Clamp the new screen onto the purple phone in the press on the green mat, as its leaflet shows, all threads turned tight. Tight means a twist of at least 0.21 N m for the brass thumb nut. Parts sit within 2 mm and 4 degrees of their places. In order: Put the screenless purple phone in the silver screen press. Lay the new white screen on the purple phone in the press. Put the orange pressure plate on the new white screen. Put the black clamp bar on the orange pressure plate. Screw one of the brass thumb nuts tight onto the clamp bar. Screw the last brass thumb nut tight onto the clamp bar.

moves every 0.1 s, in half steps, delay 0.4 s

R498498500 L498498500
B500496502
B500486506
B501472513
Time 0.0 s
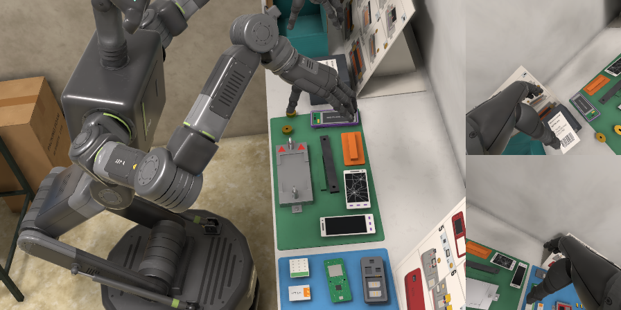C545 R508717484500600500599500484096t515488623i521606624m504606625r487607622l472604602e437707438 L511734580500600500401500516096t515512623i521394624m504394625r487393622l472396602e465720652

B502459518
B503448523
B503442526
B503439527
B503441527
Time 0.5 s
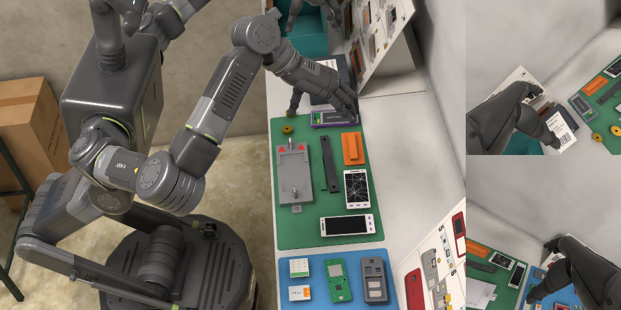C545 R509716481500600499599500487096t515488623i521606624m504606625r487607622l472604602e438707433 L510734577500600499401500513096t515512623i521394624m504394625r487393622l472396602e463720648

B503446525
B502453521
B501464516
B501478510
B501491504
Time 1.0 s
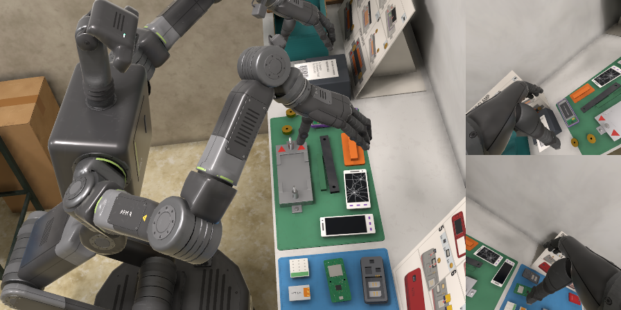C545 R513717461500600500600500496096t515488623i521606624m504606625r487607622l472604602e447707409 L504734557500600500400500504096t515512623i521394624m504394625r487393622l472396602e451720626

hold
hold
hold
hold
hold
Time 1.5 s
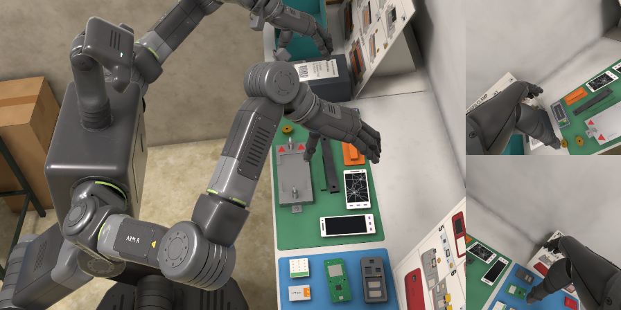C545 R515717454500600500600500501096t515488623i521606624m504606625r487607622l472604602e452707397 L502734549500600500400500499096t515512623i521394624m504394625r487393622l472396602e444720613

hold
hold
hold
hold
Li501500500r500511501l500502501
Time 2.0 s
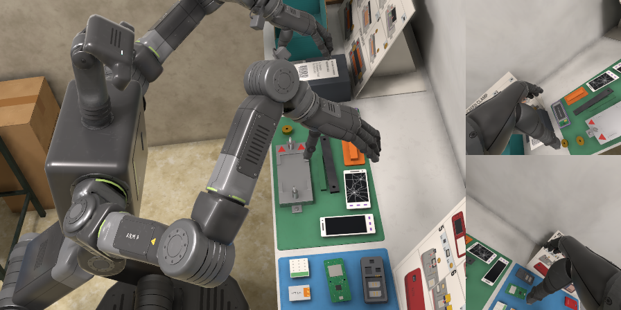C545 R515717454500600500600500501096t515488623i521606624m504606625r487607622l472604602e452707397 L502734549500600500400500500096t515512623i521394624m504394625r487393622l472396602e445720613

Li502500500m501500500r500542494l502524507
Li502500500m502500500r502563467l506554496
Lr503550448l507561468
Lr502523457l505538455
Ll501510466
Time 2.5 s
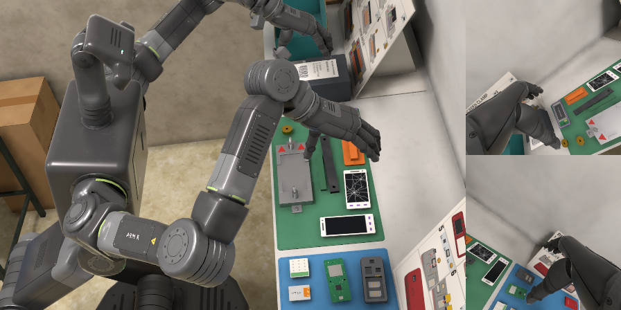C545 R515717454500600500600500501096t515488623i521606624m504606625r487607622l472604602e452707397 L502734550500600500400500499096t515512623i522395624m504394625r487401622l472398603e445720613

Ll500499484
Li501502501r500499495
R487498485 L504514504500484500500t500494501i501509501m500506500l501500496
R468498466 L513538509500460500500t500489501i500514501m500512500
R448498442 L523564514500436500500t500489501i500512500m500512500
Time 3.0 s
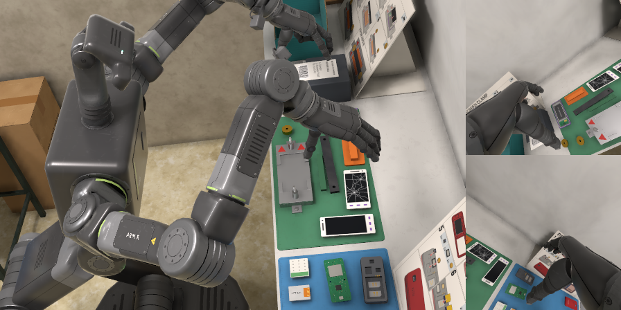C545 R515717454500600500600500501096t515488623i521606624m504606625r487607622l472604602e452707397 L502734550500600500400500499096t515512623i523394624m506394625r490461571l478461564e445720613

R435498425 L529576516500420498500t500488500i500503500m500512500e524492474
R428498416 L531586520502412498500t500494500i500504500m500505500e523468466
R426498414 L532586522502408498500t500499500i500501500m501500500e525454456
R426496416 L532586524500410500500t500493501i500506500m500503500r500500499
R426498418 L532586524500410500500t500498500i500501500m500502500r501500500
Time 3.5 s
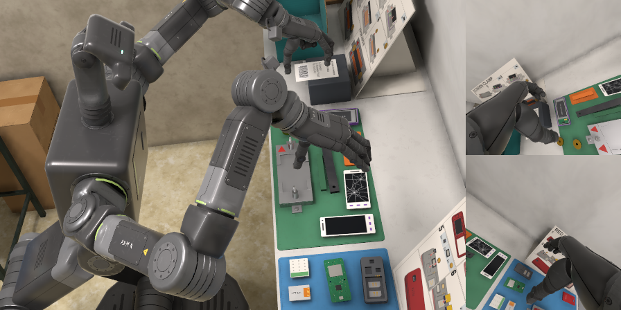C545 R508717447500600500600500500096t515488623i521606624m504606625r487607622l472604602e448709391 L506743552499600499405499470079t515501624i524409625m506406625r490460566l479461559e447722611

R428498418 L530584522502412500500t500495500i500501500m500503500r500500499
R430496421 L527572520502412498500t500490500i500504500m500505500r500500497l500500498e536460424
R428496420 L521566516502430498500t500502500i500499500m501500500r499500500l500500501e520426425
R426498418 L515558517500456496500m500499500r500500501l500500501e514454447
R433496429 L507560511500480498500
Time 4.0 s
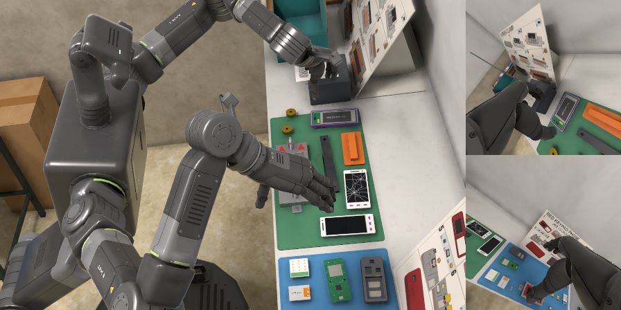C545 R490717426500600500600500501096t515488623i521606624m504606625r487607622l472604602e432715375 L514766557499600500454499411066t515493625i524413626m506411625r490460566l479461559e455718601

R450498446 L503560508
R470496470 L504540504
R485498487
L498502500
hold
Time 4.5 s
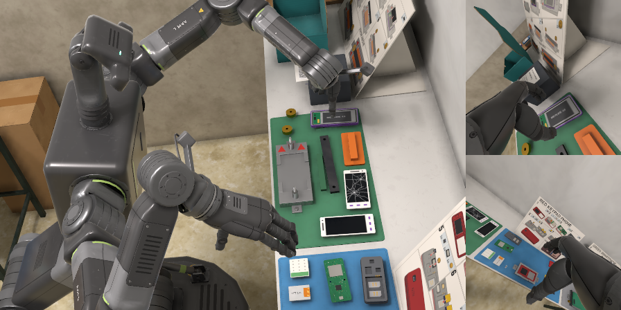C545 R474717406500600501600500500096t515488623i521606624m504606625r487607622l472604602e414723365 L518782560500600501494501400068t515494625i524412626m506412625r490460566l479461560e461714588

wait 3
R498496504
L496496504
hold
R496496502
hold
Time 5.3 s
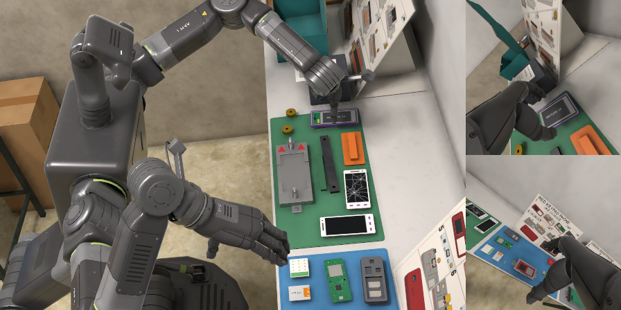C545 R471717403500600500600500501096t515488623i521606624m504606625r487607622l472604602e411725364 L519786560500600501494501400068t515495625i524412626m506412625r490460566l479461560e463717587

hold
L500512500498500500500
L500526498
L500534498
L500530500
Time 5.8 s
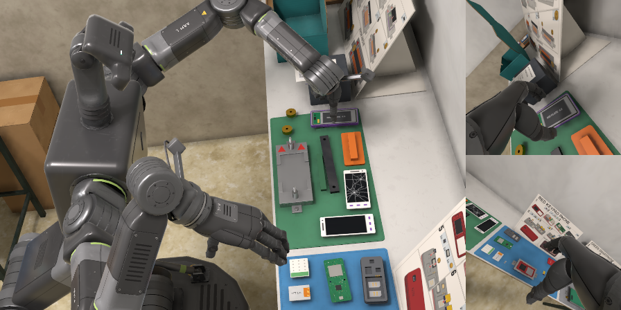C545 R471716403500600500600500501096t515488623i521606624m504606625r487607622l472604602e411725364 L518786561500600501494501400068t515495625i524412626m506412625r490460566l479461560e462717588

L498528502
L498526502
L498516502
hold
hold
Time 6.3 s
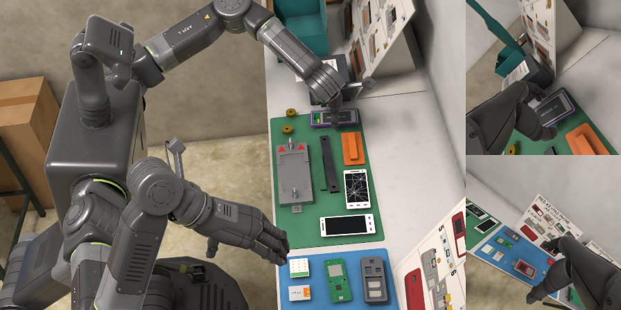C545 R471716403500600500600500501096t515488623i521606624m504606625r487607622l472604602e411725364 L519793560500600500494500400068t515495625i524411626m506412625r490460566l479461560e464720587

hold
L498496502t500496500i500504500m500505500
L498490502
L498488502t500496500i500504500m500501500
Lt500496500i500504500m500498500
Lt500496500i500504500
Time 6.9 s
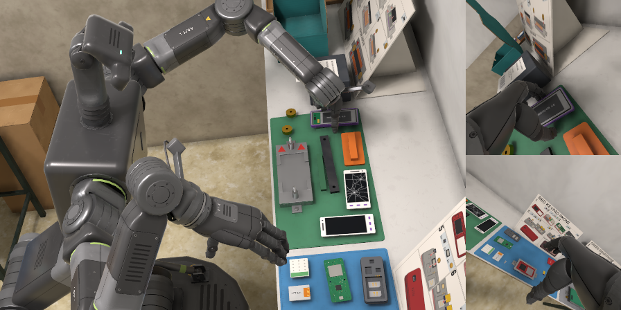C545 R471716403500600500600500501096t515488623i521606624m504606625r487607622l472604602e411725364 L519795560500600499494499400068t515495625i524412626m506412625r490460566l479461560e464722587

Lt500496500i500504500
Lt500496500i500499500
Li500502500m500502500
Lt500490499i499505499m500506499r500500498l500500498
Lt501485498i499510499m500509499r500500497l501500497
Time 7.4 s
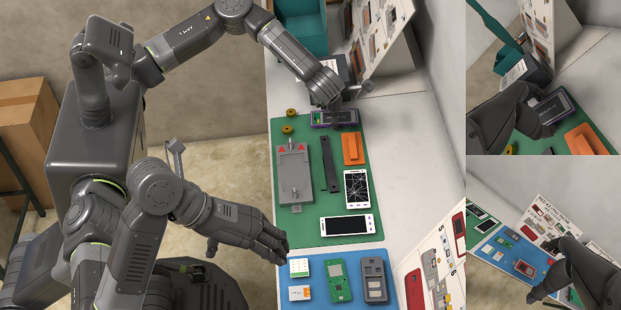C545 R471716403500600500600500501096t515488623i521606624m504606625r487607622l472604602e411725364 L519794560500600500494500400059t515489625i524418626m506412625r490460566l479461560e464721587

Lt501484498
L498488502t501483498i499512499m500508499r500500497l501499497
L498468502r500500497e496480498
L498444500i499512499l500500498e492470499
L496428498t502482497r500500497l500500498e490462497
L490430493500506502500
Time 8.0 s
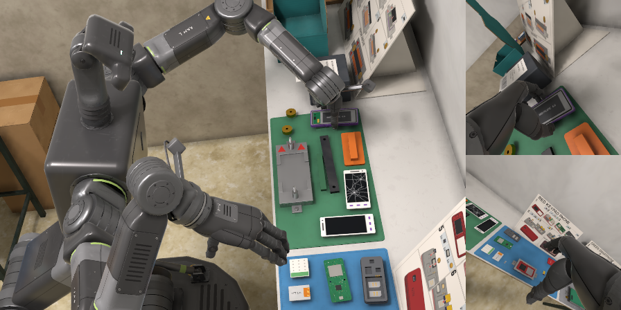C545 R471716403500600500600500501096t515488623i521606624m504606625r487607622l472604602e411725364 L519794560500600500494500400054t515486624i524418625m506417625r490460563l479461557e464721587

L485448483500514502500r500499497l500499498
L478470468500530500500
L469484456500548500500
L460494443500560500500r499499499l500499499
L453496434500566500500e487482509
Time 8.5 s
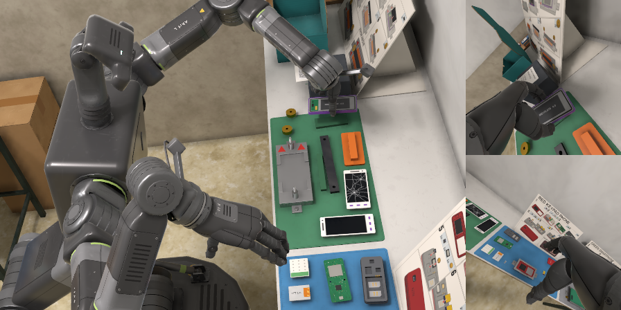C545 R471716403500600500600500501096t515488623i521606624m504606625r487607622l472604602e411725364 L518780559500600500491500400054t515486624i524418625m506418625r490460559l479460553e462714588

L451498430500568500500e489484507
L451498430500568502500r500499499l500499499e492486503
L451498430498568502500e492488505
L451500430498568502500
L451496430498568500500
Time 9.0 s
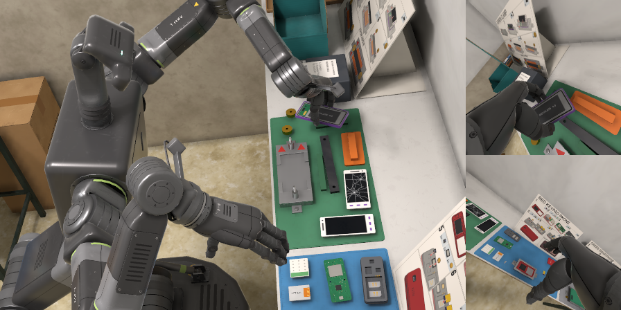C545 R471716403500600500600500501096t515488623i521606624m504606625r487607622l472604602e411725364 L509778546500600500449500414054t515486624i524418625m506418625r490458557l478459552e459710590

L451496428498568500500
L455498434498568500500e496496504
L460502445500566500500
L469512458500552500500
L476530468498530500500
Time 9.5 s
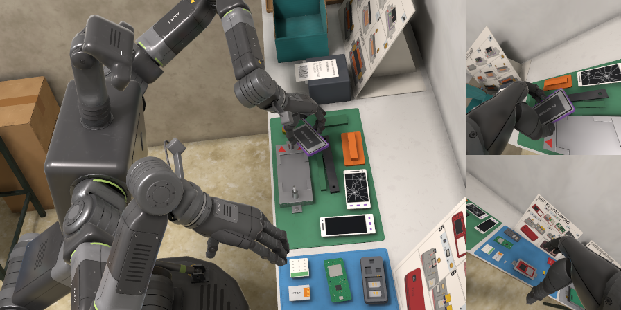C545 R471716403500600500600500501096t515488623i521606624m504606625r487607622l472604602e411725364 L498778527499600500410500457054t515486624i524418625m506418625r490458556l478458551e457707591

L483546481
L493552491
L496540498
L498520502
hold
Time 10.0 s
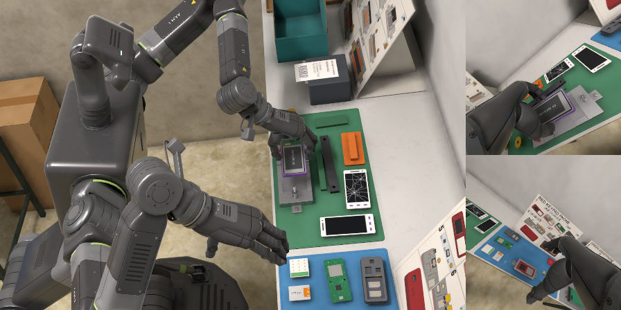C545 R471716403500600500600500501096t515488623i521606624m504606625r487607622l472604602e411725364 L490782515500600500400500498054t515486624i524418625m506418625r490458556l478458551e458709591

L498498504500500500500
hold
hold
L500502502
L500508502
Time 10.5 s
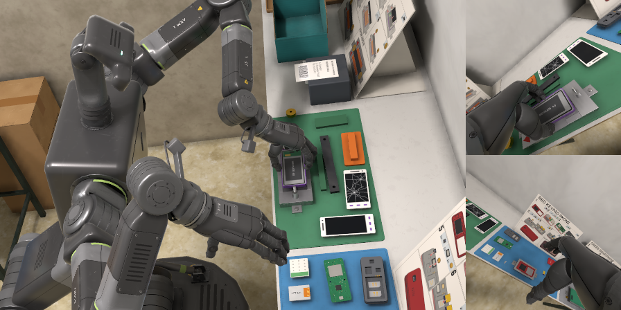C545 R471716403500600500600500501096t515488623i521606624m504606625r487607622l472604602e411725364 L489789515500600500400500498054t515486624i524418625m506418625r490458556l478458551e461714589

L498514502e505504492
Re496498500 L498516502
hold
L498500500t502487498i500509499m499505499r500499500
L498500502t501495500i500503500m500502500r500499500
L498500502t500501500i500499500m500499500r500501500
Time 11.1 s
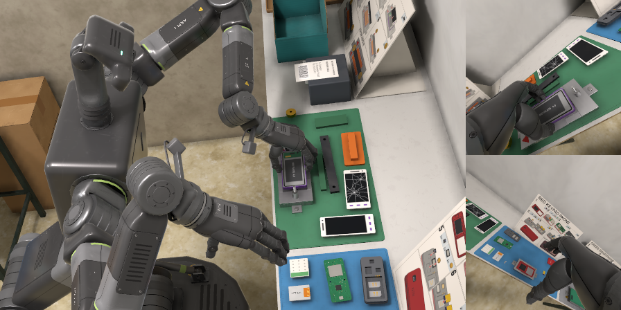C545 R471716403500600500600500501096t515488623i521606624m504606625r487607622l472604602e411725364 L489791515500600500400500498054t515486624i524418625m506418625r490458556l478458551e461714589

Li500498500m500498500r500501500
Lt500501500i500498500m500497500
Lt500502500i500497500m500497500
Lt500503500i500495500m500495500
hold
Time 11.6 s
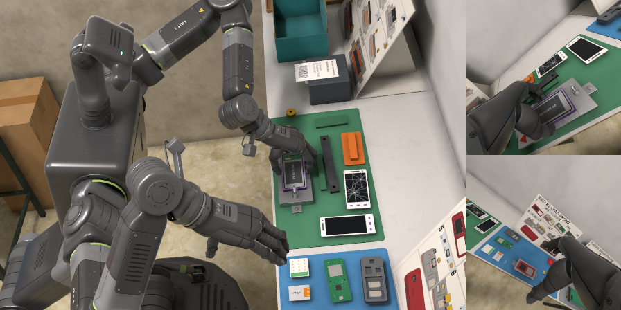C545 R471716403500600500600500501096t515488623i521606624m504606625r487607622l472604602e411725364 L489792515500600500400500498056t515488624i524418625m506418625r490457556l478458551e461714588

Li500496500m500496500
Li499500500
Li500501500
Li500502500
Lt500501500m500501500r500501502l500501501
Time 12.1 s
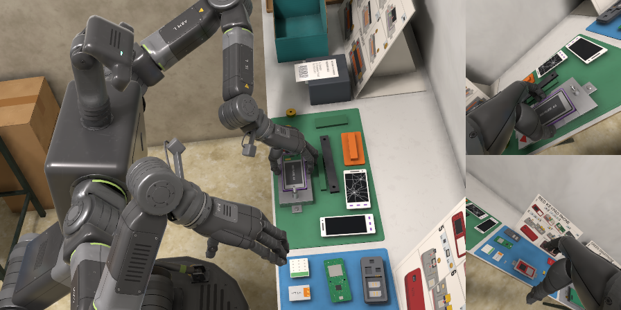C545 R471716403500600500600500501096t515488623i521606624m504606625r487607622l472604602e411725364 L489792515500600500400500498063t515491624i524413625m506413625r490458556l478458551e461714588

Lm500503500
Lt500501500
Lr500500501l500500501
Lm500502500l501500501
Lm500503500
L498492502
L496478502
L484474501m500503500
L464482501m500500501r500500503l500501502
L452494500m500499500r500501504l501503503
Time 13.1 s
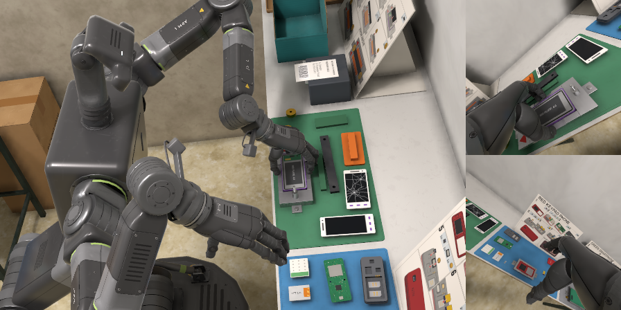C545 R471716403500600500600500501096t515488623i521606624m504606625r487607622l472604602e411725364 L489792515500600500400500498065t515493624i524414625m506412625r490459558l478459553e461715588

L454500501m500499500r500501504l501502503
L466506501r500500504l500501503
L482512503l500500502
L494512502r500500502l500500502
L498508500r500500502l500500502
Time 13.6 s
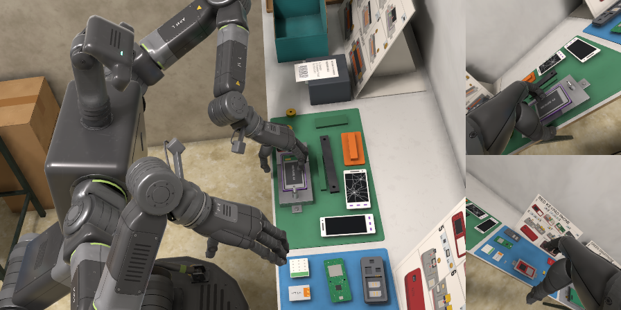C545 R471716403500600500600500501096t515488623i521606624m504606625r487607622l472604602e411725364 L483789515500600500400500498064t515493624i524414625m506414625r490460562l479461555e461713589

L498504502
L500502504
L502502504
L504502506m500499501e498498502
L504502506i500499500e498498502
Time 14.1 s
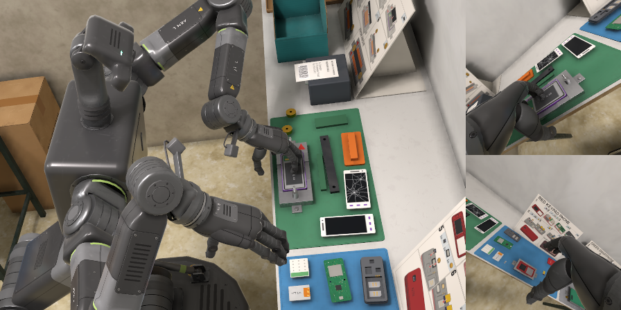C545 R471716403500600500600500501096t515488623i521606624m504606625r487607622l472604602e411725364 L480790514500600500400500498064t515493624i523414625m506414625r490460566l479461559e461714588

Lm500497501e498494500
hold
hold
Lm500496501
L500498502m500499501
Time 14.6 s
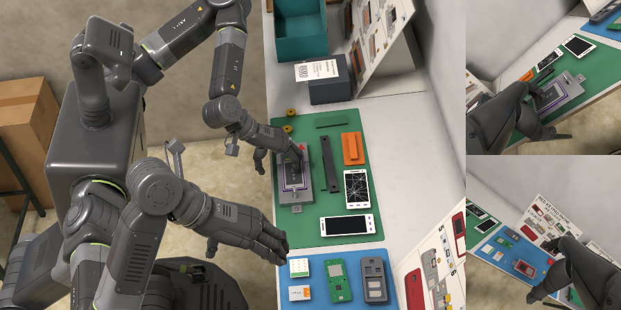C545 R471716403500600500600500501096t515488623i521606624m504606625r487607622l472604602e411725364 L480790515500600500400500498063t515493624i524414625m506416625r490460566l478461559e461713588

L500474502t500495500i500503500m500502500r500500499
L502448502t500491500i500504500m500504500r500500497l501499498
L506434494t500499500i500501500m500500499r499500500l500500501
L511438485500508500500m500498500r500500501l500500501
L525460466500532500500
L540482453500558500500e497504508
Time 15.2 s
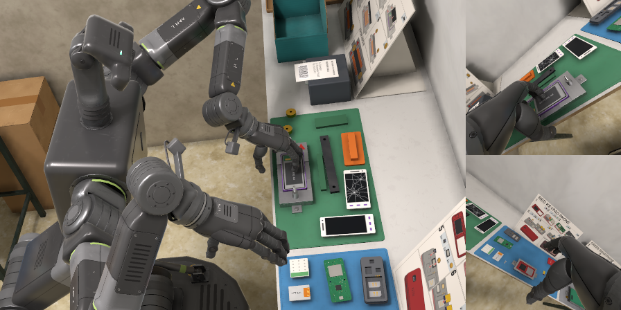C545 R471716403500600500600500501096t515488623i521606624m504606625r487607622l472604602e411725364 L481788515500600500400500498060t515490624i524415625m506416625r490460566l478461559e460712588

R500498504 L555496436500578502500
L564498424500586500500
L566498421498586500500
L562498422498582500500
L559498428498578500500
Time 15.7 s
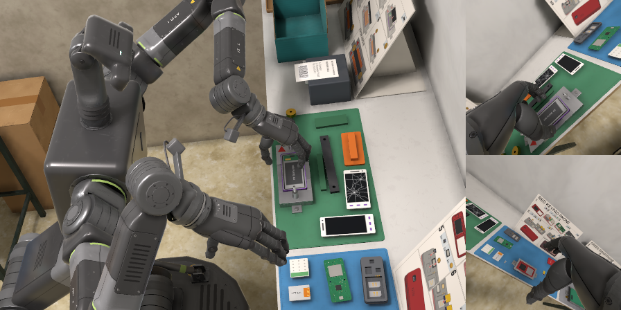C545 R471716403500600500600500501096t515488623i521606624m504606625r487607622l472604602e411725364 L487778507499600501403499524061t515491624i524415625m506415625r490460566l478461560e458708590

L557498430498576498500
L559498430496576498500e541582435
L559498430498576500500e541588411
L555504434498574500500e532576394
L542514445498562500500
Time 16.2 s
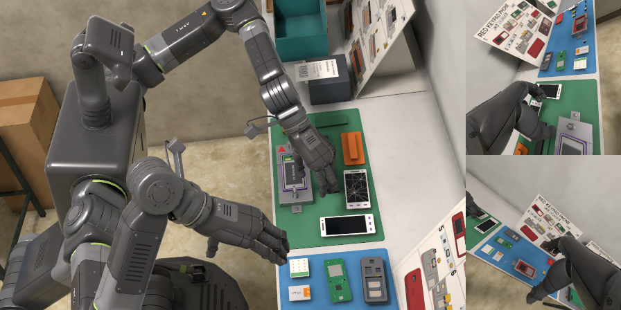C545 R471716403500600500600500501096t515488623i521606624m504606625r487607622l472604602e411725364 L503777489499600502441498581061t515491624i524415625m506415625r490460566l478461560e464716583

L529526462498544498500
L515540481498522498500
L506544494
L500530502
L500510502500500498500
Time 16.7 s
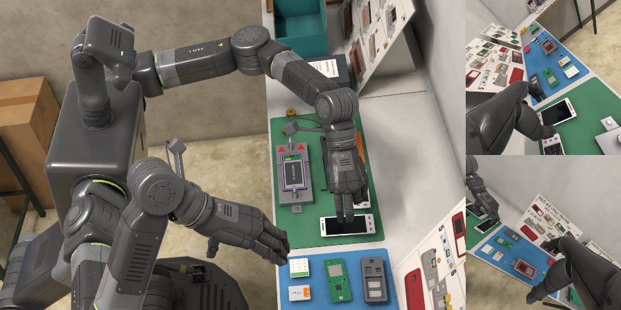C545 R471716403500600500600500501096t515488623i521606624m504606625r487607622l472604602e411725364 L516779473499600501496499600061t515491624i524415625m506415625r490460566l478461560e473733561

hold
hold
L498500502
L498516502
L498534502
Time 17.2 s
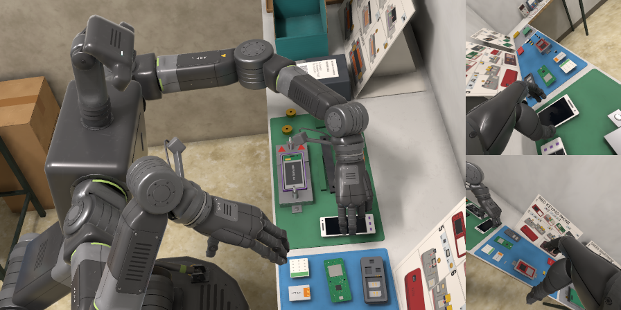C545 R471716403500600500600500501096t515488623i521606624m504606625r487607622l472604602e411724364 L518787471500600500502500600061t515491624i524415625m506415625r490460566l478461560e473740556

L498542502
L498538502
L498524502
hold
hold
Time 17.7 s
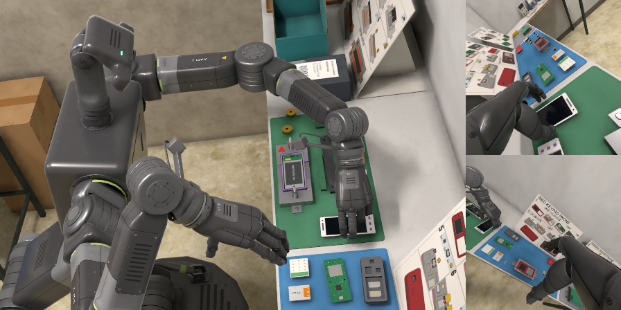C545 R471716403500600500600500501096t515488623i521606624m504606625r487607622l472604602e411724364 L518792471500600500502500600061t515491624i524415625m506415625r490460566l478461560e473743555

hold
L500500504t500497500i500503500m500502500
L498498504t500495500i500505500m500505500
hold
L498496502t500495500i500505500m500505500
Lt500496500i500505500m500505500
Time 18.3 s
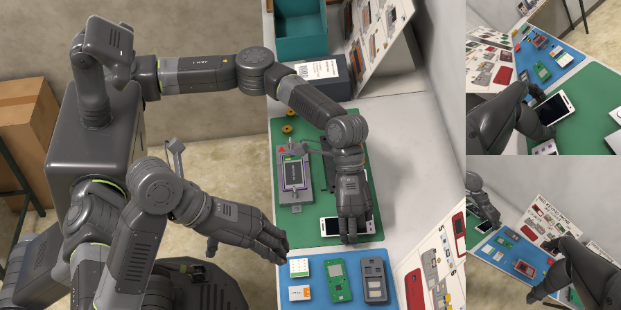C545 R471716403500600500600500501096t515488623i521606624m504606625r487607622l472604602e411724364 L518795471500600500502500600061t515491624i524416625m506416625r490460566l478461560e473745555

Lt500501500i500505500m500499500
L498498502t500496500i500501500m500501500
Lt501490499i500502500m500503500r500500497l501500498
Lt501484498i499504499m500506499
Lt501486499r500500497l501500497
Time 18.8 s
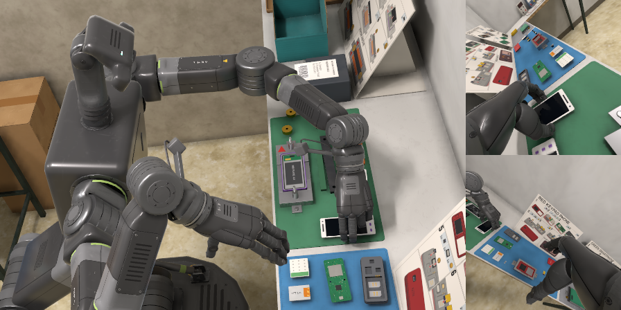C545 R471716403500600500600500501096t515488623i521606624m504606625r487607622l472604602e411724364 L518795471500600500502500600052t515487625i524421625m506421625r490460566l478461560e473744555

Lt501486498i499508499m500508498r500500497l501500497
L498486502e500486496
L498468502t500487498r500500497l500500498
L498442504m500507499r500500497l500500498
L496426506
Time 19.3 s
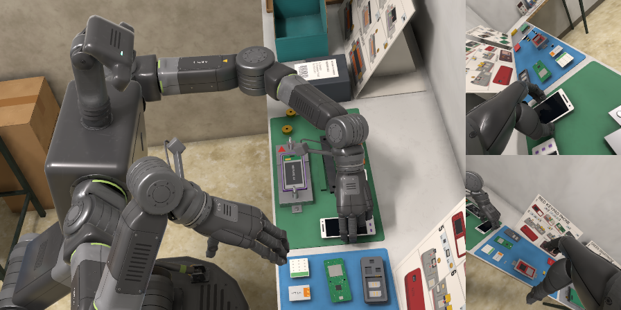C545 R471716403500600500600500501096t515488623i521606624m504606625r487607622l472604602e411724364 L518795471500600500502500600050t515485624i523420625m506420625r490460563l479461557e473744555

L493424512500504500500r499499497l500499498
L486444521500514500500
L477468534500530500500
L470484548500550502500r500499499l500499499e499500512
L464492557500562502500
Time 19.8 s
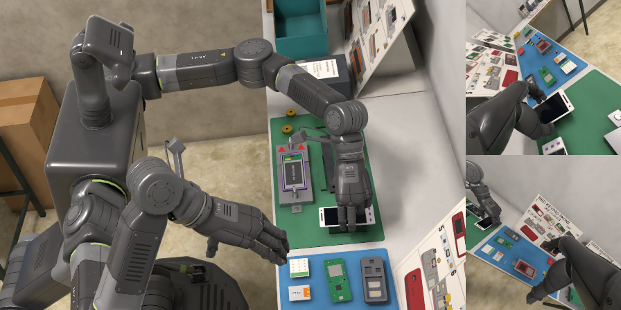C545 R471716403500600500600500501096t515488623i521606624m504606625r487607622l472604602e411724364 L517783471500600500503500600050t515486624i523421625m507421625r491460559l479461554e473739556

L459496565500568500500
L455496569500570500500r500499499l500499499
L453498571502572502500
L455498571502570502500e497500514
L455500571502570502500e497498516
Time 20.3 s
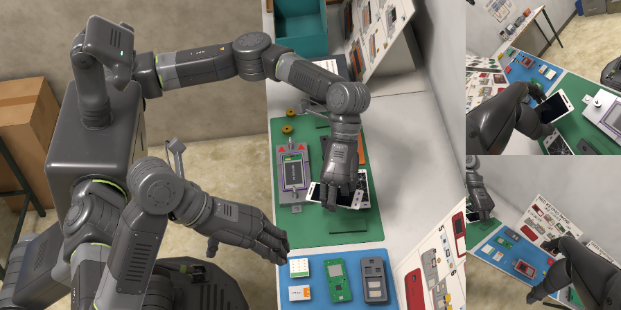C545 R471716403500600500600500501096t515488623i521606624m504606625r487607622l472604602e411724364 L511777481500600500538500593050t515486624i523421625m507421625r490458557l478459552e473736560

L455498573502570500500e497498520
L453498571502570502500e497498520
L457500567502570502500e497480520
R498498502 L462502557502570502500e495458514
L468512548500556500500e495454514
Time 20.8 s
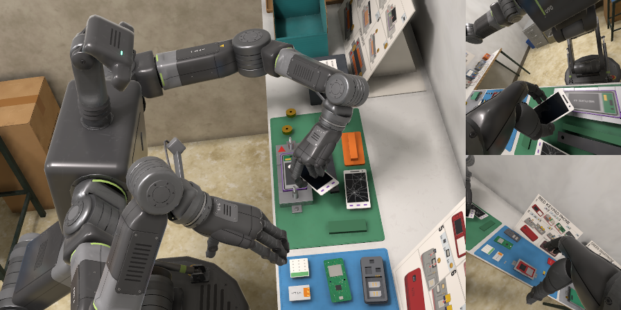C545 R471716403500600500600500501096t515488623i521606624m504606625r487607622l472604602e411724364 L500777498501600500583499555050t515486624i523421625m507421625r490458556l478458551e472738565

L475526538500534500500e495476518
L484542527502514502500e497506516
L491550513e500520506
L496542506e502522500
L498520502
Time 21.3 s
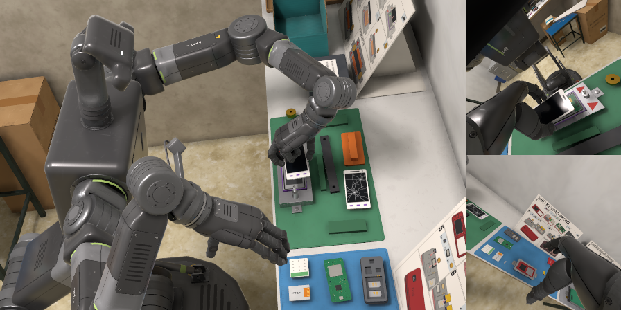C545 R471716403500600500600500501096t515488623i521606624m504606625r487607622l472604602e411725364 L491779512501600499600499504050t515486624i523421625m507421625r490458556l478458551e471732570

hold
hold
hold
L498502502
L498508502t502486499i500506500m499507499r500499500
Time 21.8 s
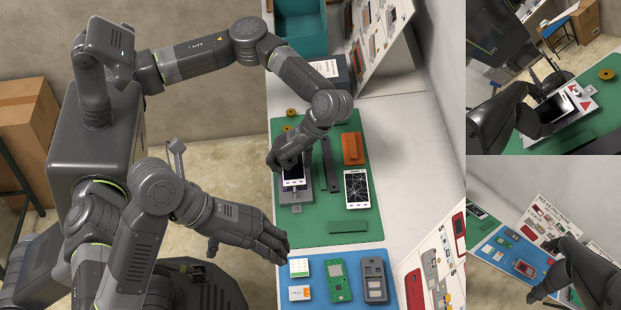C545 R471716403500600500600500501096t515488623i521606624m504606625r487607622l472604602e411725364 L490788515500600500600500501050t515486624i523421625m507421625r490458556l478458551e471735573

L498512502
L498514502
hold
L498504502t500490499i500505500m500505499
Lt500496500i500502500m500502500
L498500502t500501500i500499500m500499500
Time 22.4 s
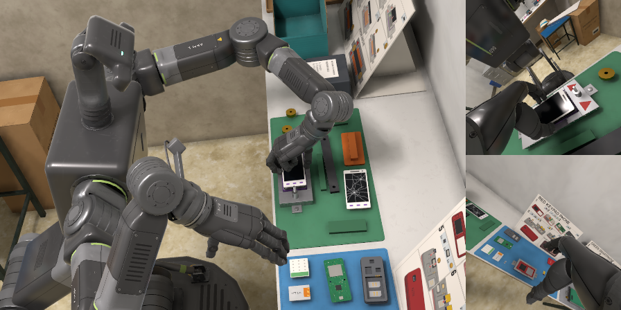C545 R471716403500600500600500501096t515488623i521606624m504606625r487607622l472604602e411725364 L489790515500600500600500501050t516486625i524421625m506421625r490457556l478458551e471735573

Lt500501500i500499500m500499500
Lt500502500i500498500m500498500
Lt500502500i500497500m500497500
Lt500505500i500495500m500494500r500501501l500501501
Lm500496500r500500503
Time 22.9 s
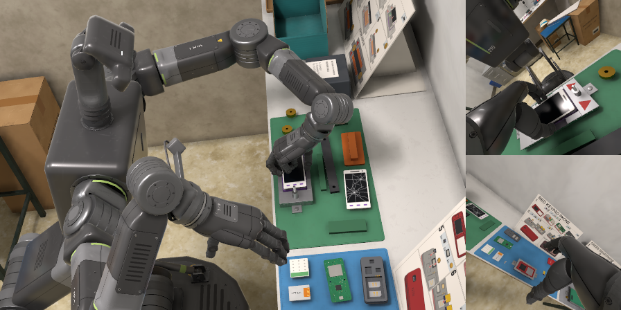C545 R471716403500600500600500501096t515488623i521606624m504606625r487607622l472604602e411725364 L489791515500600500600500501053t516487625i524420626m506420625r490457556l478458551e471736573

Lt499502500i500498500r500502506l501502505
Lr500501504l501501503
Lr500503504l501501506
Lr500502503
Lr500501503l500501504
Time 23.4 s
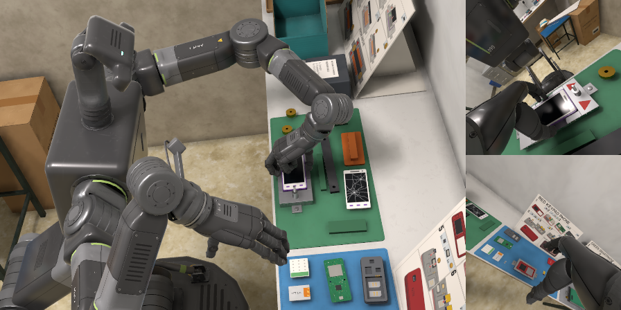C545 R471716403500600500600500501096t515488623i521606624m504606625r487607622l472604602e411725364 L489791515500600500600500501063t516492625i524415626m506415625r490457558l478459552e471736573

Ll500500502
Lr500500502
Lr500500502
hold
hold
L508490503
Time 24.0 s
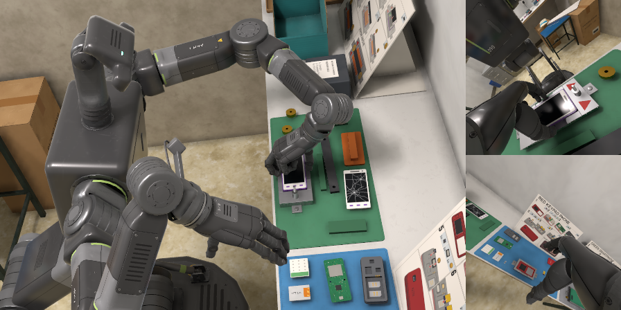C545 R471716403500600500600500501096t515488623i521606624m504606625r487607622l472604602e411725364 L489791515500600500600500501063t515492625i524415626m506415625r490460565l479461560e471736573

L522482502
L540484501
L548494502
L540504503
L520510503
L506508502e501498490
hold
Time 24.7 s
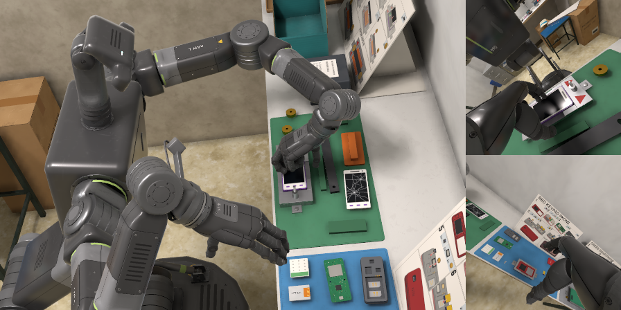C545 R471716403500600500600500501096t515488623i521606624m504606625r487607622l472604602e411725364 L495789515500600500600500501063t515492625i524415626m506415625r490460566l479461560e472736570

L498502500
L494502500m501501500
L494502498
L494502498
L494502500498500498500i499500500m500500501
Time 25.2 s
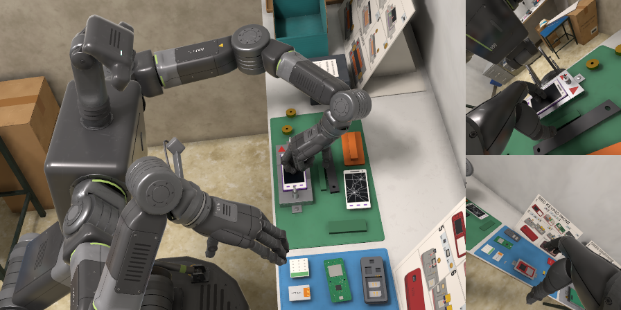C545 R471716403500600500600500501096t515488623i521606624m504606625r487607622l472604602e411724364 L499790515500600500600500501063t515492625i524414626m506414625r490460566l479461560e472736565

hold
Lm500499501
Lm500498501
L498502500i499499500
L498486500t500496499i500505499m500505500
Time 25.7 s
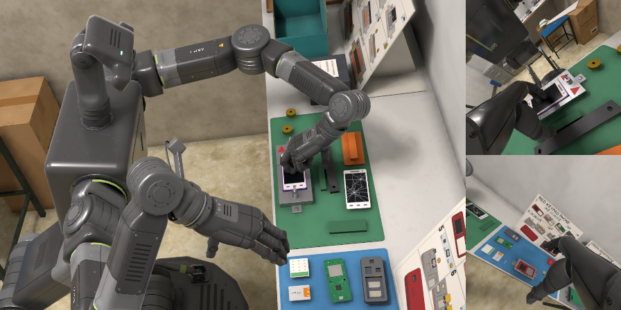C545 R471716403500600500600500501096t515488623i521606624m504606625r487607622l472604602e411725364 L499790514500600500600500501061t515492625i524415626m507416625r490460566l479461560e472736566

L498458500t500491499i500511499m500511500
L500438504t500489500i501512500m500512500
L507438509t500489500i500511500m500512500
L511456513500478500500t500490500i500504500m500505500e498476506
L515474511500442500500t500497500i500505500m500504500e494486532
L517490515500414500500t500497500e487496561
L523496518500404500500t500499500i500500501e483504573
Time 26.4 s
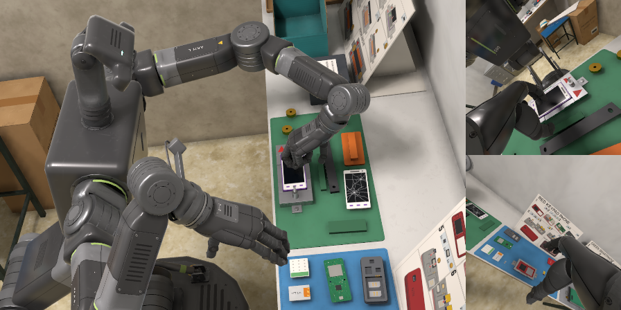C545 R471716403500600500600500501096t515488623i521606624m504606625r487607622l472604602e411725364 L499783514500600500600500501044t515484624i524425625m507425625r490460566l479461560e472733566

L527496520500404498500t500494499i500502500m499504499r500499498l500500499e478500577
L529496520500402498500t500499500i500501500m500501500r500499500l501500500e472498580
L529498520498402498500t500496499i500504499m500502499r500500499l500500499e468496580
L529498520498402500500t500501500i500501500m500498500r500500501l500500501e464494576
L528498522498402498500i500499500e461486571
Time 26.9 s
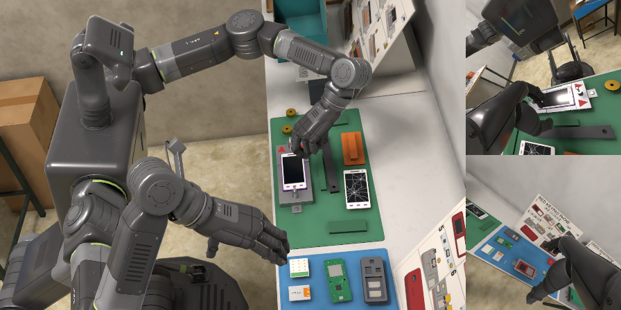C545 R471716403500600500600500501096t515488623i521606624m504606625r487607622l472604602e411725364 L503778517500600500588500548029t515476624i524432625m507432625r490460566l479461560e470730576

L528500522498402498500e459482565
L531498520500402498500i500499500e462472551
L531500520500402498500e465458538
L531498520500404498500e468444524
L529498520498406498500e475436508
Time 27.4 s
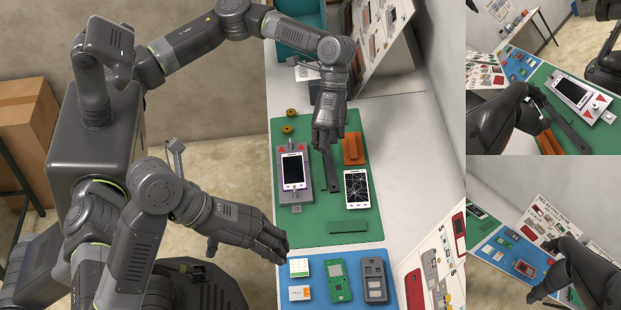C545 R471716403500600500600500501096t515488623i521606624m504606625r487607622l472604602e411725364 L511778522500600501522499597025t515473624i524434625m506433625r490460566l479461560e462729594

L527498518498408498500e481422487
L525498518500412498500
L523498518502414498500e499438462
L521498516500412498500e508468467
L517502511500414498500e519486461
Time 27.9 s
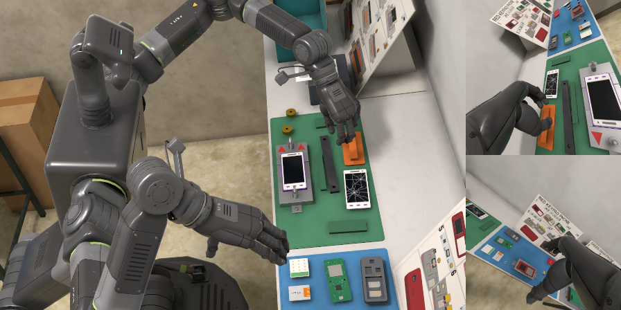C545 R471716403500600500600500501096t515488623i521606624m504606625r487607622l472604602e410724364 L519778527499600501443499582026t515474624i524432625m506433625r490460566l479461560e453717603

L517510511500432498500e522506470
L519518511502458498500e521522484
L513534511500480500500
L505546508
L500536504
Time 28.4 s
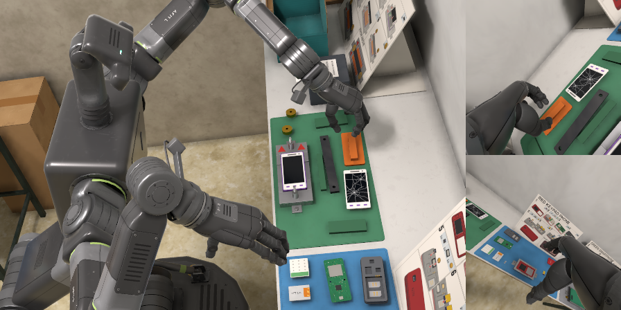C545 R471716403500600500600500501096t515488623i521606624m504606625r487607622l472604602e410725364 L524778530499600500402499522026t515474624i524432625m506433625r490460566l479461560e454705595

L498516502
hold
hold
hold
L500514502
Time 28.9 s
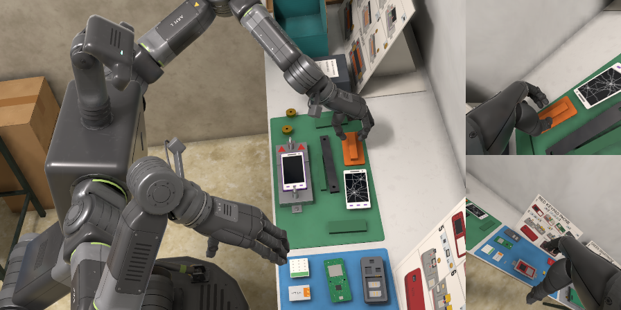C545 R471716403500600500600500501096t515488623i521606624m504606625r487607622l472604602e411725364 L527786532499600500400499502026t515474624i524432625m506433625r490460566l479461560e458711593

L500528502
L500536502
L500530502
L498518502
hold
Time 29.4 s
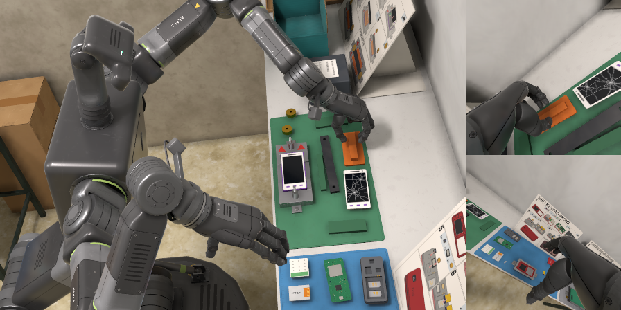C545 R471716403500600500600500501096t515488623i521606624m504606625r487607622l472604602e411725364 L528788532500600500400500502026t515474624i524432625m506433625r490460566l479461560e458712593

L496500502
Lt500498500i500502500m500502500
L498500502t500496500i500505500m500504500
Lm500504500
Lt500497500i500505500m500504500
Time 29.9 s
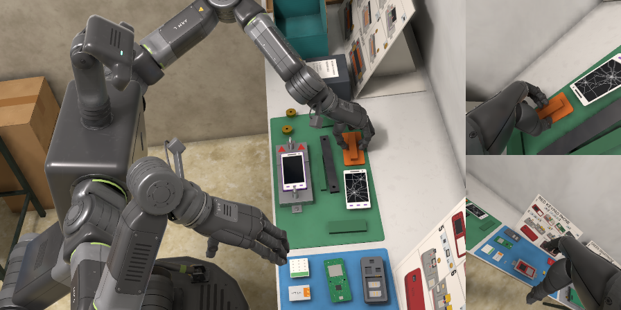C545 R471716403500600500600500501096t515488623i521606624m504606625r487607622l472604602e411725364 L528794532500600500400500502026t515474624i524433625m506433625r490460566l479461560e459715593

Lt500497500i500505500m500504500
Li500505500m500504500
Lt500502500i500506500m500505500
Lt500497499i499502499m500501499l500500499
Lt501489497i499503498m500503498r500500498l500500498
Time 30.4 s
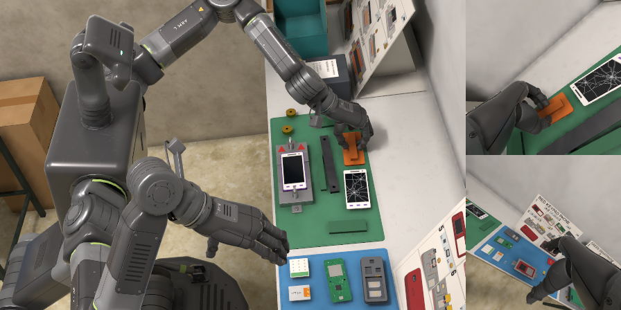C545 R471716403500600500600500501096t515488623i521606624m504606625r487607622l472604602e411725364 L528793532500600500400500502018t515470624i524437626m506437625r490460566l479461560e459715593

Lt502482495i499505498m500504498r500500497l501500497
Lt502482495i499507498m500506498
Lm499507497r500500497l501499497
Li498508497r500500497
Ll500500498
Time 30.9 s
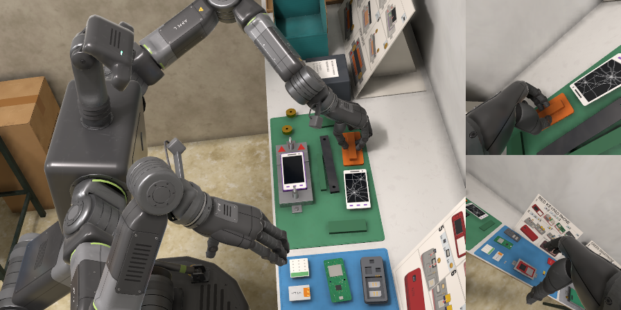C545 R471716403500600500600500501096t515488623i521606624m504606625r487607622l472604602e411725364 L528794532500600500400500502015t515469624i524440625m506440625r490460565l478461559e459715593

Lr500500497l500500498
hold
Lr499500497l500499498
hold
Lr500499498l500499498
hold
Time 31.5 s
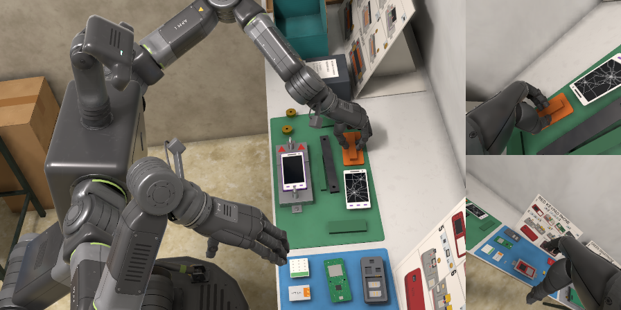C545 R471716403500600500600500501096t515488623i521606624m504606625r487607622l472604602e411725364 L528794532500600500400500502013t515468624i523441625m506440625r491460560l479460554e459715593

L498490502
L498472502r499499499e496480498
L498444500
L494422500
L473424490t501484495r500498499
L442444476500498500500e480460503
L416472464e484464495
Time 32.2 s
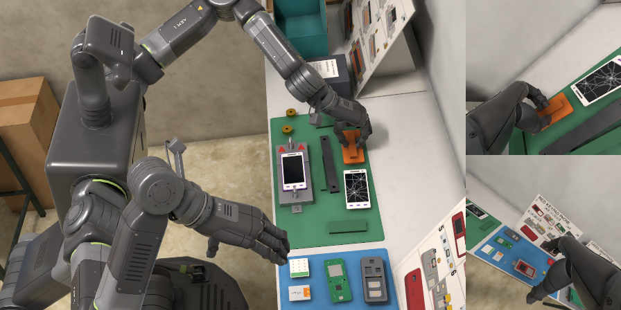C545 R471716403500600500600500501096t515488623i521606624m504606625r487607622l472604602e411725364 L528790532499600500400499502013t515468624i523440625m506440625r490459557l478459552e459714593

L405488459502496500500e489468491
L403496459e495476486
L401498457500498500500e497476480
L403506457498498500500e502478474
L409520461
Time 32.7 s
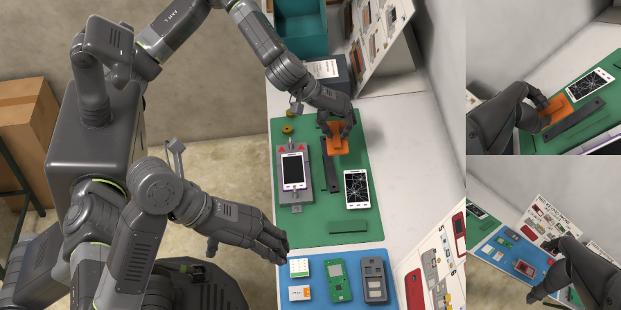C545 R471716403500600500600500501096t515488623i521606624m504606625r487607622l472604602e410725364 L516778527500600500400500501013t515468624i523440625m506440625r490457556l478459551e454705593

L432530471500498502500
L463542485
L486536495
L496520502
L498504502
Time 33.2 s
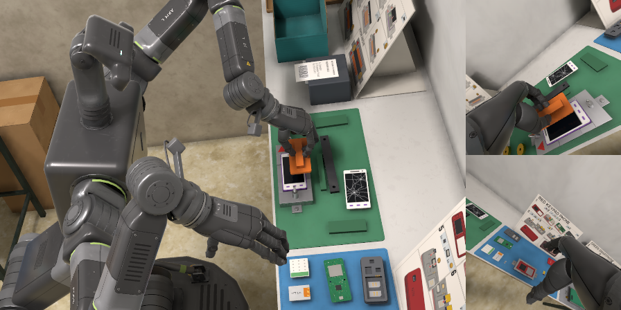C545 R471716403500600500600500501096t515488623i521606624m504606625r487607622l472604602e411725364 L493780516500600500400500499013t515468624i523440625m506440625r490457556l478459551e454699588

hold
hold
L498502502
L498506502
L498510502
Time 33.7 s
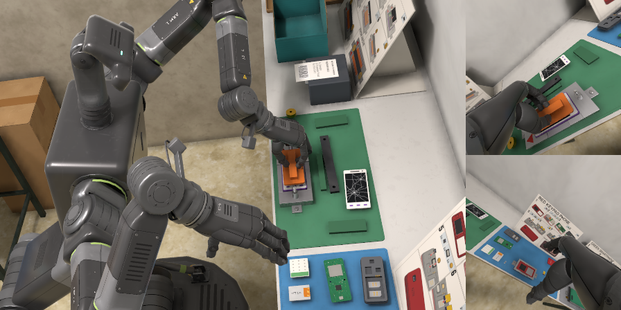C545 R471716403500600500600500501096t515488623i521606624m504606625r487607622l472604602e411725364 L490786515499600500400499498013t515468624i523440625m506440625r490457556l478459551e457702585

L500512502t501488496i500506498m500505498
L500508502t500496499i500502499m500502499
Lt500501500i500499500m500499500
Lt500501500i499498500m500499500
Lt500502500i499498500m500498500
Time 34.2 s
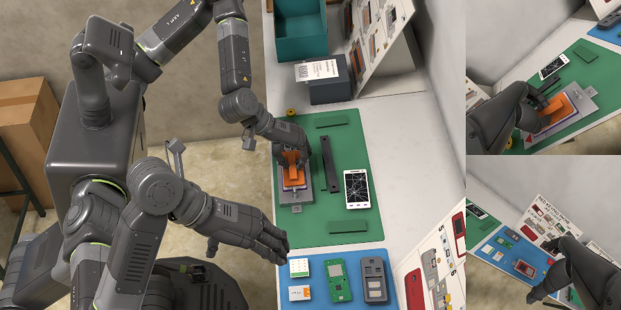C545 R471716403500600500600500501096t515488623i521606624m504606625r487607622l472604602e411725364 L490788514499600500400499498013t515468624i523440625m506440625r490457556l478459551e458703585

Lt500502500i500498500m500498500
Lt500505500i500494500m500494500r500501501l500501501
Lt500506500i501494500m500494500r500501502l500501504
Lt501506500i501494500r500502506l500501503
Lt501502500i501495500r500501504l501502504
Lr500501506l501502503
Lt500498500r500501505l501501503
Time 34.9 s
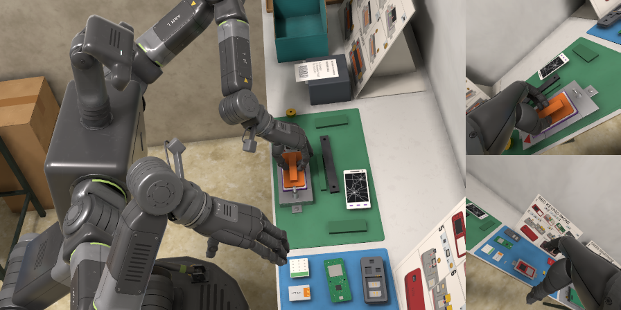C545 R471716403500600500600500501096t515488623i521606624m504606625r487607622l472604602e411725364 L490788515499600500400499498021t515472624i523437625m506436625r490457556l478459552e459704585

Lr500501503
L498494502i500501500r500500502l500500502
L498492502i500499500
Lt500495499i499501500m500502499r500499500l500499500
Lt500491499i499504500m500504499r500500497l501499498
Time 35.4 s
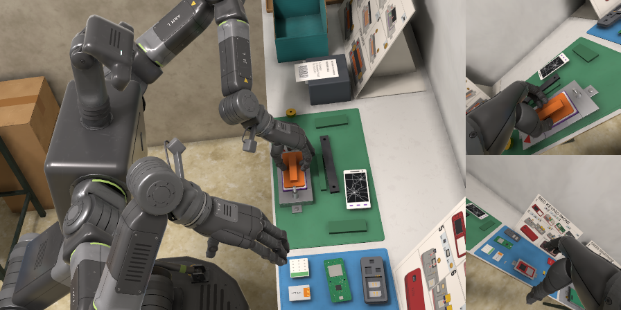C545 R471716403500600500600500501096t515488623i521606624m504606625r487607622l472604602e411725364 L490789515499600500400499498031t515476624i524429625m506432625r490460564l479462557e459704585

Lt500501500i500499500m500499500r500500501l500500501
Lt500504501i500501500r500501501
Ll500500502
hold
L498484502t500502500i500499500m500498500e492484497
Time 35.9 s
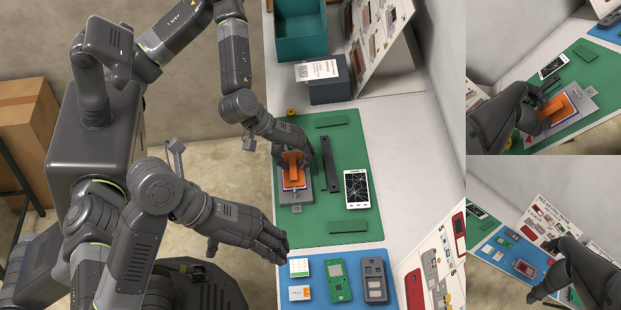C545 R471716403500600500600500501096t515488623i521606624m504606625r487607622l472604602e411725364 L490788515499600500400499498024t515471623i523430625m506433624r490459565l479461558e458704585

L498458502
L511444513
L536448533500498500500t500501500
L560466553500496500500
L576484564500496500500
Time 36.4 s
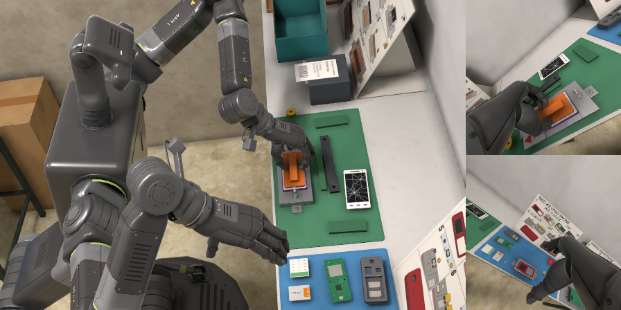C545 R471716403500600500600500501096t515488623i521606624m504606625r487607622l472604602e411725364 L490787515499600500400499498029t515475624i523431625m506431625r490460566l479461560e458703585

L577504566500496500500e489518535
L572520561
L551534546500498498500
L526544526
L507538509
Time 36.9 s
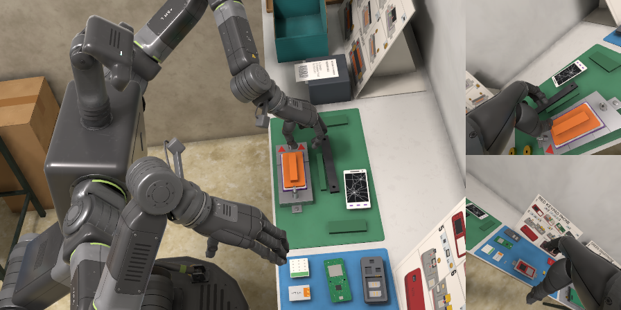C545 R471716403500600500600500501096t515488623i521606624m504606625r487607622l472604602e411725364 L500777523499600500400499497032t515477624i523430625m506429625r490460566l479461560e452701593

hold
L496504500
hold
hold
L500518504
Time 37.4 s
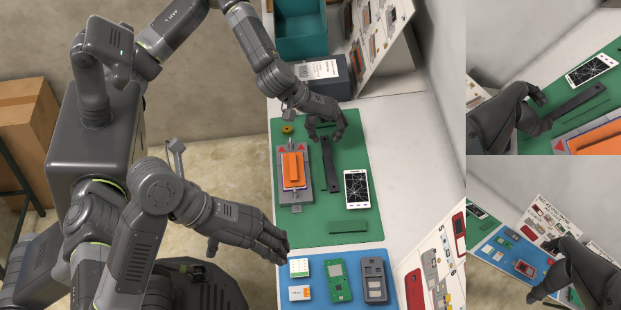C545 R471716403500600500600500501096t515488623i521606624m504606625r487607622l472604602e411725364 L511786533499600500400499495032t515477624i523430625m506429625r490460566l479461560e453707597

L500536504
L498546504
L498538502e514536505
L498522502e508532507
L498506502
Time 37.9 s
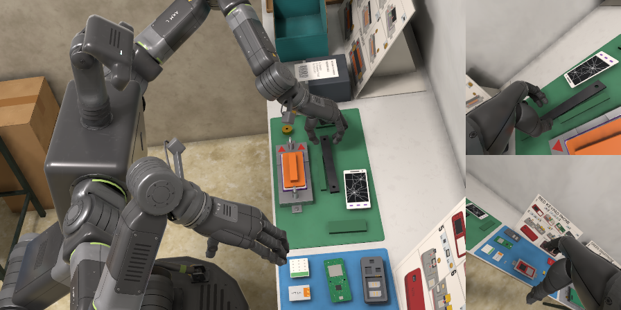C545 R471716403500600500600500501096t515488623i521606624m504606625r487607622l472604602e411725364 L511787532500600500400500495032t515477624i523430625m506429625r490460566l479461560e454708597

hold
Lt500498500i500501500m500502500
Lt500496500i500503500m500504500
hold
Lt500495500i500504500m500504500
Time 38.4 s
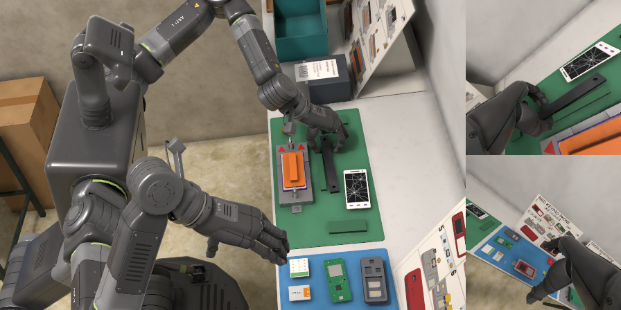C545 R471716403500600500600500501096t515488623i521606624m504606625r487607622l472604602e411725364 L511795533500600500400500495032t515477624i523430625m506429625r490460566l479461560e456715598

Li500504500m500504500
Lt501495500
Lt501494500i500504501m500504501
Lt501494500m500504501
Lt501493499i500505500m500505500
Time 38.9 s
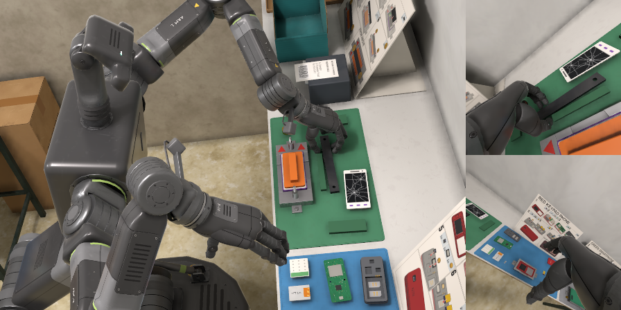C545 R471716403500600500600500501096t515488623i521606624m504606625r487607622l472604602e411725364 L511795532499600500400499495027t514475624i523433625m506434625r490460566l479461560e456715598

Lt500498499i500507499m500500499
Lt500496499i500502499m500502499
Lt501485496i499506498m500506497r500500499l500500499
Lt502474492i498510496m500511496r500500497l501500497
Lt504468488i498515495m500514494
Lm499514494r500500497l501499497
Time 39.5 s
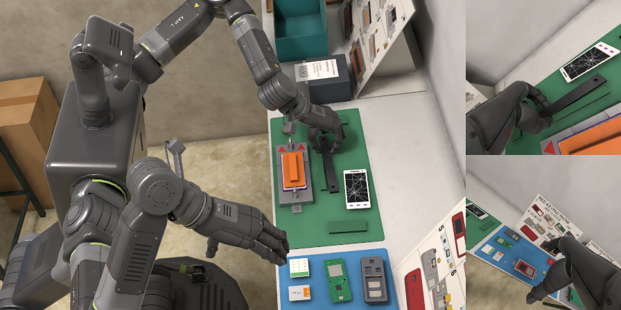C545 R471716403500600500600500501096t515488623i521606624m504606625r487607622l472604602e411725364 L511795532500600500400500495020t515473625i524439626m506438625r490460566l479461560e456715598

Lr500500497l501500497
Lr500500497
Li497514494r500500497l500500498
hold
Lr500499497l500500498
hold
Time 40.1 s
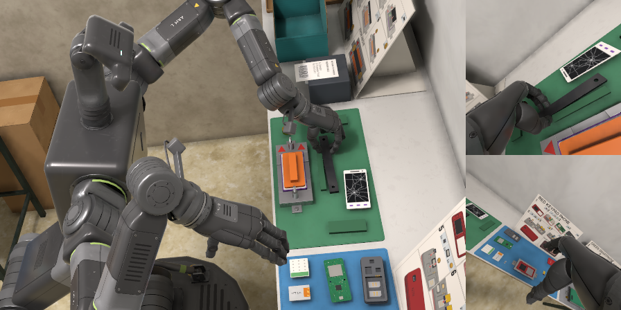C545 R471716403500600500600500501096t515488623i521606624m504606625r487607622l472604602e411725364 L511795533500600500400500495016t515471624i525440626m506440625r490460562l479460556e456715598

Ll500499498
hold
Lr499499499
L498498504
L498492504r499498499l500499499
L498484504
L498478502
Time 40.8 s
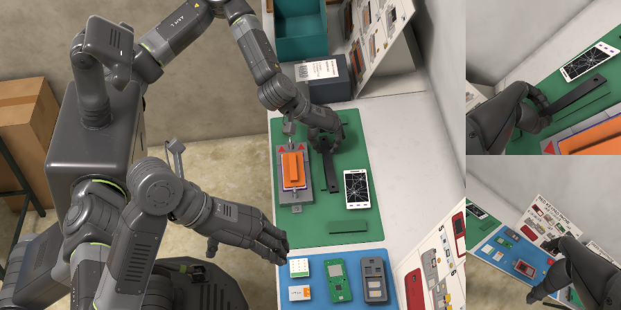C545 R471716403500600500600500501096t515488623i521606624m504606625r487607622l472604602e411725364 L511795532500600500400500495016t515471624i524440625m506440625r491459557l479460552e456715598

L496482502
hold
hold
hold
hold
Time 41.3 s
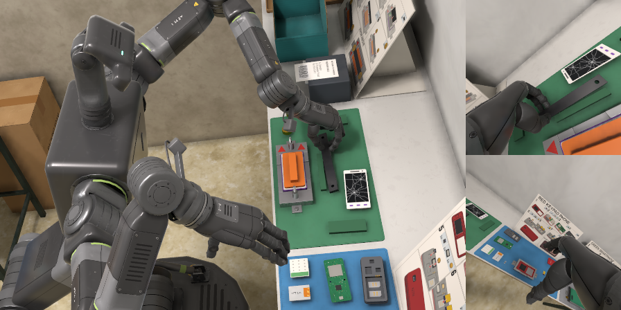C545 R471716403500600500600500501096t515488623i521606624m504606625r487607622l472604602e411725364 L511792533499600500400499495008t515465623i524442624m506442624r490458556l478458551e455714598

L499490492
L499484482
L502480474
L502484474
L500488472
L498494470e514492469
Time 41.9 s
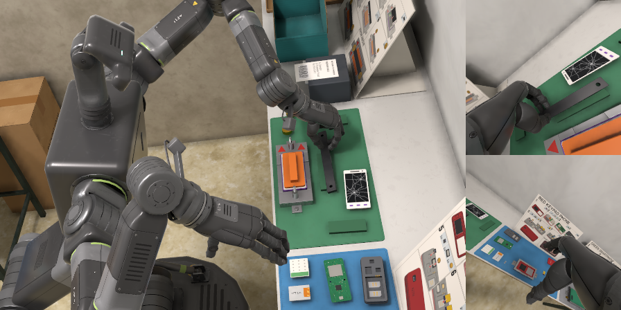C545 R471716403500600500600500501096t515488623i521606624m504606625r487607622l472604602e411725364 L511791532499600500400500495008t515466624i524443624m505443624r490458556l478458551e455713598

L494496469t504473489i498510497m500513495
L488496475500502500500
L481498487500506500500
L478498496498508500500
L484498501
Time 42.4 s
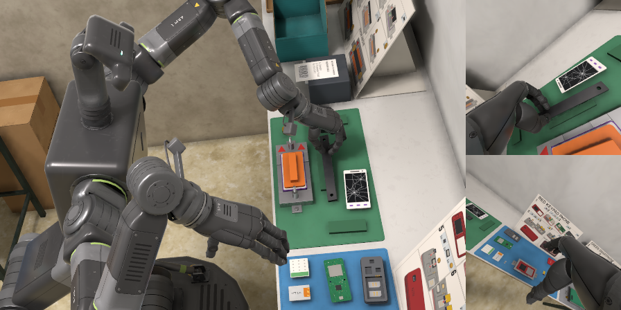C545 R471716403500600500600500501096t515488623i521606624m504606625r487607622l472604602e411725364 L512788524499600500400499495007t514466624i523446623m506442625r490458556l478458551e458711592

hold
hold
hold
L500502502500498500500
L502508502500496500500
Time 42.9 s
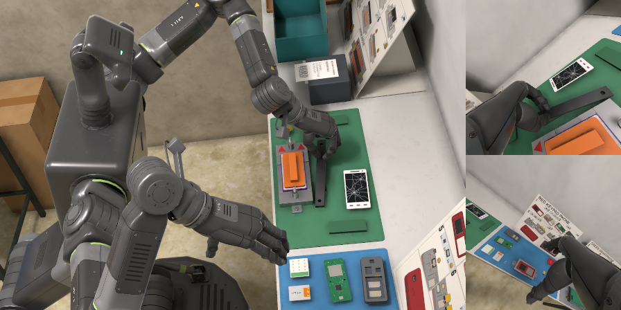C545 R471716403500600500600500501096t515488623i521606624m504606625r487607622l472604602e411725364 L508788521500600500400500499006t513465624i523447624m507441626r490458556l478458551e458711591

L502512502500496500500
L500514502
L500514502
L500512502t503480491
L498508502t502489495i500497500m499510494r500500502l500501501
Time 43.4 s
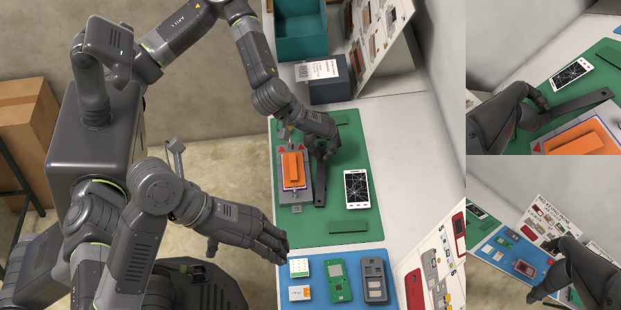C545 R471716403500600500600500501096t515488623i521606624m504606625r487607622l472604602e411725364 L508789521499600500400499497006t513465624i523447624m507441626r490458556l478458551e459711591

Lt501505500i502487502m499497497r500501503l501502506
Lt501517502i502483503m500489498r500502508l501502505
Lt501519502i501480503m499489499r500501505
Lt501520502i501483502l500500502
Lt500509501i500492501r500500502l500500502
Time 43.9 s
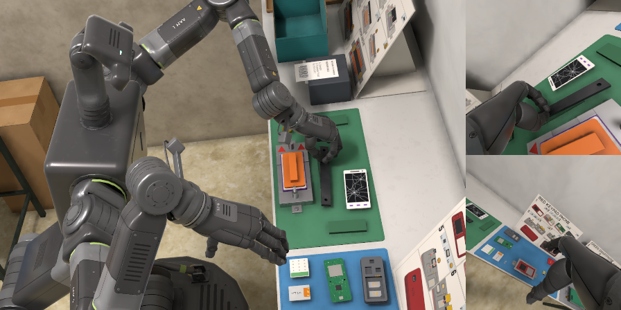C545 R471716403500600500600500501096t515488623i521606624m504606625r487607622l472604602e411725364 L509792521500600500400500497002t514461622i522450622m507438627r490458557l478459552e460713590

Lt500501500i500498500
Li500501500r500500502l500500502
Lt500497500m500501500r500500502
hold
L496498502l501500501
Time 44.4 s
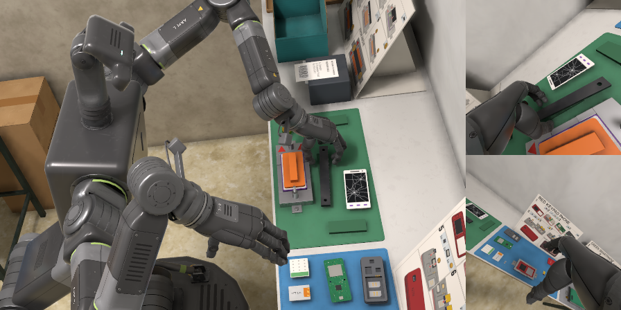C545 R471716403500600500600500501096t515488623i521606624m504606625r487607622l472604602e411725364 L509793521499600500400499497040t515482624i524427625m506427625r490459564l478461557e460714590

hold
L494496502
hold
L494498502
hold
L496498502
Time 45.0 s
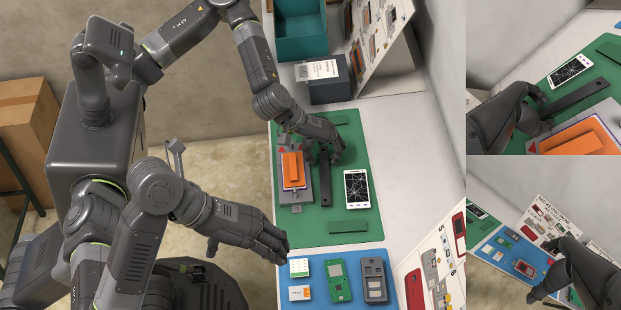C545 R471716403500600500600500501096t515488623i521606624m504606625r487607622l472604602e411725364 L508793521499600500400499497036t515479624i524428625m506428625r490459566l479461560e460713590

hold
hold
L501498486500508500500t500497500i500503500m500502500e505494488
L502498470500518500500i500502500m500501500
L501498456500516500500t500490498i499505499m500504499r500500498l500500498
L497500456t500498500i500501500m500501500r500501500l500501500
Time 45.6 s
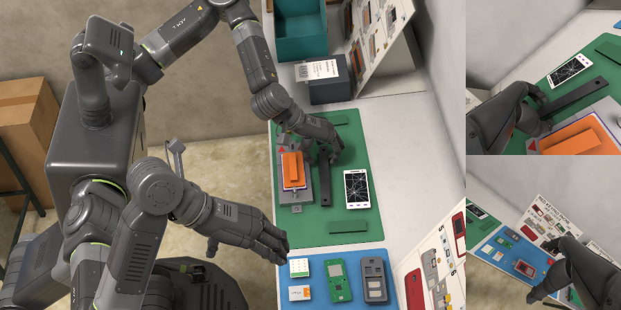C545 R471716403500600500600500501096t515488623i521606624m504606625r487607622l472604602e411725364 L507792521499600500400499497036t515479624i524428625m506428625r490459566l479461560e460713591

L495504462t500494499i500504500m500503500r500500499l500500499
L496508476t500504501i500499501m500500501r500500501l500500501
L499506490i500499500
hold
hold
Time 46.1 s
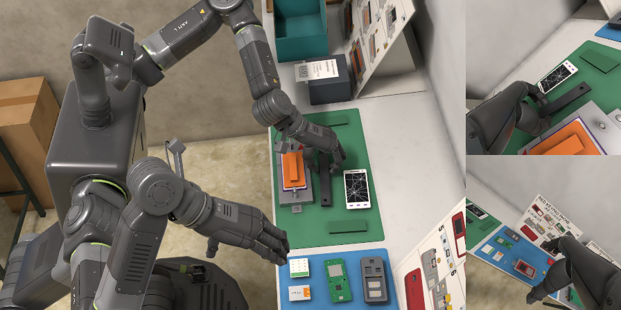C545 R471716403500600500600500501096t515488623i521606624m504606625r487607622l472604602e411725364 L508793513499600500400499505026t515472624i524431625m506431625r490460565l479461559e462713586

Lt500497500i500503500m500503500
Lt500495500i500504500m500505500
Lt500495500i500504500m500506500
Lt500495500i500505500m500506500
Lt500496500i500504500m500500499
Lt500501500i500505500
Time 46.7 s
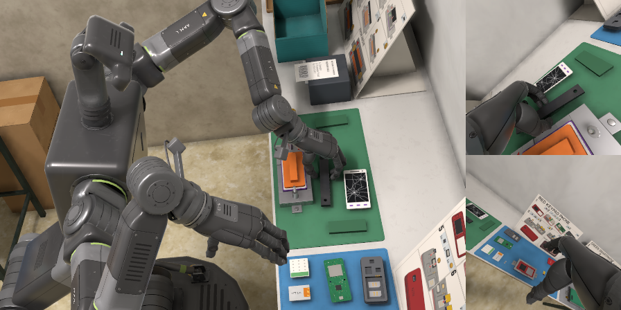C545 R471716403500600500600500501096t515488623i521606624m504606625r487607622l472604602e411725364 L508794510499600500400499505029t515475624i524431625m506432626r490460566l478461560e464714582

Lt500493498i499503499m500505498r500500499
Lt501485495i499506497m500509497r500500497l501500497
Lt502478493i498508497m500511497
Lr500500497
Lt502480493m499510496r500500497l501499497
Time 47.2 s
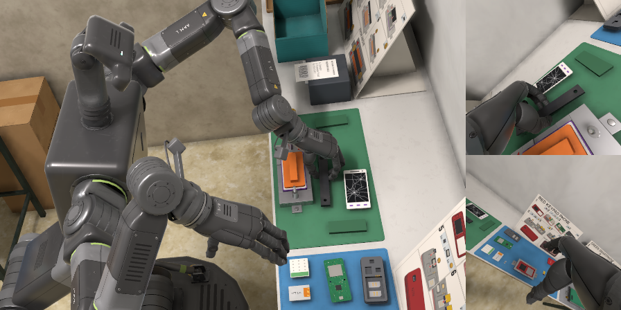C545 R471716403500600500600500501096t515488623i521606624m504606625r487607622l472604602e411725364 L508794510499600500400499505020t515471625i524436626m506435625r490460566l478461560e464714583

Li499509497
Lr500500497
Lt501481494r500499497l500500498
hold
Lr500499497l500500498
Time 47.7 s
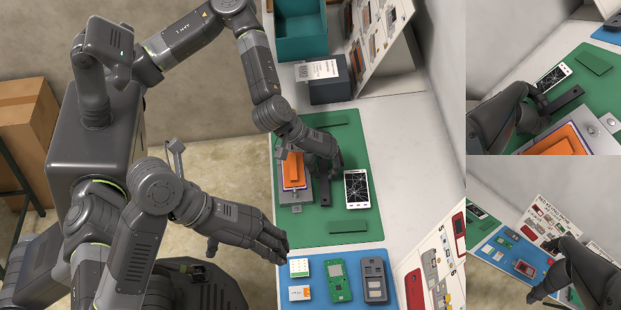C545 R471716403500600500600500501096t515488623i521606624m504606625r487607622l472604602e411725364 L508794510499600500400499505017t515469624i523437625m506437625r490460562l479460555e464714583

hold
hold
L498480502r500499499l500499499
L498462502e492476501
L498440502e484462503
L492428501
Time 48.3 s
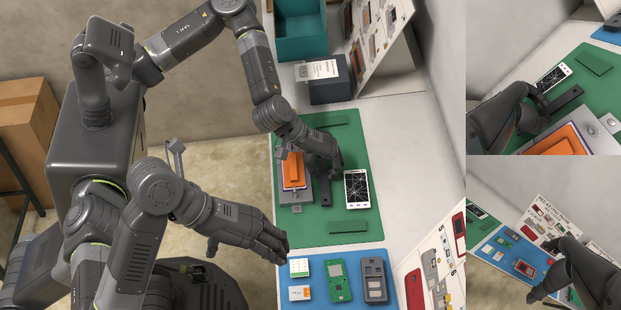C545 R471716403500600500600500501096t515488623i521606624m504606625r487607622l472604602e411725364 L508794510499600500400499505017t515469624i523437625m506437625r490459557l479460552e464714583

L469434508500498500500
L443446516500496500500
L422470522500494500500
L418490522e478478520
L439512518500496500500
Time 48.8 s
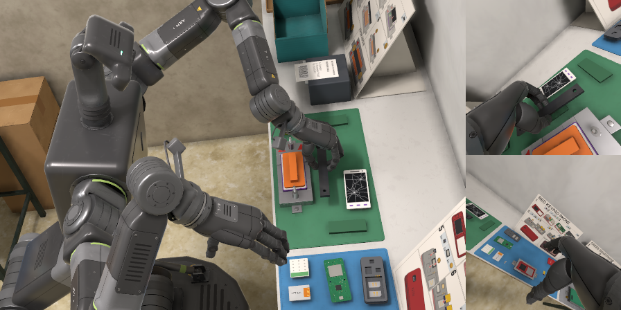C545 R471716403500600500600500501096t515488623i521606624m504606625r487607622l472604602e411725364 L507784510499600500400499505017t515469624i523437625m506438625r490458556l478459551e461708583

L463522511
L484520505
hold
hold
L498498502
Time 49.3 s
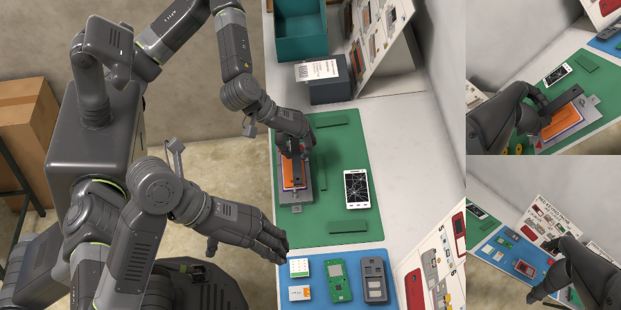C545 R471716403500600500600500501096t515488623i521606624m504606625r487607622l472604602e411724364 L491778514500600500400500502017t515469624i523437625m506438625r490458556l478459551e456702589

hold
L498500502
L498506502500502500500
L498512502
L498514502500502500500
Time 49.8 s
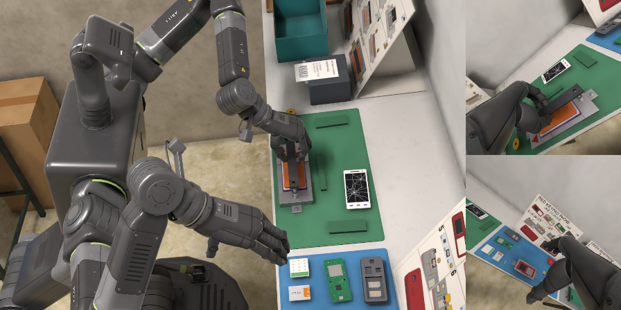C545 R471716403500600500600500501096t515488623i521606624m504606625r487607622l472604602e411725364 L490781514500600500400500501017t515469624i523437625m506438625r490458556l478459551e456704589

L498510502
hold
L498500502
hold
hold
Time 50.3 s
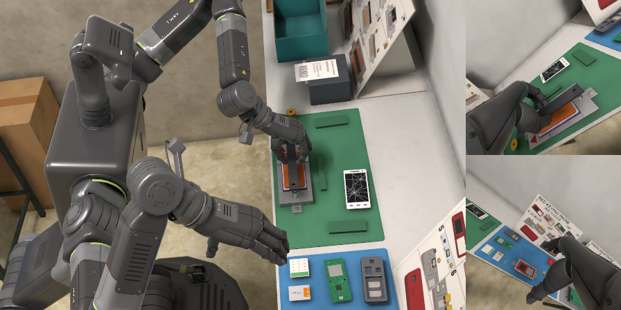C545 R471716403500600500600500501096t515488623i521606624m504606625r487607622l472604602e411725364 L490783515499600500400499502017t515469624i523437625m506438625r490458556l478459551e457705589

L498504502i499508498m500511496r499499499l500499500
L498510502
L498512502
L498512502t500486495i499506498m499509496
Lt500495499i500502500m500503499
Lt500501500i500499500m500499500
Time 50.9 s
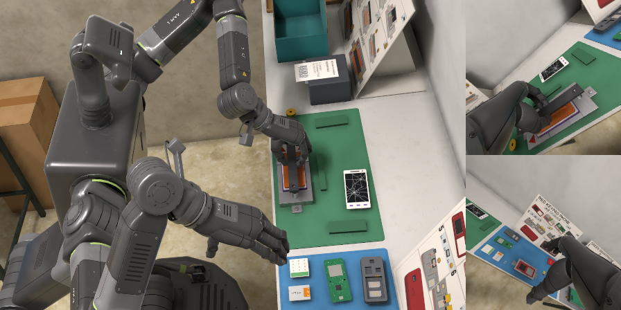C545 R471716403500600500600500501096t515488623i521606624m504606625r487607622l472604602e411725364 L489785515499600500400499502017t515469624i523437625m506438625r490458556l478459551e458706589

Lt500501500i500498500m500498500
Lt500501500i500498500m500498500
Lt500502500i500498500m500498500
Lt500506500i500495500m500494500r500501501l500501501
Lt500506500i500495500m500494500r500501502l500502503
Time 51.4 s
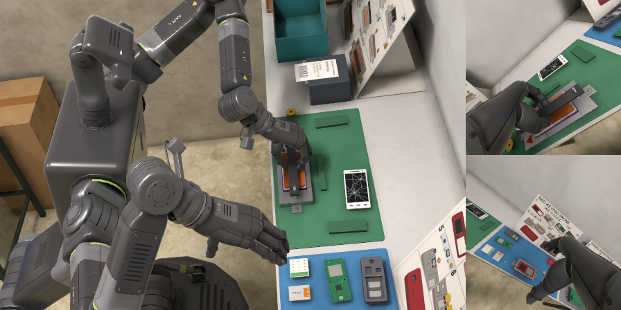C545 R471716403500600500600500501096t515488623i521606624m504606625r487607622l472604602e411725364 L489787515499600500400499502021t515471624i523435625m506436625r489457556l478458551e459707588

Li500496500r500502506l501502505
Lr500501504l501501503
Lr500501507l501502503
Ll501501503
Lr500501503
Lr500500502
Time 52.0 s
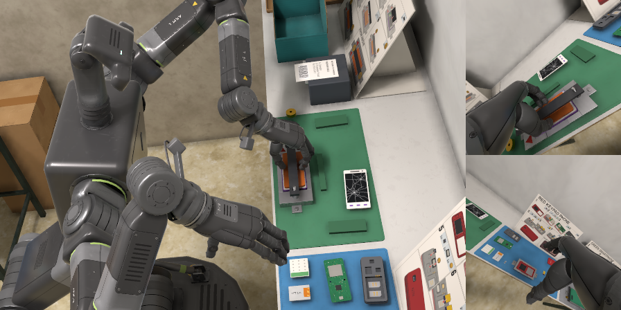C545 R471716403500600500600500501096t515488623i521606624m504606625r487607622l472604602e411725364 L489787515499600500400499502033t515477624i523430625m507429625r490459559l478460554e459707588

Ll500500501
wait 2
L498474502t500502500i500498500m500498500l500499501
L498452506500498500500e481470509
L499446518500492500500e475466512
L496458534500482500500e475472518
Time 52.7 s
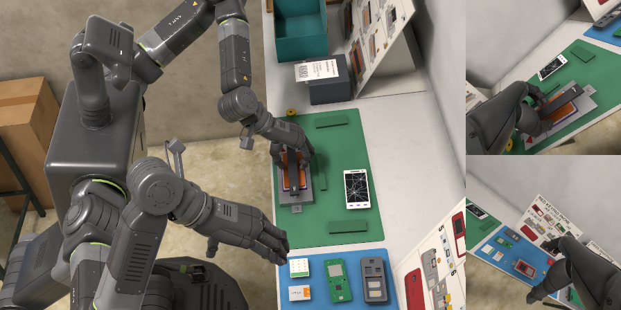C545 R471716403500600500600500501096t515488623i521606624m504606625r487607622l472604602e411725364 L489787515499600500400499502034t515477624i523429625m507429626r490460566l479462559e459707588

L496476560500466500500
L494488582500454500500
L495498600500446500500
L492500604500442500500e469498544
L494498604500442500500
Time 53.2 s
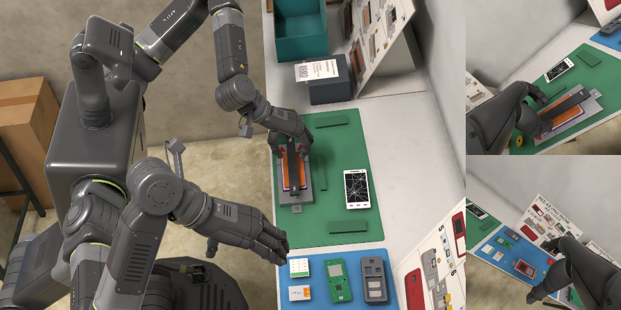C545 R471716403500600500600500501096t515488623i521606624m504606625r487607622l472604602e411725364 L489779518499600500400499497037t515479624i523427626m507427626r490460566l478461560e454702591

L493500598502444500500
L494514582502454500500
L495530562502466500500
L497542536500480500500
L497544516e512516497
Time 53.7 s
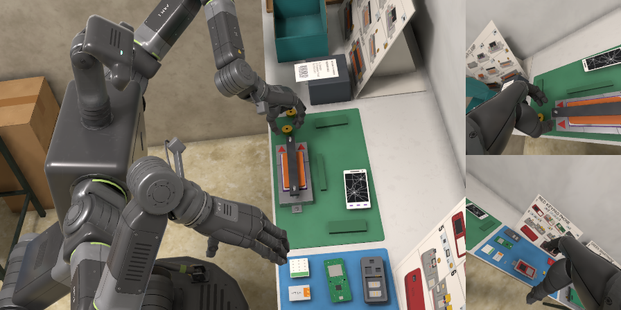C545 R471716403500600500600500501096t515488623i521606624m504606625r487607622l472604602e411725364 L488777540500600499411499454037t515479624i523427626m507427626r490460566l478461560e447702601

L498528504
hold
hold
hold
L498516502
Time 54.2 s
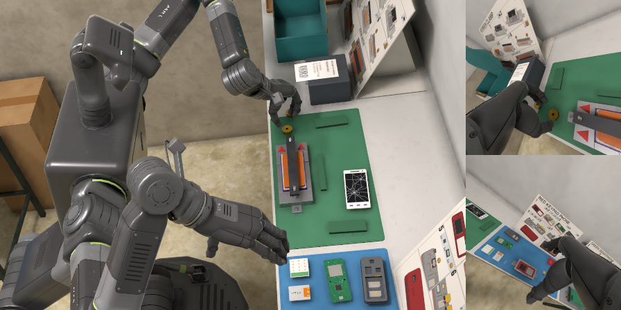C545 R471716403500600500600500501096t515488623i521606624m504606625r487607622l472604602e411725364 L487785553499600499426499432037t515479624i523427626m507427626r490460566l478461560e446707606

L498532502
L498540500e518532497
L500534500e516540503
L498522502e510534505
hold
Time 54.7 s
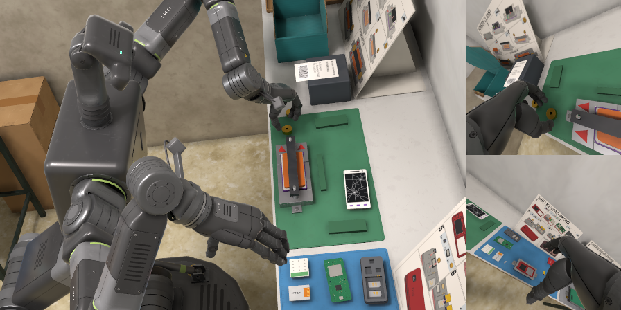C545 R471716403500600500600500501096t515488623i521606624m504606625r487607622l472604602e411725364 L487789554499600500426499433037t515479624i523427626m507427626r490460566l478461560e446707606

hold
Lt500496500i500503500m500503500
Lt500494500i500505500m500506500
Li500505500
Lt500495500i500506500m500506500
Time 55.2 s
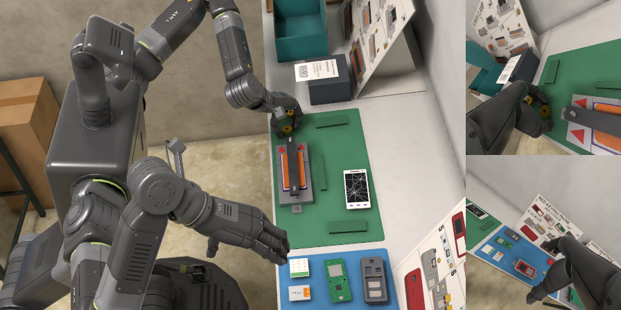C545 R471716403500600500600500501096t515488623i521606624m504606625r487607622l472604602e411725364 L487795554499600500426499433037t515479624i523427626m507427626r490460566l478461560e449714606

Lt500496500i500506500m500506500
Lt500496500i500506500m500506500
Lt500497499i500502499m500502499
Lt501488496i499505498m499504497r500500498l501500498
Lt502480494i499508497m499508496r500500497
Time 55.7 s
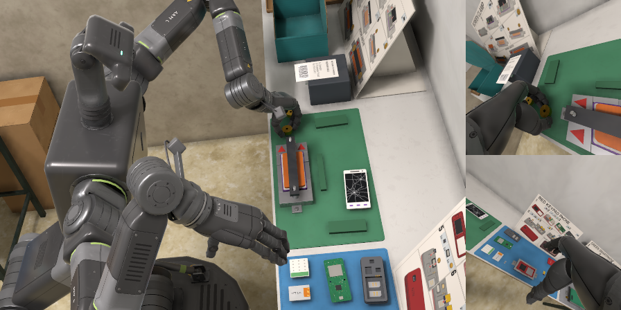C545 R471716403500600500600500501096t515488623i521606624m504606625r487607622l472604602e411725364 L487795553499600500426499433024t515473625i524434626m507434626r490460566l478461560e449714606

Lt502478493i499510497m499509496l501500497
Lm500510497r500500497
Li498511497r500500497l501500498
Lt501487497i498508498m500507498r500500497l501500498
Lt501487496m500507497r500500497l500500498
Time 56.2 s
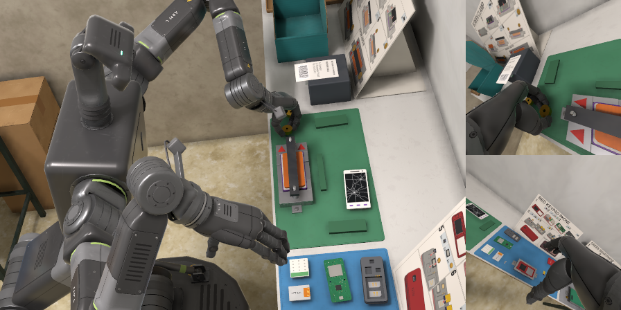C545 R471716403500600500600500501096t515488623i521606624m504606625r487607622l472604602e411725364 L487795553499600500426499433020t515470624i524436625m506436625r490460564l479461558e449714606

Ll500500498
Lt501486496r500499497l500500498
hold
Lt501485496r500499498l500499498
hold
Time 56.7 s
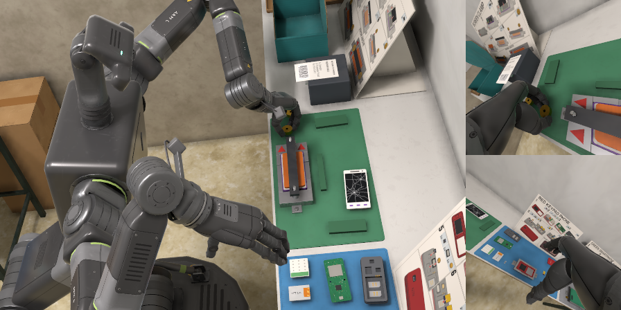C545 R471716403500600500600500501096t515488623i521606624m504606625r487607622l472604602e411725364 L487795553499600500426499433020t515471624i524436625m506437625r490460560l479460554e449714606

Lr500499498
L498486502t501484495i499509497l500499499
L498466502t501483495m500507497r500499499
L498440498r499498499
L499416490
L500420468502488500500e506454466
L503446436502470500500e542452417
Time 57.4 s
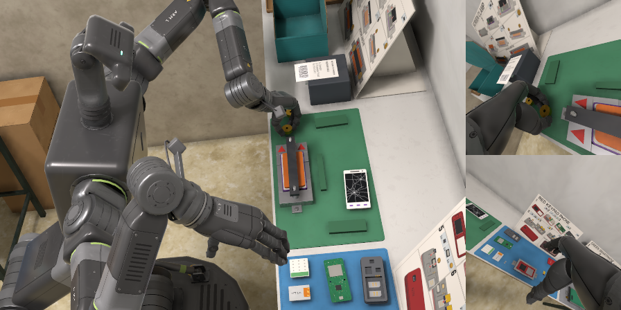C545 R471716403500600500600500501096t515488623i521606624m504606625r487607622l472604602e411725364 L487793553499600500426499433020t515471624i524436625m506437625r490458556l478459551e449714606

L503476406500454500500t502482495m500508497e569466377
L504492390500446500500t502481494i498509497e572482363
L504496386500446500500t503479493i498510497m499509496e559484350
L503498384500446500500e541482347
L501498384500446498500e531498354
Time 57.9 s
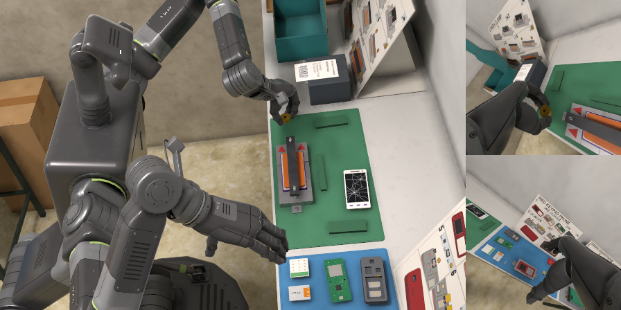C545 R471716404500600500600500501096t515488623i521606624m504606625r487607622l472604602e411725364 L487778545500600500435500424020t515471624i524436625m506437625r489457556l478459551e450705600

L500498386498446498500e528524372
L502498390498450500500e525544381
Re500500500 L503498400498454500500e521560399
L502506418498462500500e516560421
L500512446498474500500e505532436
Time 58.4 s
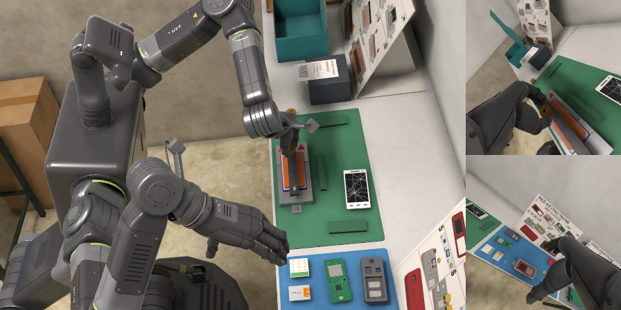C545 R471716403500600500600500501096t515488623i521606624m504606625r487607622l472604602e411725364 L489778515500600500478500403019t516470624i524436625m505437625r489457556l478459551e463701564

L498514474500486498500e493502455
L499510492
Lt500487496i498508498m501506498
hold
hold
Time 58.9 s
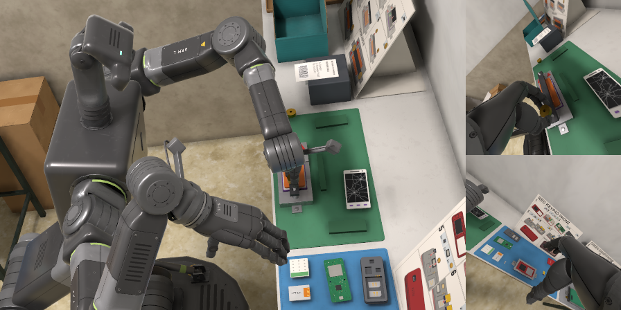C545 R471716403500600500600500501096t515488623i521606624m504606625r487607622l472604602e411724364 L489779495499600500510500401019t516470624i524436625m505437625r489457556l478459551e468712541

L498500502
L498504500t501485496
L498510500e498502494
L498510502e498500494
L498506502e498500494
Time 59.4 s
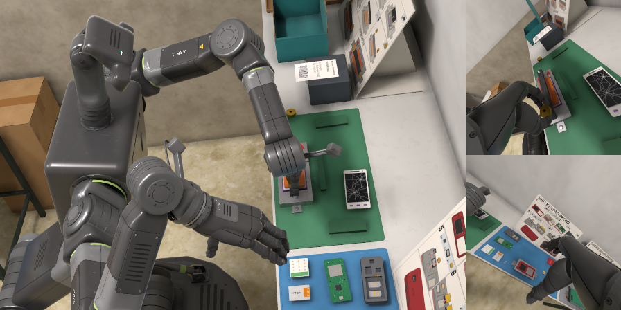C545 R471716403500600500600500501096t515488623i521606624m504606625r487607622l472604602e411724364 L490780494500600500511500401020t515471624i523436626m507436625r489457556l478459551e467712538

Lt501484495i499509497m500507497
hold
Lt502483495i499510497m499508497
hold
L498500502t502482495
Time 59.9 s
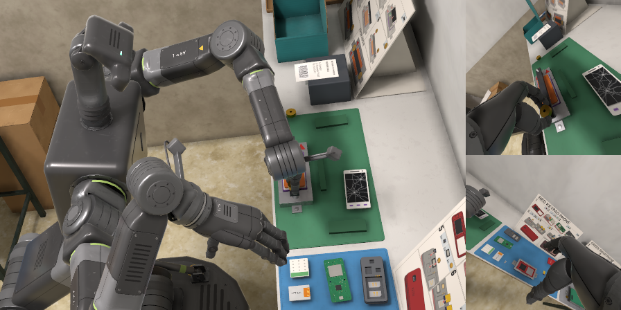C545 R471716403500600500600500501096t515488623i521606624m504606625r487607622l472604602e411725364 L490783494500600500511500401020t515471624i523436626m507436625r489457556l478459551e467712538

L498506502i498510497
L498506502498504500500t502485495i498509497m500507497
L498504502498508500500t502486496i498508497
L498502502500534502500t502484495i498509497e509518515
L498502502500576502500t502482494i498510497m500508497e519538538
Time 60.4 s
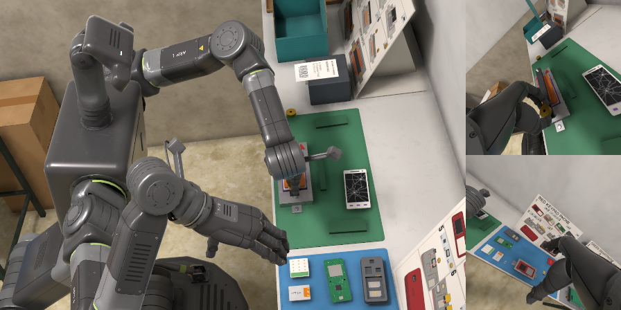C545 R471716403500600500600500501096t515488623i521606624m504606625r487607622l472604602e411724364 L490783494500600500511500401019t515470624i524436625m506436625r489457556l478459551e467712538

L500502502500608502500t501480494i498512497m500509497e524550560
L500502502498618500500
L500502502500622498500
L498502500500624500500t501479493
L498502500500624500500
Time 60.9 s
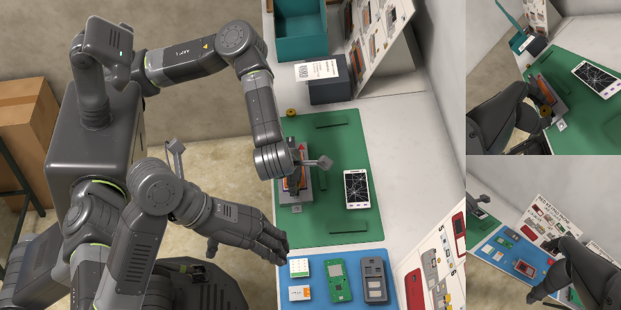C545 R471716403500600500600500501096t515488623i521606624m504606625r487607622l472604602e411725364 L490783494499600500477500403019t516470624i523436625m506437625r489457556l478459551e469715541

L498502502500622500500e488496605
L498502502500622500500e482504607
L498504502500624502500e476512611
L498504502500618502500
L498504502498608500500
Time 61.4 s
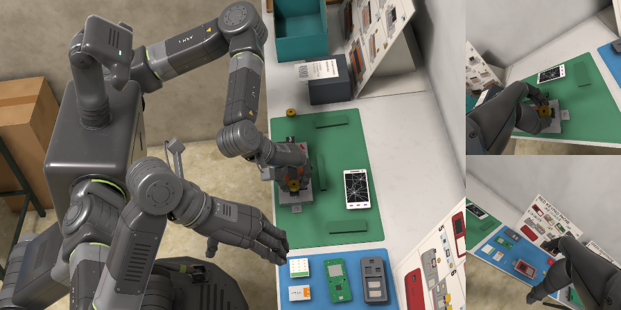C545 R471716403500600500600500501096t515488623i521606624m504606625r487607622l472604602e411724364 L490783494499600500405499469019t515471624i523437625m506437625r489457556l478459551e470716561

L498504502498598500500e479520561
L498504502500592500500
L498502502500584500500
L498502502498580502500
L498500502498556502500
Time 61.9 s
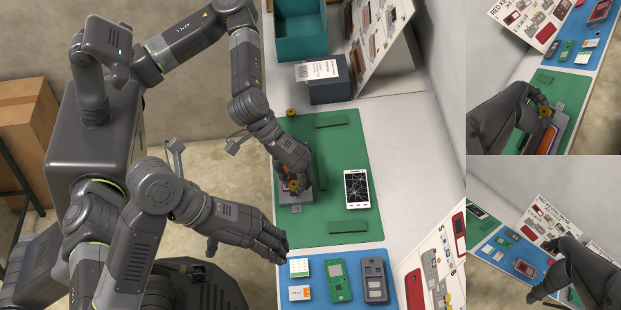C545 R471716403500600500600500501096t515488623i521606624m504606625r487607622l472604602e411724364 L490783494500600501422499562019t515471624i523437625m506437625r489457556l478459551e464719585

L498498502
L498496502
L498494502
hold
hold
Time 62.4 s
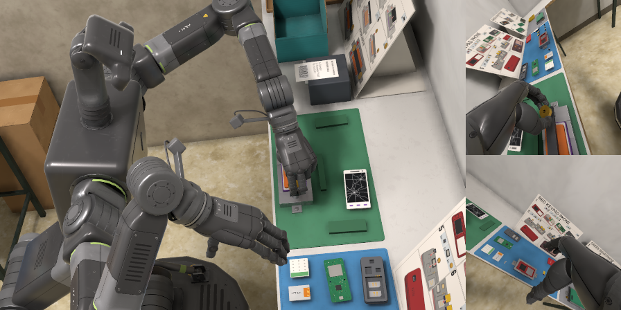C545 R471716403500600500600500501096t515488623i521606624m504606625r487607622l472604602e411725364 L490783494500600501471499596019t515471624i523437625m506438625r489457556l478459551e462724592

L498498502t501487496i499507498m500505498
L500500500t500498500i500501500m500501500
L500500494t500501500i500499500m500499500
L503502488t500501500i500498500m500498500
L513502485t500500499i500497500m500497500
L523502484t500499499i500497500m500497500
L526500480t499500499i500494500m500493500r500502502l500501501
L520500475t498496499r500501504l500501503
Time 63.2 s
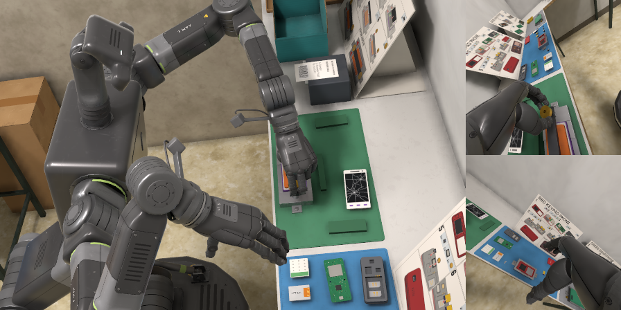C545 R471716403500600500600500501096t515488623i521606624m504606625r487607622l472604602e411725364 L490783494500600501471499596022t515474625i523436626m506437625r489457556l478459551e463725591

L508498471t500493499r500502507l501503504e510494475
L498498470t502490499l501501505
L486496473t505490499r500500504
L477498480t507490500r500500502l501500503
L471498490t509493500i501500500r500500502
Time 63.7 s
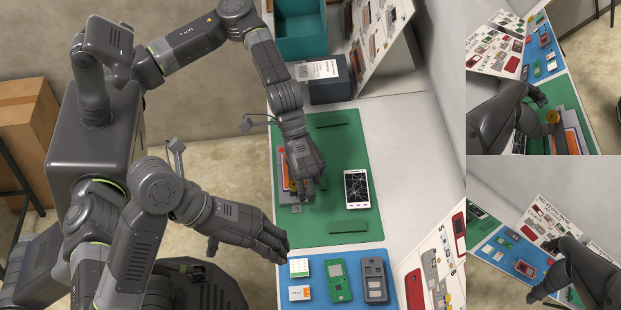C545 R471716403500600500600500501096t515488623i521606624m504606625r487607622l472604602e411725364 L495783490500600501471499596041t513486625i523430626m506430625r490458558l478459552e465726586

L468500502t509498501l500500502
L473502514t507503501r500500501
L478502522t505506501r500501501l500500501
L490500527t502507501
L498500530t499509501
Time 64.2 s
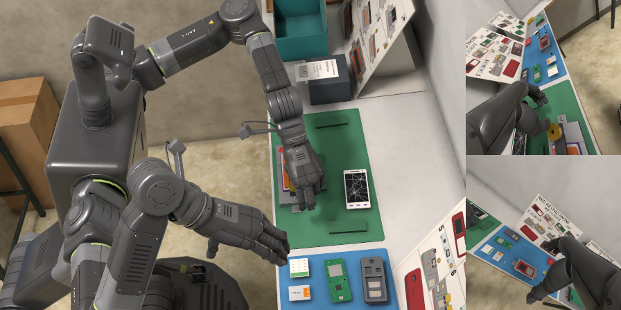C545 R471716403500600500600500500096t515488623i521606624m504606625r487607622l472604602e410725364 L493783484500600501472499596029t512472623i523429626m506428625r490459564l479461558e467724582

L508500529t496510501
L516500523t494509501
L525500514t492508501
L528500506t490505501
L525498494t490499500e507500484
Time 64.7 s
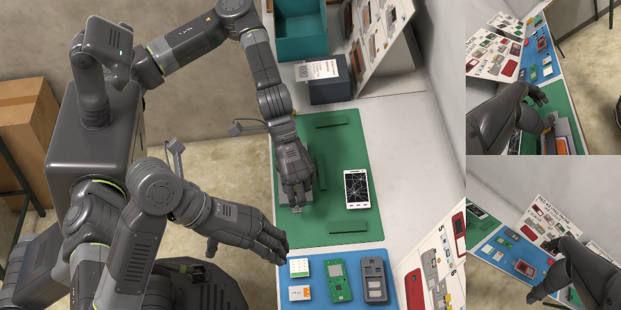C545 R471716403500600500600500501096t515488623i521606624m504606625r487607622l472604602e411724364 L488783488500600501472499596030t522473624i524429626m506428625r490460566l478461559e465724587

L519498481t491494499e510496477
L512496475t494492499
L500496472t497489499
L488498475t502489499
L479498480t505489499
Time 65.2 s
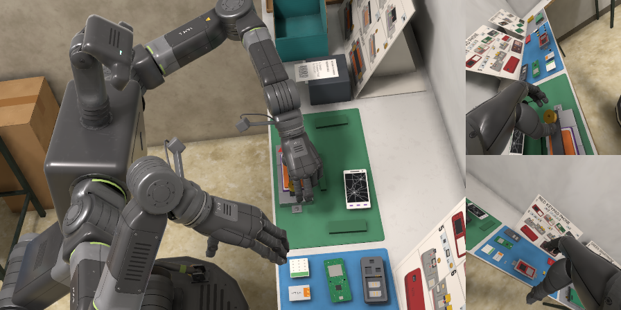C545 R471716404500600500600500501096t515488623i521606624m504606625r487607622l472604602e411725364 L493784491499600501471499596045t516488625i524429626m506428625r490460566l478461559e465725588

L473498490t508491500
L468498500t510496500
L471500512t510501501
L476502522t509506502
L488502529t506509502
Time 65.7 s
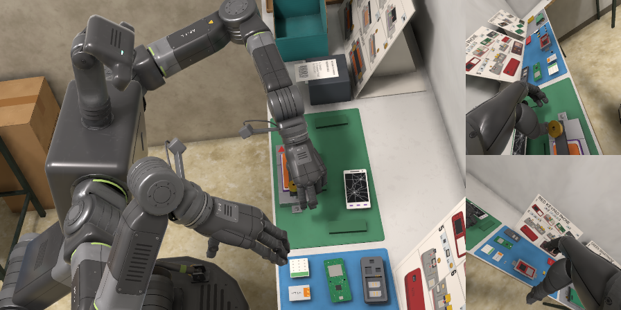C545 R471716403500600500600500501096t515488623i521606624m504606625r487607622l472604602e411725364 L494784485500600501472499596034t506478623i524429626m506428625r490460566l478461559e467725583

L498502532500500500500t503511502
L508502529t499512502
L518502523t496512502
L525500514t493509501e500502502
L528498504t492506500e502500494
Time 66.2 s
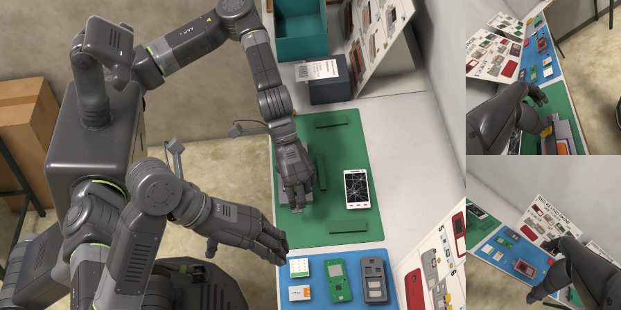C545 R471716403500600500600500501096t515488623i521606624m504606625r487607622l472604602e411725364 L488783487500600500472500596026t520469623i524429626m506428625r490460566l478461559e465724586

L525498492t491500500
L519498481t491496499
L510498475t493491499
L500498474t496488499
L488496475t501487499
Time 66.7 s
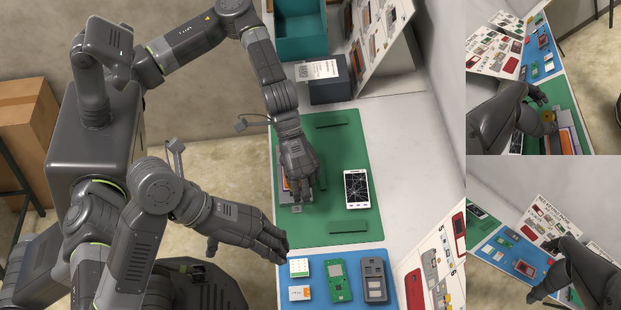C545 R471716403500600500600500501096t515488623i521606624m504606625r487607622l472604602e411725364 L492784491500600501472499596044t521487625i524429626m506428625r490460566l478461559e464725588

L479496480t505488500
L473496488t508490500
L468500498t510494500
L471502512t511500501
L476502522t509505501
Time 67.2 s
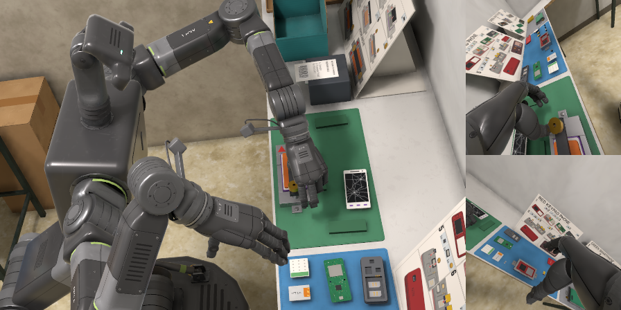C545 R471716403500600500600500501096t515488623i521606624m504606625r487607622l472604602e411725364 L495784486500600501472499596040t506483624i524429626m506428625r490460566l478461559e466725583

L488502529t506508502e490494521
L498502532t503511502
L508502529t499512502
L516500523t495512502
L523500514t493510501
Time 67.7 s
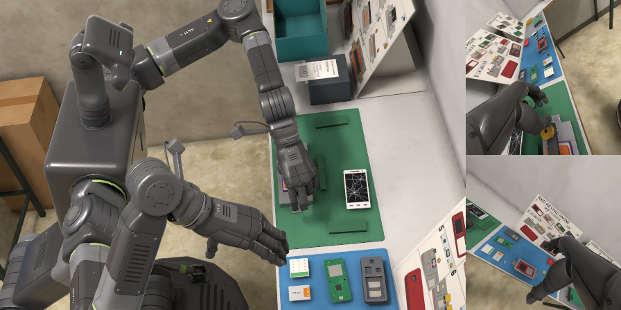C545 R471716403500600500600500501096t515488623i521606624m504606625r487607622l472604602e410724364 L489783485500600501472500596025t517468623i524429626m506428625r490460566l478461559e466724584

L528498504t492507500
L527498492t491502500
L525498484t487498499
L518496479t484493500
L512496477t482487499
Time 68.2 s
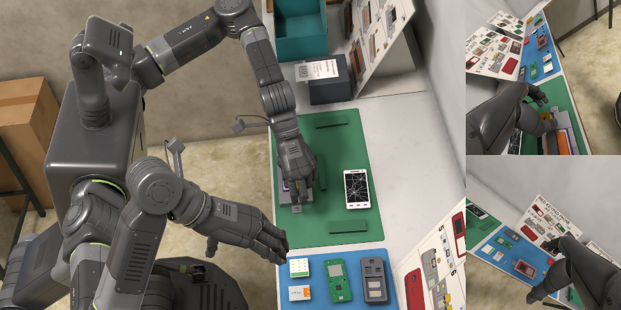C545 R471716403500600500600500501096t515488623i521606624m504606625r487607622l472604602e411725364 L490784491500600501472499596040t524483625i524429626m506428625r490460566l478461559e464724588

L504496476t481481499
L494496477t485473498
L481496481t493468497
L471496490t504472497
L467498506t509483498e493486510
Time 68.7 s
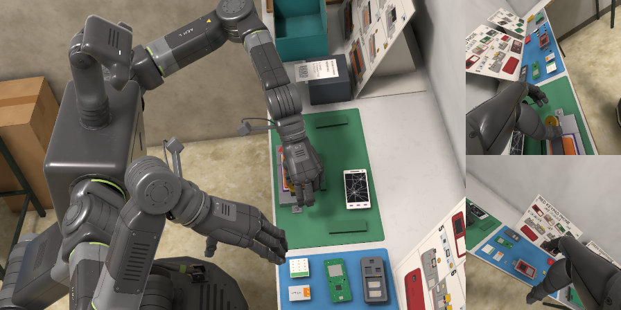C545 R471716404500600500600500501096t515488623i521606624m504606625r487607622l472604602e411725364 L493784488499600501471499596056t523500624i524429626m506428625r490460566l478461559e466725584

L474498520t509493500
L488498527t506505503
L498502530t506512504
L508504529t506518505
L514504529t503523505
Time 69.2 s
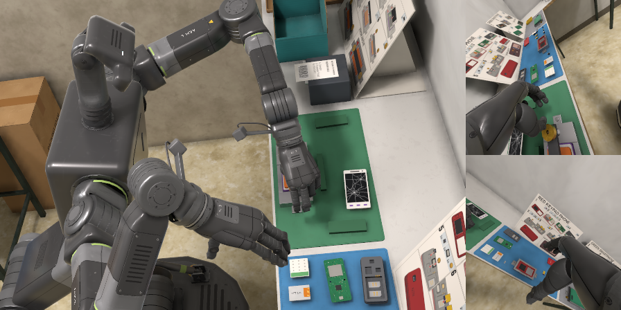C545 R471716403500600500600500500096t515488623i521606624m504606625r487607622l472604602e411725364 L490784485500600501472499596023t506466620i524429626m506428625r490460566l478461559e466724583

L510504535t499528506
L503506540t494533506
L501506536t490536505
Lt489526501
Lt494501500
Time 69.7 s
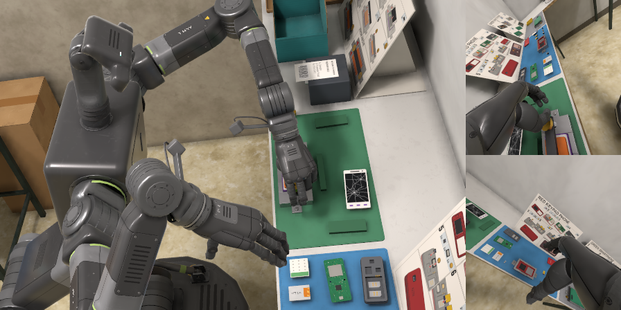C545 R471716403500600500600500500096t515488623i521606624m504606625r487607622l472604602e411724364 L489783489500600500472500596015t522458619i524429626m506428625r490460566l478461559e464724588

Lt494493500
Lt495487500
Lt496502499i500503500m501502500
L502496500t497498499i500506500m501505500
L500492498498502498500t498493499i500506500
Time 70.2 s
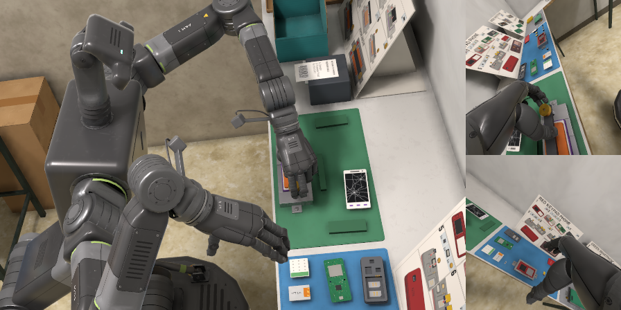C545 R471716404500600500600500501096t515488623i521606624m504606625r487607622l472604602e411725364 L490784495500600500471499596052t517495625i524429626m506428625r490460566l478461559e462724592

L500492498t498487500i500506500m500505500
L498494500498506500500t498487500i500504500m500505500
L498496500500530500500t500487500m500505500e508542499
L498498500500558500500t500497499i499502499m500502499e517586489
L500500502500582500500t500494499i499506499m499503499r500500499l501500499e522602472
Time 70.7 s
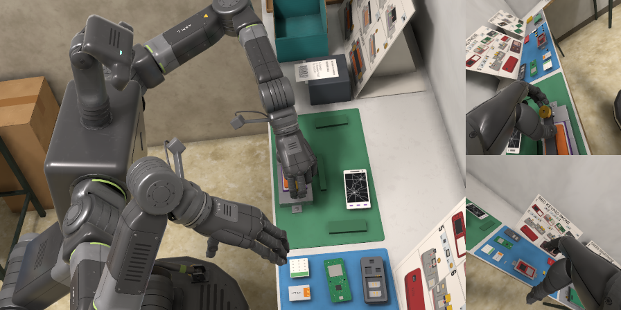C545 R471716403500600500600500501096t515488623i521606624m504606625r487607622l472604602e411725364 L490784494500600500472500596042t517490625i524434626m507432625r490460566l478461559e463724591

L500500502500598500500t500490497i499507498m499505498r500500497l501500497
L498498502500610500500t500489497i499507498
L498498502500616502500t500489498i499509498m500505499r500500497l501500497
L498498502500616502500t500490498r500500497l501499497e530504394
L500498502500616500500e524484389
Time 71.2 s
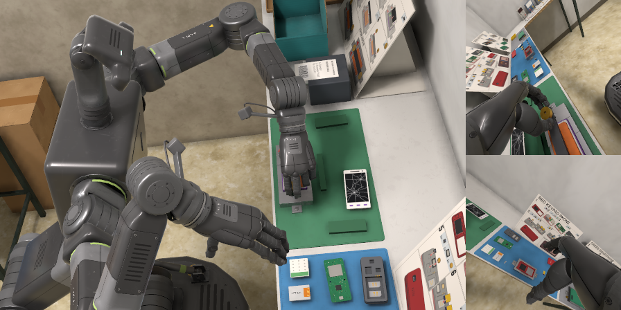C545 R471716403500600500600500501096t515488623i521606624m504606625r487607622l472604602e411725364 L490783494501600500505500600023t516476625i524439625m506438625r490460566l479461559e465737589

L500498502502616498500i498509497r500499497l500500498
L500498500502616498500i498510497r500499497l500500498e510454388
L502498500502616500500e500434396
L504496500502616498500e493432403
L502498502502614498500t496491498i498510497m500502499r500499498l500499499e486436417
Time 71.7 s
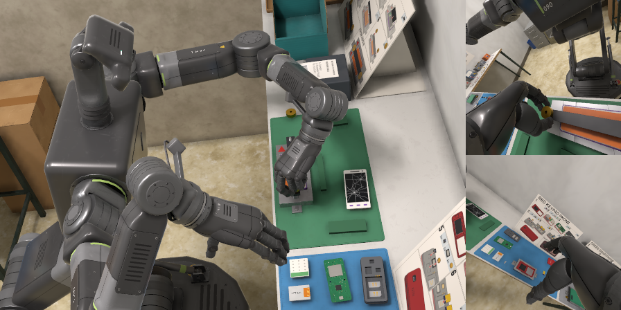C545 R471716403500600500600500501096t515488623i521606624m504606625r487607622l472604602e411724364 L489783494500600499590501544020t517474624i525439626m506440625r490460561l479460554e473742563

L502498502502614498500t495493499i498510497e483436429
L504496502502602498500t496496499i499507498m500501499e482442449
L504498502502564498500t500499500i500502500m500501500r500501501l500501501
Lt504503500i500501499m500499500
Lt503504500i500501499m500498500
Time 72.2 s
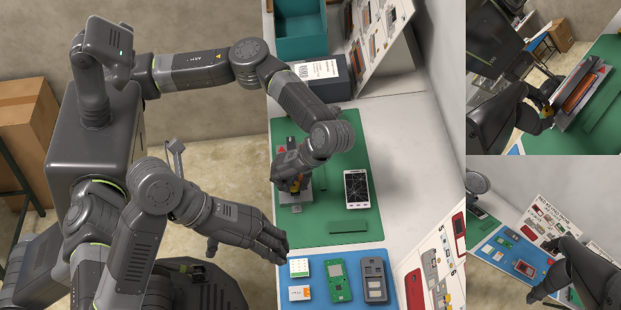C545 R471716403500600500600500501096t515488623i521606624m504606625r487607622l472604602e411724364 L489783493499600499591501459019t519473624i525437627m506441625r490459558l479460552e472730545

Lt502504500i500500499m500497500
Lt500504500i499500500m500497500
Lt499507500i499494499m500491500r500500502l501500502
L502496504t497505501i499492499m501489500r500500504
L500496504500490498500t497502500i499494498m501490500r500501503l500499504
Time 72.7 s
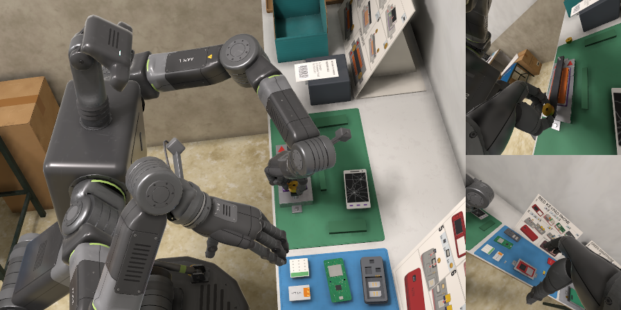C545 R471716403500600500600500501096t515488623i521606624m504606625r487607622l472604602e411724364 L489783493498600500562501421022t519473624i525433627m506439625r490460558l478461553e470723538

L500496506500450496500t497498500i500499499m501497500r500500502l500500503e507520517
L500498506500408494500i500502500m500501500r500500502l500500503e513540539
L502498506500384496500r500500502
L502498504500378498500t500497500i500502500m500502500r500500504l500501502e509518569
L500498504500378500500t500492500i500507500m500507500
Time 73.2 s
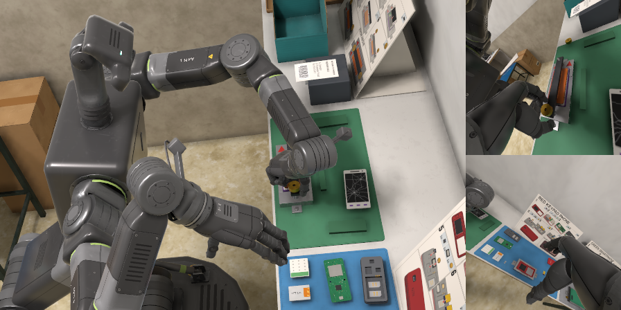C545 R471716403500600500600500501096t515488623i521606624m504606625r487607622l472604602e411724364 L490783493499600500563501423039t517480625i524426626m506427625r490460561l479460555e470723538

L498498502500390500500t500489500i500512500m500512500e500496584
L498498502498430500500t500499500i500501500m500501500
Lt501491497i499504498m500504498r500500499l501499499
Lt503478492i498509496m499510495r500500497l501499498
Lt503468486i498516494m499516493l501499497
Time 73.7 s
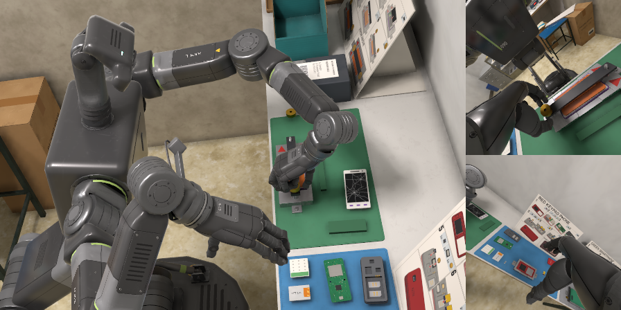C545 R471716403500600500600500501096t515488623i521606624m504606625r487607622l472604602e411724364 L490783494501600502600499503031t515475624i524429625m506430625r490460566l478461559e473729553

Lt502473489i498514496m499514494r500500497
L498496500500508500500t502471488i498515496m499515494r500500497l500500498
L498496500500532500500r500500497l500500498
L496496500500554500500i498515495r500500497l500500498
L496498500500568500500r500500497l500499498e498496442
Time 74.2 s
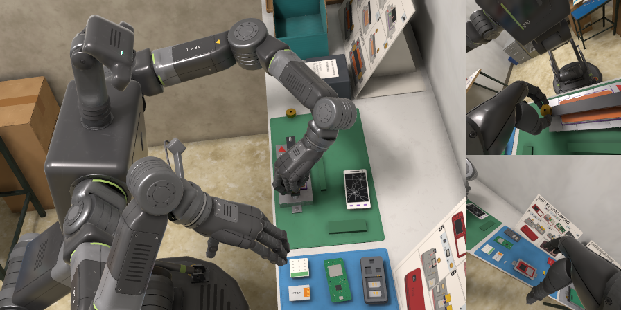C545 R471716403500600500600500501096t515488623i521606624m504606625r487607622l472604602e411725364 L490783494500600502594499534019t516469623i524435624m506434625r490460564l479460557e472728561

L496498502500572500500
L496496502500574500500t496471487m501512494r500499498l500499498
L496496504500574500500
L498496504500574500500e493488457
L498496506500574500500t492471487m500511495r499499499l500499499e491474461
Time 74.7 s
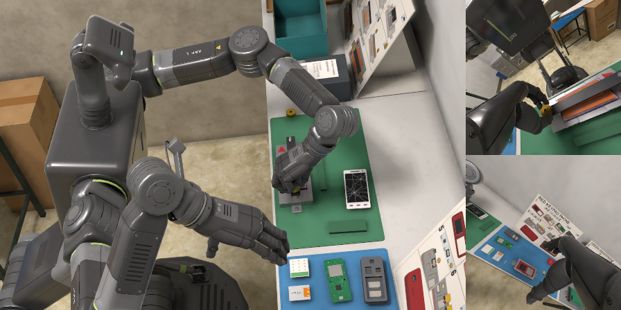C545 R471716403500600500600500501096t515488623i521606624m504606625r487607622l472604602e411725364 L490783494500600501600500504018t520468623i524435625m505437624r490460559l479460554e473729553

L498496506502574498500e488466467
L497496508502568498500t489472487i498518494m500510495
L499496510502542500500t493472488m501508496r500499499e495484486
Lt492473488m501507496
L501494510
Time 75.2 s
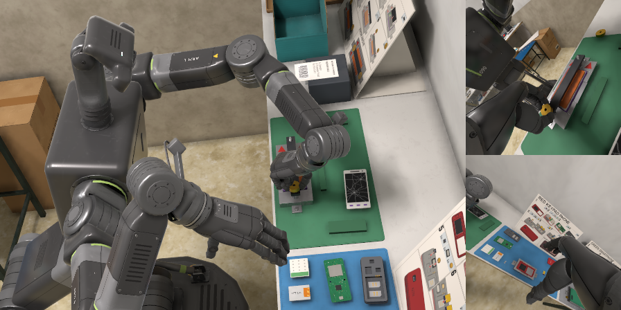C545 R471716403500600500600500501096t515488623i521606624m504606625r487607622l472604602e411724364 L490783493501600500584499445017t524468623i524433625m505438624r490459557l478459552e471726542

L501494510500502498500t490474489i497517494m501505497r500499499
hold
Lt489475489m502505497
Lt492476490i497516495
Lt495488496i499508498m501502499
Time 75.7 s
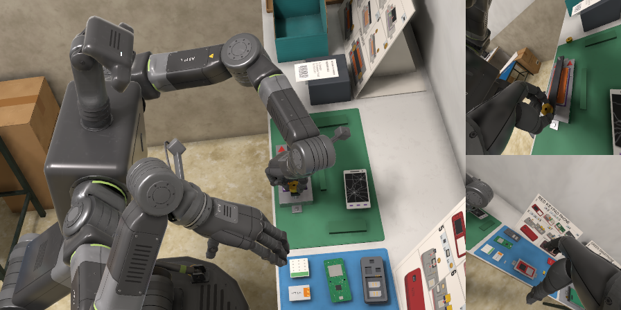C545 R471716403500600500600500500096t515488623i521606624m504606625r487607622l472604602e411724364 L489784493501600500563499422016t520467623i525433625m504440624r490458556l478458551e470723539

L503494512t501500500i501500500m499500500
L505494512502500498500t501501500i500499500m499499500
Lt500501500i500498500m500498500
Lt500500499i500497500m501498499
L502498506500498498500t500501499i500496500m501497499
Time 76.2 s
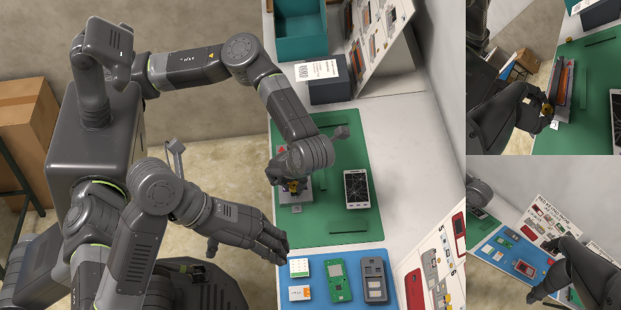C545 R471716403500600500600500501096t515488623i521606624m504606625r487607622l472604602e411724364 L489783493501600499563499422017t519468624i524433625m505440624r490457556l478458551e470723540

L500498500500470500500t498506500i499495500m501493500r500501502l500500502
L496498498500428500500t497508501i499497500m501492501r500502506l501502505e509534515
L496498498500396500500t497506501i499500500m502494501r500501504l501503505
L498500502498382498500t497500500i499500500m502498501r500501507l500502505e510516559
L500498502498380498500t498492500i500505500m501506500r500501506l500501504
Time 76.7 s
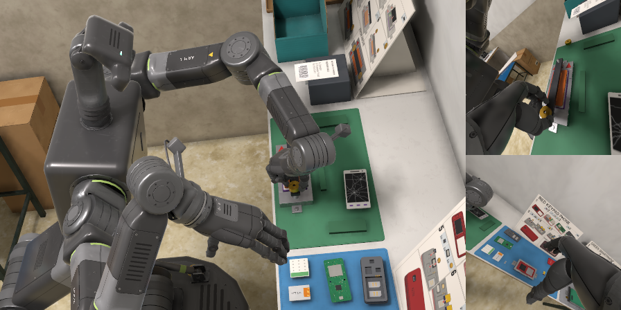C545 R471716404500600500600500501096t515488623i521606624m504606625r487607622l472604602e411724364 L490783495502600500563499422024t519472624i525430625m504435624r490457556l478458551e470723540

L500498504498380500500t499488500i500511500m500511500e502494588
L498498502498408502500t500490500i500511500m500511500
L498496502500452500500t501497499i499501499m500501499r500499500
Lt503487495i498504497m500505496r500500498l501499498
Lt505474489i498510496m499510494r500500497
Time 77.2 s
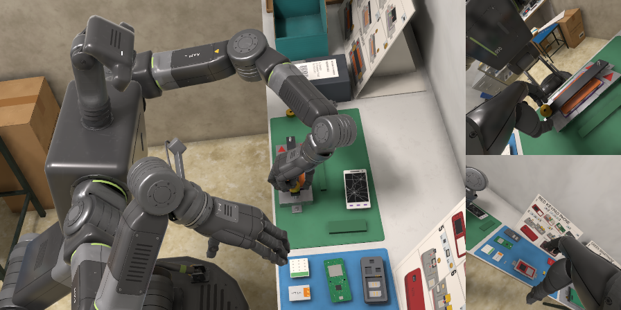C545 R471716403500600500600500501096t515488623i521606624m504606625r487607622l472604602e411724364 L490783494502600502600498493033t515476624i524429625m506429625r490460564l478461558e472727551

Lt505471488i498513496m499512495r500500497l501500497
L498496502498502500500t504472488i498514496m499512495r500500497l500500498
L496496502498518500500t505470488i498517495m500514495r500500497l500500498
L496496502500542500500t505470487i498518495r500500497l500500498
L496496502500562500500r500500497l501499498e502500442
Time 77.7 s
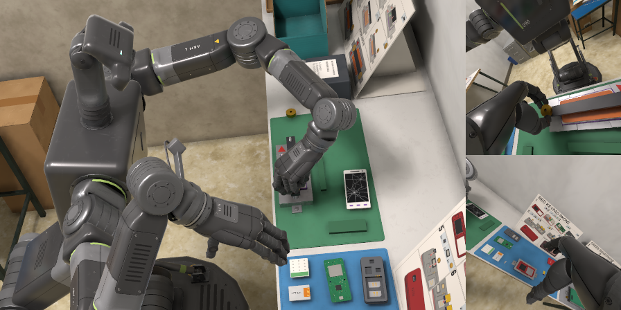C545 R471716403500600500600500501096t515488623i521606624m504606625r487607622l472604602e411724364 L490783494500600502594499533019t514468623i523434625m506436624r490460564l479460558e472727560

L496496504500570500500l500499498
L496496506500574500500t499470487m499511495r500499497l500499498
L497496508502574500500t496471488i498518494m500509496l500500498e498514450
L497496510502574500500t493473488m500507496l500499498e497506454
L497494510502574500500t490475489i498517494m501506497r499499499e493486461
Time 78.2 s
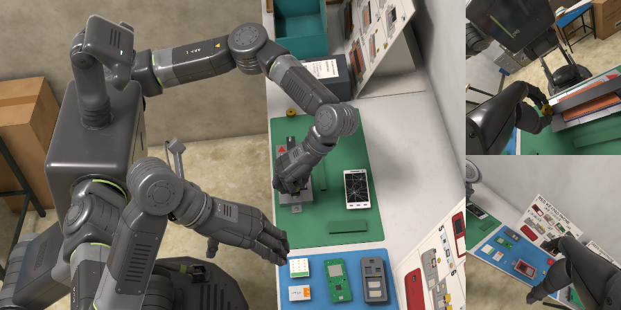C545 R471716403500600500600500501096t515488623i521606624m504606625r487607622l472604602e411724364 L490783493500600501599499510018t518468624i523434625m506438624r490460560l479460554e472728554

L497494512502574498500t487476490m501504497e491466465
L499494512502574498500t485477491m502503498r499499499e488462471
L501494512502558498500t483478490r500499499e491472479
L501494514502532500500t481478490
L503494514m502501498r500499499
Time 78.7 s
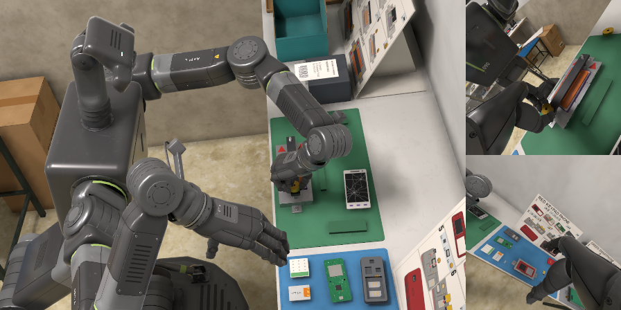C545 R471716403500600500600500501096t515488623i521606624m504606625r487607622l472604602e411724364 L490784493501600500587499451014t526466623i523433626m504442624r490459557l478458551e472728543

Lt492478491i499517495m501498500
Lt505486496i499519494m501500500
Lt511490497i499513496m500505498
Lt508503502i500505498m500501499r500501502l500501501
Lt505518506i500495501m500491502r500501503l501502505
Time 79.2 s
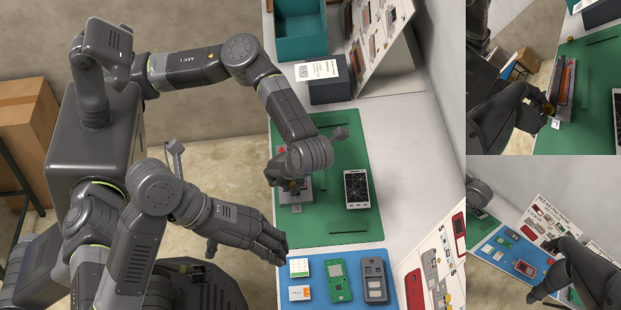C545 R471716403500600500600500501096t515488623i521606624m504606625r487607622l472604602e411724364 L488784493500600499563499422006t506460620i523434625m505446622r490458556l478458551e470723540

Lt508529508i500489501m500485502r500501506l500501506
Lt509532509i500489501m500487502r500501505l500501504
Lt512531507
Lt512525503i500498500r500500502l500500502
Lt505507500r500500502
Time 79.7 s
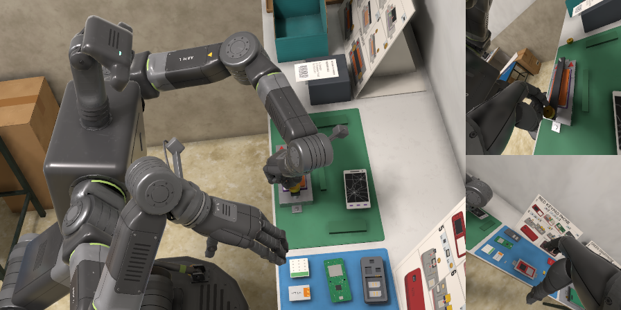C545 R471716403500600500600500501096t515488623i521606624m504606625r487607622l472604602e411725364 L488783494500600500563500422000t505450616i523437625m506440624r490458557l478459552e470723540

Lt500496500r500500502
Lt497492500r500500502l501500501
hold
L500494504r500500501
L499476510r500501501l500501501e496480504
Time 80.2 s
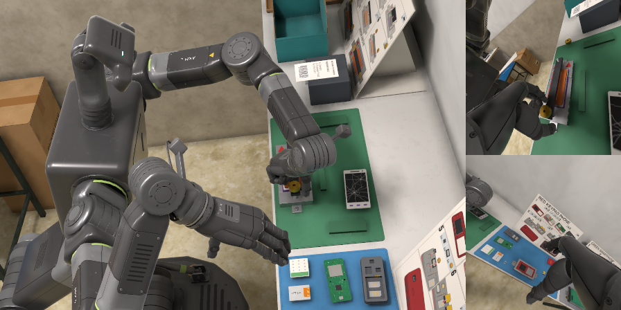C545 R472717403500600500600500501096t515488623i521606624m504606625r487607622l472604602e411725364 L490783494501600500563499422047t518488625i523426625m506427625r490459563l478460558e470723540

L499460520500494500500e493464512
L498466528500476498500e498476524
L499482538500454500500e503494542
L500494556500436500500
L501498574500424500500
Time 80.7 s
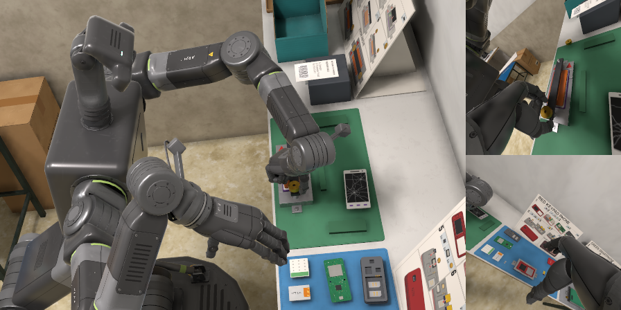C545 R471716403500600500600500501096t515488623i521606624m504606625r487607622l472604602e411725364 L490782495501600500563499422039t515480625i523427625m506427625r490459565l479460559e470721540

L500498584500414500500e498504612
L500498588500412500500e487500619
L499498590500410500500
L499498590498410500500
L499498590498408500500
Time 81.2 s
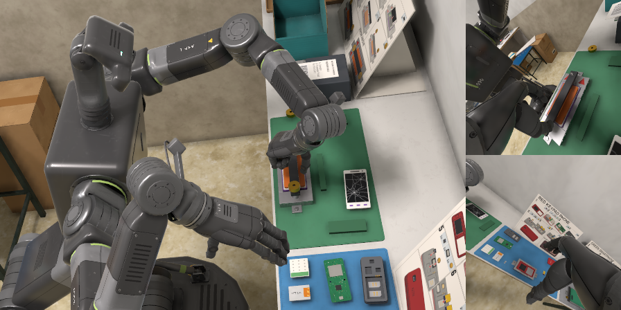C545 R471716403500600500600500501096t515488623i521606624m504606625r487607622l472604602e411725364 L490777506502600501589499454039t515480625i523427625m506427625r490460566l478461560e471718554

L499498590500410500500e445502622
L500498588500410500500e435498614
L499496590500410500500e424498611
L499496590500410500500e416502604
L499498590500410500500e409508598
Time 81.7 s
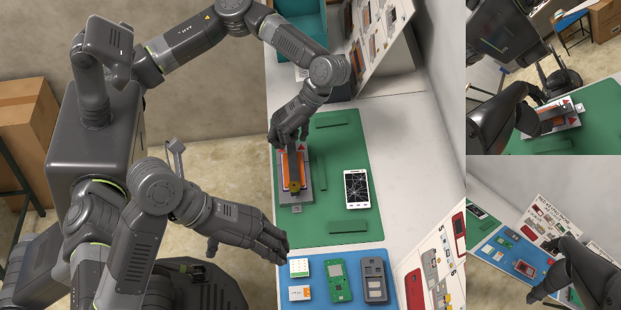C545 R471716403500600500600500501096t515488623i521606624m504606625r487607622l472604602e411725364 L491777528501600501596499529039t515480625i523427625m506427625r490460566l478461560e464719586

L501498590500410500500e403512589
L500500586498412500500e402514575
L500500576500414498500e405512563
L499504562500424498500e418514548
L501512546500446500500
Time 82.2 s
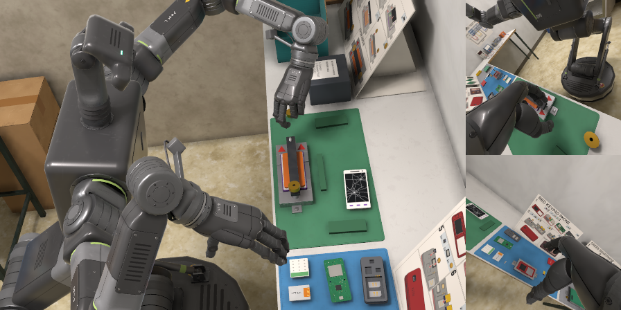C545 R471716403500600500600500501096t515488623i521606624m504606625r487607622l472604602e410725364 L491777552499600502540499592039t515480625i523427625m506427625r490460566l478461560e440720617

L500526534500472500500
L499540520500490500500
L497544512
L498528504
hold
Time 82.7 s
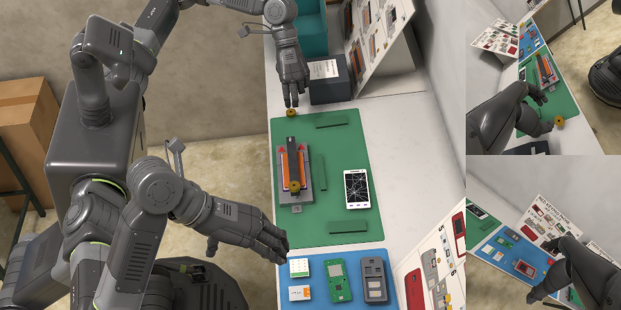C545 R471716404500600500600500501096t515488623i521606624m504606625r487607622l472604602e411725364 L491778567499600500482499598039t515480625i523427625m506427625r490460566l478461560e423723628

hold
hold
hold
hold
L500498498
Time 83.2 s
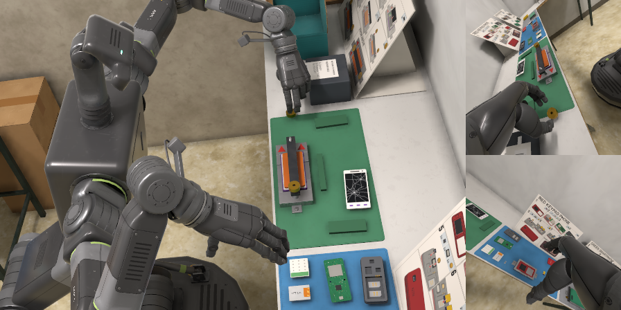C545 R471716403500600500600500501096t515488623i521606624m504606625r487607622l472604602e411725364 L491786570498600500478499598039t515480625i523427625m506427625r490460566l478461560e422726629

hold
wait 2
L494516500500500498500
L492534499
L492542499500500498500
L496536500
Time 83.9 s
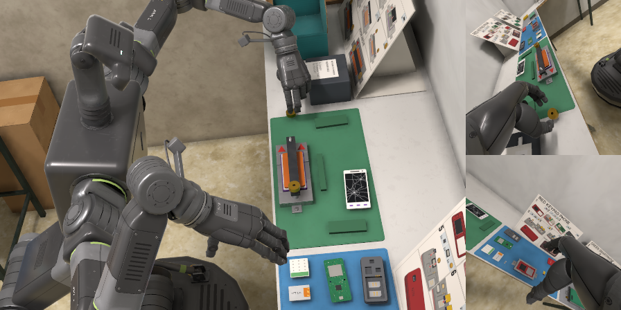C545 R471716403500600500600500501096t515488623i521606624m504606625r487607622l472604602e411725364 L491786570498600500478499598039t515480625i523427625m506427625r490460566l478461560e422726629

L498522500
hold
hold
Lt500497500i500503500m500503500
Lt500494500i500505500m500505500
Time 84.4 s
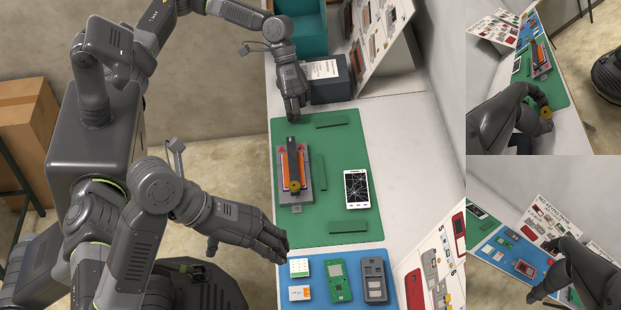C545 R471716403500600500600500501096t515488623i521606624m504606625r487607622l472604602e411725364 L490794570500600500478499598039t515480625i523427625m506427625r490460566l478461560e422729629

Li500505500m500505500
Lt500495500i500505500m500506500
Lt500495500i500505500m500506500
Lt500495500i500505500m500506500
Lt500499500i500505500m500501500
Li500506500m500500499
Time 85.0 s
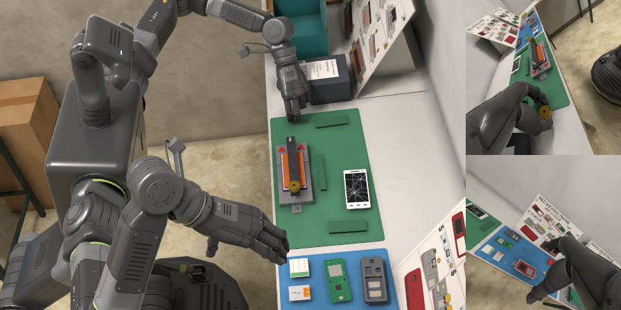C545 R471716403500600500600500501096t515488623i521606624m504606625r487607622l472604602e411725364 L490795570500600500478499598029t515475625i523432625m506432626r490460566l478461560e422729629

Lt500494498i500502499m500504498
Lt501485496i499504498m500508497r500499498l501499498
Lt501484496i499504498r500500497
Lt501484496i499506498m499508497r500500497l501499497
Lt501484495i499507498m499509497r500500497
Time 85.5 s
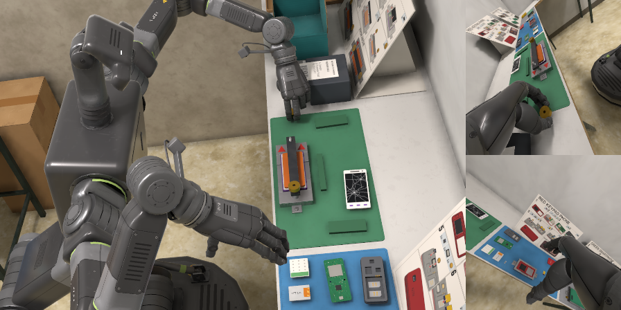C545 R471716403500600500600500501096t515488623i521606624m504606625r487607622l472604602e411725364 L490794570500600500478499598023t515474625i524438626m506435626r490460566l478461560e422729629

Lr500500497l500500498
Lt501484495r500500497l500500498
Lm500510497r500500497l500500498
Lt501483495l500499498
Li499508497m500510496r500499497l500499498
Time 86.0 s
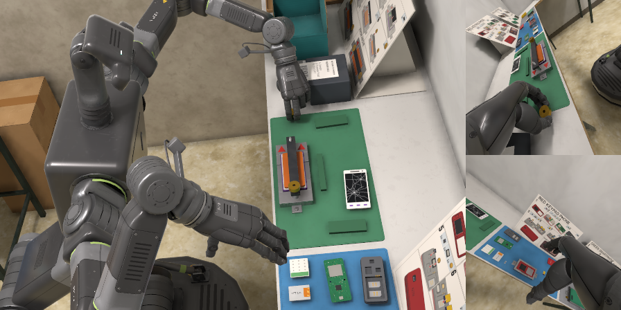C545 R471716403500600500600500501096t515488623i521606624m504606625r487607622l472604602e411725364 L490795570500600500478499598020t515471624i524437625m506436625r490460562l479460556e422729629

Ll500499498
Lt501482495m500511496l500499498
L498488500r500499499l500499498
L498468500t501481494
L498444500t501480494r499499499
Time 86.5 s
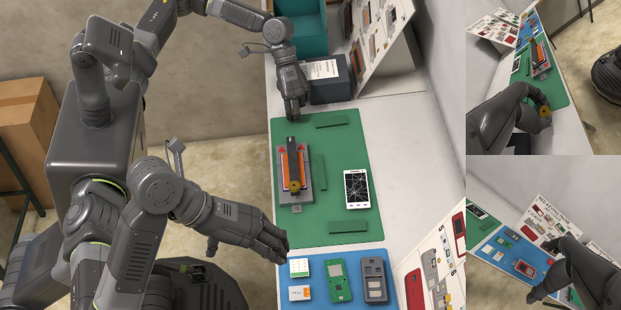C545 R471716403500600500600500501096t515488623i521606624m504606625r487607622l472604602e411725364 L490794570500600500478499598019t515471624i524438625m506436626r490459558l478459553e422729629

L498424498m499511495r499499499
L499426490500494500500
L499444482500484500500
L497470480500462500500
L497484480500436500500
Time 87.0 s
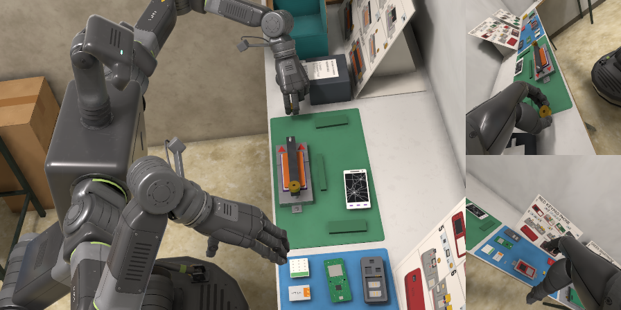C545 R471716403500600500600500501096t515488623i521606624m504606625r487607622l472604602e411725364 L490787570500600500478500598019t515471624i524438625m506436626r490458556l478458551e421728629

L498492478500420498500t501479493i498509497m500511495r500499500
L498494474500416498500t501478493m500512495
L496494472498420498500
L496496470498422500500e515492493
L498498470500422500500e535500489
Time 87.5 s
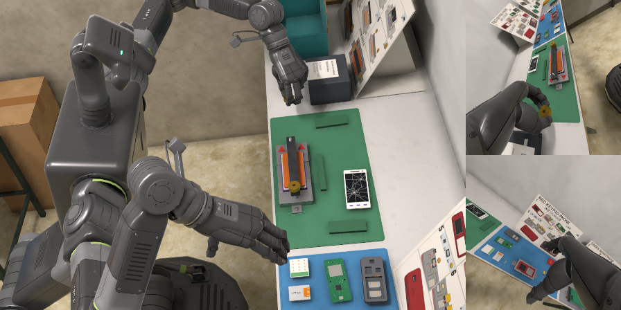C545 R471716403500600500600500501096t515488623i521606624m504606625r487607622l472604602e411725364 L490778566499600501449499586019t515471624i524438625m506436626r490457556l478458551e418726630

L500498468500418500500e556494478
L500498466500412498500e573474465
L499496464500408498500e590458446
L499496464500406498500e602448425
L499498464500406500500e605450409
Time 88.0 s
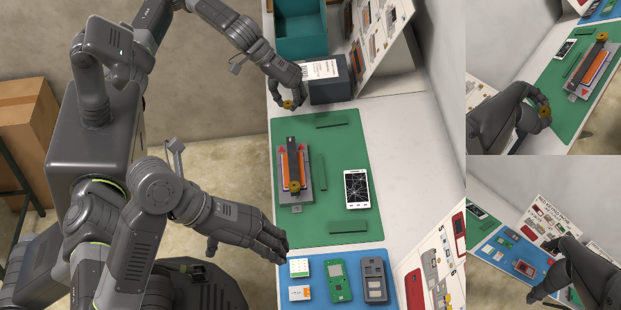C545 R471716403500600500600500501096t515488623i521606624m504606625r487607622l472604602e411725364 L490778558499600501406499535019t515471624i523438625m506436625r490457556l478458551e418725630

L499498464500406500500e600448393
L497498464502404500500e593454386
L497498466502404500500e579462385
L497498464502406502500e563462386
L497498466500406502500e543450385
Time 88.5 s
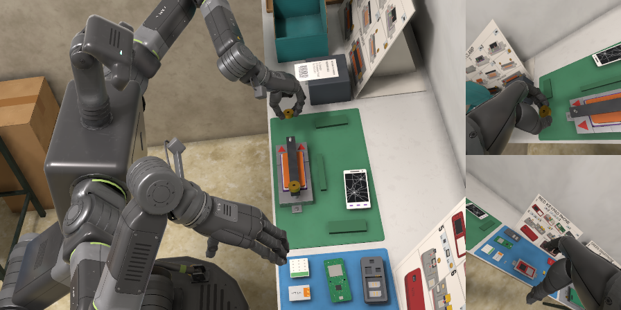C545 R471716403500600500600500501096t515488623i521606624m504606625r487607622l472604602e411725364 L490777549500600499409500459019t515471624i523438625m506436625r490457556l478458551e440716616

L496498468500406500500e526446392
L496498474500406498500e515452401
L497502480500426500500e513478429
L499510484500458500500t500478492e513500459
L499514490
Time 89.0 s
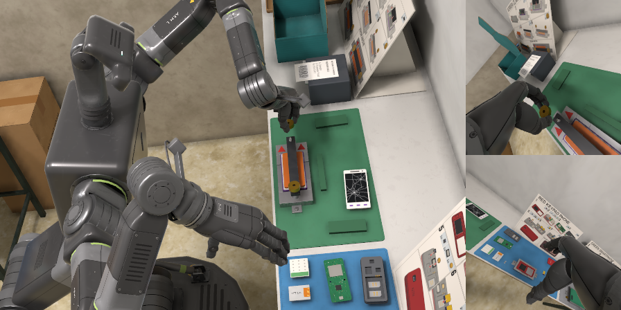C545 R471716403500600500600500501096t515488623i521606624m504606625r487607622l472604602e411725364 L489778540499600500467499406019t515471624i523438625m506436625r490457556l478458551e457705589

L498510496500498500500
hold
L498498502
hold
hold
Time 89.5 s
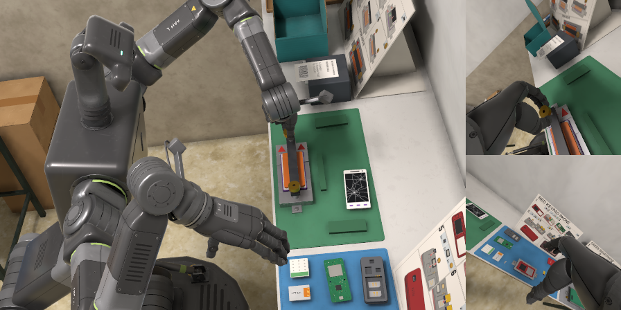C545 R471716403500600500600500501096t515488623i521606624m504606625r487607622l472604602e411725364 L489780535500600500509500400019t515471624i523438625m506436626r490457556l478458551e461700573

hold
hold
L498498504
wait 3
L498502502
L500506502
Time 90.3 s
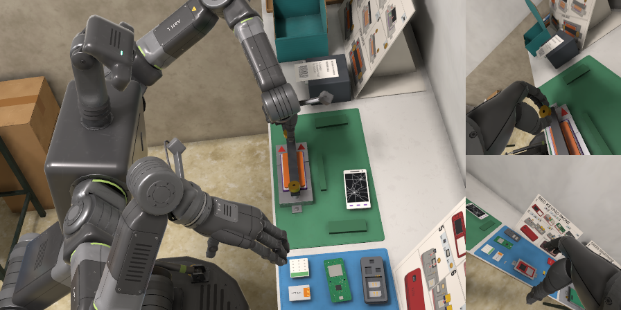C545 R471716403500600500600500501096t515488623i521606624m504606625r487607622l472604602e411725364 L489780535500600500509500400019t515471624i523438625m506436626r490457556l478458551e461701573

L500508502t500479493i499509498
L498508502
L498506502
L498502502
hold
hold
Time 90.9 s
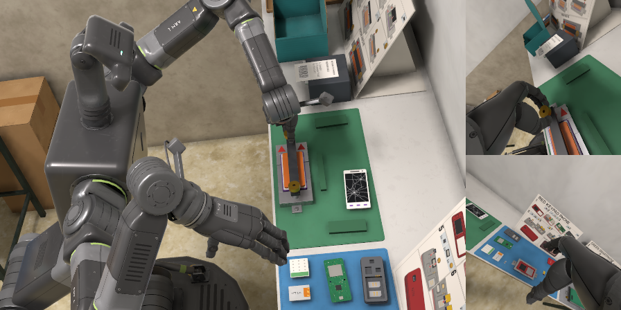C545 R471716403500600500600500501096t515488623i521606624m504606625r487607622l472604602e411725364 L490781535500600500509500400019t515471624i523438625m506436626r490457556l478458551e461701573

L498502502
L498506502
L496506502500504500500
L496502502498518500500
L496502502498556500500
L496502502500594502500
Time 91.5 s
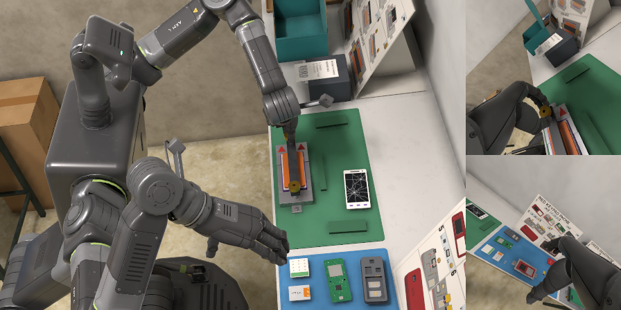C545 R471716403500600500600500501096t515488623i521606624m504606625r487607622l472604602e411725364 L489783535500600500509500400019t515471624i524438625m506436626r490457556l478458551e462702573

L496500502500616502500e472484552
L496502504500620500500
L496502504498622500500e456494587
L496502504500622500500
L496502504500622502500e440520608
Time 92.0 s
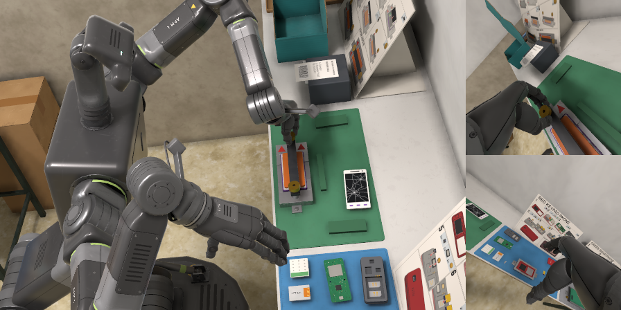C545 R471716403500600500600500501096t515488623i521606624m504606625r487607622l472604602e411725364 L489783535500600500466500406019t515471624i524438625m506436625r490457556l478458551e460701577

L496502504500622500500
L496502504500614500500e433534597
L496502504500602500500e441520570
L496502504500592502500e452508547
L496502504498580502500
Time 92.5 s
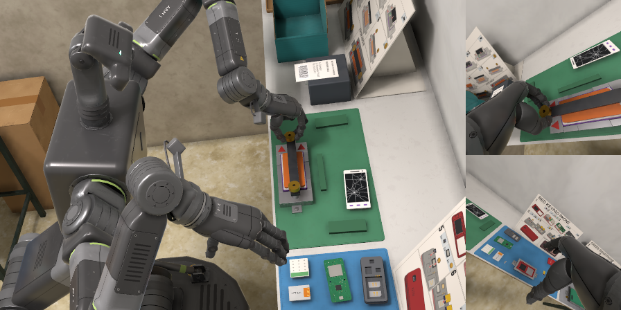C545 R471716403500600500600500501096t515488623i521606624m504606625r487607622l472604602e411725364 L489783535499600500402499481019t516471624i524438625m506436625r490457556l478458551e449701598

L496502504498572500500
L498502504498568500500e488530525
L498502504500568500500e500556526
L498502504500568500500t498479493i498509496e508576527
L498502502498570500500e517584519
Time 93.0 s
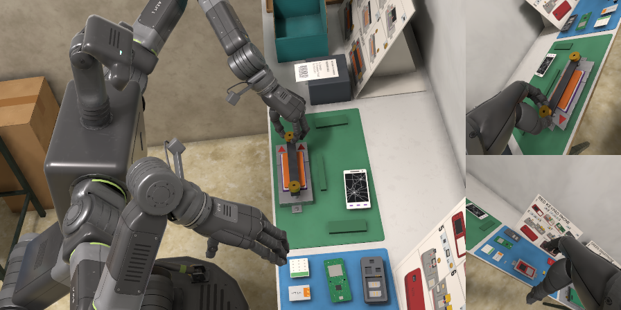C545 R471716403500600500600500501096t515488623i521606624m504606625r487607622l472604602e411725364 L489783535499600501418499557019t516471624i524438625m506436625r490457556l478458551e436705614

L498500502498564502500e517576511
L500498502498538502500
L500494502
L500492502500504500500e500508502
L500492502
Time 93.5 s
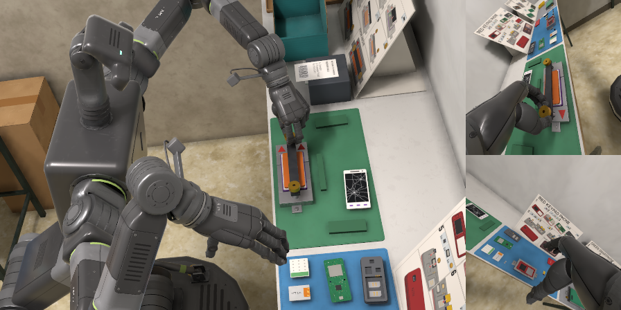C545 R471716403500600500600500501096t515488623i521606624m504606625r487607622l472604602e411725364 L489783535500600501462499593019t515471624i523439625m506436625r490457556l478458551e436718619

hold
hold
hold
L500496502t499481494i499508498m500511496
L500498500t499491498i500504499m500505498
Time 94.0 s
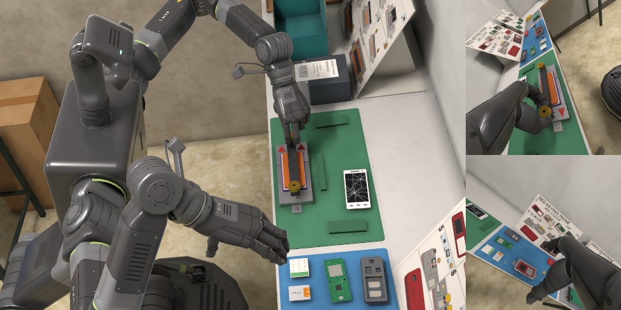C545 R471716403500600500600500501096t515488623i521606624m504606625r487607622l472604602e411724364 L489783535500600501474499596019t515471624i523438625m506436625r490457556l478458551e438725620

L500500496t500501500i500500499m500499500
L503500488i500499500
L513500485t500501499i500498500m500498500
L523500482t499500499i500497500m500497500
L526500478t498498499i500495500m500496500
L518500473t498497499i500493501m500494500r500502503l500502503
L508500469t499493499i500494501r500501503l500501503
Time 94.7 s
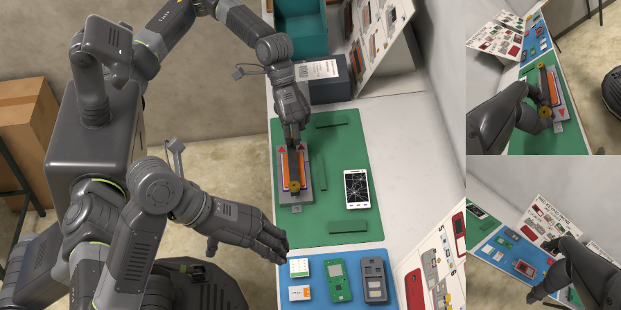C545 R471716403500600500600500501096t515488623i521606624m504606625r487607622l472604602e411725364 L489783535500600501474499596023t516475625i523438624m506436625r490457556l478458551e439725619

L498498468t502491499r500502506l501502505
L486498473t504489499i500498500r500501504l501501502
L476498478t507490500l500500502
L469500490t510492500r500500502l501501503
L468502500t510498501r500500502e489488507
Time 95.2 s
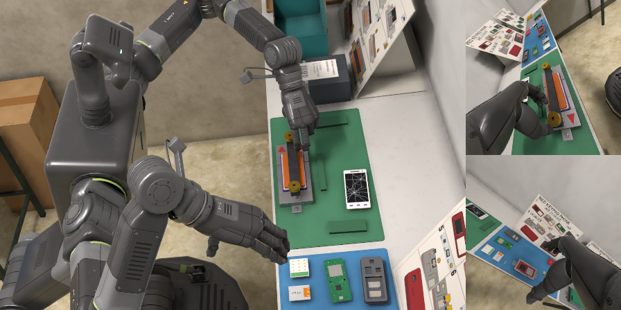C545 R471716404500600500600500501096t515488623i521606624m504606625r487607622l472604602e411725364 L494783530500600501474499596041t511485624i523430625m506429625r490458558l478459553e444724615

L473502514t508502501r500500502l501501503e483496515
L478500522t505505501r500500502e479498518
L488500527t502506501e478506520
L498500530t499508501
L508502527t496509501
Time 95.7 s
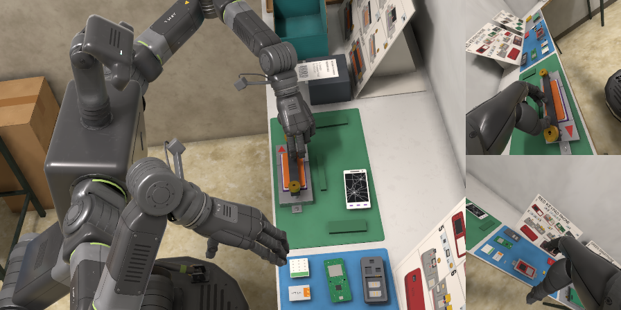C545 R471716403500600500600500500096t515488623i521606624m504606625r487607622l472604602e410725364 L490783525500600500474500597027t515470623i523428625m506428625r490459564l479461558e445723613

L516498521t495507500
L523498512t492506500
L528498502t491504500
L525498490t490500500
L519498481t491495500
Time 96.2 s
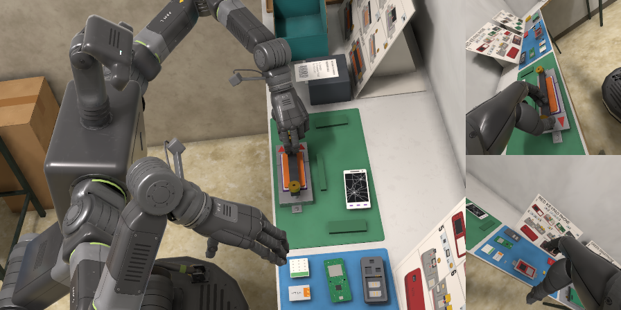C545 R471716403500600500600500501096t515488623i521606624m504606625r487607622l472604602e411725364 L488783531500600500474499596033t523476624i523428625m506428625r490459565l479461559e441724617

L510498473t493491499
L500498470t497488499
L488498473t501487499
L480496478t506488500
L473498488t509491500
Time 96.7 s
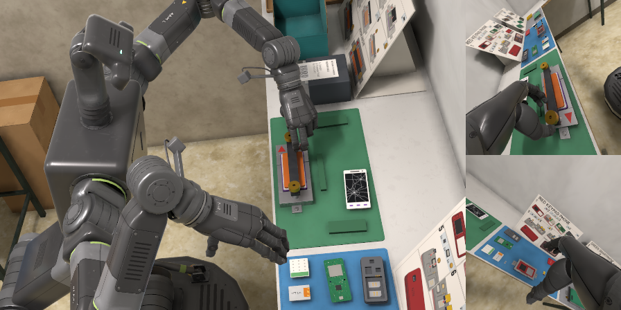C545 R471716404500600500600500501096t515488623i521606624m504606625r487607622l472604602e411725364 L493784531500600501473499596045t513488625i523428625m506428625r490459565l479461559e443724615

L468500498t510495500e489488507
L471500512t510501501e483496515
L476500522t509505501e479498518
L488502529t506508502e478506520
L496502530t503511502
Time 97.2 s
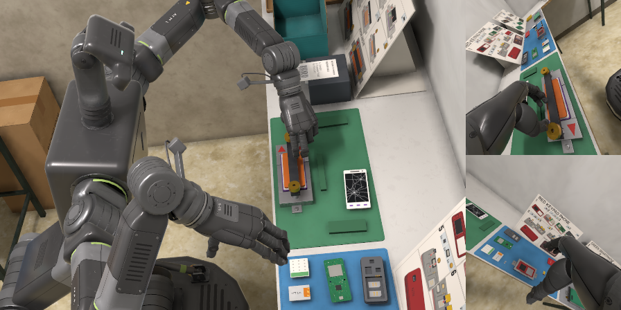C545 R471716403500600500600500501096t515488623i521606624m504606625r487607622l472604602e411725364 L492783525500600500474500597029t507472623i523428625m506428625r490459565l479461559e446723613

L508502527t499512502
L516500523t495512502
L523500514t493510501
L526498502
L525498490t491501500
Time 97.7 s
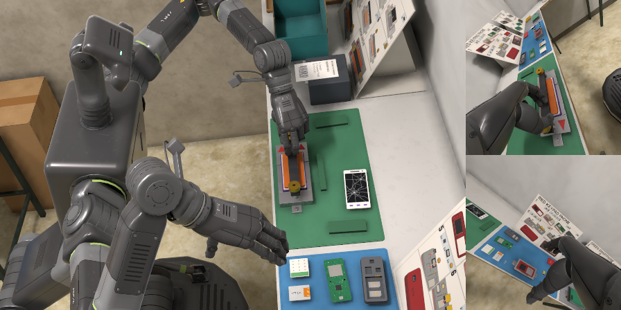C545 R471716403500600500600500501096t515488623i521606624m504606625r487607622l472604602e411725364 L488783529500600500474500596027t522470623i523428625m506428625r490459565l479461559e441723617

L519498481t491496499
L510498475t492492499
L500498470t496488499
L488496473t500487499
L480496476t505486499
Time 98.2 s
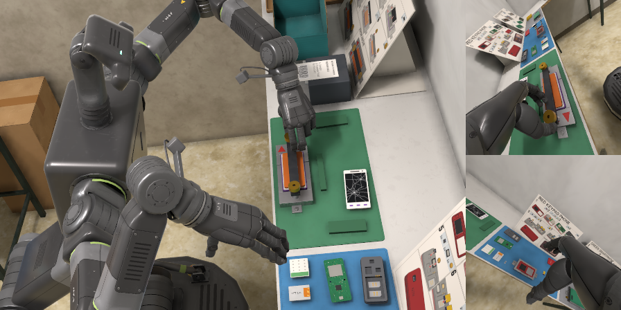C545 R471716404500600500600500501096t515488623i521606624m504606625r487607622l472604602e411725364 L492784532500600501473499596046t519489625i523428625m506428625r490459565l479461559e442724616

L473496486t509488499
L468498498t511492500
L469500512t511499501e481494517
L476502520t510504502
L488502527t507507502
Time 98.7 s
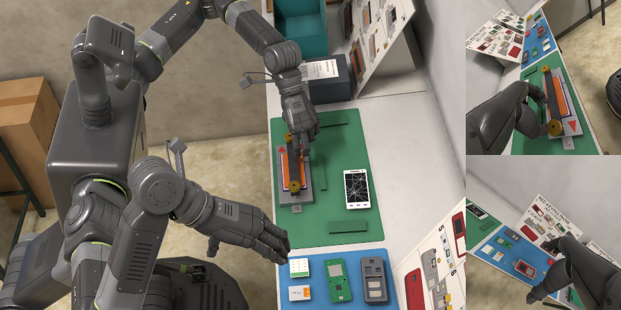C545 R472716403500600500600500501096t515488623i521606624m504606625r487607622l472604602e411725364 L493784526500600501474500597037t504480623i523428625m506428625r490459565l479461559e446723613

L498504530t504509502
L508502529t500511502
L516502523t496512502
L523500514t494511501
L526500504t492508501
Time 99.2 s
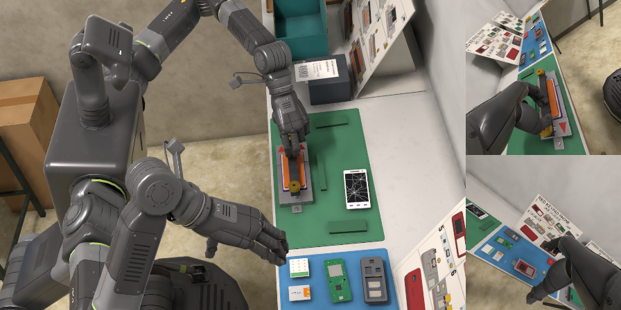C545 R471716403500600500600500500096t515488623i521606624m504606625r487607622l472604602e410725364 L488783528500600500474500597025t520468623i523428625m506428625r490459565l479461559e442723616

L525498492t491503500
L519498481t490497500
L512498473t490492499
L502498470t493488499
L490498471t498485498e513488485
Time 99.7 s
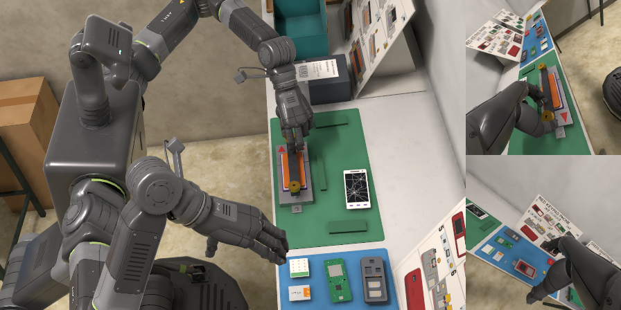C545 R471716403500600500600500501096t515488623i521606624m504606625r487607622l472604602e411725364 L491784532500600500473499596042t523486625i523428625m506428625r490459565l479461559e441725617

L480498476t504485499e505484492
L471498488t508488499
L466500498t510492500
L471500512t510499501
L476500520t509504502
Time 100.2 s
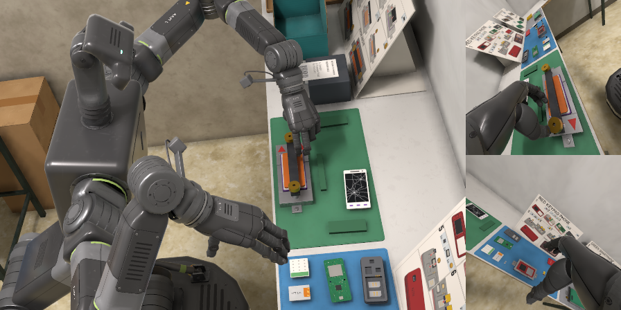C545 R471716404500600500600500501096t515488623i521606624m504606625r487607622l472604602e411725364 L494784527500600501474499596041t505485624i523428625m506428625r490459565l479461559e446724613

L488502527t506507502
L498502530t504510502
L508502529t500512502
L514502525t496513502
L510500527t493512502
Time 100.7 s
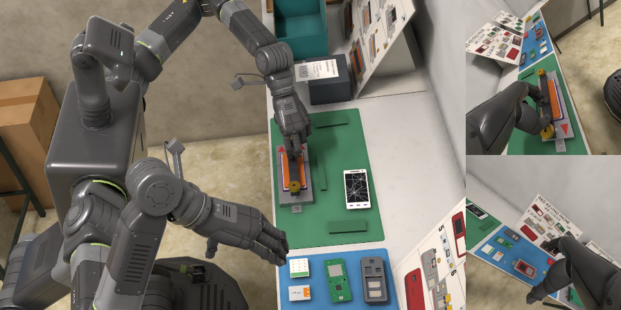C545 R471716403500600500600500501096t515488623i521606624m504606625r487607622l472604602e411725364 L488784527500600500474500597024t516467622i523428625m506428625r490459565l479461559e443722615

L504500530t492510501
L498500524t491505500
L495500510500500500500t496498499
Lt498495499
Lt500495500
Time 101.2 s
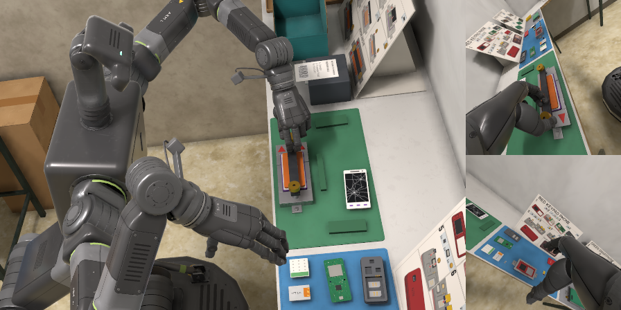C545 R471716403500600500600500501096t515488623i521606624m504606625r487607622l472604602e411725364 L489784533500600500473499596037t523480625i523428625m506428625r490459565l479461559e440724618

Li501500500
Lt500495500i500505500m500505500
L498498502t500491500i500510500
Lt500495500i500505500m500505500
Lt500495500i500505500m500505500
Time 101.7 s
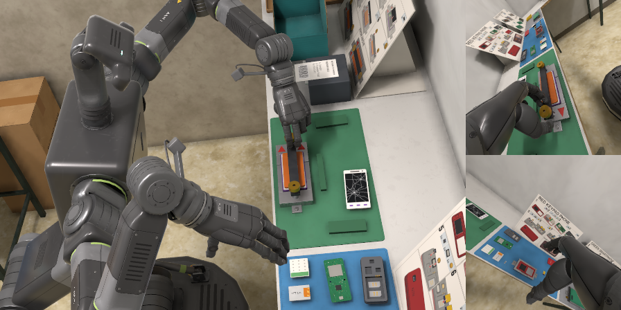C545 R471716403500600500600500501096t515488623i521606624m504606625r487607622l472604602e411725364 L489784535500600500473500596037t515480624i523428625m506429625r490459565l479461559e438725620

L498498500500522500500t500499500i500501500m500502500
L498498502500562500500t501495498i500502499m500501499e529530484
L500498502500594500500t501491497i499504498m500502498r500500498l500499498
L500498500500606500500t500488497i499505499m500504498r500500497l501500497
L498498500500610500500t499490498i499506499l501500497e569514435
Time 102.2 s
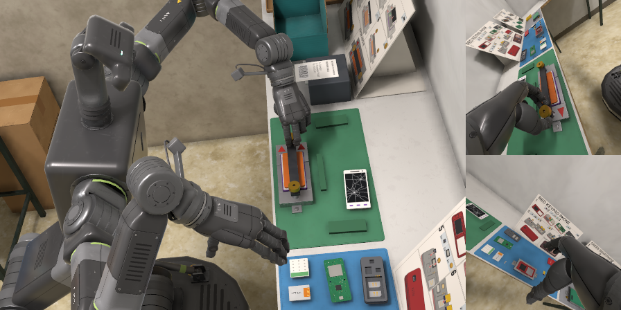C545 R471716403500600500600500501096t515488623i521606624m504606625r487607622l472604602e411725364 L489784535500600500473500596024t515473625i524435625m506434625r490459565l479461559e438725620

L498498500500608500500t498491498r500500497l501500497
L498496500500608500500r500500497e564502422
L500498500500608500500m500504499l500500498e558494420
L500498498500608500500t495491498r500499497l500500498e552486418
L500496498502610500500
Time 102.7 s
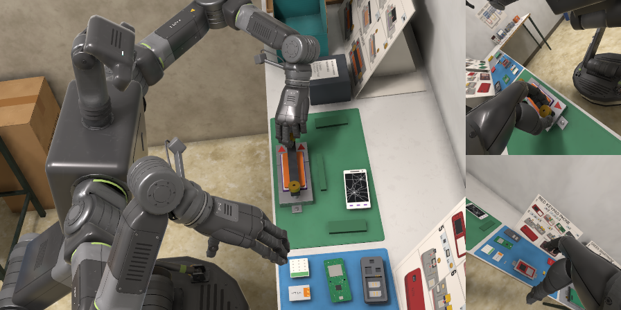C545 R471716403500600500600500501096t515488623i521606624m504606625r487607622l472604602e411725364 L489784536500600500544499590020t517471624i523436625m506435624r490459563l479461557e450732611

L500496498502610500500t492492497r500499497l500499498e536472422
L500498496502608500500e524440426
L498496496502608498500e515428431
L498496494500610498500t489494498i500502499m501504498r500499499l500499499e508438440
L497496492500588500500t494498500i500501500m500502499
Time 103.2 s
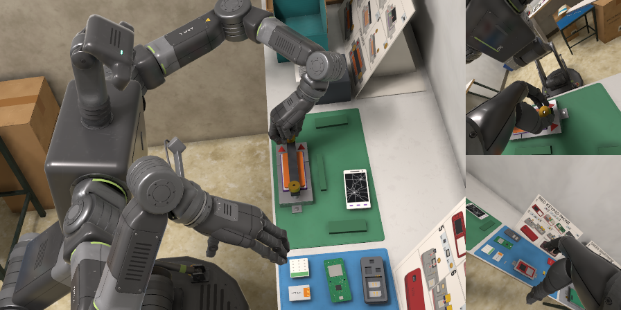C545 R471716403500600500600500501096t515488623i521606624m504606625r487607622l472604602e411725364 L489784536500600499598500519018t520470624i523438625m506436625r490459559l479461553e463731593

L495494492500550500500t498502500i500499500m500499500r500500501l500500501
Lt496504501i500499500m500498500r500501501l500501501
Lt496504500i500498500m500498500
L498498500t497502500i499499499m500497500
Lt498502500i499499500m500497501
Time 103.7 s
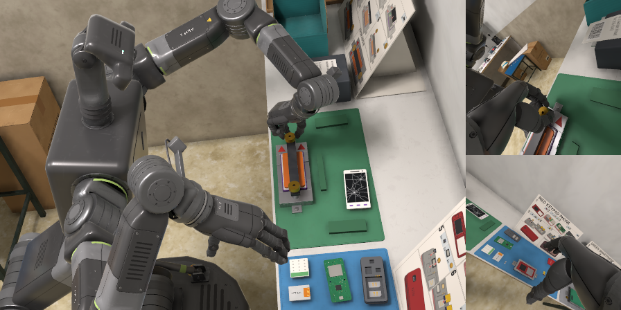C545 R471716404500600500600500501096t515488623i521606624m504606625r487607622l472604602e411725364 L490784536499600500577500437013t526465623i523439624m506436624r490458557l478459551e467718579

Lt495506501i500494500m500495501r500500502l501500502
Lt492508501i500492501l501501504
Li501494500r500501506l500501503
L498498502500494498500t496502500i500498500
L498498502500458498500r500501505l500500502e497500508
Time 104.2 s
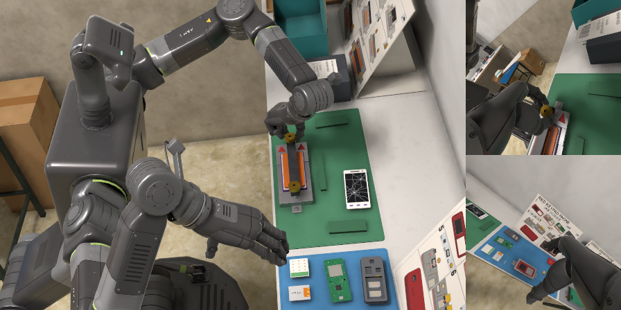C545 R471716403500600500600500501096t515488623i521606624m504606625r487607622l472604602e411725364 L489784535499600500572500431024t523472623i523435625m506432625r490459558l478460552e467718578

L498498500500414498500r500500502l501501502
L498498500500388500500r500500502l501500502e489508535
L498498502498382500500t500498500i500502500m500503500l500500502
L500496502498382500500t500492500i500507500m500508500l500499502e473504564
L500498502498384500500t500489500i500511500m500511500
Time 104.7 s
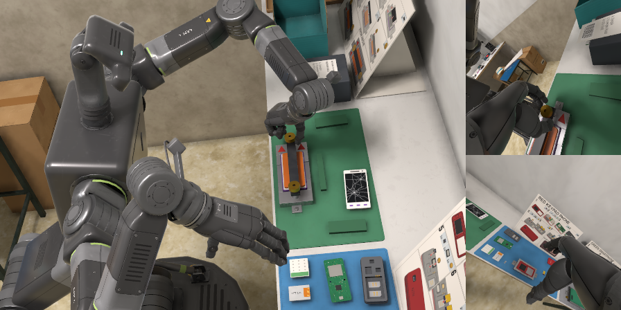C545 R471716403500600500600500501096t515488623i521606624m504606625r487607622l472604602e411725364 L489784535500600500579500439036t515479624i523428625m506429625r490460564l478461556e467718578

L500498502500422500500t499490500i500510500m500506500e474498548
L498498502500464500500t500502500i500502500
Lt503488497i499504498m500506497r500500499l500500499
Lt505476491i498509496m500512494r500500497l500500497
L498498502i498510497l501500497
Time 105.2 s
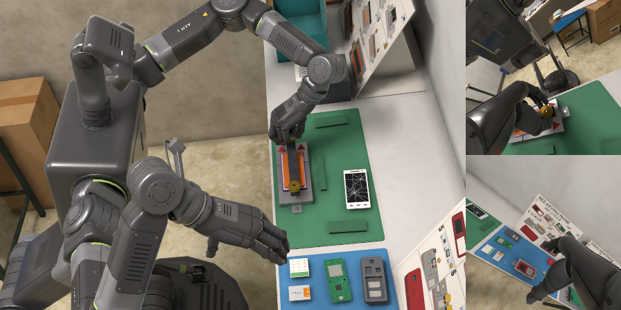C545 R471716403500600500600500501096t515488623i521606624m504606625r487607622l472604602e411725364 L489784535500600500595500531023t515473625i523434625m506436626r490460566l479461559e462720591

L498498502498504500500i498511497r500500497
L496496502498526500500t503476492i498512496m499512495r500500497l501499498
L496496502500550500500l500500498
L496498502500566500500t503474491i498513496r500500497l500500498e523498454
L496498502500572500500t501471489i498514496m500512495r500500497l500500498
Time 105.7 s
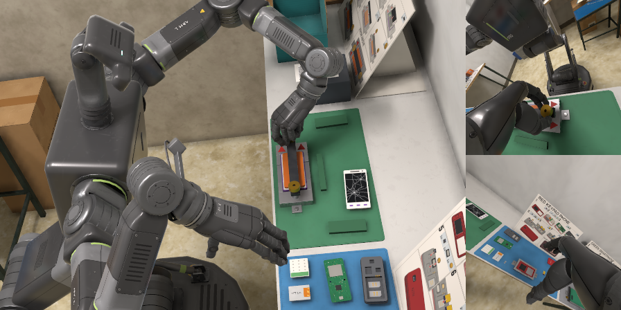C545 R471716403500600500600500501096t515488623i521606624m504606625r487607622l472604602e411725364 L490784535500600501589500546019t515471624i524436625m506438625r491460564l479461557e460720594

L496496504500572500500t499469488i498515495l500499498
L496496506500572500500r499499497l500499498e515494461
L495496508502572500500t498472489m501508496l500499498
L497496508502574500500t497474490m501506497
L497496508502574500500t496476491i499515495m501505497r500499499l500499499e506490474
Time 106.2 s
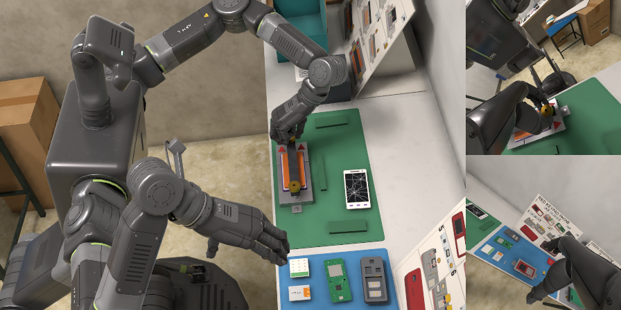C545 R471716403500600500600500501096t515488623i521606624m504606625r487607622l472604602e411725364 L489784534500600499600500507018t519471624i523436625m505440624r491460560l479460554e464720587

L499496508500570500500t495477492m500504498r500498499e501486482
L499496510502548498500t494478492i499515495
L501498508502522498500t492478492i500514495m500502499
L501498508t492479492i500515495
hold
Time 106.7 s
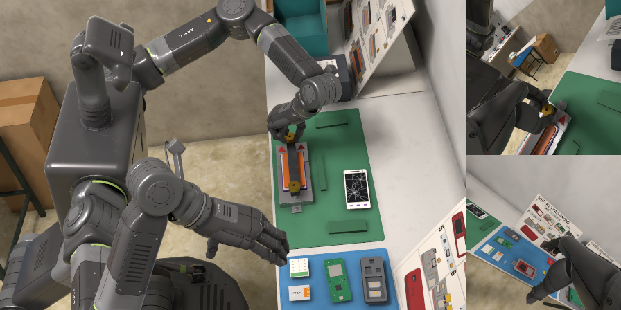C545 R471716403500600500600500501096t515488623i521606624m504606625r487607622l472604602e411725364 L489784534500600499586500448016t520470624i522435626m506443624r490459557l478459551e467719579

Lt491478492
Lt495488497i498508498m501501500
L501496508t500499500i499500500m500501500
L501498510t501501500i499499500m500499500
Lt500501500i500498500
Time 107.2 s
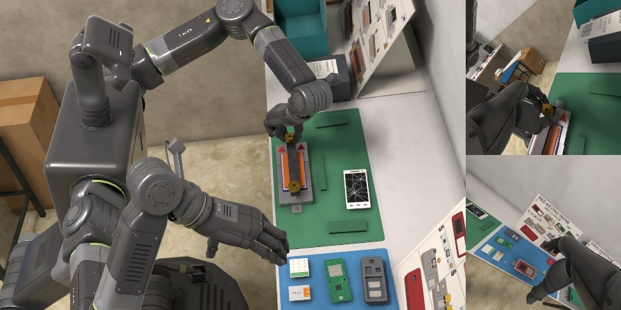C545 R471716403500600500600500501096t515488623i521606624m504606625r487607622l472604602e411724364 L489784534500600500573500432017t520470624i525434625m505443624r490458556l478458551e467718578

L503498508t500501500i500498500m500498500
L504498506500498500500t500502500i500497500m500497500
L502498506500478500500t498506500i500494500m501488501r500502502l500501501
L500498504500436498500t496506500i500496500m501486501r500502506l500501503e497510518
L498500502500400498500t496503500i500498500m502486500r500500505l500501503e492510531
L498500500500382498500t497501500m501496500r500500503l501502506
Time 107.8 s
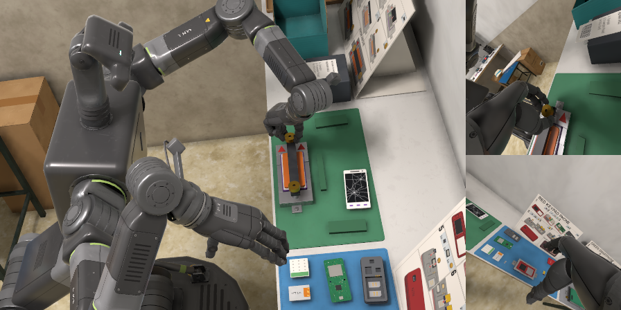C545 R471716403500600500600500501096t515488623i521606624m504606625r487607622l472604602e411724364 L489784535500600500572500431022t520473625i524432626m505441624r490458556l478458551e467718578

L500498500498380498500t498492500i500506500m501507500r500501505l501502506e478506559
L500498502498378500500t499488500i500512500m500511501r500501505
L500496502498400500500t499492500i500512500m500512500l500500502e467494562
L498498502498442500500t500500499i500507500m500505500
Lt502494498i499505498m500502499
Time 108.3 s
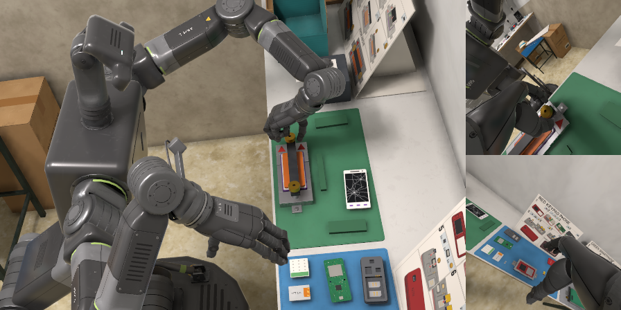C545 R471716403500600500600500501096t515488623i521606624m504606625r487607622l472604602e411725364 L489784535500600500598500481038t516479625i524427626m506425625r490459561l478460555e465720583

Lt503481494i498509496m499505497r500500498l500499498
L500498502500502500500t504476493i498511496m499508496r500500497l501500497
Lt504476493r500500497l501499497
L496496500500514500500i497513496r500500497l501499497
L496496500500538500500t504479493r500500497
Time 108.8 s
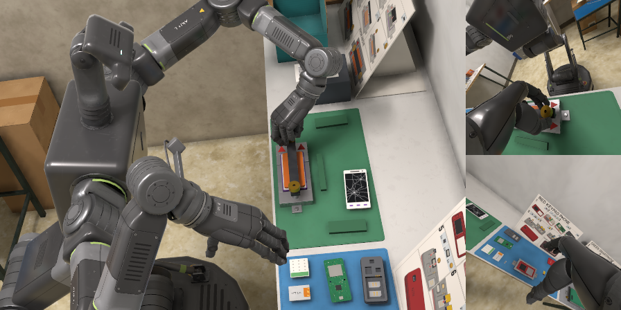C545 R471716403500600500600500501096t515488623i521606624m504606625r487607622l472604602e411725364 L489784535500600500589500546021t514473624i525437626m506437625r490460566l478461560e460719595

L496498500500560500500t504477492r500500497l500500498
L496498502500570500500t502475491i498515495m500507497r500500497l500500498e523500454
L496496502500572500500t500474490i498516494l500500498
L496496504500572500500t497475491i497516495r500499497l500499498
L496496504500572502500t495476491m501504498l500499498e513494463
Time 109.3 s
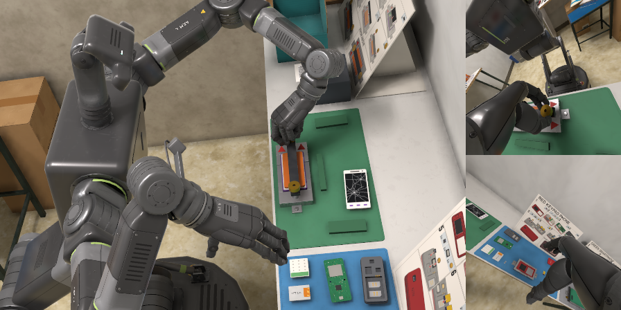C545 R471716403500600500600500501096t515488623i521606624m504606625r487607622l472604602e411725364 L489784535500600500593500536018t515471624i524436626m506439624r490460562l479460555e461720592

L496496506502574500500t491477492i497516495
L495496508502576500500t488478492m501502499r500499499l500499499
L497496508502574500500t485479492m501501499e506492476
L498496506500562502500t483479492i499515495r499499499e503488480
L496496500500536500500t484480493i499513496r499499499
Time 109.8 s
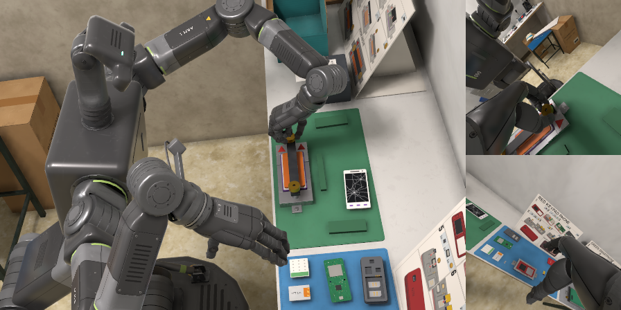C545 R471716403500600500600500501096t515488623i521606624m504606625r487607622l472604602e411725364 L489784534500600499597499478016t524469624i524435626m505442623r490459557l478459552e466720583

L496496498500514500500i498510497m501506498
Li498506498m501509497r500499499
Lt486482493
Lt492486495i499505498m500507497
L492498495t495495498i500502499m499503499
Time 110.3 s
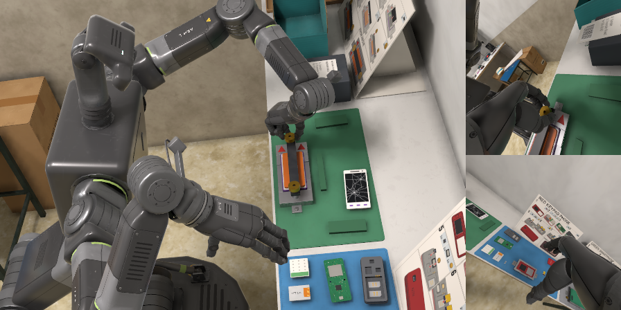C545 R471716404500600500600500501096t515488623i521606624m504606625r487607622l472604602e411725364 L489784536500600500574500433015t523469624i524441625m506437625r490458556l478458551e467718578

L494498498t500501500i501500500m499500500
Lt499501500i500499500m500499500
Lt498501500i500498500m500498500
Lt498502500i499498500m500497500
L496498498498494500500t497504500i499494500m500495500r500501501l500500501
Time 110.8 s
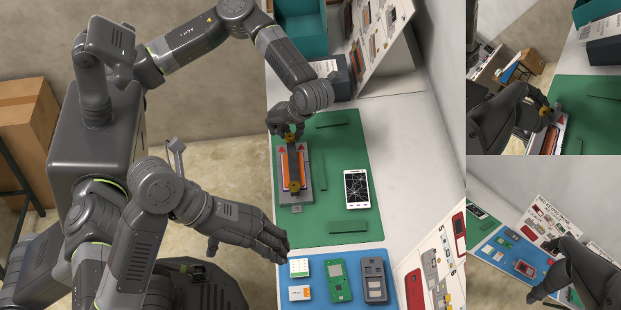C545 R471716403500600500600500501096t515488623i521606624m504606625r487607622l472604602e411725364 L489784536500600500573500432016t524469624i524440625m506436625r490457556l478458551e467718578

L496498498498458500500t493508500i500490500m500493500r500501502l501502503
L496500498500416498500t492507500i500490500m500496500r500502506l501503504e497512520
L498500500500388500500t494504500i500495500r500501504l500501504e489512537
L500498500500382500500t497496500i500503500m500502500r500501508l500501506e482506549
L502498502498380500500t499490500i500511500m500508500
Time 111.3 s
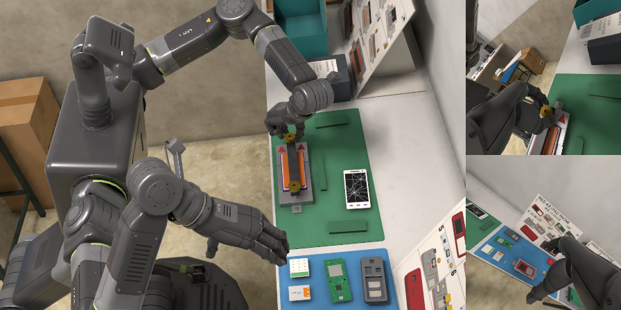C545 R471716403500600500600500501096t515488623i521606624m504606625r487607622l472604602e411725364 L489783535500600500575500434026t523473624i524434625m506431625r490458556l478458552e467718578

L502498502498384498500t499488500i500512500m500511500e467502572
L500498504498422500500t500493499i499503499m500504499r500500501l501500500
L498496502500464500500t502483494i499505497m500505496r500500497l501500498
Lt506472488i498511495m499509494
Lt507470487i498513495m499511495r500500497l501500497
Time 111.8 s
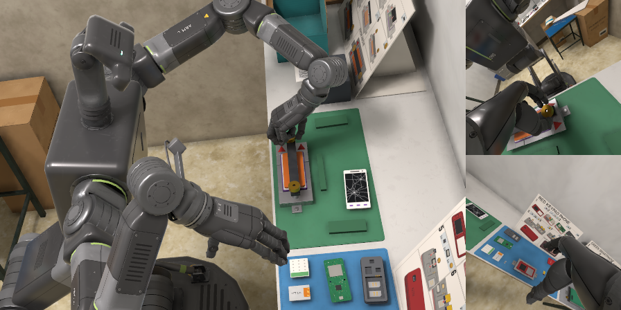C545 R471716403500600500600500501096t515488623i521606624m504606625r487607622l472604602e411725364 L489784534500600500598500522025t515473625i524434626m506433625r490460566l478461559e464720588

Li498514495r500500497
L494496502498506500500t507469487i497517495m500511496r500500497l501500497
L494496502498526500500r500500497
L494496502500550500500t507469486r500500497l500500498e519500465
L494498502500568500500t507469487i498516495l500500498
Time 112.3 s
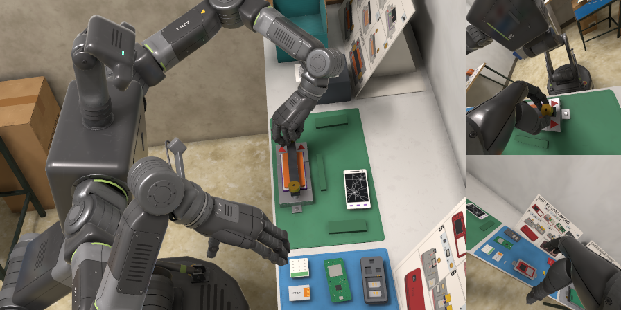C545 R471716403500600500600500501096t515488623i521606624m504606625r487607622l472604602e411725364 L490784535500600501589500546017t513468623i524435624m505439623r490460563l479461557e460720594

L494498502500574500500t504471488i499515495m500508497r500499497e522496451
L492496505500574500500m500506498l500499498
L493496508502574500500t498473489m500503498
L493498508502576500500t494474490i499516495m500501499r499499499l500499499e513494463
L493496510502576500500t492475491i499516495m500499500l500499499e508488469
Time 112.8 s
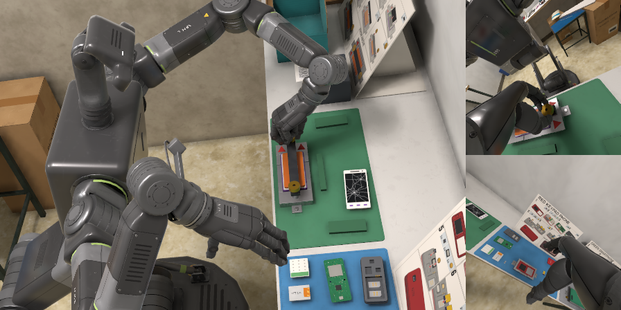C545 R471716403500600500600500501096t515488623i521606624m504606625r487607622l472604602e411725364 L490784534500600499599500514017t519469624i522435625m506442623r490460559l479461553e463720589

L493496508502576500500t489477491m501499500r500498499e504486476
L493496510502574500500t487478491m501497500l500499499e503490480
L497496512502552500500t493479492i499516495m501495502
Lm501494502
L503496510t504482494i499517494m500501500r499499500
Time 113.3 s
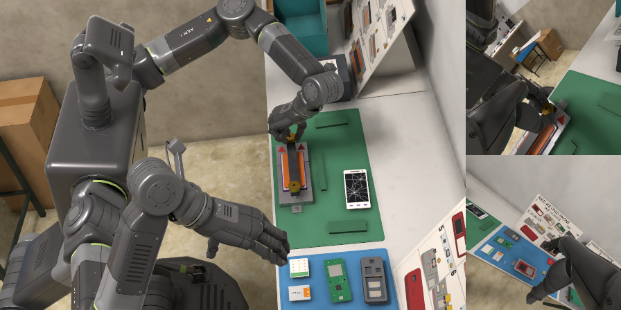C545 R471716403500600500600500501096t515488623i521606624m504606625r487607622l472604602e411725364 L489784533500600499586499449014t519468624i523433626m505446622r490458556l478459551e467719579

Lt507482494i498515495m500507497
hold
Lt504490497i499508498m500502499
L503496508500500500500t500499500i501501500m500498501
L503496508500496500500t499501500i501499500m500497501r501500500
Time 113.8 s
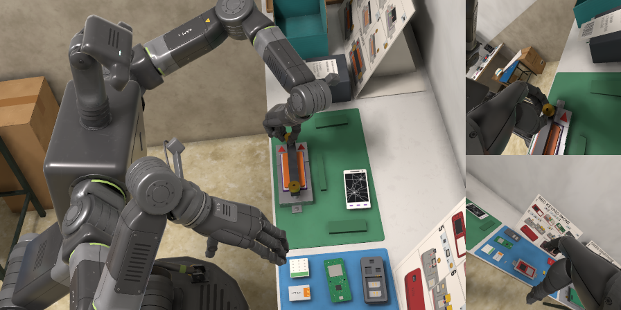C545 R471716403500600500600500501096t515488623i521606624m504606625r487607622l472604602e411724364 L488784534500600499573500432011t509465622i524435625m506443623r490457556l478458550e467718578

Lt500501500i500499500m500496501
L502490506500496498500t501501500i500498500m500496500
L500474504t501502500i500498500m500497500
L498452506t504509501i500492500m500490501r499501502l500500502e490466499
Re498500500 L495432510t506513501i500491500m500486501r500503504l500501503e482442495
L491422517502488500500i500494500m500489501r500501503l501502506e475442508
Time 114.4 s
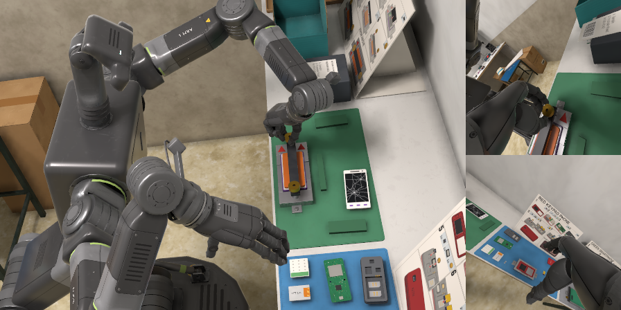C545 R471716403500600500600500501096t515488623i521606624m504606625r487607622l472604602e411724364 L488784534499600499575500434016t507468623i524433625m506441623r490457556l478458550e467718578

L486428529500464500500t504506501r500501506l500501503e474462528
L483436543500442500500r500501505l501502503e468472548
L478442553500432500500m500499501r500501505l501501503e461478561
L476440554500432500500e455474563
L476448548500440500500l500500502
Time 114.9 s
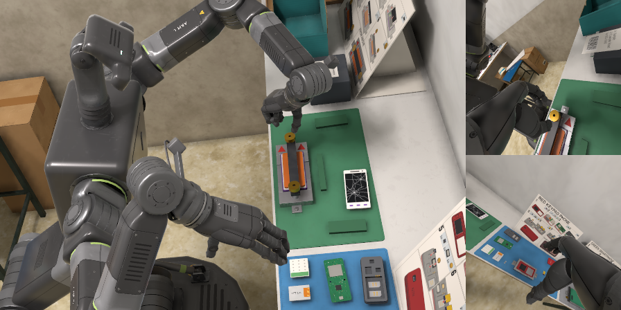C545 R471716403500600500600500501096t515488623i521606624m504606625r487607622l472604602e410724364 L488772536500600500577500436040t513480624i524424626m506426624r490459559l478460554e463709579

L483460535500456500500
L491480519500476502500l500500501
hold
L498500502500500500500
hold
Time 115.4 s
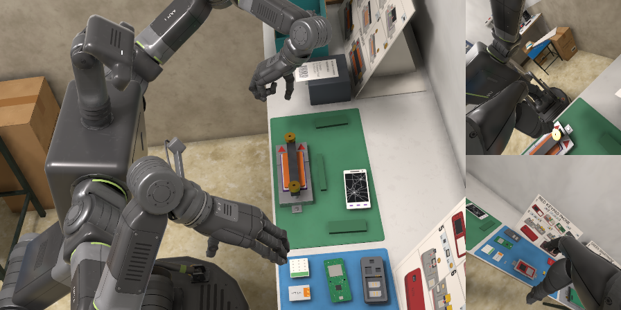C545 R471716403500600500600500501096t515488623i521606624m504606625r487607622l472604602e410724364 L483757547501600500599499484043t515482625i524424626m506424625r490460566l479461558e454703593

L498498502
hold
hold
hold
hold
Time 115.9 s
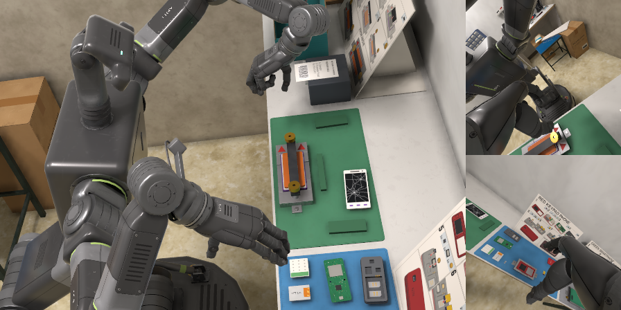C545 R471716403500600500600500501096t515488623i521606624m504606625r487607622l472604602e410725364 L482755550500600500600500494043t515482625i524424626m506424625r490460566l479461559e452703596

hold
hold
hold
hold
hold
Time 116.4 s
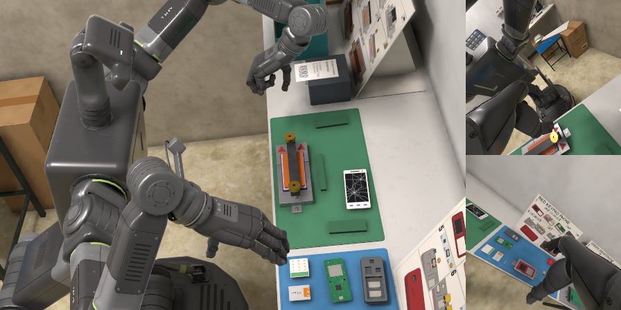C545 R471716403500600500600500501096t515488623i521606624m504606625r487607622l472604602e410725364 L482755550500600500600500494043t515482625i524424626m506424625r490460566l479461559e452703596

hold
hold
hold
hold
hold
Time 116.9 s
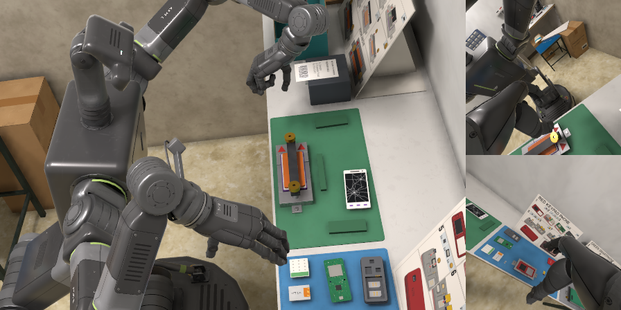C545 R471716403500600500600500501096t515488623i521606624m504606625r487607622l472604602e410725364 L482755550500600500600500494043t515482625i524424626m506424625r490460566l479461559e452703596

done
